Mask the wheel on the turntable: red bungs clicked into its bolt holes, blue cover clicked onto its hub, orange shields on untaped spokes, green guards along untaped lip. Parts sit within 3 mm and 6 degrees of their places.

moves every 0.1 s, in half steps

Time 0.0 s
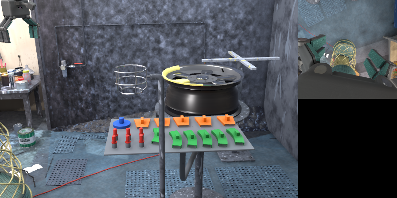C520 R377541550500600500441500419112e291469468

hold
B500500502
B500500507
B500500515
B500500523
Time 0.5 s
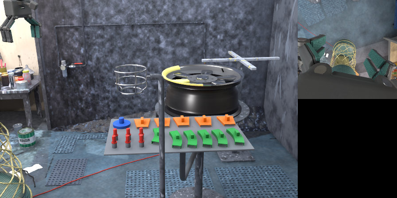C520 R379541554500600500443500418112e294469468

R501500501 B500500530
R500500503 B500500537
R500500503 B500500544
B500500551
B500500557
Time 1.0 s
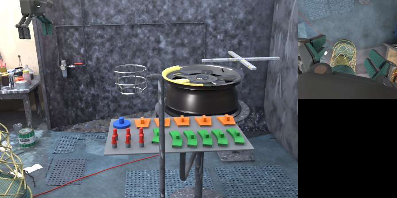C520 R386541574500600500457500410112e314469475

R501500501 B500500562
B500500567
R500500503 B500500572
B500500576
B500500579
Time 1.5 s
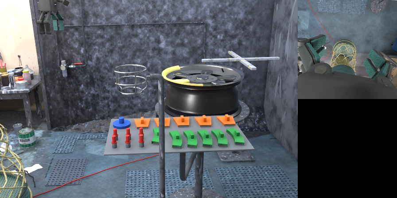C520 R392541606500600500479500402112e347469495

B500500581
B500500583
B500500584
B500500585
B500500585
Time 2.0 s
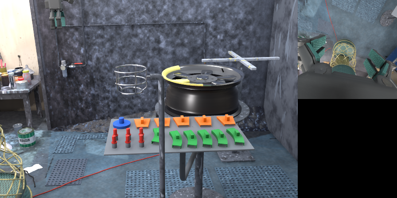C520 R386541651500600500514500401112e379469528

B500500585
B500500582
B500500581
B500500578
B500500574
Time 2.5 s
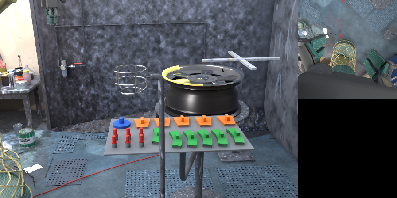C520 R368541688500600500542500409112e398469569

B500500570
B500500566
B500500560
B500500554
B500500548
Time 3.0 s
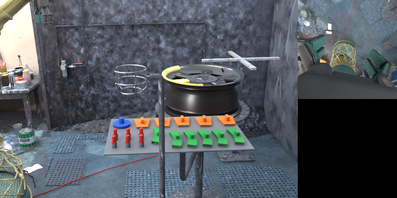C520 R348541711500600500562500421112e404469603

B500500541
R501500499 B500500535
B500500528
B500500520
B500500512
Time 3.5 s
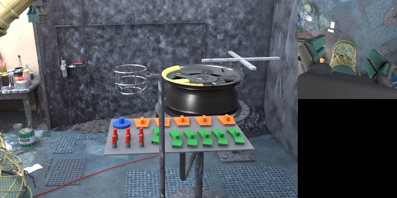C520 R337541720500600500570500428112e404469621

R501498499
B504500498
B510500492
B518500485
B526500479
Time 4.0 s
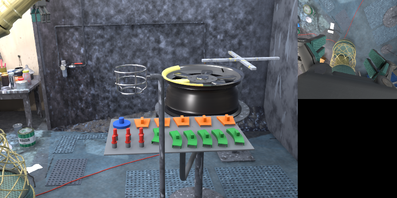C520 R343541722500600500568500427112e407469622

B533499473
R503500500 B539499467
B545499464
B551498459
R501502501 B556498454
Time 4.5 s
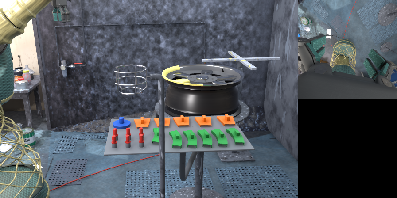C520 R376541725500600500558500418112e424469617

B562497452
B566497448
B568497446
B571496444
B572496442
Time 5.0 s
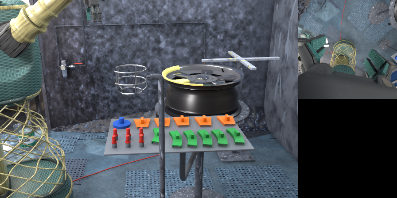C520 R424541721500600500540500408112e449469607

R501500499 B572496444
B573496443
B573496443
B571496443
B569496446
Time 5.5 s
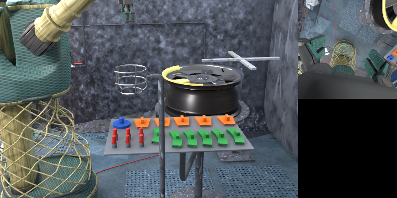C520 R474541707500600500519500402112e474469590

B565496450
B560497454
B555497458
B550498461
B545498466
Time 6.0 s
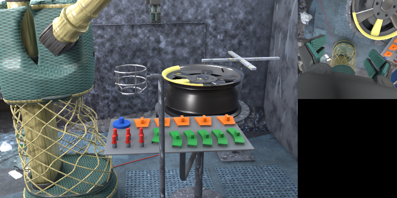C520 R507541691500600500504500400112e491469572

R499500501 B539498470
B532499476
B524499482
R496498504 B517499487
B509499492
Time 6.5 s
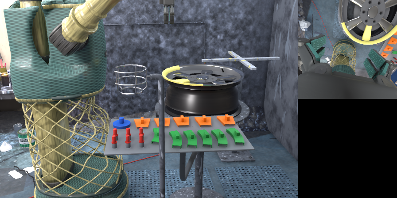C520 R525541679500600500496500400112e499469563

hold
hold
hold
hold
hold
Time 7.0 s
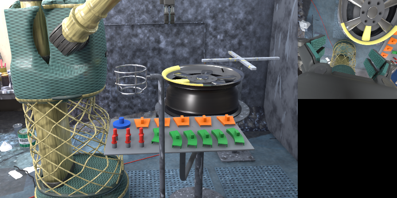C520 R525541679500600500495500400112e499469563

hold
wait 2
B500500500
hold
hold
Re503494500
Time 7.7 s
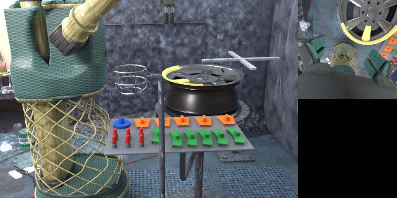C520 R525541679500600500495500400112e499469562

hold
Re504488501
Re507488501
R500502500e507484501
Re507484501
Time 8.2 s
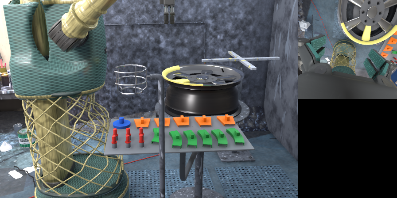C520 R525541679500600500495500400112e500466563

Re507484501
Re509482502
R499500501e509480502
Re511476502
Re511476502
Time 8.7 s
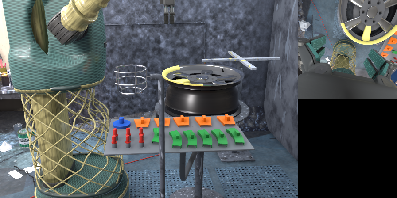C520 R525541679500600500495500400112e502460563

Re511474502
Re513474504
Re513472504
Re512472505
Re512474505
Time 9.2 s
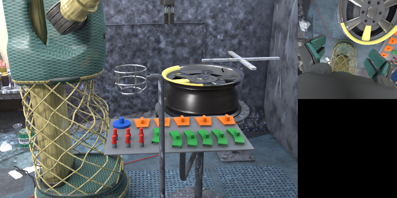C520 R525541679500600500495500400112e506453564

Re512474505
Re513476504
Re514476505
Re513474507
Re513474507
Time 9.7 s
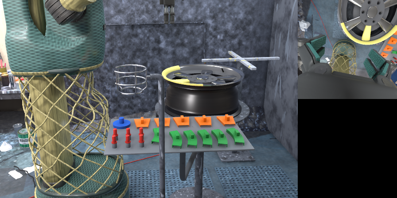C520 R525541679500600500495500400112e509446566

Re513474507
Re513474507
Re512474508
Re512476508
Re512476508
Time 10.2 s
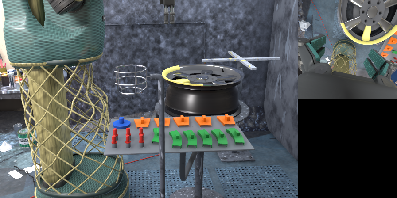C520 R525541679500600500495500400112e513440568

Re513476507
R500498500e514476508
Re514476508
Re513474509
Re513476509
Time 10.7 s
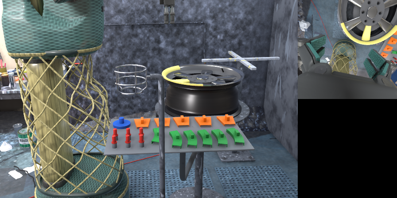C520 R525541679500600500495500400112e516433570

R499498501e513476509
Re512480508
Re509482508
Re507486507
Re507486504
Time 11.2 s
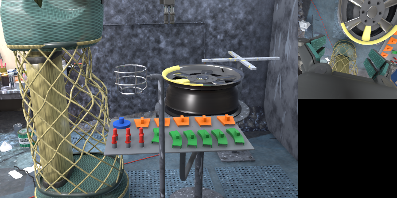C520 R525541679500600500495500400112e519428572

R500498500e507488504
Re506492505
hold
Re503492503
hold
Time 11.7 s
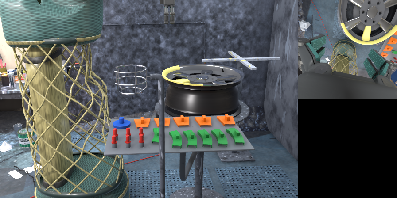C520 R525541679500600500495500400112e521426573

hold
R499500501
hold
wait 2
Re507520487
Re515550473
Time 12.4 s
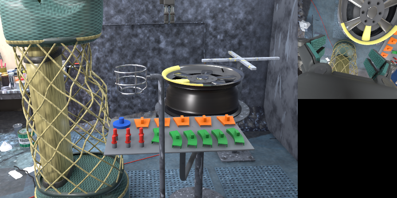C520 R525541679500600500495500400112e521427572

Re516562468
Re515566473
Re513566471
Re512568473
Re510568477
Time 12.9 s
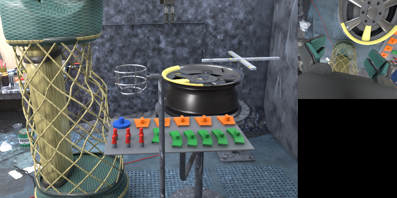C520 R525541679500600500495500400112e525445565

Re509568481
Re506562481
Re504544487
hold
R501498501
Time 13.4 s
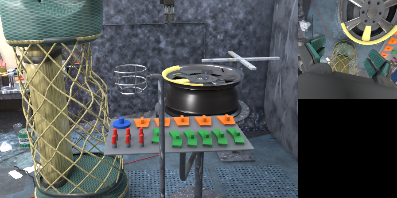C520 R525541679500600500495500400112e526458561

hold
hold
R493518478500508500494
R488538454500514500486
R485554434500520500500e479534434
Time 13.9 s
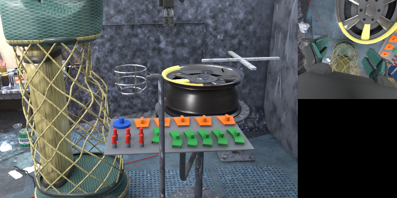C520 R524545674500600500490500401097e525459557

R481562423500524500492
R481568417500528500500
R481568417500528500491
R480570416500528500500e459544424
R478570415500526500491e453550421
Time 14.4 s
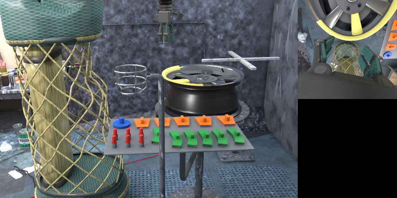C520 R519563653500600500466500406080e516470538

R480570413500526500500
R480570416500528500491
R481568417500528500500
R478568415499528501491e438538429
R480560410500528500500e428536428
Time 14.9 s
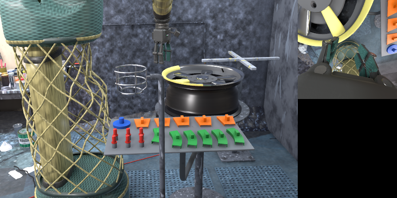C520 R513582629500600501443500418051e500481518

R479554405499528499492e421530427
R478546400499526499500e414518426
R476540399500526500491e405512426
R476528396500528500500e397506429
R475522395500528500497e390500431
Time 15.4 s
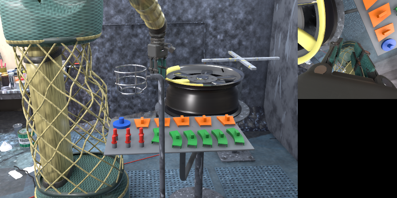C520 R507594602500600501424501435034e475485498

R473518393500526500500e386498438
R476518393499526501500e386496444
R476516393497528500500e383496449
R476516393497528500500
R475516392500528500500
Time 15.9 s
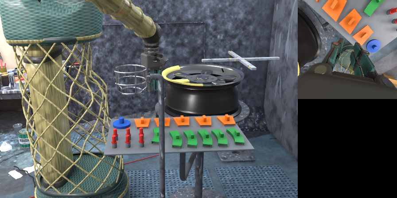C520 R499599574500600500410500456030e443484483

R476516391500528500500
R475516392499528499500
R476516393499526499500
R478518395499526501500
R476522396499526501500
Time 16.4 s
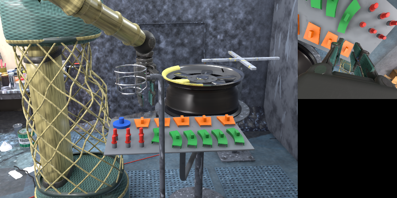C520 R492603544500600501402500480030e414482478

R480524410499524499500
R482526426499520499500
R490526452500514500500
R495524473499508501500
R500514492
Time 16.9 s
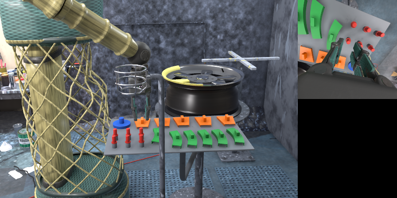C520 R488610527500600501400500496030e404482478

hold
hold
R499498501
hold
hold
hold
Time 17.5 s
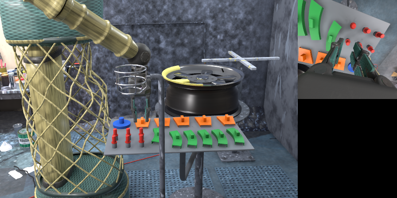C520 R488611527500600500400500496030e404482478

R500498503
hold
hold
hold
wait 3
R499516499
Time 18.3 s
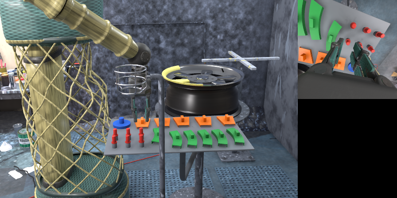C520 R488611527500600500400500496030e404482478

R499534499
R499546499
R499550499
R499546499
R500534503
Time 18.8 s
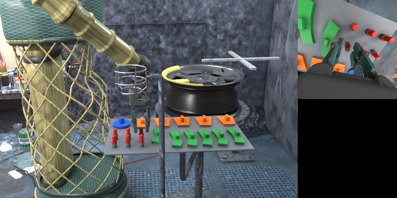C520 R488622526500600500400500496030e413484478

R499520501
hold
hold
R499496501500500500470
hold
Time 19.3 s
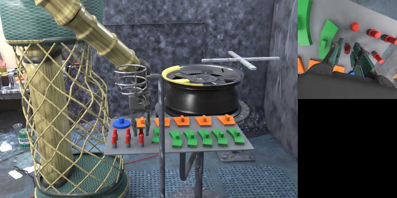C520 R487625526500600500400500496026e415484478

hold
R501500501
hold
hold
hold
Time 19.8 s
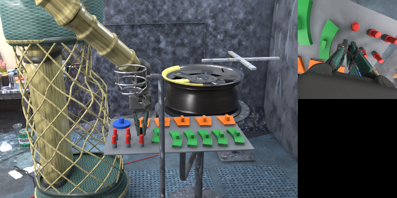C520 R488625526500600500400500496008e416484478

R499472501
R503442506
R517428529
R532430554
R548442575
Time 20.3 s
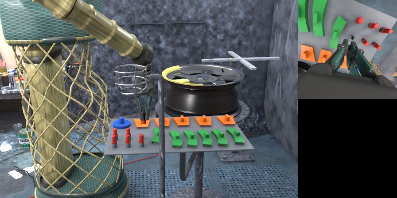C520 R493610534500600500400500496007e411482478

R556454584500500500500e567504507
R557462588
R556466590
R559466590
R559468593
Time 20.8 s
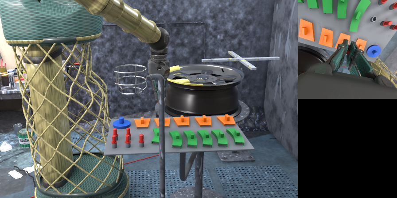C520 R508600557500600500400500496007e434483481

R559468593
R557468588
R557468588e598500539
R559468590
R557470591
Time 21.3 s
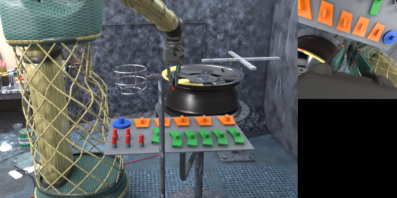C520 R524592581500600500400500496007e461482490

R559472593
R559478593e594496557
R559482593e590504562
R559486593e588506567
R560490594
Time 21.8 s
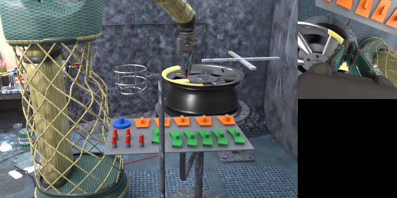C520 R539587603500600500400500496007e487481506

R560496594
R559500593
R559498593e571512579
R560500591e565514580
R559500593e563516585
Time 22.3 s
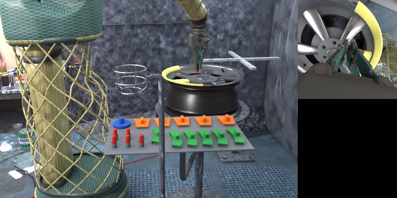C520 R558587630500600500400500496007e508483527

R560500594
R560504594
R560504591
R551510580
R541516565
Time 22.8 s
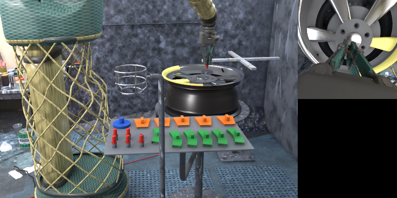C520 R573589653500600500400500496007e523486551

R529520543
R516520523
R506514508e502514507
Re499510499
hold
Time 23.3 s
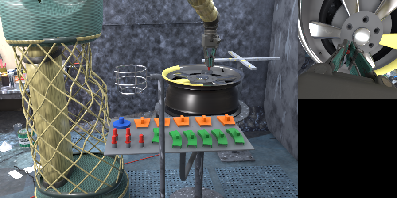C520 R576592658501600500400501496007e526490558

hold
hold
hold
hold
R499500499
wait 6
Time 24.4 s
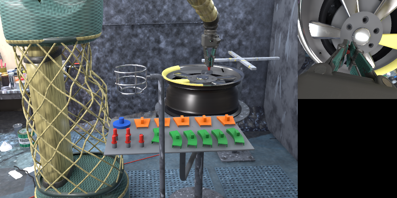C520 R576592657501600500400501496007e526490558

R501516501
R501536501500500503500
R500544503
R500542503500500500500
R499538501
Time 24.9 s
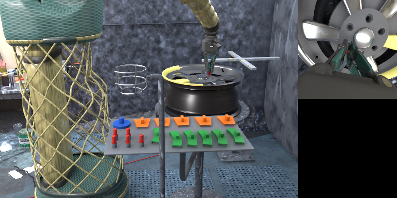C520 R577600658499600500400499496007e526494560

R497536500
R500532500
R500534500
R500538500
R499536499
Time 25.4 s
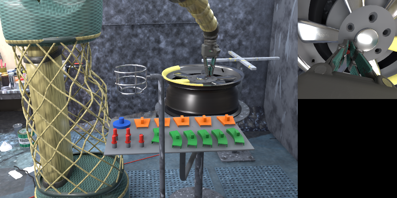C520 R576605658500600500400500496007e526497562

R499526499
R499512499
R499504499e497506494
R500496500
R500494500
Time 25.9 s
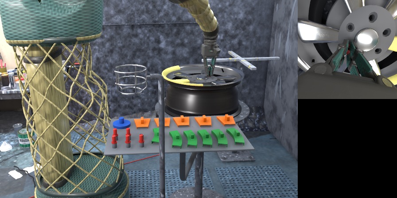C520 R576605658500600500400500496007e526497561

hold
hold
R500494500500500500514
hold
hold
hold
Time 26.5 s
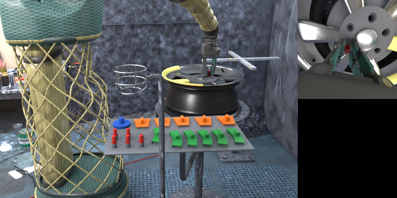C520 R577604658500600500400500496022e526496561

hold
hold
hold
R499472499
R493444493
R473440464
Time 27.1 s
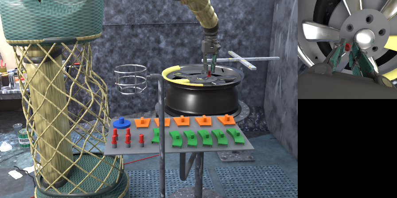C520 R576598657500600500400500496022e526493559

R449458437500500500503
R439474416500500500503e457478405
R433488411e451486406
R430496408e445488406
R431500409e443490412
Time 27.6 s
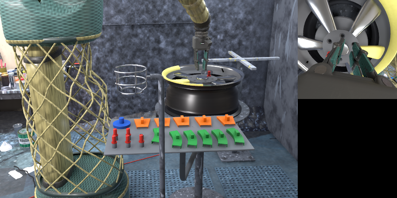C520 R560592636501600500400501496025e514486536

R430502408e437492412
R430502408e431490412
R430502408e429490418
R431502409500500503503e423490418
R433502411e419492422
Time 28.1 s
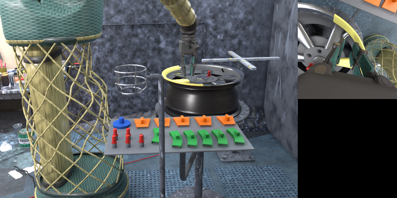C520 R541592612500600501400500496025e495484513

R433504411e414496426
R431508409e411496431
R431512409e407500436
R433514411e401502439
R433516411
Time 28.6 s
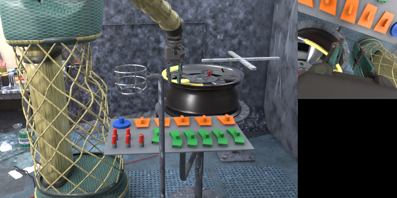C520 R523594588500600501400500496028e469483494

R433518411499500501503
R434518412
R433520413
R434520412
R434520412
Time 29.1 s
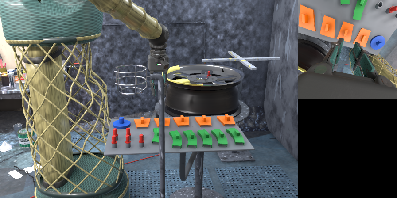C520 R506599566500600501400500496031e439482482

R433520411
R433520413
R434520412
R436522413
R436524416499500499500
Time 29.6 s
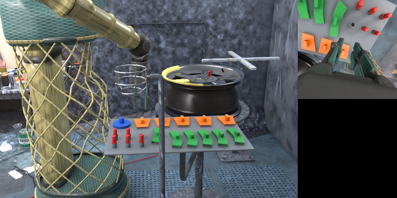C520 R486605540499600501400499496031e407482478

R443526426
R454528438
R472528460
R484526479
R494514492
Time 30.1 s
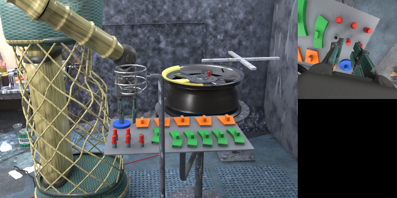C520 R475613526500600500400500496031e392482478

R499504499
hold
hold
hold
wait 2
R500498503
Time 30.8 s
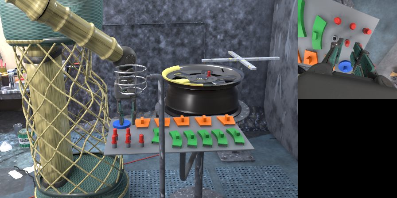C520 R475613526500600500400500496031e393482478

hold
hold
hold
R501522501
R500546503
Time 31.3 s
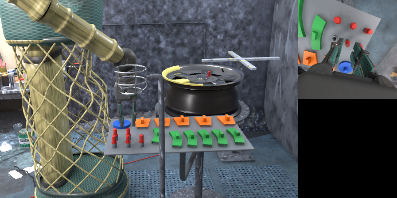C520 R475616526500600500400500496031e394482478

R500556503
R500550500
R499528501
hold
hold
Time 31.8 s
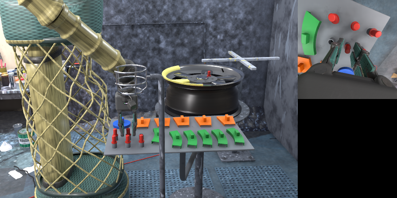C520 R475625526500600500400500496031e404483478

R500498500500502500469
hold
R501500501500500500500
hold
hold
hold
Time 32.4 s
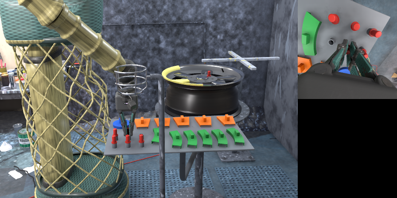C520 R475625526500600500400500497008e404483478

R500470503
R503440508
R518426530
R532430557
R548442577
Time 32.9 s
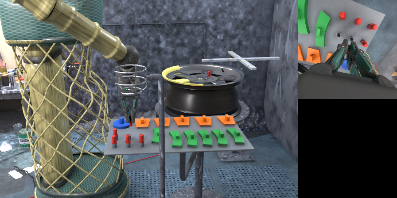C520 R478613530500600500400500497008e399483478

R557456588
R559464593
R557468594e608502510
R556470593e608508516
R555470594
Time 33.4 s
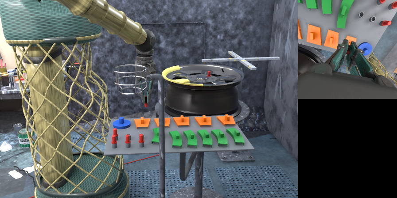C520 R494602556499600500400499497008e425483479

R559468595
R560470594
R559470593
R556470593e608496540
R557470594e607498547
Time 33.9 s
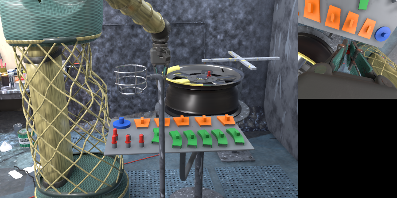C520 R511594581500600500400500497008e457482488

R557472594e604500553
R559476595
R559480595
R559482595
R559488595e592504574
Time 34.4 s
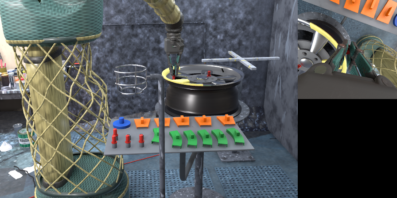C520 R525588603500600500400500497008e485481504

R559494595e586508577
R558498597e582512582
R560500597e577508582
R560500597e571512585
R560500597
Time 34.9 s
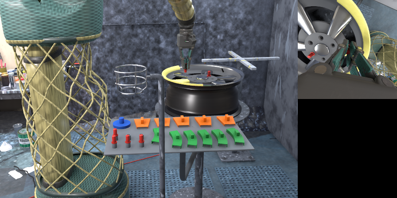C520 R543587631499600500400499497008e508483526

R557502594
R559502595
R557506594e550516590
R551512583e538522576
R541516568
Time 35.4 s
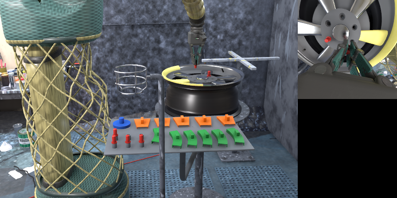C520 R559589656499600500400499497008e523487550

R527520544
R516520523
R506514508
hold
hold
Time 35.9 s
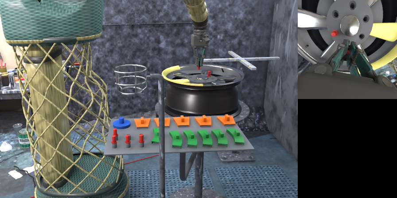C520 R563593663500600500400500497008e526490558

hold
R500500500
hold
hold
R499500499
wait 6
R500516500
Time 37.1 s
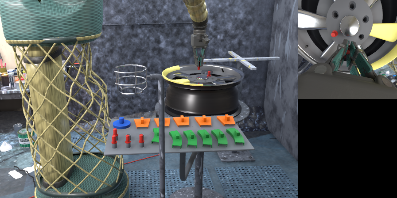C520 R563593662500600500400500497008e525490557

R500532500
R499542501
R499540501
R500540500
R500536500
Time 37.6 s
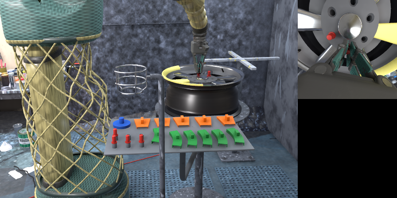C520 R563602662500600500400500497008e526495559

R500534500
R499534499e497524503
R499540499
R500538497
R499524499
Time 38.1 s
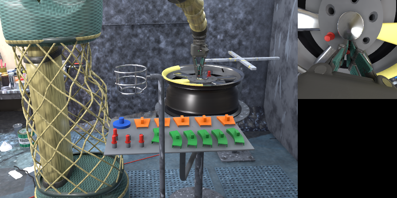C520 R563605662501600500400501497007e526497560

R499512499
R499502499
R499494499
hold
hold
R500494500499500501514
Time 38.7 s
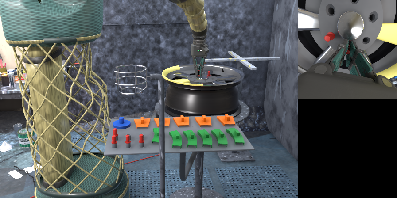C520 R563605662500600500400500496007e526497560

hold
hold
R499498499
hold
hold
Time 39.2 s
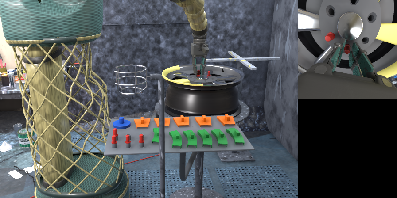C520 R563604662500600499400500497022e526496560

hold
R499470499
R494444492
R482440461e481468444
R465456426e466472416
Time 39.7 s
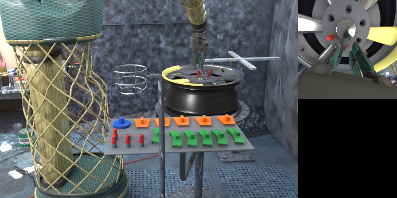C520 R560594657500600499400500497022e524491554

R454474403e455474404
R451488397501500501503e448480403
R451498397e441486402
R451500397e437488406
R449500396e433490411
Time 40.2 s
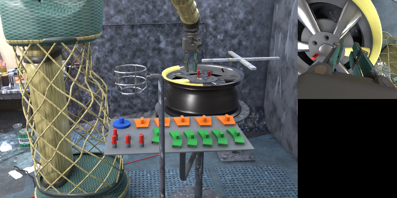C520 R548592632500600500400500496025e509486529

R448502397e427490411
R451502397e425488417
R452502399499500501503e421492421
R449504399
R451506397
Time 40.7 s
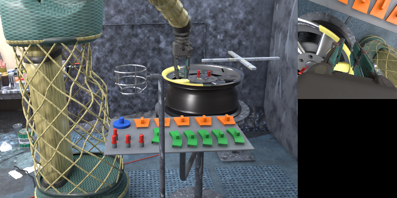C520 R533593602500600500400500497028e487483506

R451508397
R451510400
R451514400e397504440
R451518397499500499503
R451520397
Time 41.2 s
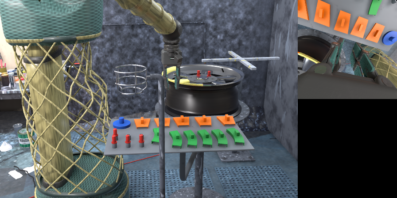C520 R519596574500600500400500496031e460482489

R451518400
R451518400499500501500
R451520400e393506469
R452518401
R449518399
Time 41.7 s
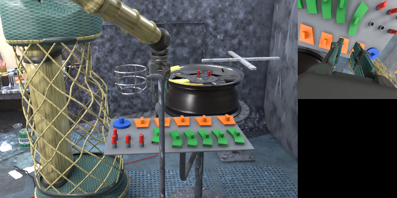C520 R506601547500600500400500496031e430482480

R452518399
R452520399
R452522401
R454524403
R457526414
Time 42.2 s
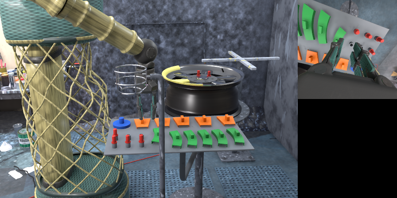C520 R492608520500600500400500496031e405482478

R466528428
R480528454
R489524476
R495514493
hold
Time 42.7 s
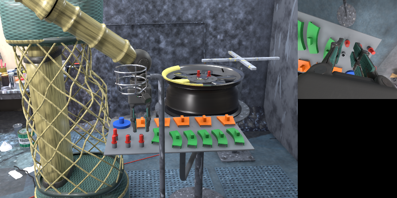C520 R488614511500600500400500496031e399482478

hold
hold
hold
hold
hold
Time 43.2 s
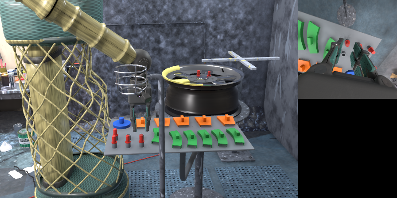C520 R488613511500600500400500496031e399482478

R500498503
hold
hold
hold
R500522500
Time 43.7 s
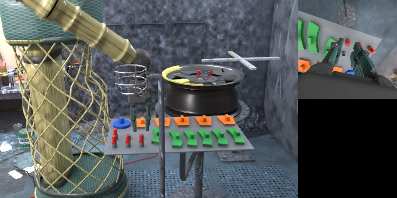C520 R488614512500600500400500497031e399482478

R500546500
R501556501
R501548501
R499528501
hold
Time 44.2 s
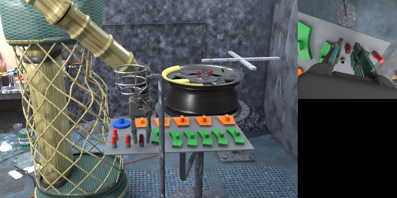C520 R488625511499600500400499496031e409483478

hold
R500496503500500500469
hold
hold
hold
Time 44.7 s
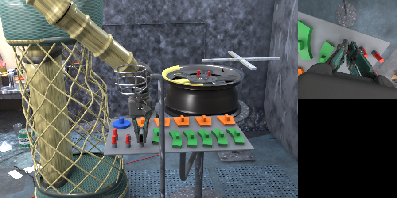C520 R488625511500600500400500496008e409483478

hold
hold
R500470503
R503442508
R518428530
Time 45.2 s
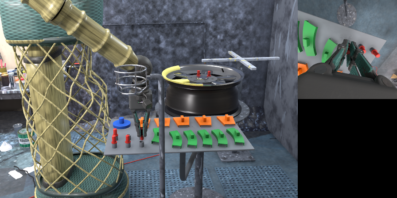C520 R489617513500600500400500497007e404482478

R533430555500500500500
R550442576
R559456587
R560466591
R559468593e588504511
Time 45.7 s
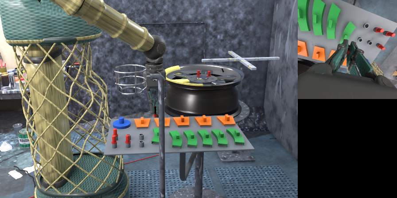C520 R502605531500600500400500497007e416481478

R560472591e592500512
R560474591e594502516
R562472592e600496522
R557472591
R560468591
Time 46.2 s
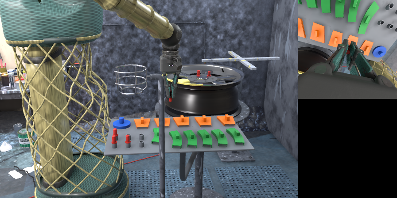C520 R518598555500600500400500497007e442481483

R559470593
R560472591e596498540
R560474591
R559476593
R560476591
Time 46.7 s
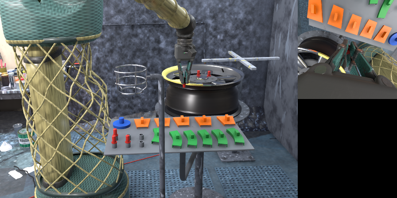C520 R535591579500600500400500497007e469479494

R562478595
R563484594e589500563
R560490594e585508567
R560494594e581506569
R562496592e579508576
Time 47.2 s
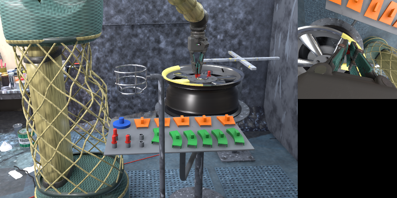C520 R553587606499600500400499497007e494479511

R563498594
R560500594
R562502595
R560504594
R560506591e554516583
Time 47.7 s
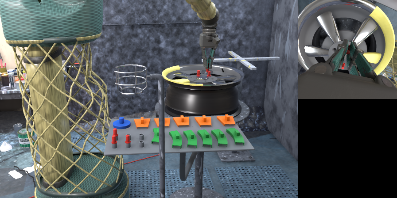C520 R570588631499600500400499497007e513481534

R553510579e545522577
R545516566e535522565
R529520543
R516520523
R506512508
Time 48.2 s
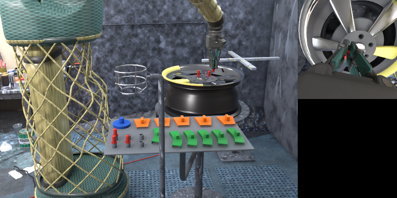C520 R579592644500600500400500497007e522486549

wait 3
R500500500
hold
hold
R499500499
hold
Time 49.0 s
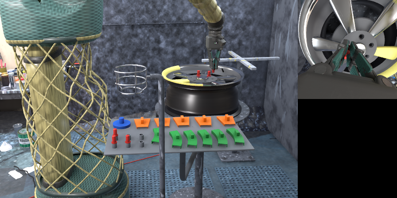C520 R579592644500600500400500497007e522487550

hold
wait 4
R499518501
R499536501
R499544501
R501540501
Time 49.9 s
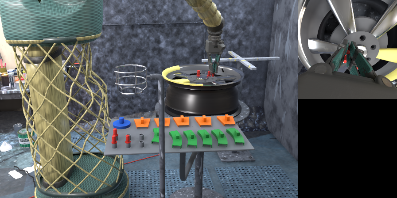C520 R579599644500600500400500497007e523490551

R500538503
R499536501
R499534499
R499534499
R499540499
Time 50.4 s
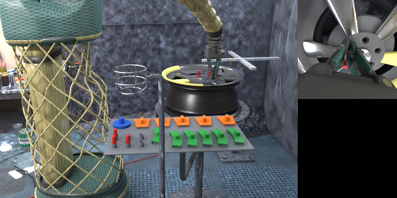C520 R579605644501600500400501497007e523493553

R500538500
R499526499
R499514499
R499504499e497506494
R499496499
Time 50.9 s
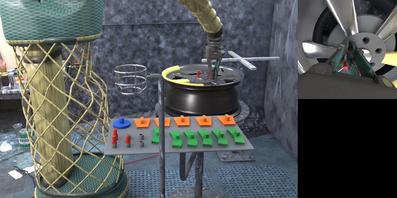C520 R579605644500600500400500496007e523493553

hold
hold
R499494499500500500514
hold
hold
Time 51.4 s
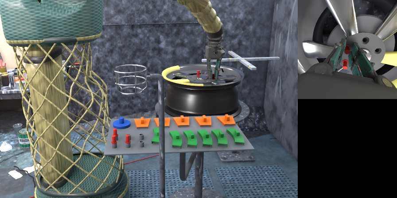C520 R579605644500600500400500497022e523493552

hold
R500500503
hold
hold
hold
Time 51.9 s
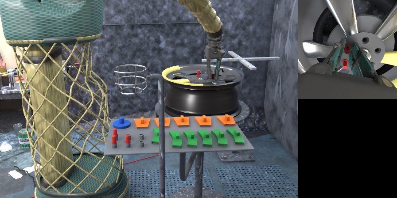C520 R579605644500600500400500496021e523493552

R499470499
R493444493
R469440469
R443456441499500501503
R429472423500500500503e450480410
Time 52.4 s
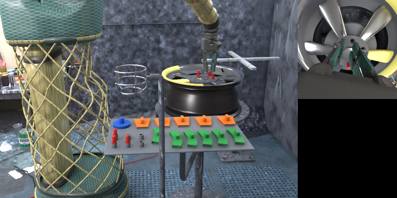C520 R571593636501600500400501496025e519485543

R425488419e444488410
R420498418500500503500e440488412
R420500418e439490419
R419502420
R419502417
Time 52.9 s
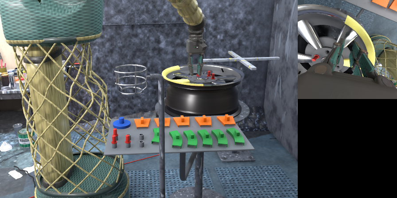C520 R550592614500600500400500496024e502482520

R422502417499500501503
R422502417e419496425
R420506418e412504427
R421508421
R422512420
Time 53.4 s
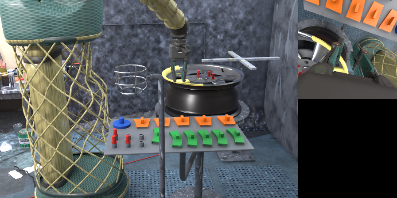C520 R528593592500600500400500496027e479481500

R422514420
R422516420
R423516421500500500503
R422518420e385506451
R423518421e379512457
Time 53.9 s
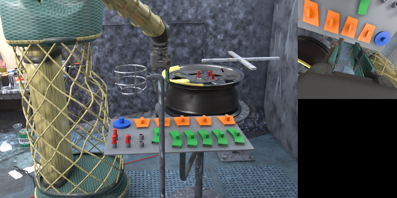C520 R507598571500600500400500496030e450481485

R422518422
R422518420
R423518421
R425516422
R423518421
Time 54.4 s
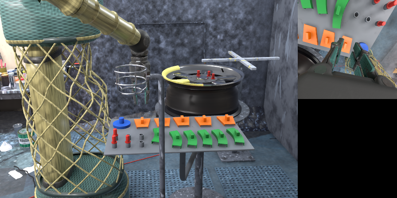C520 R486603549500600500400500496030e415482478

R423518421
R423520421
R426524424
R434526433
R447528445
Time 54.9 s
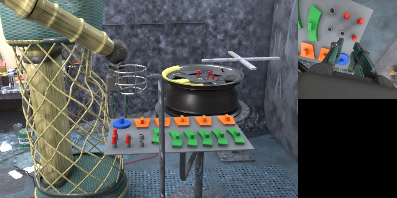C520 R466609530500600500400500496030e383482480

R466528463
R482524481
R493514493e506492497
hold
hold
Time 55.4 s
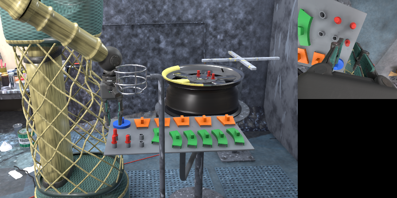C520 R462613526500600500400500496030e380481480

hold
hold
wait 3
R501522501
R500546500
R501556499
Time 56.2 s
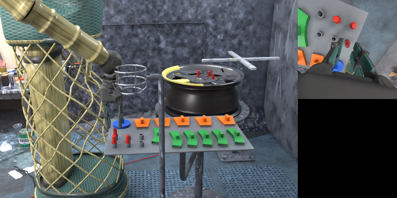C520 R462618526500600500400500496030e385481479

R500548500
R499528501
R500508503
hold
R501498501500500500469
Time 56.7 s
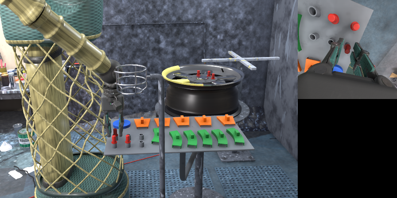C520 R462625526500600500400500496030e392482478

hold
hold
hold
R499498501
hold
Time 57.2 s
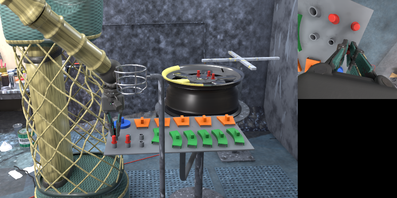C520 R463625526500600500400500496008e392482478

hold
hold
R501472501
R503444506
R515430528
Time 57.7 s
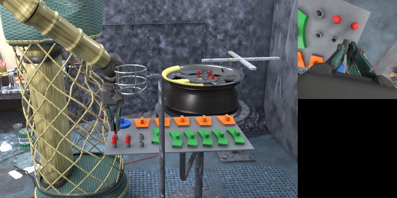C520 R463618527500600500400500496008e386482479

R533432552
R552444573
R560458583
R559466587
R559470590
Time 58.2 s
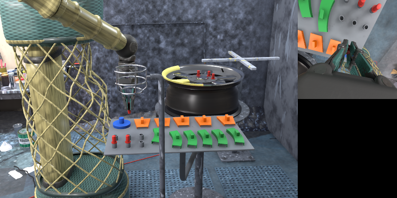C520 R477605547500600500400500496008e400483478

R559472590
R562472590
R559474590
R557474588e624502525
R559474587
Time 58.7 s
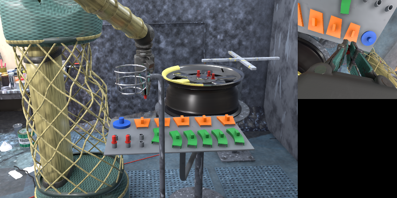C520 R494598570500600500400500496008e434482481

R560474588
R562472590
R560474588e612496547
R560474588500500500500e607498550
R557476588e604496555
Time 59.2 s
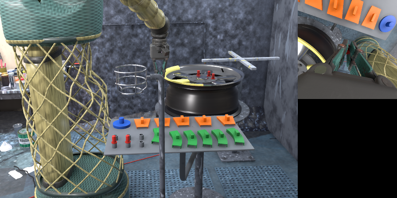C520 R510591593500600499400500496008e466481492

R559478590e603494563
R562480590e596496564
R563484591
R560490591
R559496590
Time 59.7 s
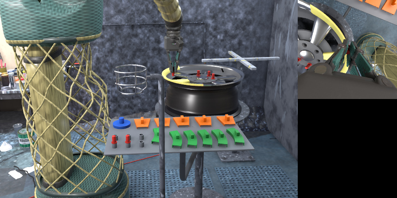C520 R527587617499600499400499496008e493480511

R562498590e577506579
R562498590e568514577
R562500590
R562504590
R559506587
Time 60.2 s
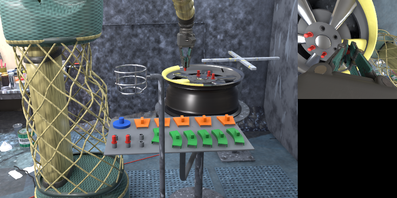C520 R543588639499600499400499496007e513482533

R551510577
R542516563e533522561
R528520540
R514522521
R506512508
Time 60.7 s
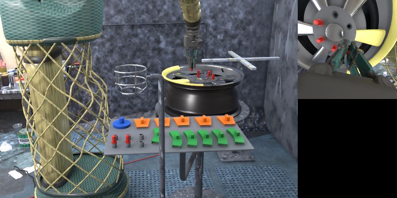C520 R553592653500600499400500496007e521486547

hold
hold
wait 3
R499500499
hold
R499500499
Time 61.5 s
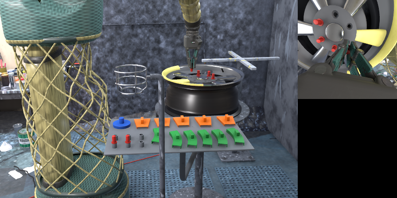C520 R553592653500600500400500496007e521487548

hold
hold
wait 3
R500516500
R500534500501500501500
R500542500
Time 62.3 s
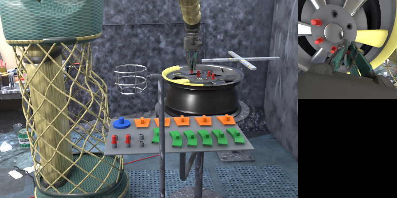C520 R553596653499600500400499496007e521488548

R500540500
R500538500
R500538500
R500532500
R500534500e499524504
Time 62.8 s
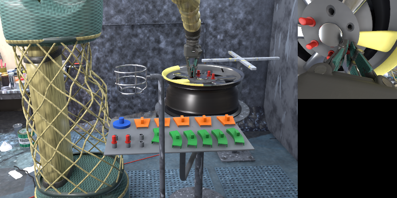C520 R553604653500600500400500496007e522493550

R500538500e497528503
R499536499
R499524499
R499512499
R499502499
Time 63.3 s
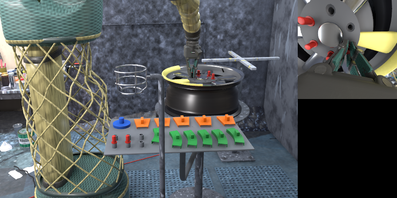C520 R553605653500600500400500496007e521494550

R499494499
hold
R499492499
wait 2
R499492499500502500514
hold
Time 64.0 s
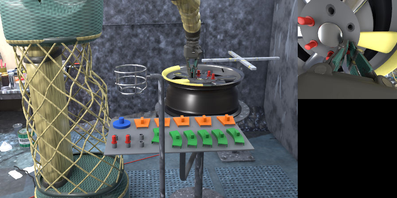C520 R553605653500600501400500496010e521494549

R500494500
hold
hold
hold
hold
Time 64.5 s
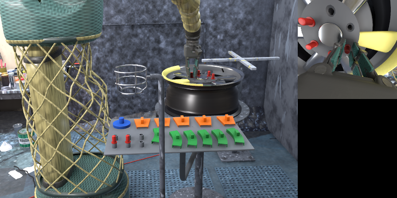C520 R553604653500600501400500497022e521493549

R499470499
R495446493
R480440465e480466454
R462456432499498501503e463470428
R453474410e450476413
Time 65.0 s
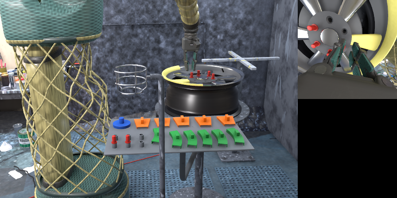C520 R549593646500600500400500496024e517486540

R451488403500500500500e443480412
R450496404e436488411
R448498403e432490415
R447502402e426490415
R448502403e423490421
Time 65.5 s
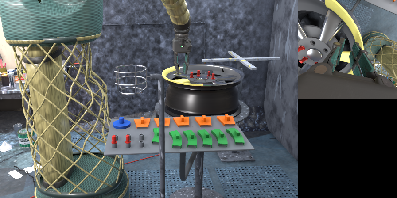C520 R535592620500600501400500496025e499483516

R448506403e418496424
R448506403499500501503e411494423
R448508403e408494429
R450508404e405494434
R450514404e398500436
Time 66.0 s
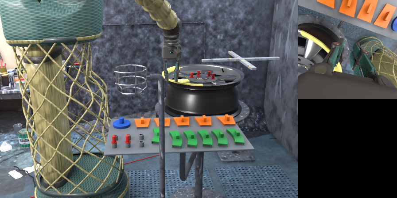C520 R520594593500600501400500496028e474481497

R448516406
R448518403
R451516406499500499503
R450516404
R448516406499500501500
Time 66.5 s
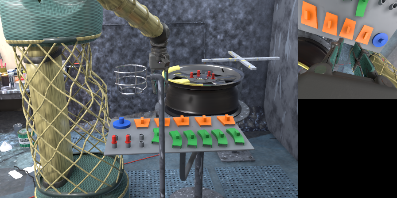C520 R506598568500600501400500496031e444481483

R451516406
R451518406
R450516404
R448516406
R450516404
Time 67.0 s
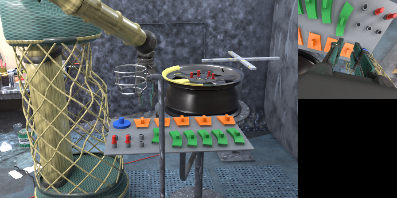C520 R492603542500600501400500496031e412482478

R450518404
R450520404e402502502
R451522408e414496505
R457524420e438494505
R468526438e455498505
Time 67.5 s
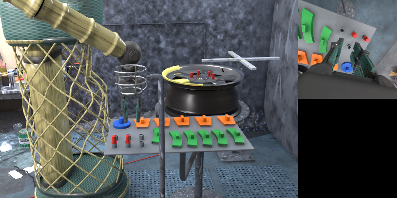C520 R479609517500600501400500496031e388482479

R479526458e479500502
R491522478
R494514492
hold
hold
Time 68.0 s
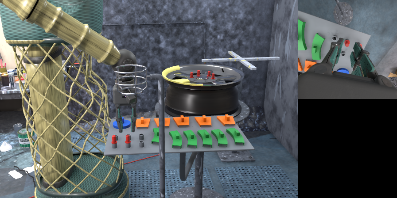C520 R475614511499600501400499496031e386482479

hold
R501498501
hold
R503498503
hold
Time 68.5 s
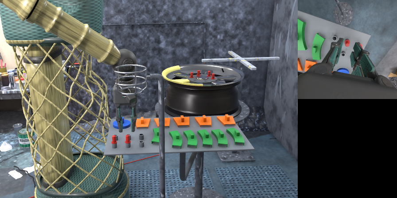C520 R476613511499600500400499496031e386482479

hold
hold
R501522501
R501546501499500499500
R500556500
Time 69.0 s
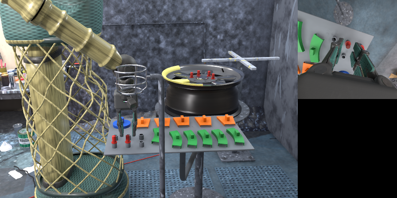C520 R476620511500600500400500496031e391482479

R500548500
R499528501
hold
R499498501
R500498503501500499469
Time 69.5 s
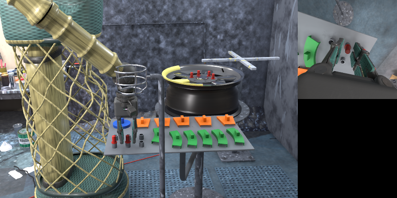C520 R476625511500600500400500496031e397483478

hold
hold
hold
hold
hold
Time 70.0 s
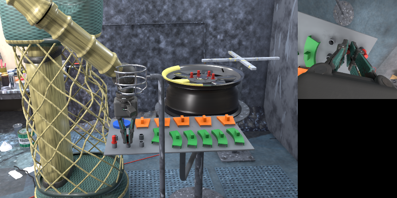C520 R476625511500600500400500496008e396483478

hold
hold
R502470504
R505442507
R518430528
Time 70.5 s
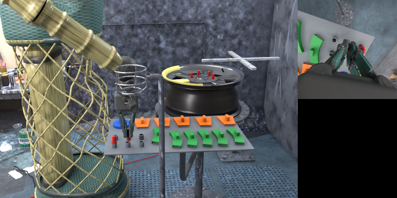C520 R476618512500600501400500496008e391483478

R535434551
R551444572499500501500
R560456583
R563466585
R561472587
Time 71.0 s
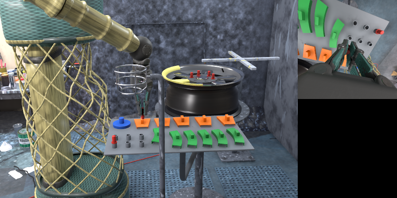C520 R491605532500600500400500496007e403482478

R560476585
R561476584
R563476585e604498514
R563474585e603494516
R561474587e604496523
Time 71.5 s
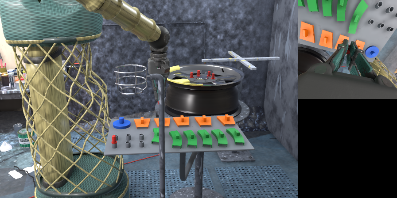C520 R508599554500600500400500496007e431481480

R563472588e606490527
R560474588e609490535
R563474585e605492540
R561474584
R561474587
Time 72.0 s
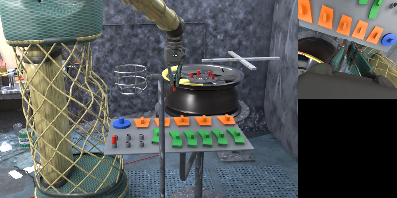C520 R524592574500600500400500496007e460478489

R563476588
R563480588
R561484587e590498559
R561488587e586502563
R563492588e585504567
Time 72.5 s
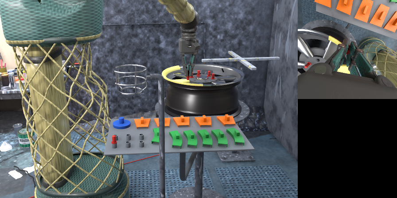C520 R543587600500600500400500496007e486477505

R564494589e582504570
R564496589
R564500587
R563504585
R560508583e560518577
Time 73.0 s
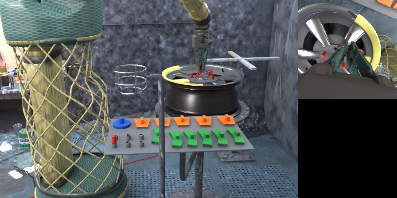C520 R559587621500600500400500496007e507478525

R552512576e548522566
R543516562
R527520539
R516518521
R506512508
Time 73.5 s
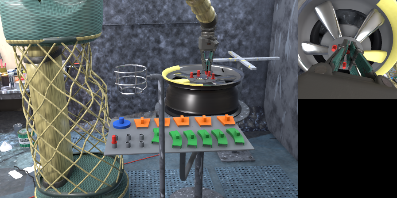C520 R569592635500600500400500496007e517482539

R501504501
hold
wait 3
R499500499
hold
R497500500
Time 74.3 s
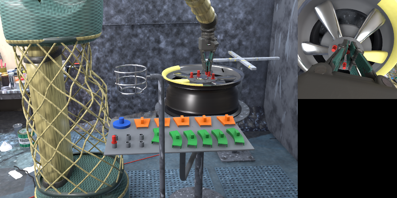C520 R569592635500600500400500496007e517483539

hold
hold
hold
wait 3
R500516500
R500534500
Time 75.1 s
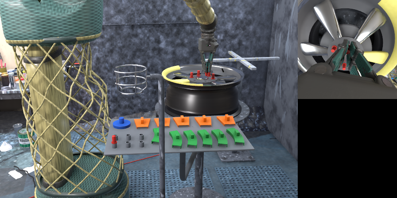C520 R569594635500600500400500496007e517483540

R500544500
R500542500
R499538501500500500500
R499536501
R500534500
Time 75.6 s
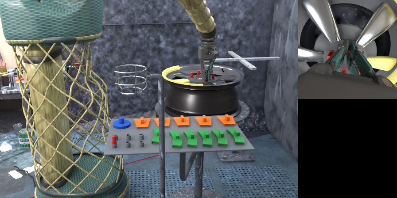C520 R569604635500600500400500496007e518489542

R500534500
R500536500
R499536499
R499526499e496520496
R499514499
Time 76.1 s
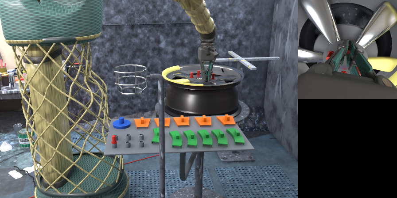C520 R569605635501600500400501496007e518490542

R499504499
R499496499
hold
R500494500
hold
hold
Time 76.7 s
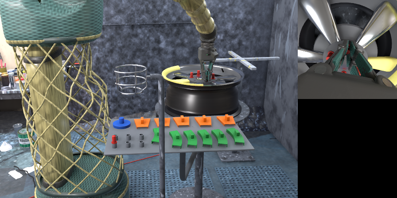C520 R569605635500600500400500496007e518490542

R500494500500500500514
hold
hold
R497500500
hold
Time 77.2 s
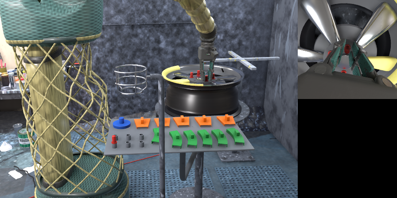C520 R569604635500600500400500496022e518489542

hold
hold
R499472499
R494446495
R475440468
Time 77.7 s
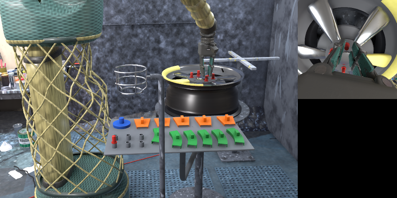C520 R568599634500600500400500496022e517486540

R448456441499500501503
R435472420500500500503e443480417
R430488416
R427498414
R429500415
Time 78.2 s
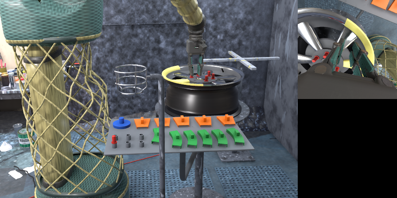C520 R550592612501600500400501496025e502480519

R429502415e423498424
R429502415e418498424
R427506414e414500428
R429508415499500501503
R429510415
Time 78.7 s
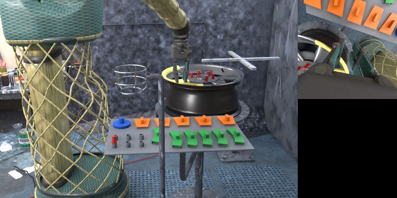C520 R530593590501600500400501496028e479479500

R430512416
R430514416
R429516415e392506446
R430516416e386512452
R430516416
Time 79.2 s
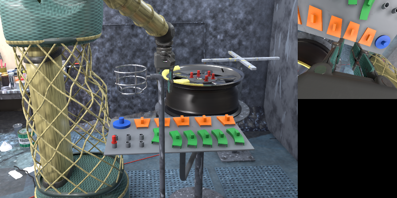C520 R511597567500600500400500496028e450480485

R430514416499500501503
R430518416
R430516416
R430516416
R429514418
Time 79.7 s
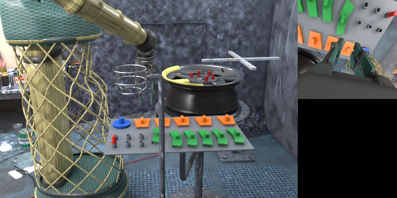C520 R492602544500600500400500496031e417481478

R432514418
R430516416
R430516416
R430518416
R433520419e404496515
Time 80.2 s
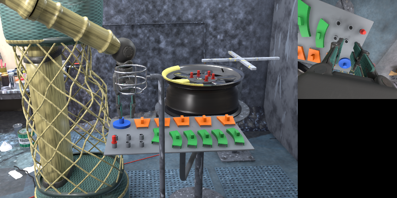C520 R473606522500600500400500496031e384483480

R442524430
R451526444
R469526463
R484524479
R494514492
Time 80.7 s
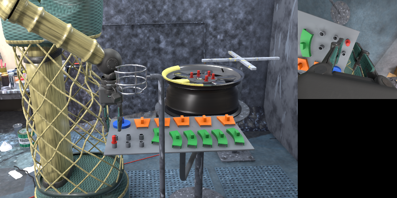C520 R463613511500600500400500496031e372482482

hold
hold
hold
hold
hold
R502498504
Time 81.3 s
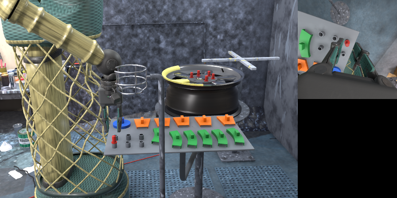C520 R463613511500600500400500496031e372482482

hold
hold
hold
R500524500
R500548500501500499500
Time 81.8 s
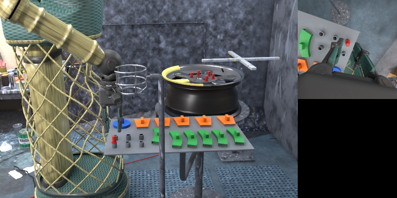C520 R463615511500600500400500496031e374482482

R501554501
R500548503
R499528501
hold
hold
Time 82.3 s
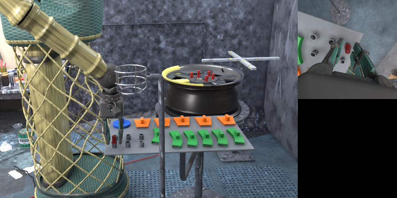C520 R463625511500600500400500496031e383483480

R500498503500500500469
hold
hold
hold
hold
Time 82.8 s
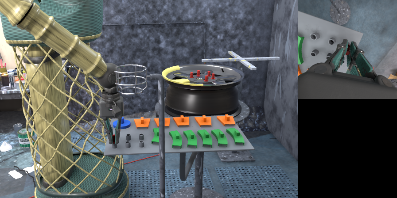C520 R463625511500600500400500496009e383483480

hold
R501470501
R505442507
R517430529
R535434554
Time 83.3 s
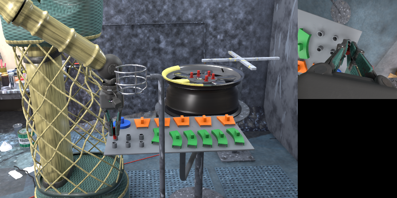C520 R464617512500600501400500496009e376483481

R554446574
R560460585
R562468590
R560472588
R560476588
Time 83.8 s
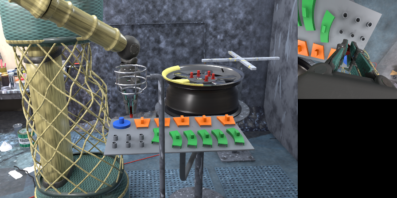C520 R480605535500600500400500496009e395483478

R562476590
R563476591
R562474590
R562474590
R560476588e620492524
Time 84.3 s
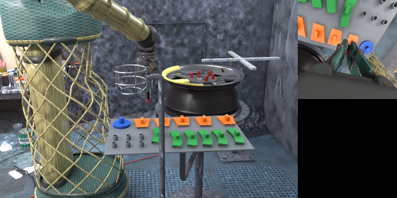C520 R495599556500600500400500496009e429480480

R562476590e617496529
R562476590
R560476588
R560476588
R562476590
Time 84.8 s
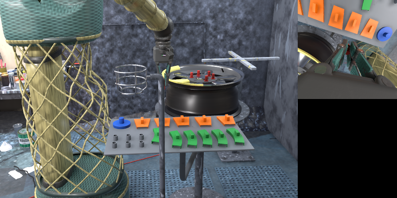C520 R512593579500600500400500496009e461478490

R562478590e601492556
R562480590e597496560
R562484590e596496564
R562488590e592498569
R562492592e591502573
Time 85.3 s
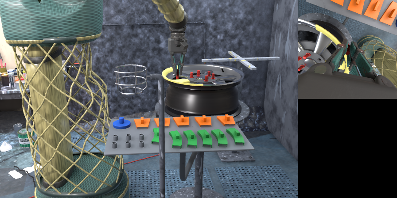C520 R531588605500600500400500496009e488476507

R563496591e581506578
R562500590e577506579
R562504590e571508579
R560506588e564514578
R554510577
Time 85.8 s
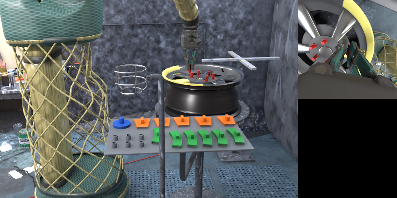C520 R547588627500600500400500496009e509479528

R543516562
R530520541
R515520522
R505512510
R501504501
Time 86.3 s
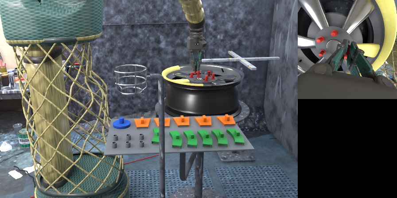C520 R555592639500600500400500496009e516482539

hold
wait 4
R499500499
hold
hold
hold
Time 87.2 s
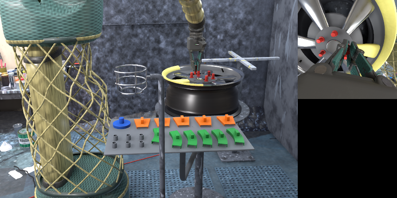C520 R555593639500600500400500496009e516482538

hold
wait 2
R500516500514500502500
R500534500527500503500
R500542497521500501500
R500542497508500500500
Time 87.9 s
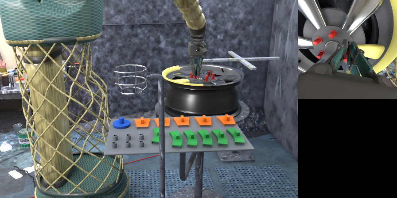C520 R556599638499599513400500496009e512487533

R497540503
R499538504e500528506
R499534501
R499536501
R499540501
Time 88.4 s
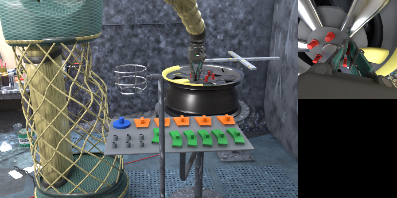C520 R556604639500599513400500496009e512492534

R499542501
R499528501
R499512499
R499502501
R499494501
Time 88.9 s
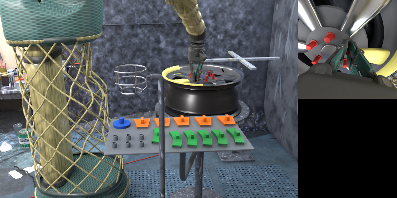C520 R556605639500599513400500496009e513492534

hold
hold
R499494501501500501512
hold
R500496500500500500500
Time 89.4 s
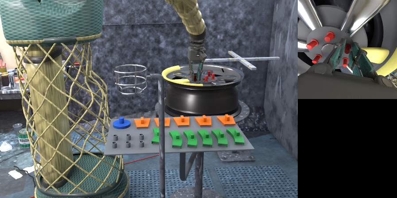C520 R555604639499599513400500496021e512491534

hold
hold
hold
R497472500
R493448496500500500503
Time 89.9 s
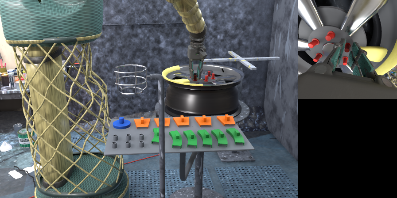C520 R555601639499599513400500496021e512490534

R472442474
R446454453497500500503e458474439
R430470435
R424486429497500500503
R419496428496500502500
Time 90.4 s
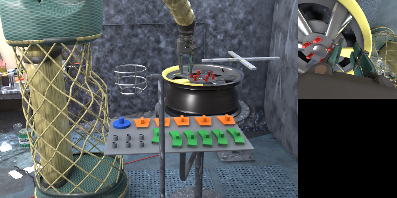C520 R539592624500599511400501496029e501483519

R421500429496500502503
R419504428496500502500e430500435
R419506428496500502500
R419512428496500502500
R424514429497500500505
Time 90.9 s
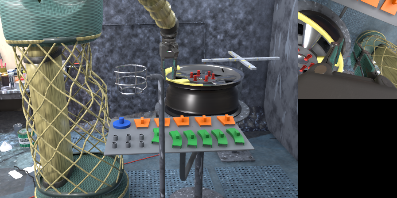C520 R520593607500600508400500496032e482482502

R422518431496500502500
R422522431494500500500e413512447
R422524431e407512450
R422526431496500502500e408510455
R424526432496500502500e408506461
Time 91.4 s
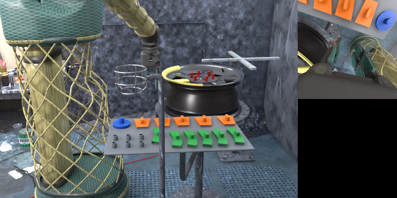C520 R499599588500600505400500496037e457484488

R424528432496500502503e404504463
R425528431496500499500
R424528432496500499500
R425528434
R428532436496500502500
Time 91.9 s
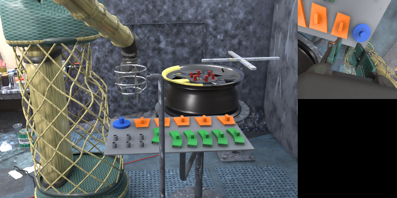C520 R476608568500600502400500496040e428485480

R438534446
R450534457497500500500
R468530470
R484524485497500500500
R494514495
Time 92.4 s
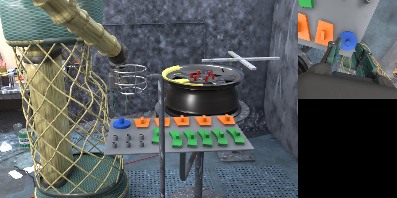C520 R466616560500600500400500496040e415485478

hold
hold
hold
hold
hold
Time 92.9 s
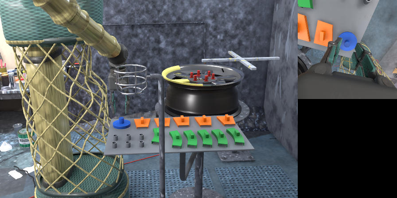C520 R466616560500600500400500496040e416485478

R503498503
hold
hold
hold
R500514500
R500530500
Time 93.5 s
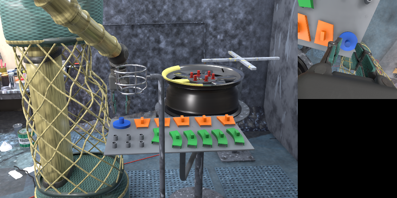C520 R466617560500600500400500496040e417485478

R501540501
R501542501
R500538500
R500530500
R499516501
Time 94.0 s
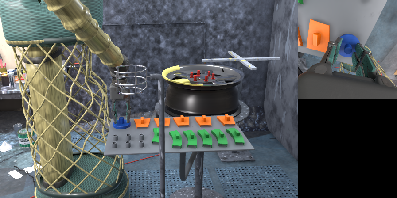C520 R466627560500600500400500496040e427488480

hold
hold
R500500500500500500460
hold
hold
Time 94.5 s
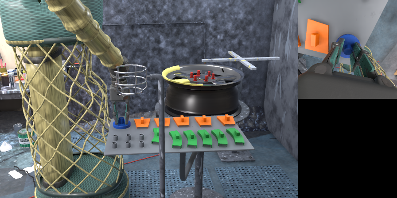C520 R466628560500600500400500496019e428489480

hold
hold
hold
hold
R500470503
R504442504
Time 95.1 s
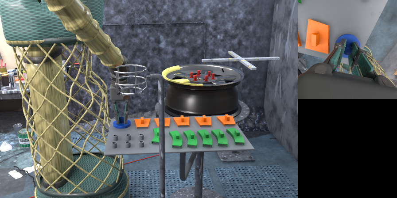C520 R466627560500600500400500496018e426488479

R521428522
R543428542
R563436558e557498509
R572448567
R575456572
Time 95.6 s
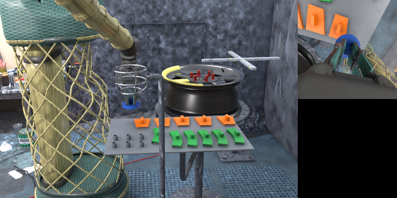C520 R479608571500600500400500496018e433485481

R578460572
R578462572
R576462573
R576462571e598492544
R576464571e594494549
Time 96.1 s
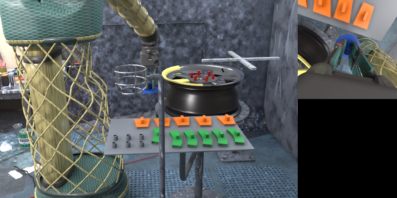C520 R498599588500600500400500496018e463483491

R576466571e591490552
R578468572e587490553
R579470573e586486558
R578476575e583488560
R579482576e582494568
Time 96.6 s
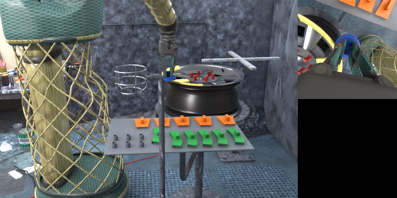C520 R521590609500600500400500496018e487480506

R581488575
R581490575
R581494575
R582494576e564504575
R582496576e558512576
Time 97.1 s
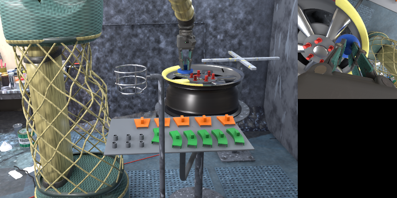C520 R541588626499600500400499496018e507479526

R581498575
R578502572
R570506565
R559512554
R538518535
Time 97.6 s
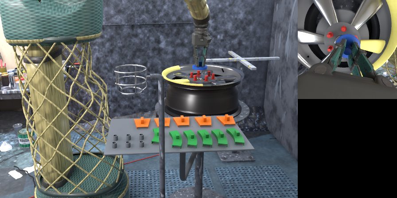C520 R563589646499600500400499496018e520482545

R521520519
R506514505
hold
hold
hold
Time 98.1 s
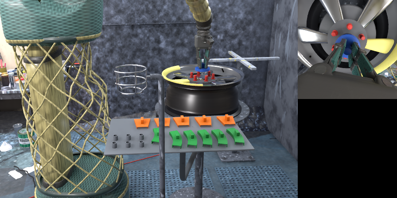C520 R566592649500600500400500496018e522484548

hold
hold
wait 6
R500516500
R500534500
R499542501e500532506
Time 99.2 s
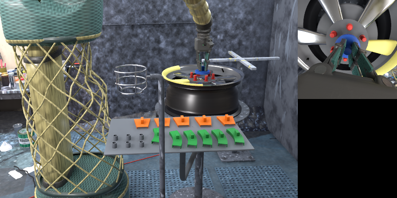C520 R566596648500600500400500496018e522486549

R500538503e500528506
R500534500
R500528500
R499526501
R500526500
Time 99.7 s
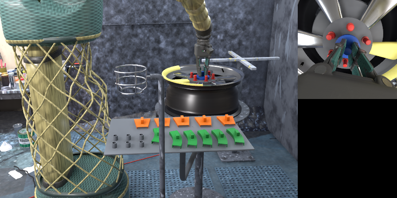C520 R566603649500600500400500496018e522491551

R499534499
R499536499
R499524499
R499510499
R499508499
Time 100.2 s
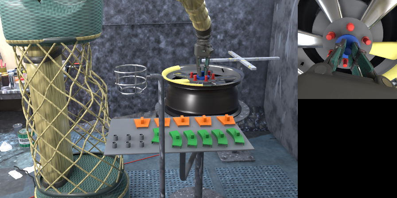C520 R566603649500600500400500496018e522490551

hold
hold
R500502500
R500498500
R499496499
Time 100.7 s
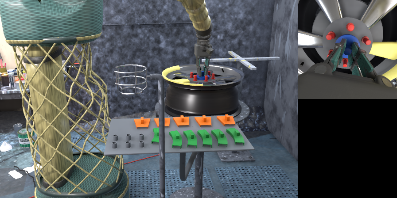C520 R566603649500600500400500496018e522490551

hold
hold
R500496500500500500514
hold
hold
hold
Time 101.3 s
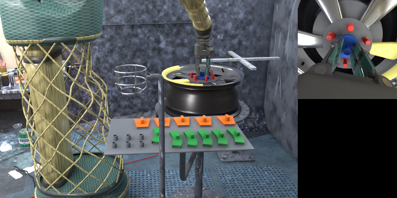C520 R566602648500600500400500496032e522490551

R499500501
hold
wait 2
R500470497
R498444490e491474475
R495442455
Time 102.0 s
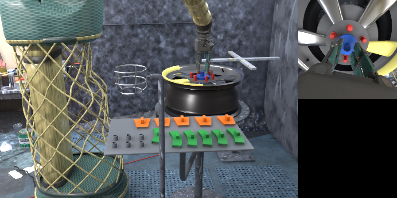C520 R566596648500600500400500496032e522487548

R488460418499502501500
R489478394
R487492387501502501500
R484500387e439494413
R487502387500502500500e437498420
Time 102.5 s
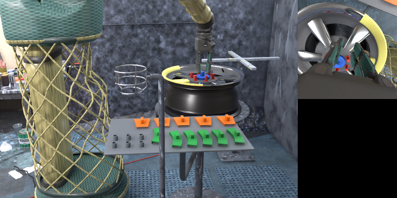C520 R562591621500600501400500498032e508481527

R487506387e436496425
R487506387499502501500e436492430
R486512389499502501500e435500435
R487516390
R486532394500502500500
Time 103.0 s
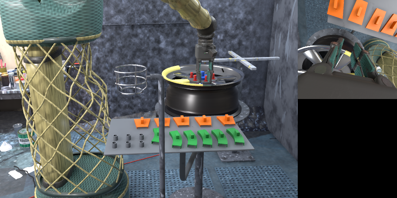C520 R558594588500600501400500499032e490481508

R488542399
R489554403497502500500
R491564410497502500500e462524473
R491564427e471528481
R492560444500502500500e483524489
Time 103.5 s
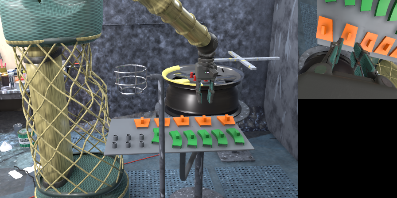C520 R555609566499600500400499501032e479486500

R496546466e494516497
R497536483e497516500
R500516497
hold
hold
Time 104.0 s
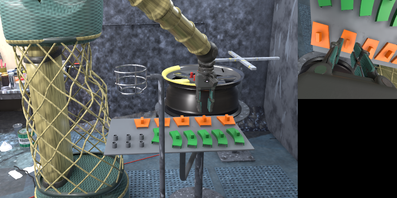C520 R554616561500600500400500501032e478489500

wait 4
R500498503
hold
hold
hold
R500524500
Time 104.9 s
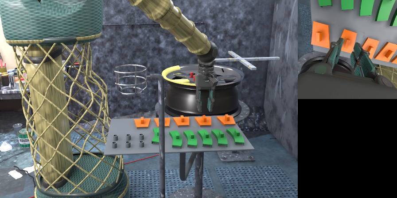C520 R554616561500600500400500501032e478489500

R501548501
R500556503
R501548501
R500528503
hold
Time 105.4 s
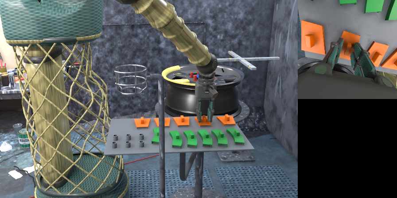C520 R555628561500600500400500501032e482494503

R499498501
R500498500499500499468
hold
R499500501500500500500
hold
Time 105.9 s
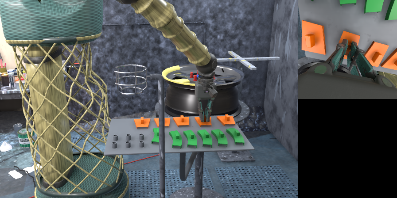C520 R555628561500600500400500501011e482494503

hold
hold
R500472500
R500444503e482478484
R503420514500502500500
R504410531500504500500
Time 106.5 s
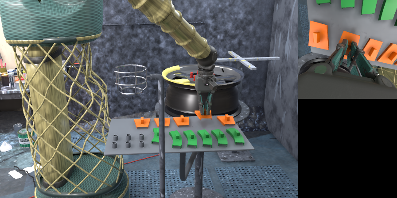C520 R555618562500600500400500502011e479490501

R507406545499506501500
R508410556500508503500
R511418568501508501500e519474512
R513426575500508500500e528482520
R515442587500506500500
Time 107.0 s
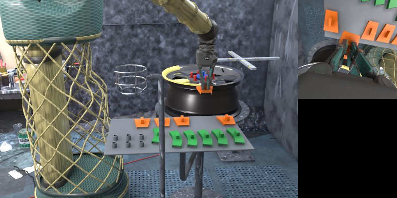C520 R557595578500600500400500509011e483481502

R516460597500506500500
R517478603500508500500
R517488605500508500500
R518496607500508500500e566508564
R518500607500506500500e562512566
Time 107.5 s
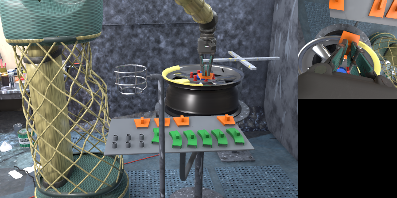C520 R563589605500600500401500515011e499479517

R517500605501506501500e558514567
R518496607501508499500
R515502607500508500500
R518498607500508500500
R517498605501506499500e547514576
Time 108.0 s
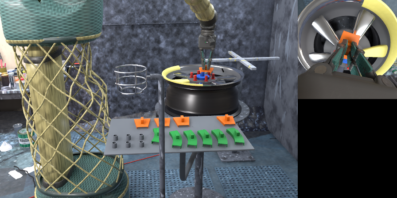C520 R567589630499600500402500521011e516482537

R517500605501506499500
R517500605500508500500
R518498607500508500500
R517504605501506499500
R515506601501506499500e529522584
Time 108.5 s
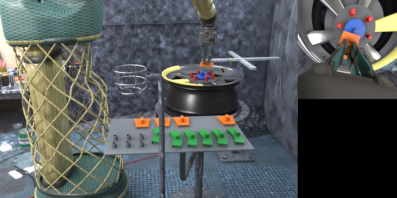C520 R573589662499600500404500528011e527485561

R513510586501506499500
R513514572501506499500
R508520548
R504518525500502500500
R500512508
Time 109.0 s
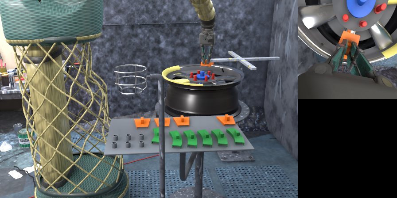C520 R576593678499600500405500532011e532490576

hold
hold
hold
hold
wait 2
R501500499
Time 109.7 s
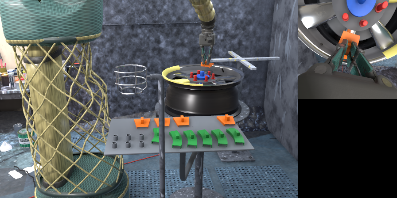C520 R576594678500600500405500532011e532490576

hold
hold
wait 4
R499512501
R497526503500500497500
R499534501
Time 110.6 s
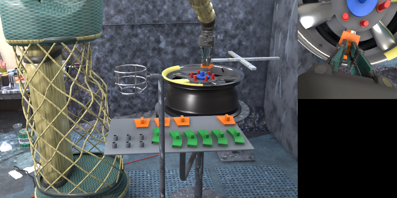C520 R576597678500600500405500532011e532492577

R500534503
R500530500
R500524500
R500516500
R499512501
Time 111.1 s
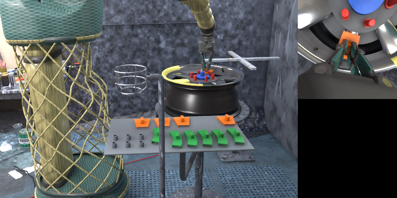C520 R576604678501600500405501532011e532496578

hold
hold
hold
R500500500500500500513
hold
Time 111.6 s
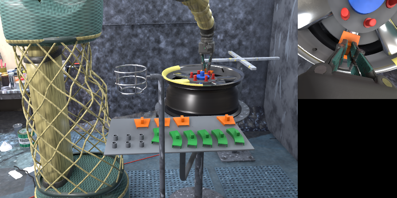C520 R576605678501600500405501532017e531496579

hold
hold
hold
hold
R499472499
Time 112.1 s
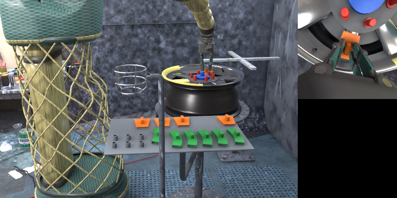C520 R576605678501600500405501532024e531496579

R494446492
R482440464500498500500e492464449
R462454432500496500500e483468421
R453472410500494500500e474470405
R448486403500492503503e468478405
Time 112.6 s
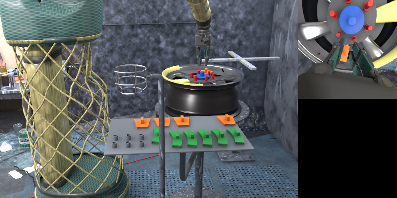C520 R568593663502600500404501529024e528487563

R445496400500492503500e461486401
R445498403499492501500e458490407
R447498402499492501500
R447500402499492501500
R447502402499492501500
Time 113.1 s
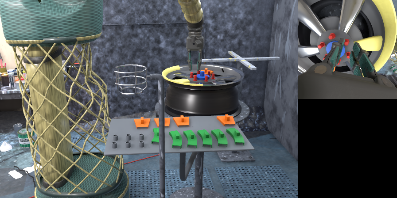C520 R553592637501600500402501522027e516483538

R445500403499492501503
R447500402500492500500e433490411
R447500402500492500504e429494415
R447502402499492501500e426492418
R447502404499492501500e423492424
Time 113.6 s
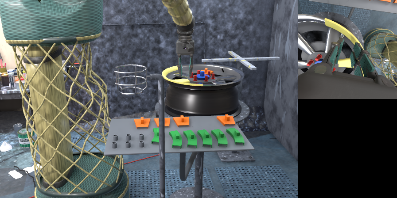C520 R538592611501600500401501514031e497480515

R447508404499492501500e416496423
R448514406499492501500e417500431
R448524406499492501500
R451528408500492500500
R450536410500492500500
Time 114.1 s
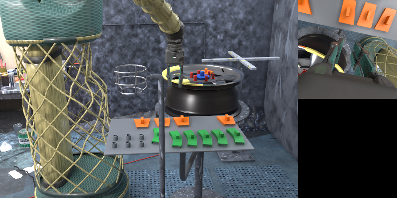C520 R524598586501600501400501506031e474480497

R451542411499492501500
R454546414499492501500e422516461
R456550418500492500500
R460550428500492500500
R468546443500494500500
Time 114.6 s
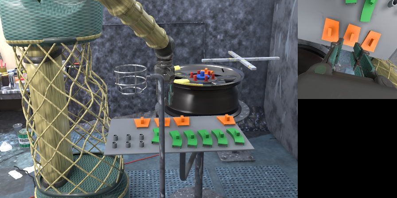C520 R512611564501600501400501499031e454483487

R482538467
R489530482497498500500
R497516494
hold
hold
hold
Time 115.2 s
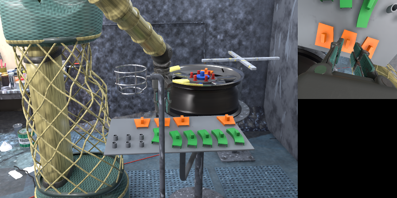C520 R510616561501600500400501498031e451485486

hold
hold
R500498503
hold
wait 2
R499514501
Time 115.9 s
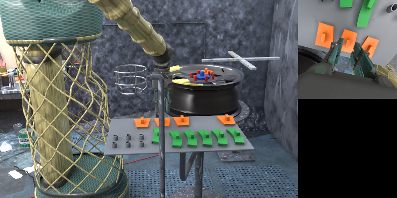C520 R510616561501600500400501498031e452484486

R499528501
R500538500
R501542501501500501500
R499538501
R500530500
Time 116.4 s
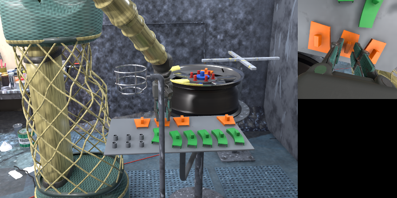C520 R510627561500600500400500498031e457488488

R500516500e503512503
hold
hold
R499500501499500499469
hold
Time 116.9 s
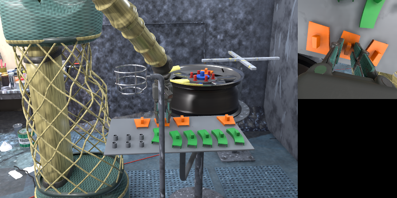C520 R510628561500600500400500498025e458489489

R499500501500500500500
hold
hold
hold
R501470501
R503440503500502500500
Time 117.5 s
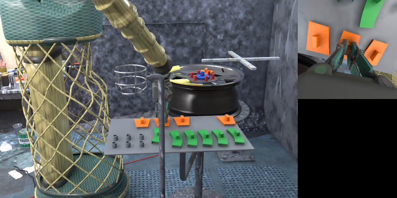C520 R510626561500600500400500498011e456488488

R512430511500512500500
R519438520500524500500
R529448527499534501500
R535456530499538501500
R534462531501538501500e522496509
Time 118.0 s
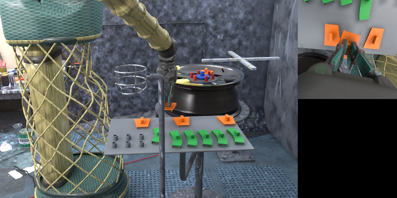C520 R516610566500600500402500521011e457483488

R535462533501538499500e520502511
R537464531500540500500
R538466532500540500500
R540468534500538500500
R540468534500538500500
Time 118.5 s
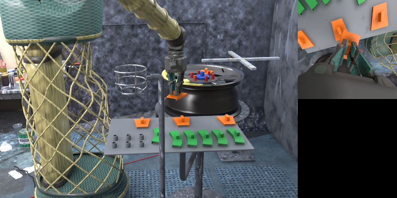C520 R525602573500600500414500551011e464482491

R538470535500540500500
R538470535500538500500
R541472538500538500500
R542476537500540500500
R542478537500540500500
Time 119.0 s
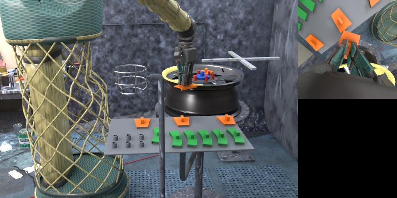C520 R537594584500600500441500581011e475481497

R544480538501538499500e536506525
R543484539501538499500
R543488539500538500500
R544490538500538500500
R545492539500540500500
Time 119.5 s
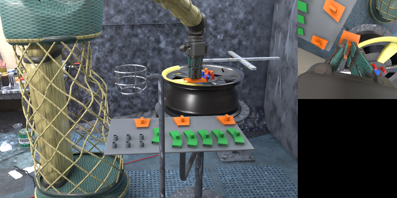C520 R549590594500600500474500596011e486481505

R545494539499540499500
R544496541499538499500
R544498541500538500500
R545500539501538499500
R545500539501538499500e534512534
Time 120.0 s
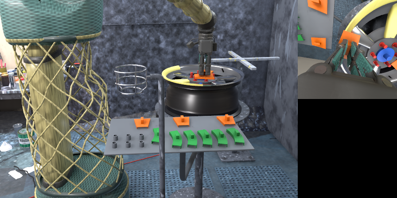C520 R562589604500600500510500599011e497483515

R544498541501540499500e535514538
R545498539500540500500e537514542
R547498541499538499500
R544502541500538500500
R544502541500538500500
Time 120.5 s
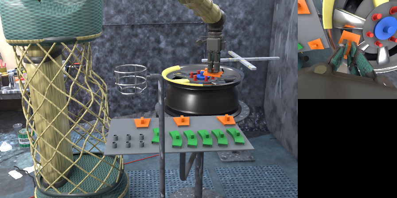C520 R573589613500600500542500591011e507486526

R544504538500538500500
R544506538500538497500
R538510535500534497500
R531512529500530500500
R521516519500520500500
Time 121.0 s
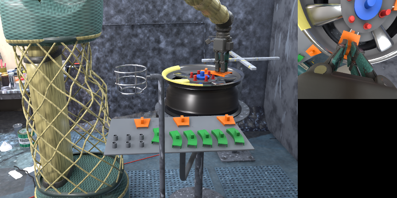C520 R585592623500600500572501570011e515489537

R513516512501512499500
R506510505
hold
hold
hold
hold
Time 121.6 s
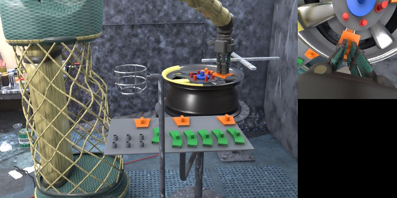C520 R587594625500600500575500566011e516490539

hold
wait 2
R499514499499500501500
R499530499e502524507
R500538500
R499536501
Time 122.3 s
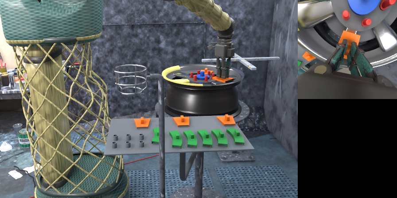C520 R587600624499600500575501566011e516494540

R499530501
R499524501
R501516501
R499512501
hold
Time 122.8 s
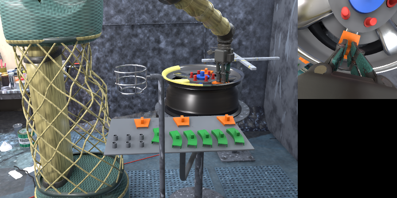C520 R587605625500600500575501566011e516497542

hold
R500500500
hold
R500500500500500500513
hold
hold
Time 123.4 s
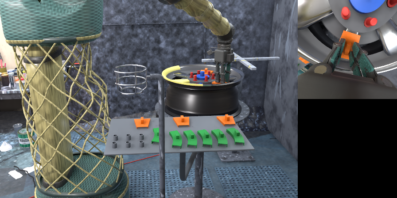C520 R587605625500600500575500566023e516497541

hold
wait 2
R500472500
R500444492500502500500
R496436458500510500500
R490452423500520500504
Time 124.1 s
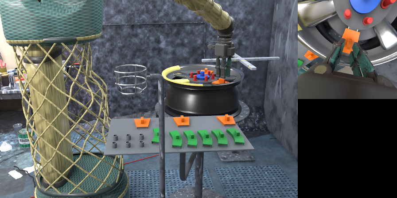C520 R586596621500600499577500564024e514491537

R488472399500528500500e452486428
R489490391500532500503
R487506387500534503500
R489514389499532501500
R489526391500532500500
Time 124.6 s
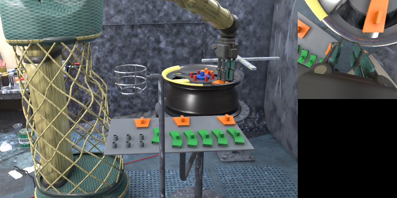C520 R583594592500600500592501539030e501489519

R489538397500534500500
R489554403500534500500e462522465
R492562411500532500503e468528473
R490566425500528500500e472532480
R494558445499524499500e484528491
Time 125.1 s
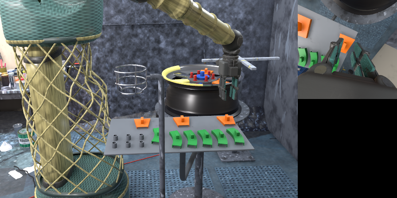C520 R580607569499600500599501513033e490494510

R494548465497516500500
R498532485500508500500
R498516496500504500500
R500504500
hold
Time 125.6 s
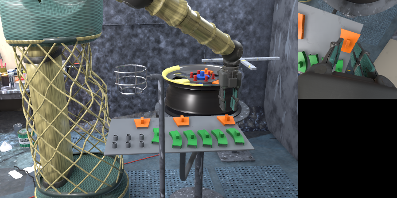C520 R579616562499600500600501502033e490498510

hold
R499514501
R500530500
R500542500
R500544500500502497500
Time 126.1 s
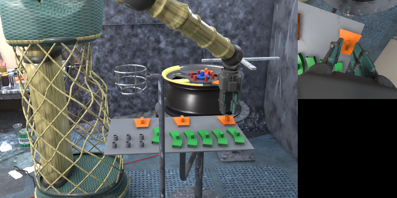C520 R579622562499600500600501502033e491500512

R499540501
R500530500
R500518500
hold
hold
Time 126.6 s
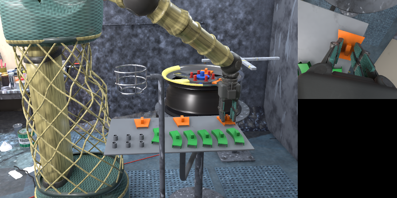C520 R579629562500600500600500501033e492504514

R499498501500500500467
hold
hold
hold
hold
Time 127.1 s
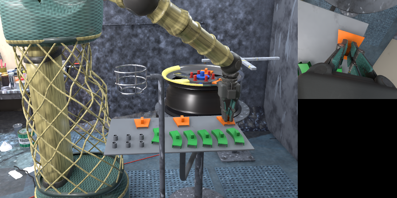C520 R579629562500600500600500501011e492504513

hold
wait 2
R500470500
R499444501500498500500
R497436506500488500500e485474481
R495446512499476501500e492476488
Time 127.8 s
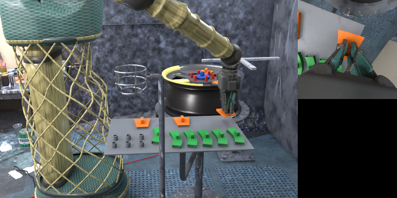C520 R579618563501600500600499508011e490499511

R495456514499468501500e497476492
R494464516500464500500e500482494
R494468516500462500500e498486496
R492468517500462500500
R494468519500462500500
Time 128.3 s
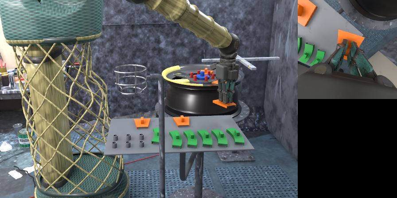C520 R577609567501600500591500540011e489494509

R492470520500462500500
R491470519500462500500
R491470519500462500500
R491470519499462501500
R491472522500462503500
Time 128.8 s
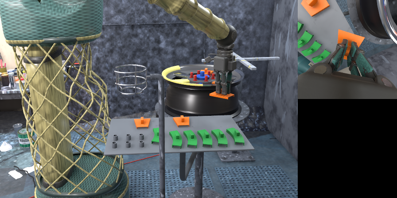C520 R575602571501600500574500567011e489489508

R492472523500462500500
R490472523500462500500e496494496
R487474523500462500500e497496497
R488476525500462500500
R490478529500462500500
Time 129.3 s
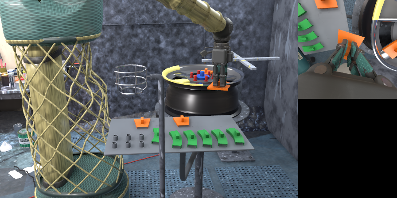C520 R572594578501600500542500591011e488487507

R488480530500462500500
R487482532500462500500
R487484529500464500500
R486488530500464503500
R487490532500462503500
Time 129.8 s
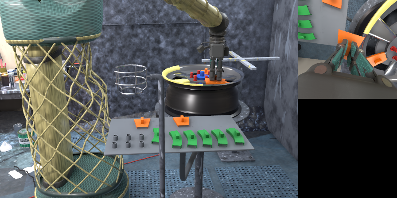C520 R569590586500600500509500600011e490484509

R487490534500462500500
R486492533500462500500
R484494535500462500500e509504508
R486496533500462500500
R486498533500462500500
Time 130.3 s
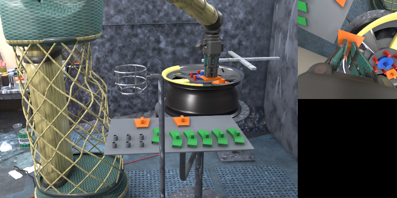C520 R566589594500600500477500597011e493483511

R486496533500462500500
R484498535500462500500
R486500536500462500500
R486500533500464500500
R487500532500464500500
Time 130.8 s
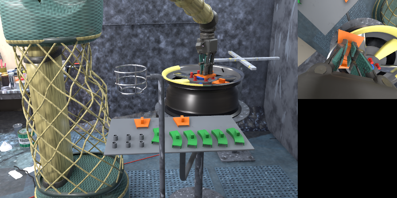C520 R562589604500600500442500581011e497482515

R486500533500462500500
R484502535500462500500e513506515
R484502535500462500500
R486504533500462500500
R486506533500462500500
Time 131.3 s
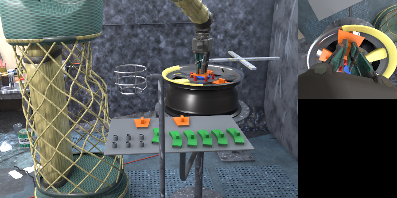C520 R558590613500600500417500555011e501482519

R487508532500464500500
R488510527500468500500
R490510523500472500500
R492512514500480500500
R495514509501490501500
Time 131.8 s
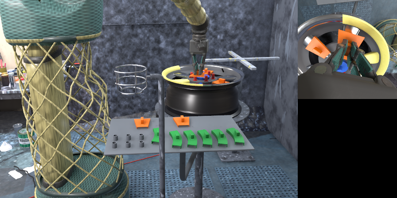C520 R556593618500600500406500533011e505482523

R499510504501496501500
hold
hold
hold
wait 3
R500516503499500499500
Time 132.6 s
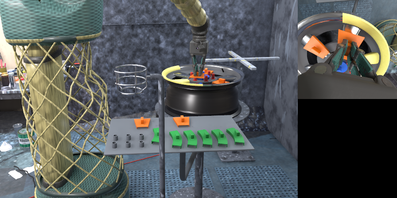C520 R556594619500600500405500532011e505483523

R500532503e505522507
R500540503
R501536501
R500530500
R499526501
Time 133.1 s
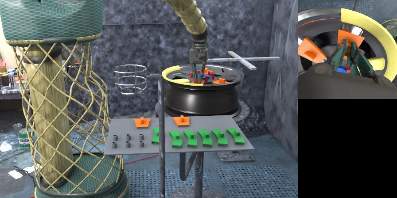C520 R556603619500600500405500532011e506488525

R499516501
R500510500
R500506500
hold
hold
hold
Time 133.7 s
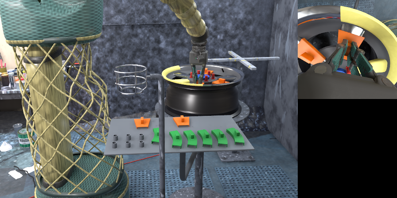C520 R556606619500600500405500532011e507490526

R500498500500500500513
hold
hold
R499500501
hold
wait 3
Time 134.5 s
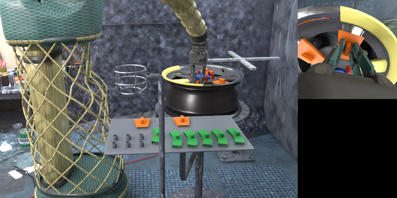C520 R556606619500600500405500532024e507490526

R500472500
R494444495
R469436474499496499500e466468455
R440450450500492500503
R424470432500490500500
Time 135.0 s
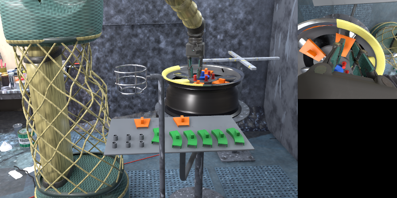C520 R549594614501600500404501530024e500484517

R419488425500488500504
R416502425499488501500
R415510427499488501500
R415518427499488501500e413508435
R415524427501488501503
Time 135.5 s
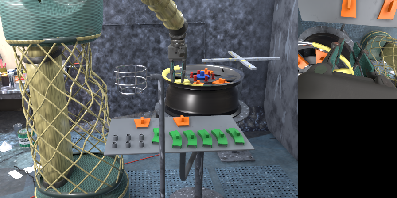C520 R527595594501600500402501519028e478482499

R418530427501488501500
R421532429500486500500
R419534431497488500500
R419536431499488501500
R422538431499488501500
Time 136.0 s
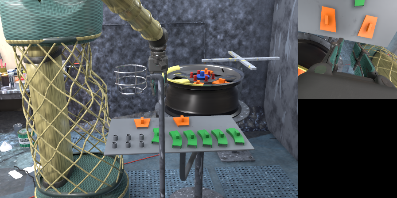C520 R505604575501600500400501507031e453483486

R425540434500488500500
R434542442500490500500e417510475
R447540454499492501500e439514484
R465534470499494501500e469508493
R481526485500496500500
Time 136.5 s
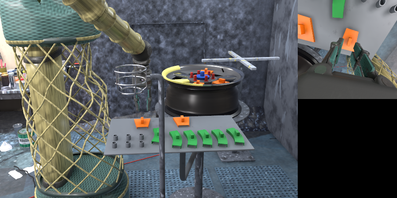C520 R489614561500600500400500498031e434486481

R494514495
hold
hold
hold
R500514500
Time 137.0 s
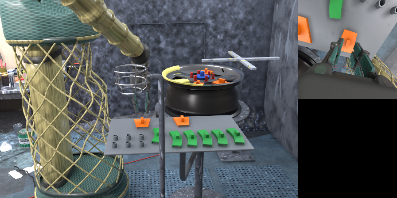C520 R488616560501600500400501498031e434486481

R499530499499500501500
R499540499
R500542500
R499538501
R499528501
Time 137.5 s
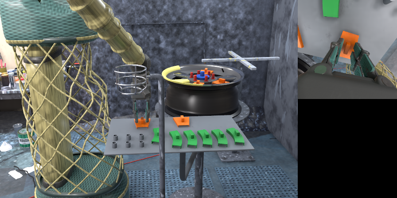C520 R488627560500600500400500498031e441489483

R500514500
hold
R499500501
R499500501500500500468
hold
hold
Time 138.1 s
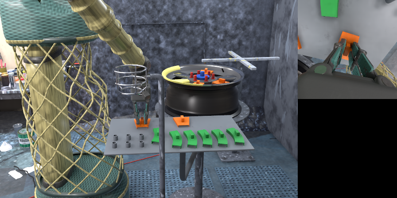C520 R488628560500600500400500498020e442489483

hold
hold
hold
R501472501
R503444506
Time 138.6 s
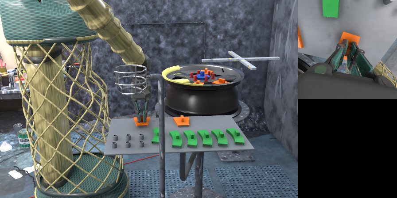C520 R488624560500600500400500498011e441489483

R511428524500496500500e477484492
R520426546500490500500
R532430568499486501500
R540440581499484501500
R543448586500484500500
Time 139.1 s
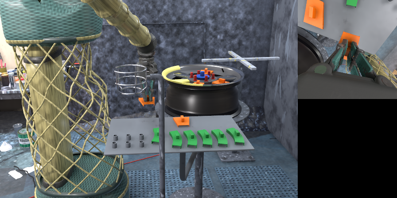C520 R494608573500600500401500488011e447485484

R543452586500484500500
R542454588500484500500e594490540
R543456589500484500500e592496547
R545458590500484500500
R545462590500484500500
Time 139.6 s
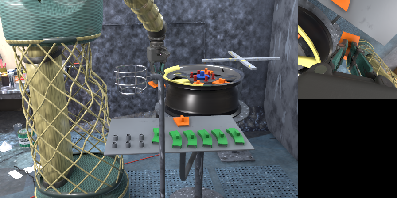C520 R508595598500600499404500472011e472482496

R543468592500484500500
R546474594501484499500e590490567
R546480594501484499500e586498574
R546486594501484501500e582500576
R545494596501484501500e580504582
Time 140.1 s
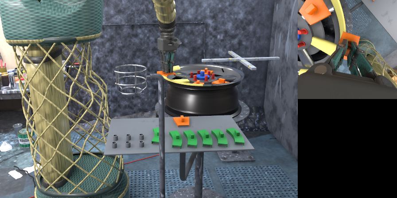C520 R520589623500600500409499458011e497480515

R548496599501484499500e577502588
R546498597501484499500e570502586
R548498596500484500500e566502591
R548498596500484500500e559508590
R548500596501484499500
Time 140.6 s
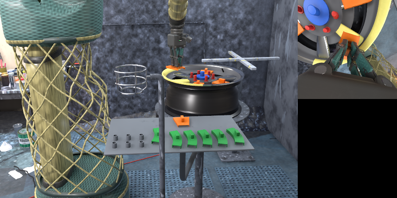C520 R534589649499600499416499445011e517480539

R546504594501484499500
R545504593501484499500
R539508582501486499500e533516577
R532514565501488499500
R521520542501492499500
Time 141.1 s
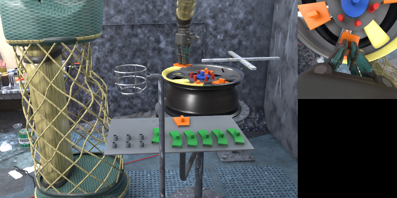C520 R544592670500600500424500435011e527484561

R512520522
R505512510
hold
hold
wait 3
R499500499
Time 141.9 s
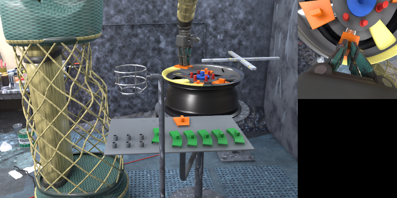C520 R545594672500600500425500434011e529485564

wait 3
R500500500
hold
hold
R501514499
R503530500
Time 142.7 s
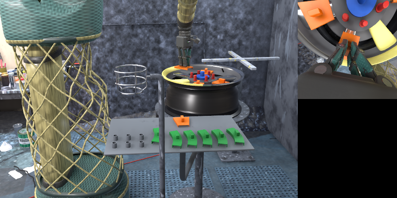C520 R545596672500600500425500434011e528486564

R503538500
R500536500
R500530500
R499524501
R499516501
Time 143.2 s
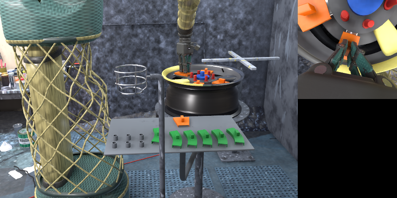C520 R546604672500600500425500434011e529491566

R499512501e499514501
R500506500
hold
hold
hold
R500500500500500500513
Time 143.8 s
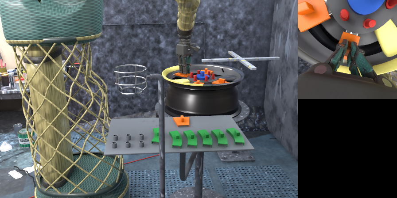C520 R546605672500600500425500434011e528493566

hold
hold
hold
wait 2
R500472500
R498446493
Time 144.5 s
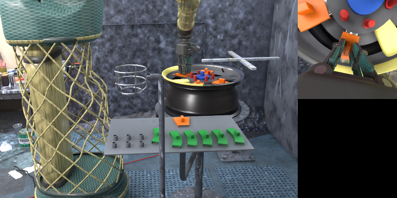C520 R546604672500600500425500434024e528491565

R496440461500506500500
R490452423499512501503e473468423
R488472399499516501500e461478404
R487486390500518500500e454480400
R486496389500518500500e448484400
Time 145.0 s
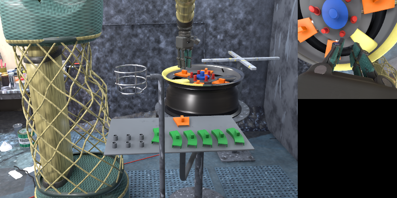C520 R543593655500600500419500442027e520483546

R486498392499518501500e444492405
R486500389499520501500
R487500387499520501503
R487498390500518500500
R489498391500518500503e428494419
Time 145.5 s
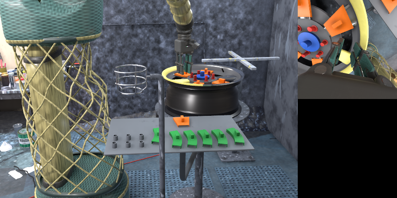C520 R539592625500600500410500457030e503479521

R486502392499520501500e425496422
R487506390497520500500e421498424
R487514390499518499500e419502431
R487522393500518500500e421504438
R487532396499520501500e427506446
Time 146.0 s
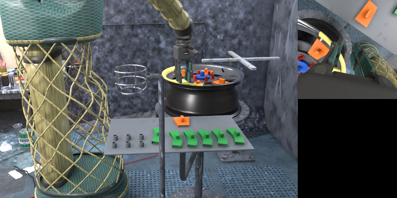C520 R535595592500600500403500475031e481480501

R489542400499520501500e433512454
R488552404499518501500e439520463
R488556410499518499500e449520472
R491558424499516499500
R494554442500514500500
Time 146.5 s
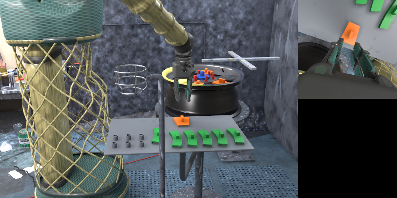C520 R532608569500600500400500491031e466484493

R497542465500510500500
R498530482499506499500
R498516493
hold
hold
hold
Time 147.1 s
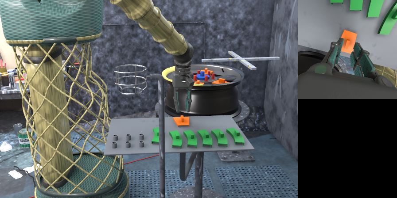C520 R531616562500600500400500497031e465486492

hold
R500498503
hold
R500498503
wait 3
R499514501
R499528501
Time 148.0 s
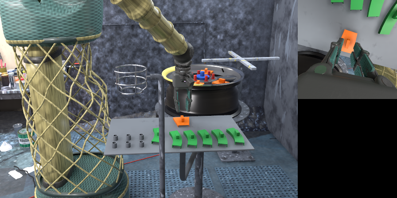C520 R531617562500600500400500497031e466486492

R499540501501500501500
R500542500
R500538500500502500500e509524508
R500530500e507520507
R499516501
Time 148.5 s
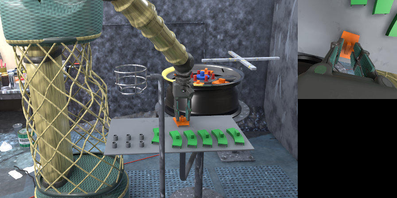C520 R531627562499600500400499498031e469491495

hold
R501498501
R499500501500500500469
hold
hold
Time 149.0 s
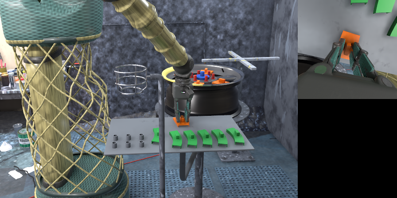C520 R531628562500600500400500498025e470492495

hold
hold
hold
R501472501
R503442503
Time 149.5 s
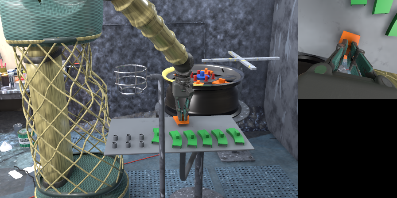C520 R531624562500600500400500498011e469491495

R509418517500510500500
R520412532500522500500
R532412548499528501500e516474506
R541416559500534503500e530484517
R545422566500536500500
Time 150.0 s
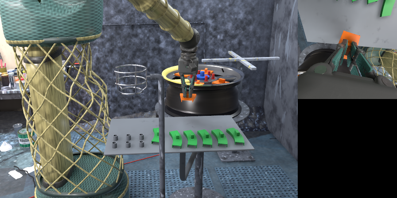C520 R539602573499600500402499521011e470483494

R547430570500536500500
R551442577500534500500
R557454583500534500500
R560470588500536500500
R562484590500536500500
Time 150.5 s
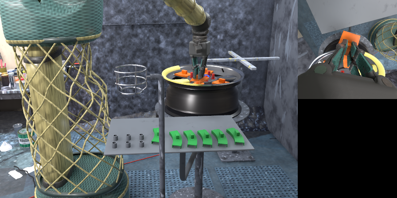C520 R554589594499600500414500552011e487479506

R562494590501534499500e573516568
R563500591501534499500e569522569
R562502592501536499500
R562500592501536499500
R562498590500536500500
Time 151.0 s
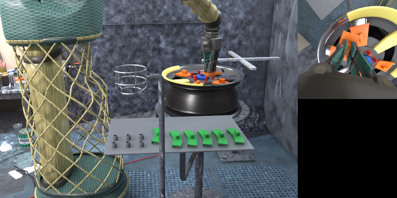C520 R569589616499600500433499574011e507482526

R562498590500536500500
R562500592500534497500e554520586
R562500592500534497500
R562502590501536499500
R560504585501534499500
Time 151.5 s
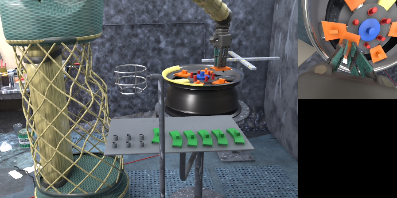C520 R587589640499600501461499592011e522486549

R551512574499530499500
R542514563499526499500
R530518541500516497500
R516520523501508499500
R506514508501504499500
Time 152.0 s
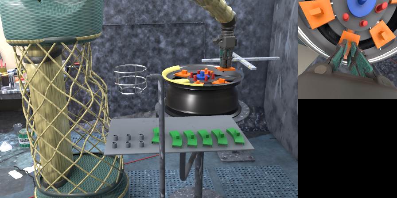C520 R597594655499600500481500598011e529491566

hold
hold
hold
hold
R500500497
hold
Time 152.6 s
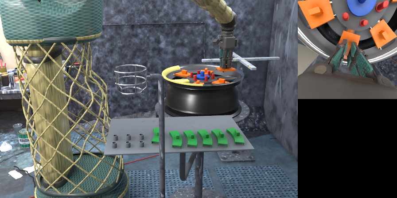C520 R597594654500600500481500598011e529491566

hold
hold
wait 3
R499514501
R499528501
R499536501
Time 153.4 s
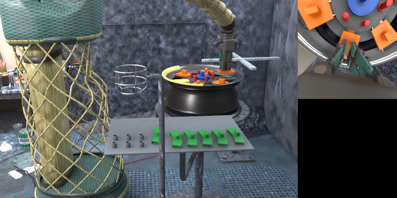C520 R597598654500600500481500598011e529493567

R500534500
R499530499
R499524499
R500518500
R499512501
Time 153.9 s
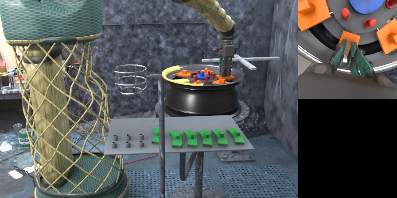C520 R597605654500600500481500598011e529497569

hold
R500502500
hold
hold
R500502500500500500513
hold
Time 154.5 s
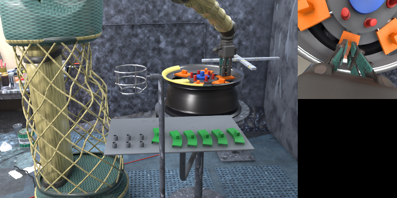C520 R597605654500600500481500598012e529497569

hold
hold
hold
hold
R500472500e500490492
R494446495e499476480
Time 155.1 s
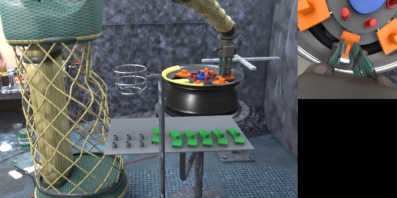C520 R597604654500600500481500598024e528497568

R478440468499494499500
R458452442500484500500
R445468421500478500500
R439484413499476501503
R437496412499474501500
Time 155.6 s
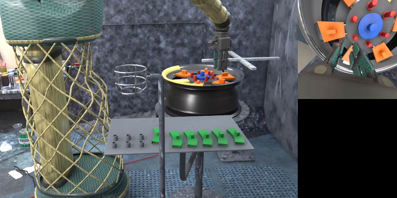C520 R586593639501600500467501594027e522487549

R436498413500474503500e451492411
R434500412500474503500
R436502411499474501500
R436502411500474500500
R437498412500474500503
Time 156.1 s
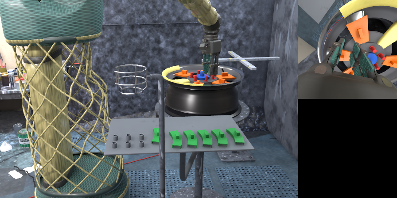C520 R570593618501600500447501585027e507484526

R437498412499474501500
R437500415499474501500e432496429
R437504415500474503500
R439506413499474501500
R439508413499476501500
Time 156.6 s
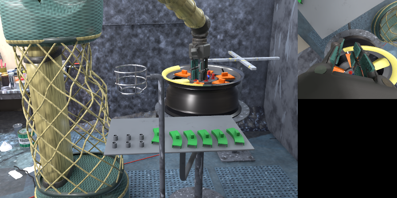C520 R553593595500600500428500570030e487481506

R436514413499476501500
R437518415500474500503
R439522416500474500500e413508447
R440524415499474501500
R437524415499474501500
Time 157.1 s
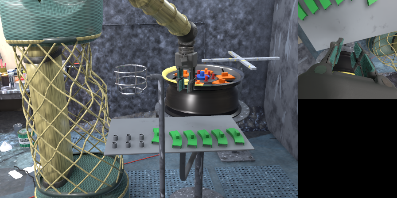C520 R534598569500600500413500549033e464481491

R440524417500474500500
R439526416500474500500
R440526417499474501500
R439526416499476501500
R440528417500476500500
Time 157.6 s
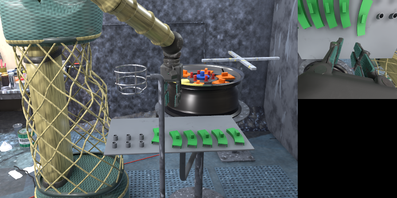C520 R519604549500600500404500528033e440481482

R443530420499476499500
R451532430497478500500
R461532445499482501500
R475530466500488500500
R487524482500492500500
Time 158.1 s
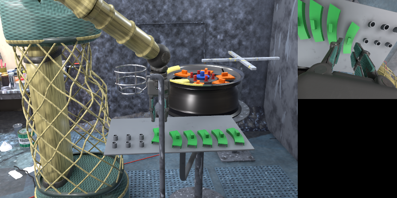C520 R505614530500600500400500508033e425482479

R493514493
hold
hold
hold
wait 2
R501498501
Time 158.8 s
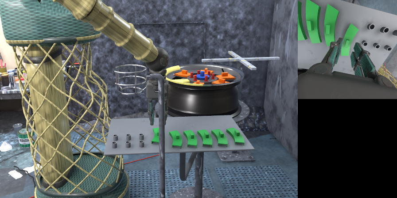C520 R504616529500600500400500507033e425482479

hold
R500498503
hold
hold
R500514500
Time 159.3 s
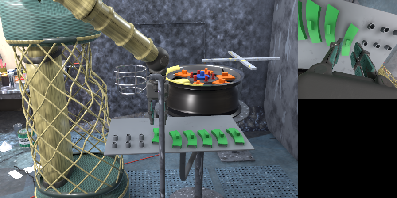C520 R504615529500600500400500507033e425482479

R501528501e516512504
R501540501e527514506
R500542500e527512506
R500536503
R499528501
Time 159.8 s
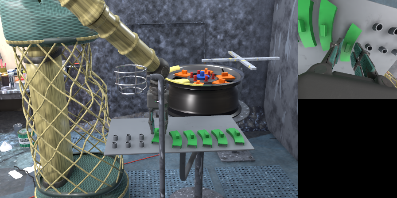C520 R505626529500600500400500507033e432485480

R500516500
hold
hold
R499498501500500500467
hold
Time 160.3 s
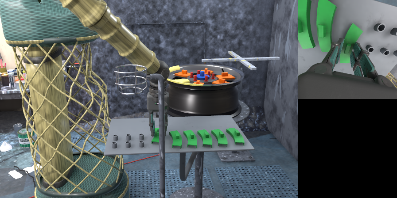C520 R504627529500600500400500507030e433486481

hold
hold
hold
hold
R500470503
R503442506500502500500
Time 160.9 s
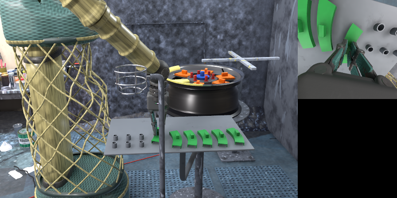C520 R505625529500600500400500507011e431485480

R519430520499512501500
R537432540500522503500
R555440556500530506500
R562450563500536506500
R565460565500538506500
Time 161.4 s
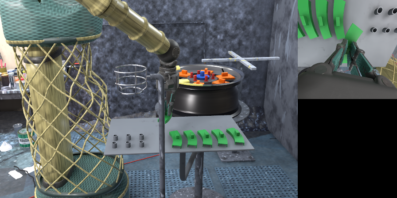C520 R515609540497600500404497528011e437482481

R566462567502538504500
R565464568503536506500e575496525
R566466570504536504500e570502527
R566468570504538504500
R568466568503538503500
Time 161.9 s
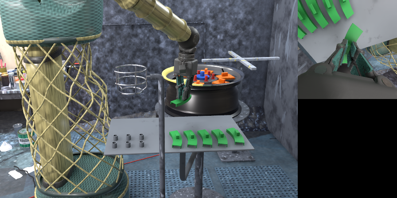C520 R533600557493600505420492559011e458481488

R568464568503536503500
R565466568503536503500
R566466570503536503500
R566470570506538503500
R566472570506538503500
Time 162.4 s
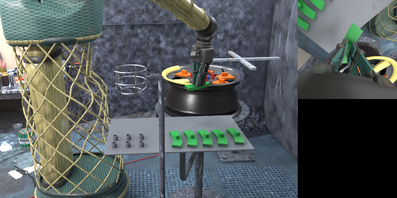C520 R552591575493599510445488583011e476478498

R568474568504536501500
R568476571504536501500e555508543
R566482570504536501500
R559494563504532501500
R550502552504526498500
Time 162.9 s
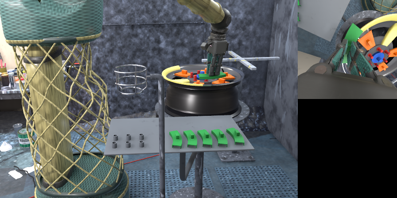C520 R570586593495599516475484595011e492479510

R532512533504518498500
R515518516501510499500
R505514507
R501504501500502500500
hold
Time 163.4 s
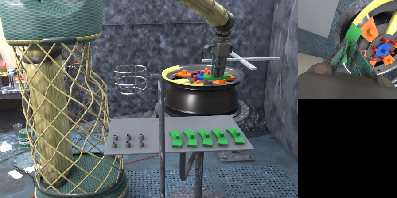C520 R574589598497598517484482597011e496481514

hold
hold
hold
R499500499
hold
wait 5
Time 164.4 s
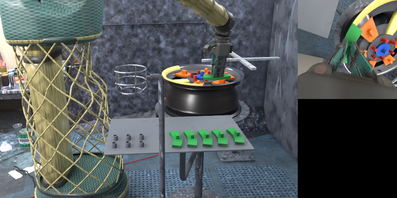C520 R574589598497598518484482597011e496481514

R501512501
R503524503
R503528503500498497500
R500524503
R499516504
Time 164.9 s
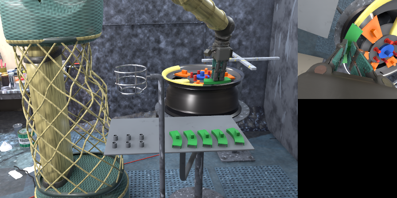C520 R575594598498598518483482597011e497483515

R497508506
R499502507497500500500
R499502507494500500500
R499504507489500498500
R497508506481500496500
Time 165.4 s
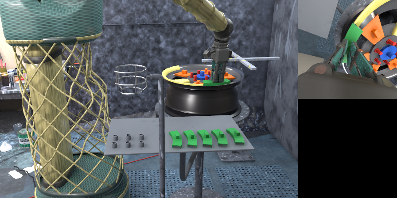C520 R575596599498599513483487598011e499483517

R497510506479500497500
R500508506479500497500
R500504503
hold
hold
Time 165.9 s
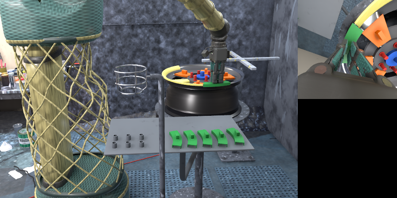C520 R575598600500600500483500599011e504481522

R499502499500502500513
hold
hold
hold
hold
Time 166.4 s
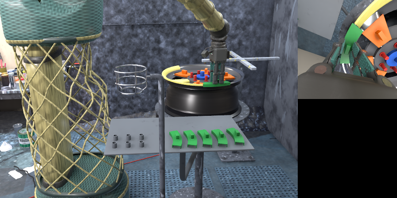C520 R574598600500600500484500599024e504481522

hold
R500472500
R497448497500498500500
R488444478500488500500e475474468
R476460456500478500503e460482458
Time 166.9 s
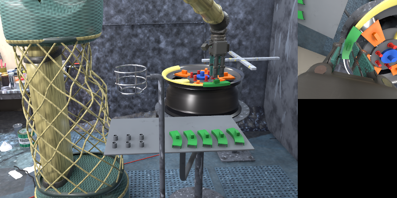C520 R573589597500600500478500598024e501476519

R471486437500472500503e451494450
R469508430500466500500
R466520431499464501500
R468520432500464500500
R468520432500464500500
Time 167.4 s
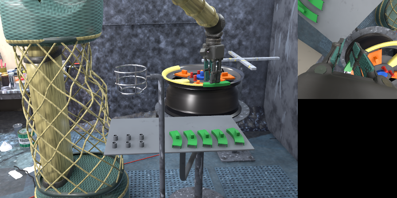C520 R565591580500600500451500587027e488476507

R466522431500464500500
R466522431500464500503
R468522432500464500504
R468522432499464501500e448510465
R468522432497464500500
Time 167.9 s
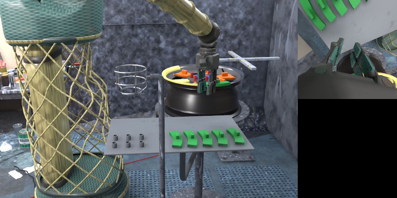C520 R555598559500600500423500564031e475477497

R466522431499464499500
R468520432500464500500
R465522432500464500500
R466522433500464500500
R466524431499464501500
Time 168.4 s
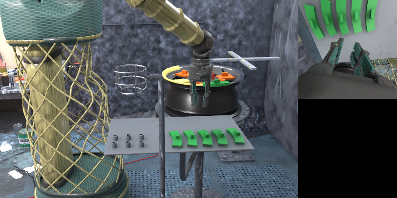C520 R545604541500600501406500534031e461479490

R468524432499464501500
R469526433500464500500
R469528436499464499500
R474528446499468499500
R479528458500474500500
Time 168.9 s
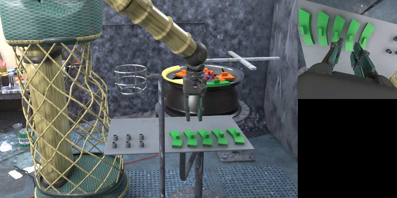C520 R538611525500600500400500506031e451480485

R486526474500484500500
R492522488500492500500
R497512494e501512501
hold
hold
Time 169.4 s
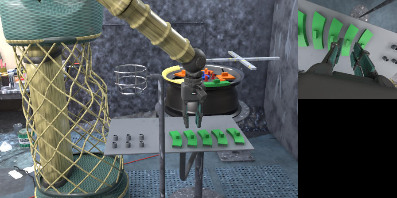C520 R536616521500600501400500497031e449482485

hold
hold
hold
R500498503
hold
R500498503
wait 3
R499512501
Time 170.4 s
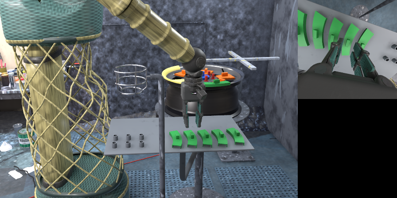C520 R536615522500600501400500498031e449482485

R500528500497500500500
R500540500
R501542501
R499538501
R499528501
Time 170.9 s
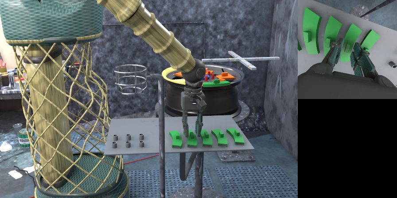C520 R536626521500600500400500498031e455485487

R499516501
hold
hold
R500496500500500500469
hold
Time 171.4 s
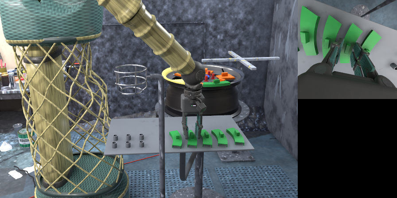C520 R536627521500600500400500498026e456486488

hold
R500500503
hold
hold
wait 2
R500470500
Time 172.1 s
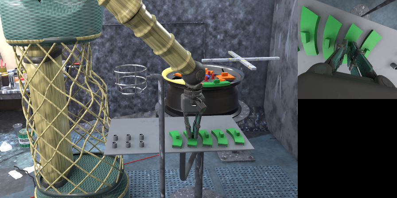C520 R536627522500600500400500498011e456486488

R503440506
R520422529499506501500
R535424554499514504500e514482505
R552434573500518506500
R560446583500520506500
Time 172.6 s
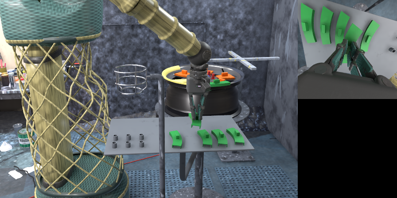C520 R543610531498600500400498506011e457481488

R563450588500522506500
R562454590502522504500
R560458588502522504500
R562456590502522504500
R563458588502522504500
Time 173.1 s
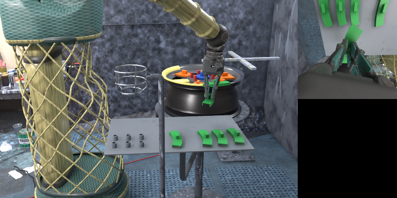C520 R560598554494600501404494526011e477476499

R563458588503522506500
R562460590503522506500e570498554
R562464590502520504500
R563472591502520504500
R564474592502522504500
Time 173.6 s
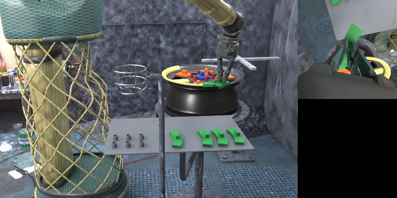C520 R575589575490599504410489543011e496475514

R566478594503522503500
R566486594503522503500
R564492592503522503500
R564496592503520503500
R558506584503518503500
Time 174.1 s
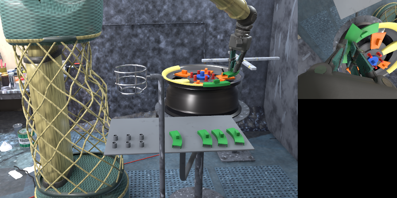C520 R595585602487599510423483561011e514477534

R549512570501516501500
R531516545501512499500
R516520523501506499500
R506514508
hold
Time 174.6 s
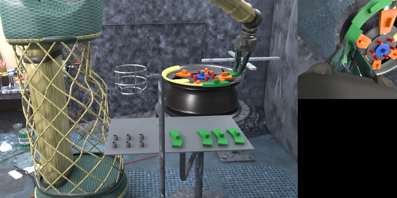C520 R603589613487598512429482568011e520481546

hold
hold
hold
R499500499
R500500497
R499500499
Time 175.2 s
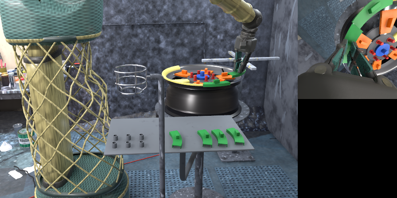C520 R603589613487598512428482567011e520481545

hold
hold
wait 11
R500512503500502500500
R500526503
R500530503500502500500
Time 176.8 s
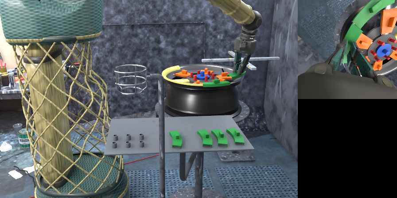C520 R603591613487598512429482568011e521483546

R501524501
R499514501
R496506504
R495502506499500499500
R495504506496500496500
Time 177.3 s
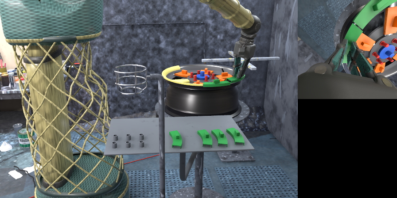C520 R603595614487598512429483569011e521485547

R495506506493500490500
R495508506488500486500
R495508506487500485500
R496508504487500485500
hold
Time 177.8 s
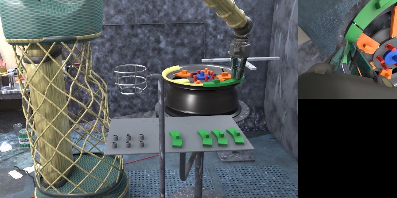C520 R602597615499600501428498569011e522480548

hold
hold
R500504500500500500513
hold
hold
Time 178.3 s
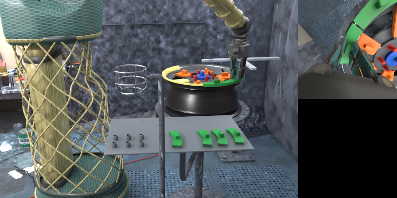C520 R602598615500600500428500569021e522480548

hold
hold
hold
hold
R500472500
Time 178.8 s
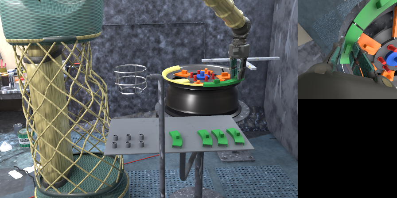C520 R602598615500600500428500569024e522480548

R498448493
R493444466500494500500
R483460436500486500503
R478488412500480500500
R478510400500476500504
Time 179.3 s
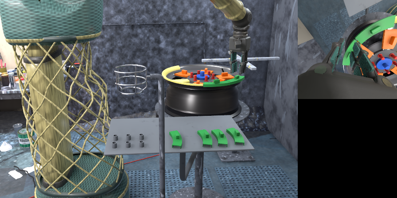C520 R598588600500600500421500561028e515473537

R478522400500474500500
R476524402500474500500
R475528403500474500500
R476530402499476501503
R479530402499476501500
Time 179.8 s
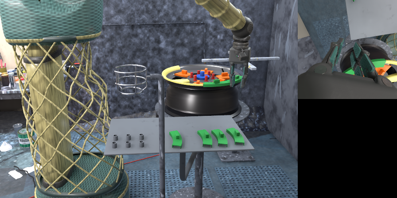C520 R592596573500600500408500540031e504475522

R479528402500474500500
R476528402500474500500
R476530402499474499500e456522456
R476530402499474499500
R478530403500476500500
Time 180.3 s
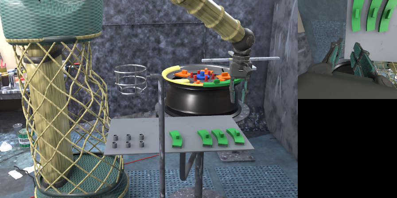C520 R585604547500600500401500517031e492480510

R478532406500476500500
R478534412500476500500
R480534422499478499500
R485534440499482499500
R493530461500488500500
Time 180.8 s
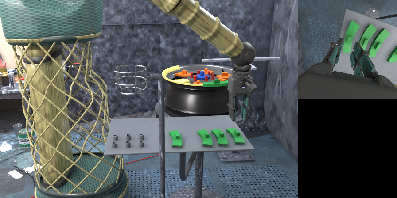C520 R580613526500600500400500497031e484485504

R496524480499494501500
R497514494
hold
hold
hold
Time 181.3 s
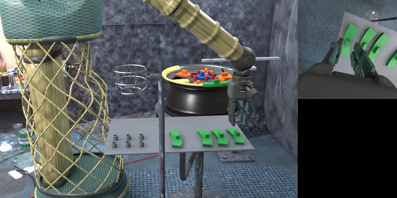C520 R579616524500600500400500496031e485487504

R500522500
R500546500501498499500
R500556500
R500548500
R499528501
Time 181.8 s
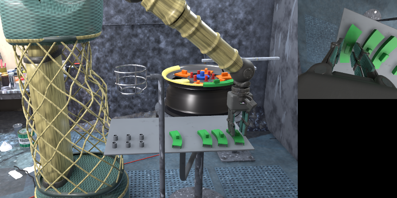C520 R579627524500600501400500495031e487493507

hold
hold
R499498501500500500469
hold
hold
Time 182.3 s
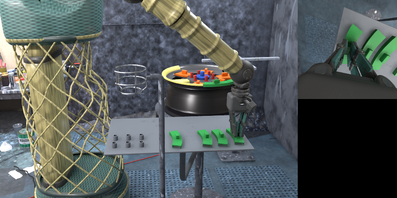C520 R579627524500600501400500495011e487494508

hold
hold
hold
R500470503
R502440507
R510420531499502501500
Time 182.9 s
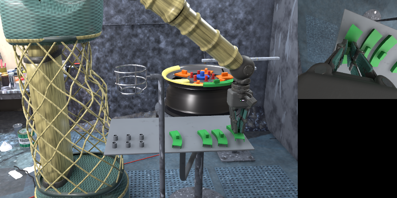C520 R580622524500600501400500495011e486490506

R517420562499504504500
R524430583
R528442594500504506500
R531448599500504506500e541482535
R529452601500504506500e541486538
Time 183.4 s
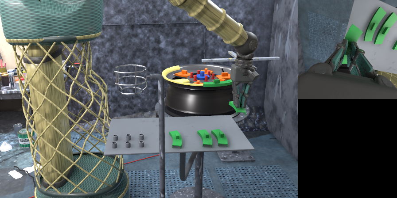C520 R586604545497600500400497498011e493481511

R531454602500504506500
R531454602500504506500
R528456602499504504500
R529456604500504503500
R531460602502504504500
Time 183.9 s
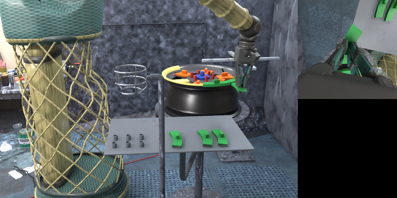C520 R594594570493600500400493502011e506476524

R531466605502504504500
R532472606500504506500
R533478609499504504500
R533486609500504503500
R530490609502504504500
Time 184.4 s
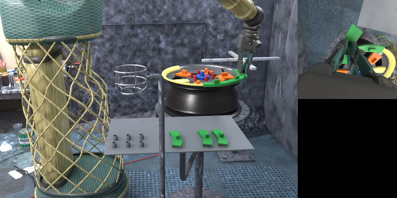C520 R604586601488599501401488506011e519476543

R531494608502504504500
R534498608500504503500
R533500609500504503500
R531500608500504503500
R528506594500504503500
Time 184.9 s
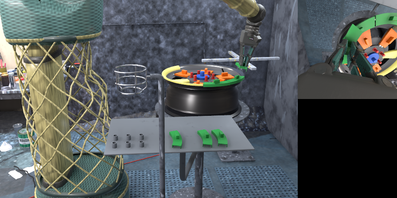C520 R613585630484599502402484510011e530481568

R523512578500504503500
R516518553
R508520529
R503512511
R500504503
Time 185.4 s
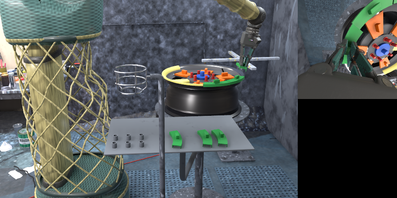C520 R617589642483598502402482512011e533486581

hold
hold
hold
hold
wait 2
R500514500
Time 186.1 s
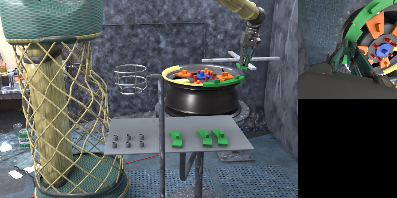C520 R617589642483598502402483512011e533486581

R499526499500500503500
R497532500
R500524500
R497516500
R493506502500500497500
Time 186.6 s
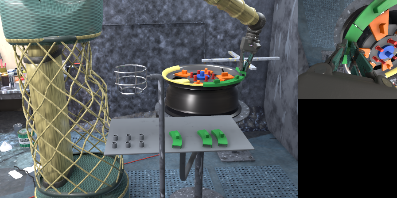C520 R617596642481598502402481512011e533491584

R492502500
R494502500500500494500
R494506500498502487500
R493508502498500482500
R494508500499500480500
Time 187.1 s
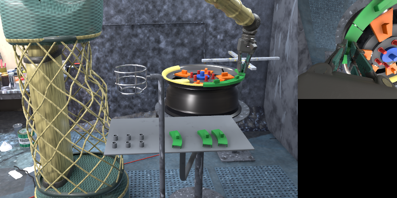C520 R616597642489599501401489512011e532487578

R496508502498500482500
R499504501500500489500
hold
hold
R500504500
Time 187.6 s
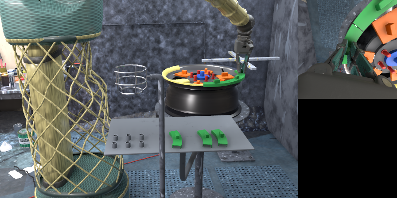C520 R615598643500600501401500512011e532485575

R500504500500500500513
hold
hold
hold
hold
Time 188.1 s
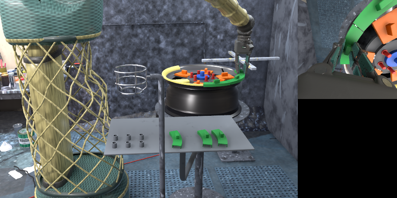C520 R615598642500600500401500512024e532485575

hold
R500474500
R497448492
R486442462
R470458432499498501500
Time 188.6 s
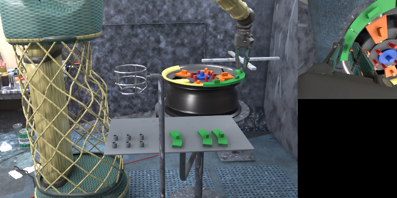C520 R614590639500600500401500512024e531479570

R464478409
R462492402500496500503
R459502400
R458504401501496501500
R458506401
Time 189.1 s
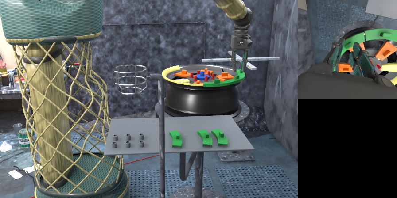C520 R602588611500600501400500509027e521473546

R461508401499498501500
R459512403499496501500
R459516403499496501503
R461518404500496500500
R461520404500498500504
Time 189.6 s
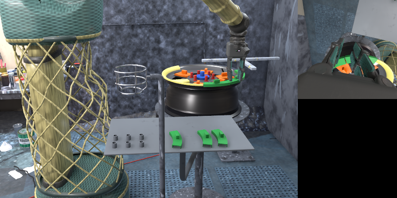C520 R591592585500600500400500506031e508472527

R461522404500498500500
R461524407499496501500
R461528404499496501500e450518445
R461528407
R460528405500498500500
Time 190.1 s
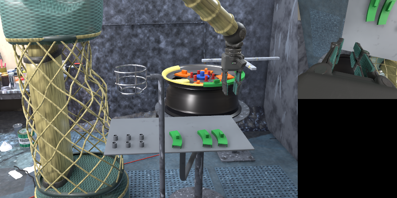C520 R581598562500600500400500503031e494474511

R461530407500496500500
R461530407500496500500
R461528407500496500500
R461530407
R463532411500498500500
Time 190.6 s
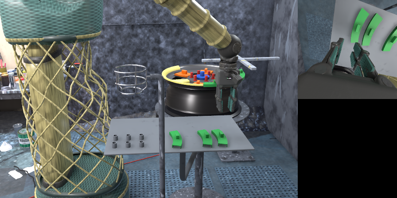C520 R569608534500600501400500500031e480477500

R470534423
R475534439497498500500
R484530461497498500500
R492524479
R495512493
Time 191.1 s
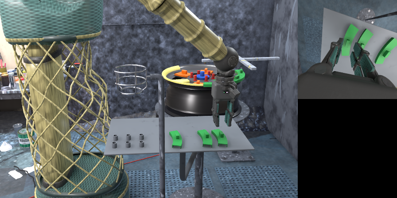C520 R564616522500600500400500498031e475481497

hold
hold
R500498503
R500500503500498500500
hold
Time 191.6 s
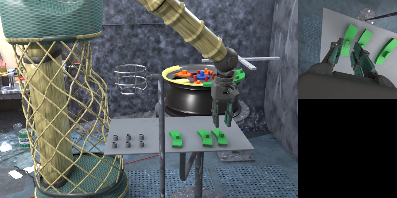C520 R564616522500600500400500498031e475481497

R501510501
R500532503
R500550503
R500554503
R501538501
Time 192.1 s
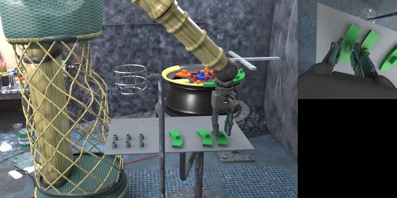C520 R564626522499600500400499497031e478486500

R499516501
hold
hold
R499500501500500500469
hold
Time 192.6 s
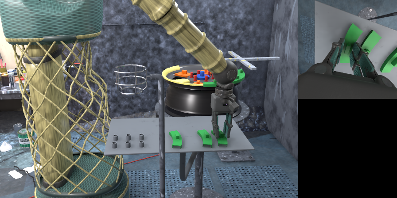C520 R564627522500600500400500498017e479487501

hold
hold
hold
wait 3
R501468501e484488488
R502438507
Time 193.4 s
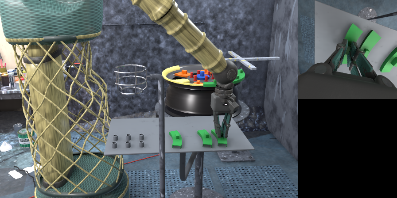C520 R564627522499600500400499497011e478486500

R507422531500496500500
R516420559500492503500
R524428580499492504500
R528438594499492504500
R528446599500490503500
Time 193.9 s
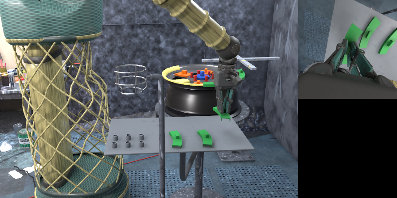C520 R569606538498600500400498492011e480477501

R526450598502490504500
R528452599500490506500
R531452602499490504500
R528454602500490503500e550488543
R528458602500490503500
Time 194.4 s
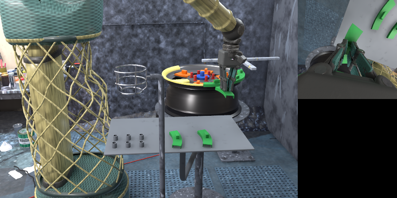C520 R576595561495600499402495483011e493471511

R528462602500490503500
R530470606499490504500
R531476608500490503500
R531484608500490503500
R531490608500490503500
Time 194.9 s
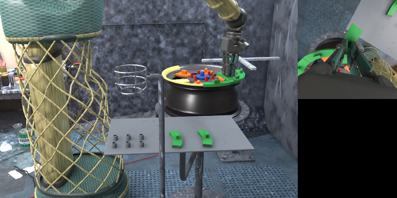C520 R585586589492600498404492474011e509469528

R530494609499490504500
R530496609497492503500
R533498609499492501500
R531498611499490501500
R531498608499490501500
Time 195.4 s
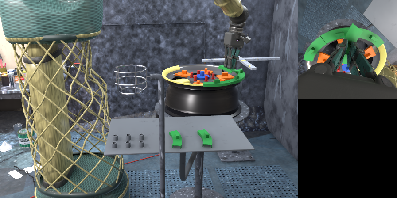C520 R594585621488599496407488465011e523471551

R530498609500490503500
R531498608500490503500
R533496609499490501500
R530498609499490501500
R530500609499490501500
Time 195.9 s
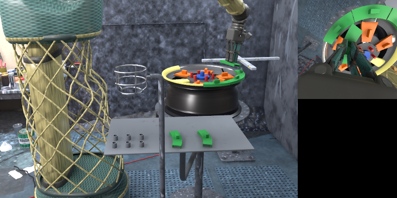C520 R603585647486599494411485458011e533477578

R531504605499490501500
R526508595499492501500
R521514577497494500500
R515520552499496499500
R510520528500496500500
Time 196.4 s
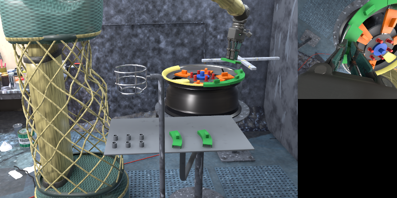C520 R610588673484598491414482451011e536485604

R505512510
hold
hold
hold
R500500500
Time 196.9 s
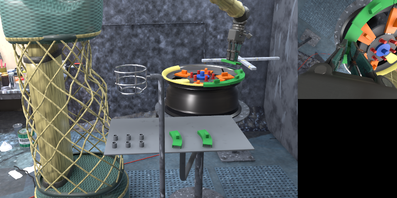C520 R611589674484598491415482451011e536487606

hold
hold
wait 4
R499512501500502500500
R497524500
R497530500
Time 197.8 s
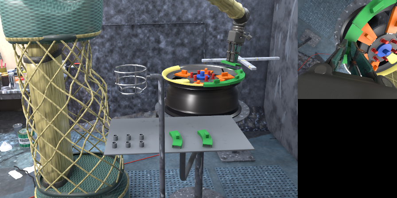C520 R610592674484598491415482451011e536488607

R500524500500500497500
R496516499
R494508497
R496502496
R494502497503500497500
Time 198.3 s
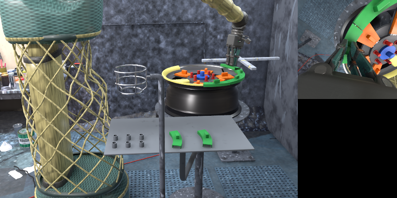C520 R610596674485599491414483451011e535490607

R494506497507500490500
R493508496511500483500
R496508496512500481500
R496506499511500485500
R497504500505500491500
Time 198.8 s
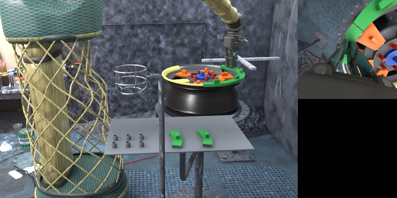C520 R609598673499600500413499450011e535487595

hold
hold
R499504501500500500513
hold
hold
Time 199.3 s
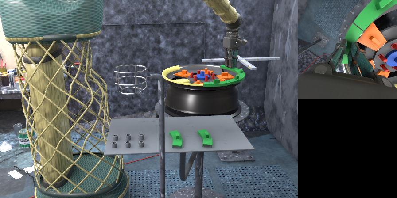C520 R608598673500600500413500451023e535486594

hold
R501500501
hold
hold
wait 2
R499472499
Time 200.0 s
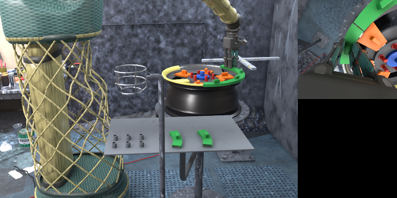C520 R609598673500600500413500451024e535487594

R497446492
R486440460500504500500
R472456425500506500500
R464476401500508500500
R462490394499510501503
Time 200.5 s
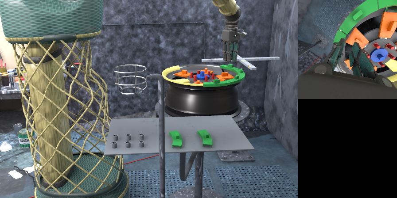C520 R603587660501600500411501454024e533475578

R460502393500510503500
R461504395500510503500
R460504393499510501500
R460502393500510500500
R460504393500510500500
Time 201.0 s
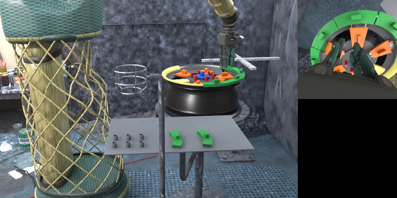C520 R592587631501600500407501462027e524470552

R461506395499510501503
R461504395499510501500
R462504397499510501500
R461506395499510501500
R462506397501508501500
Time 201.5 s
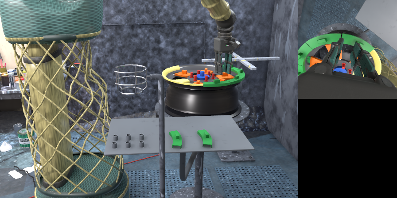C520 R582589606501600500405501470030e511467530

R461510395501508501500
R461514395500510500503
R462520400499510501500
R462524400499510501500
R462528400499510501500e441516443
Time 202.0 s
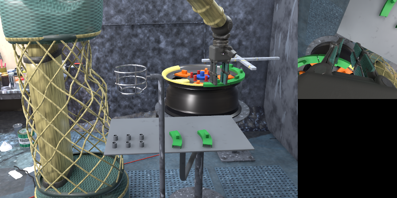C520 R571593575500600500402500480033e494467512

R462530400500510500500
R462532400500510500500
R461534401499510499500
R464530401499510499500
R465530402500508500500
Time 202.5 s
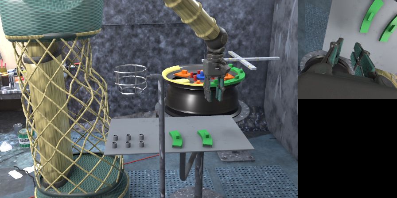C520 R560602548501600500401501489033e478470499

R462534402499508501500e445520465
R464536404499510501500
R470536418500510500500
R476534434
R481534458499504499500
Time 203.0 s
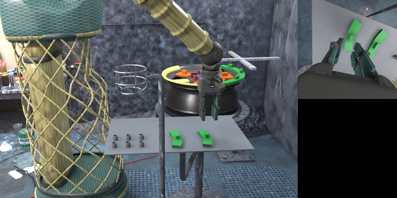C520 R552611526500600501400500496033e466475492

R492526479
R497514492499502501500
R499504499
hold
hold
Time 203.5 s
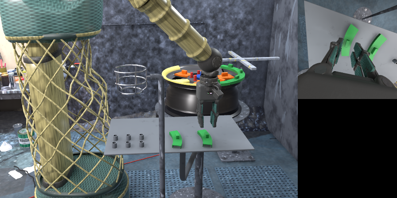C520 R550616521500600500400500498033e466477492

hold
R500514503
R500528503
R500538500
R500540500
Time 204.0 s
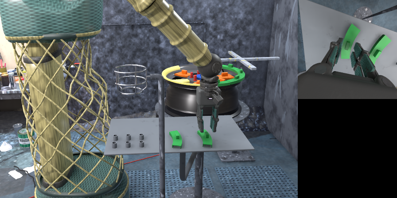C520 R550622522500600500400500498033e468479494

R499538501
R499528501
R499516501
hold
hold
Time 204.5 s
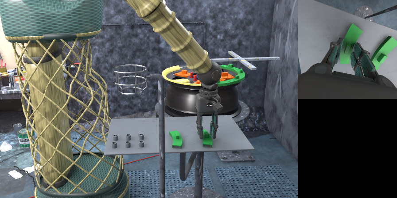C520 R550627522500600500400500498033e471482496

R499498501500500500467
hold
hold
R500498500
hold
hold
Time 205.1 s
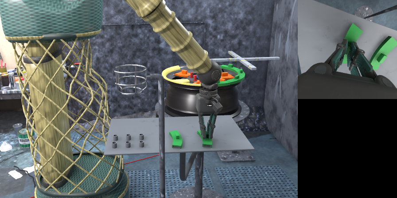C520 R550627522500600500400500498011e471482495

hold
R500470503
R500442506499498499500
R505424530500494500500
R508422556500488503500
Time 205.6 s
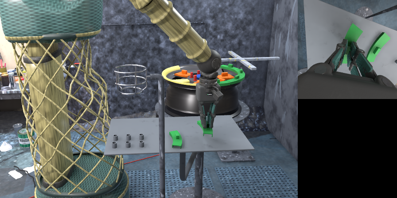C520 R550618524500600500400500496011e468477493

R516428577500484503500
R518438590499482504500e527478515
R519446597499480504500
R519450600500480503500
R518452598500480503500
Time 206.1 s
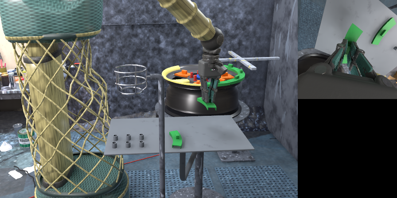C520 R556600550498600499403498477011e475470497

R518452601499480504500
R518454601499482504500
R520456603500482503500
R520460603500480503500e554486545
R520468603499480504500e559492552
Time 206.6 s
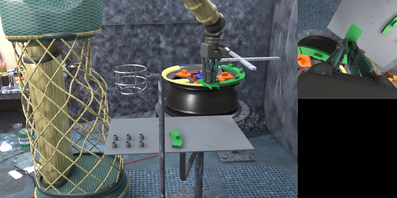C520 R561588577495600497408494460011e490464508

R520478605500480503500
R521484610500480503500
R521488610499482501500
R520494608499482501500
R520496608499480501500
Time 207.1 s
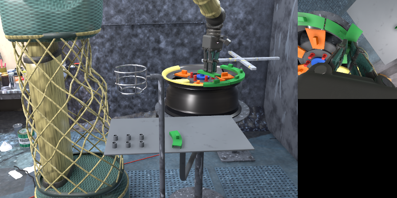C520 R567585605493600495417491445011e507462526

R520496608499480501500
R521498610497480503500
R521500610497480503500e551516586
R521498610499480501500e546516586
R520498608499482501500
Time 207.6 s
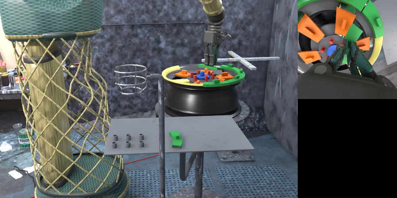C520 R574585634492599491429488430011e523465550

R520498608499482501500
R521494610499480501500
R520498608499480501500
R521498607499480501500
R521498607497480500500
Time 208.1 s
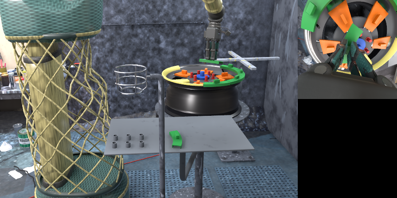C520 R580584663491599488443485419011e532468576

R520500608497482500500
R521502610499482499500
R520504605499480499500
R516508591497482500500
R514514576499486501500
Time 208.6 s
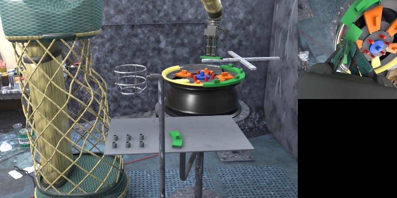C520 R585586690492598484458482411011e536474604

R510518551500490500500
R505520527
R503512508
R501504501
hold
hold
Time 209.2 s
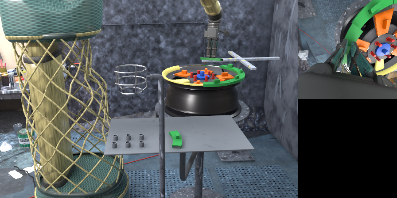C520 R587589696493598484461483410011e536479612

hold
hold
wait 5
R499512501
R497526500
R499530499
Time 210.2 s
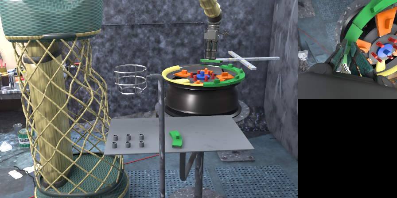C520 R586593696493598484461482410011e536481613

R501526499499500499500
R499516499
R496506496
R497500494503500500500
R497502494506500500500
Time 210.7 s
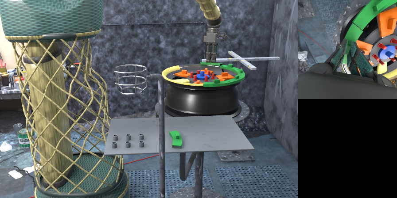C520 R586596695493598484461483410011e536483612

R497506494513500495500
R497510494518500492500
R497508494519500491500
R498508496517500494500
R499504499511500497500
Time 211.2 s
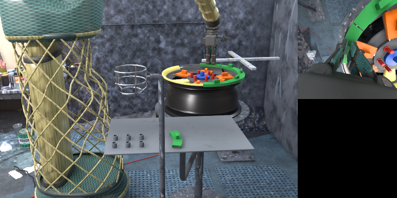C520 R586598694500600499460499408011e536483601

hold
hold
hold
R500502500499500499513
hold
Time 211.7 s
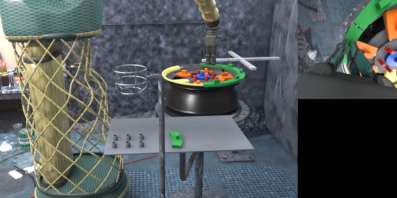C520 R585598694500600500460500408016e536483600

R500502500500500500500
hold
hold
R500500500
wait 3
R499472499
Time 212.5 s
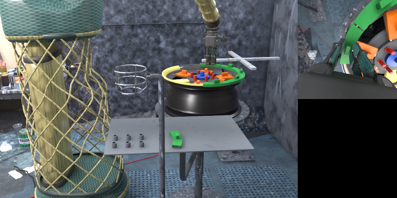C520 R586598694500600500460500408024e536483600

R497446492
R487440461500506500500
R472456428500512500500
R467474404500516500500
R463490395500518500503
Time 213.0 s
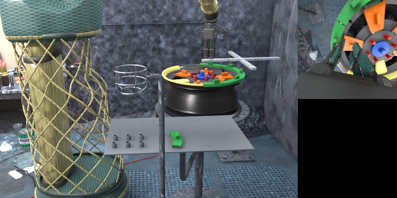C520 R581586681501600500453500412024e534472585

R462500394499520501503
R462504394500520503500
R463504395500520503500
R463504392499520501500
R463502395500518500500e464490409
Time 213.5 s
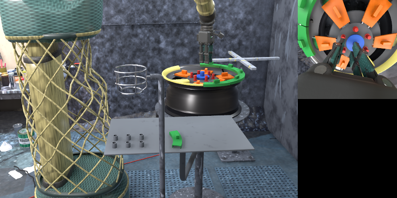C520 R570587652501600500438500422027e527466559

R463504395500518500500e458492407
R462504397499520501500e454494408
R462504397499520501500e453492415
R463502395499520501500e449490417
R465502397499518501503
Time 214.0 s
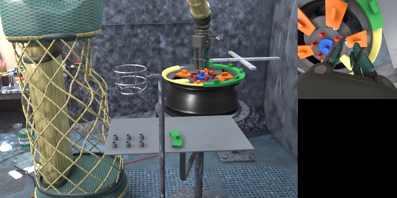C520 R560588624501600500425500434027e514464535

R463504395499518501500
R463504398500520500504
R462506397500520500500
R462508397499520501500e426506421
R463512398499520501500
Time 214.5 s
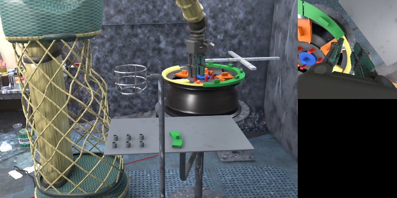C520 R550589596501600500414500449031e495463513

R463518398499518501500
R463522398500518500500
R465524399500520500500
R465526399500520500500
R466528401499520501500e423520451
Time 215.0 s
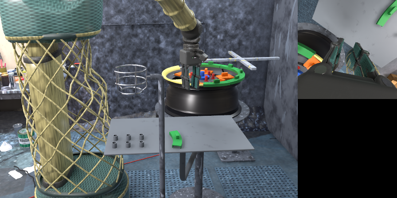C520 R540595569500600500406501465031e475465497

R465532399499520501500e425520455
R464532401500518500500e423518459
R465530399499518499500
R465532402497520500500
R467530404499520501500
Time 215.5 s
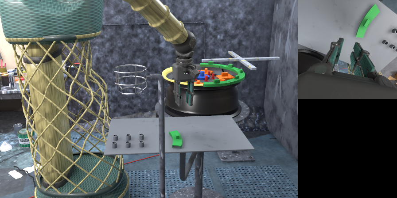C520 R530604542500600500402500482031e454470487

R467536406500518500500
R470538418500516500500
R475536433500514500500
R484532458499510499500
R492524479497506500500
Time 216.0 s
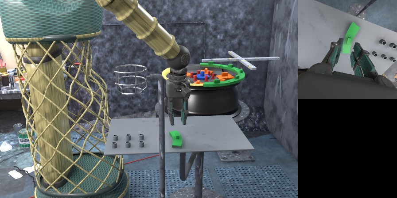C520 R522614522500600500400500496031e443474483

R498512493
hold
hold
hold
R500514500
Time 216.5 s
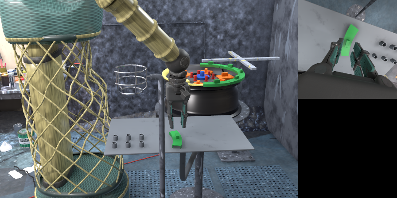C520 R522615521500600500400500497031e444474483

R500528500
R499540499500502500500
R501542499
R500538500
R499528501
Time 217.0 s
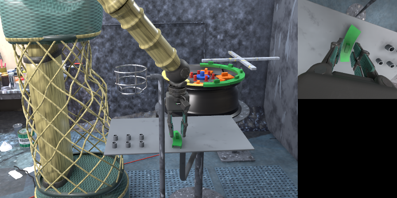C520 R522625520500600500400500498031e451477485

R499514501
hold
hold
R499500501500500500469
hold
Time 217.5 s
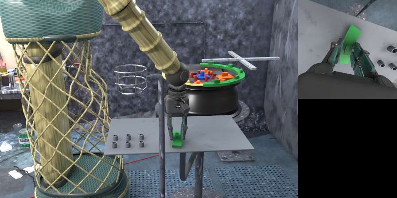C520 R522627520500600500400500498026e452477486

hold
R500498500
hold
hold
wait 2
R500470503
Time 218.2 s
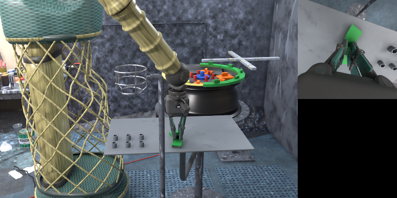C520 R522627520500600500400500498011e452477486

R500440508500498500500
R504424531500490500500
R508424559500482503500
R514432582499474504500e514484505
R518444596499470504500e534484513
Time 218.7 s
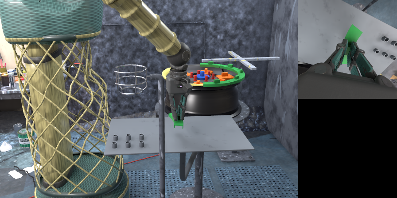C520 R524610531499600500401499486011e448472484

R517452603500470503500e552480521
R515454604500470503500
R514456603499470504500
R517456603499470504500
R520456603500470503500
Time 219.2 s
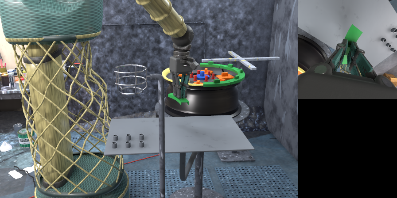C520 R528598558496600498409496459011e465465492

R517458603500470503500e571480544
R515460604499468504500e574478547
R515464607499470504500e580478555
R518472610499470501500e585476565
R517480608499470501500e583484572
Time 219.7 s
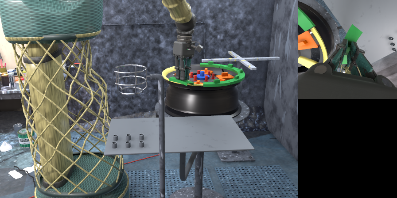C520 R534588586495600495424493435011e486459506

R518482610499470501500e581488575
R518488610499470501500e583494585
R517494611497470503500e581494589
R517496611499468501500e574498591
R517498611499470501500e570502595
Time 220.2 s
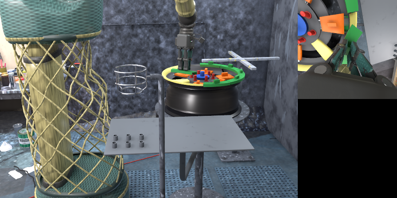C520 R539585615495599491446490417011e508457529

R517498611499470501500e565504595
R518498610497470500500e560506600
R518500610497470500500
R520498611497470500500
R520496611499470501500
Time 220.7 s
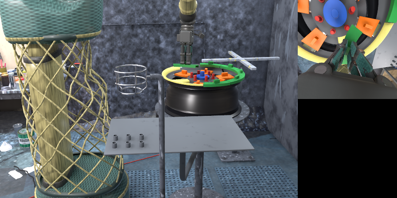C520 R545585645496599487471487405011e525458557

R517496608497468500500
R517498611499468499500
R517498611499470499500
R518498610497470500500e522518600
R518500610499470499500
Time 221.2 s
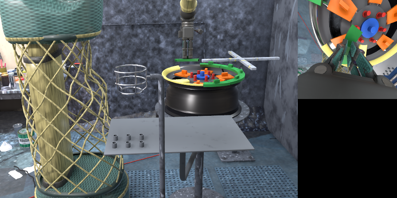C520 R550584675499599484499484401011e534461585

R517504605499470499500
R515508596499474499500
R512514579499478499500
R509518552499486499500
R507520528501492499500
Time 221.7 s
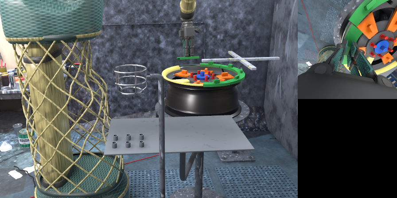C520 R554587697503598482520482404011e536466607

R502514510501496499500
hold
hold
R500498500
hold
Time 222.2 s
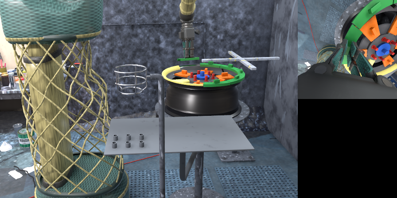C520 R554589699504598483522482404011e536468608

hold
hold
hold
R503514500
R506526500
R503530500
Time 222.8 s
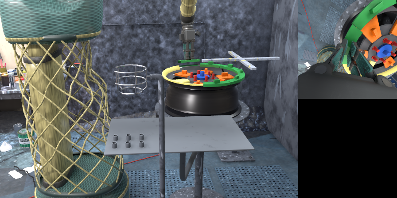C520 R555592699504598483522482404011e536470609

R501526499
R500516497
R501506496
R501502496501500501500
R500504494506500503500
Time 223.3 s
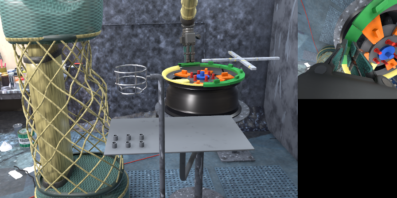C520 R555596698504598483522483404011e536472609

R501506493513500504500
R501508493519500504500
R503508494520500505500
R501510496519500504500
R500506500511500502500
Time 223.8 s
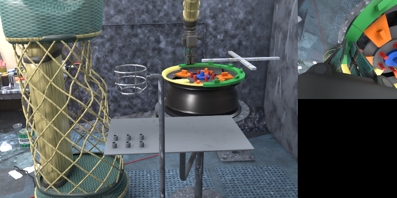C520 R556598697500600500522500402011e536477597

hold
hold
R500502500
R500502500500500500513
hold
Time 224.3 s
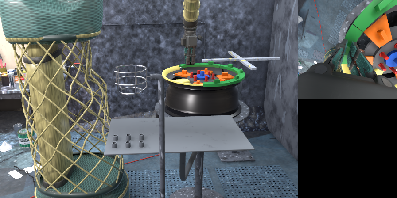C520 R556598697500600500522500402019e536477596

hold
hold
hold
hold
R500472500
R499442499500500500508
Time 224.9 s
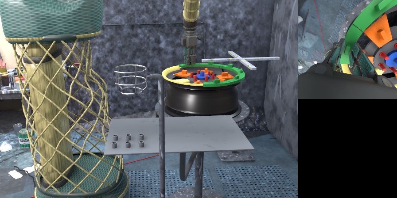C520 R556596697500600500522500403024e536476596

R502416491
R501410479500500500519
R510414454
R513432427499500501512
R516450409e479468407
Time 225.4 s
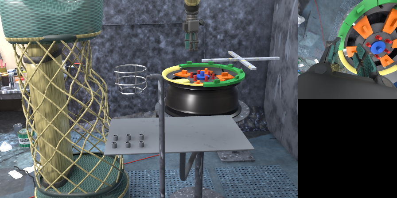C520 R557576690501600500522500402047e533461583

R517466402501500501513e477480407
R520478396e472482406
R519484395499500501513e470482409
R517488396e468486416
R520488396497500500512e464486415
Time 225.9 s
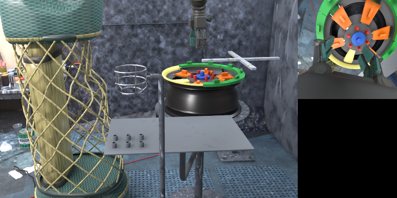C520 R561569663500600501522501403080e525456559

R519488395
R519488395500500500513
R519486395
R519486397500500500511
R518488404
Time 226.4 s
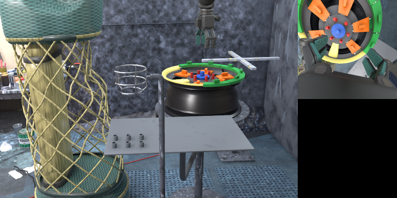C520 R566565634500600501522501403105e513453537

R515490416
R513492433
R510494454
R505496477
hold
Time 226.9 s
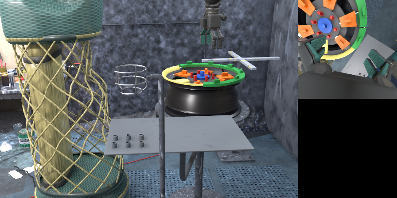C520 R569563615500600501523501403112e506452527

hold
hold
hold
hold
hold
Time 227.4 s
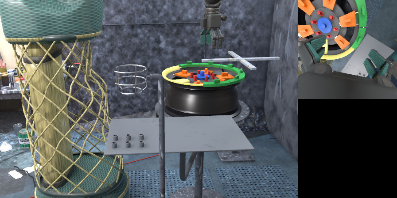C520 R569563615500600501522501403112e506452527

hold
hold
hold
hold
hold
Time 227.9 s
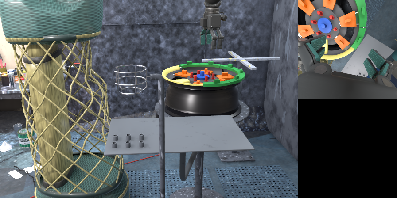C520 R569563615500600500522500403112e506452527

done
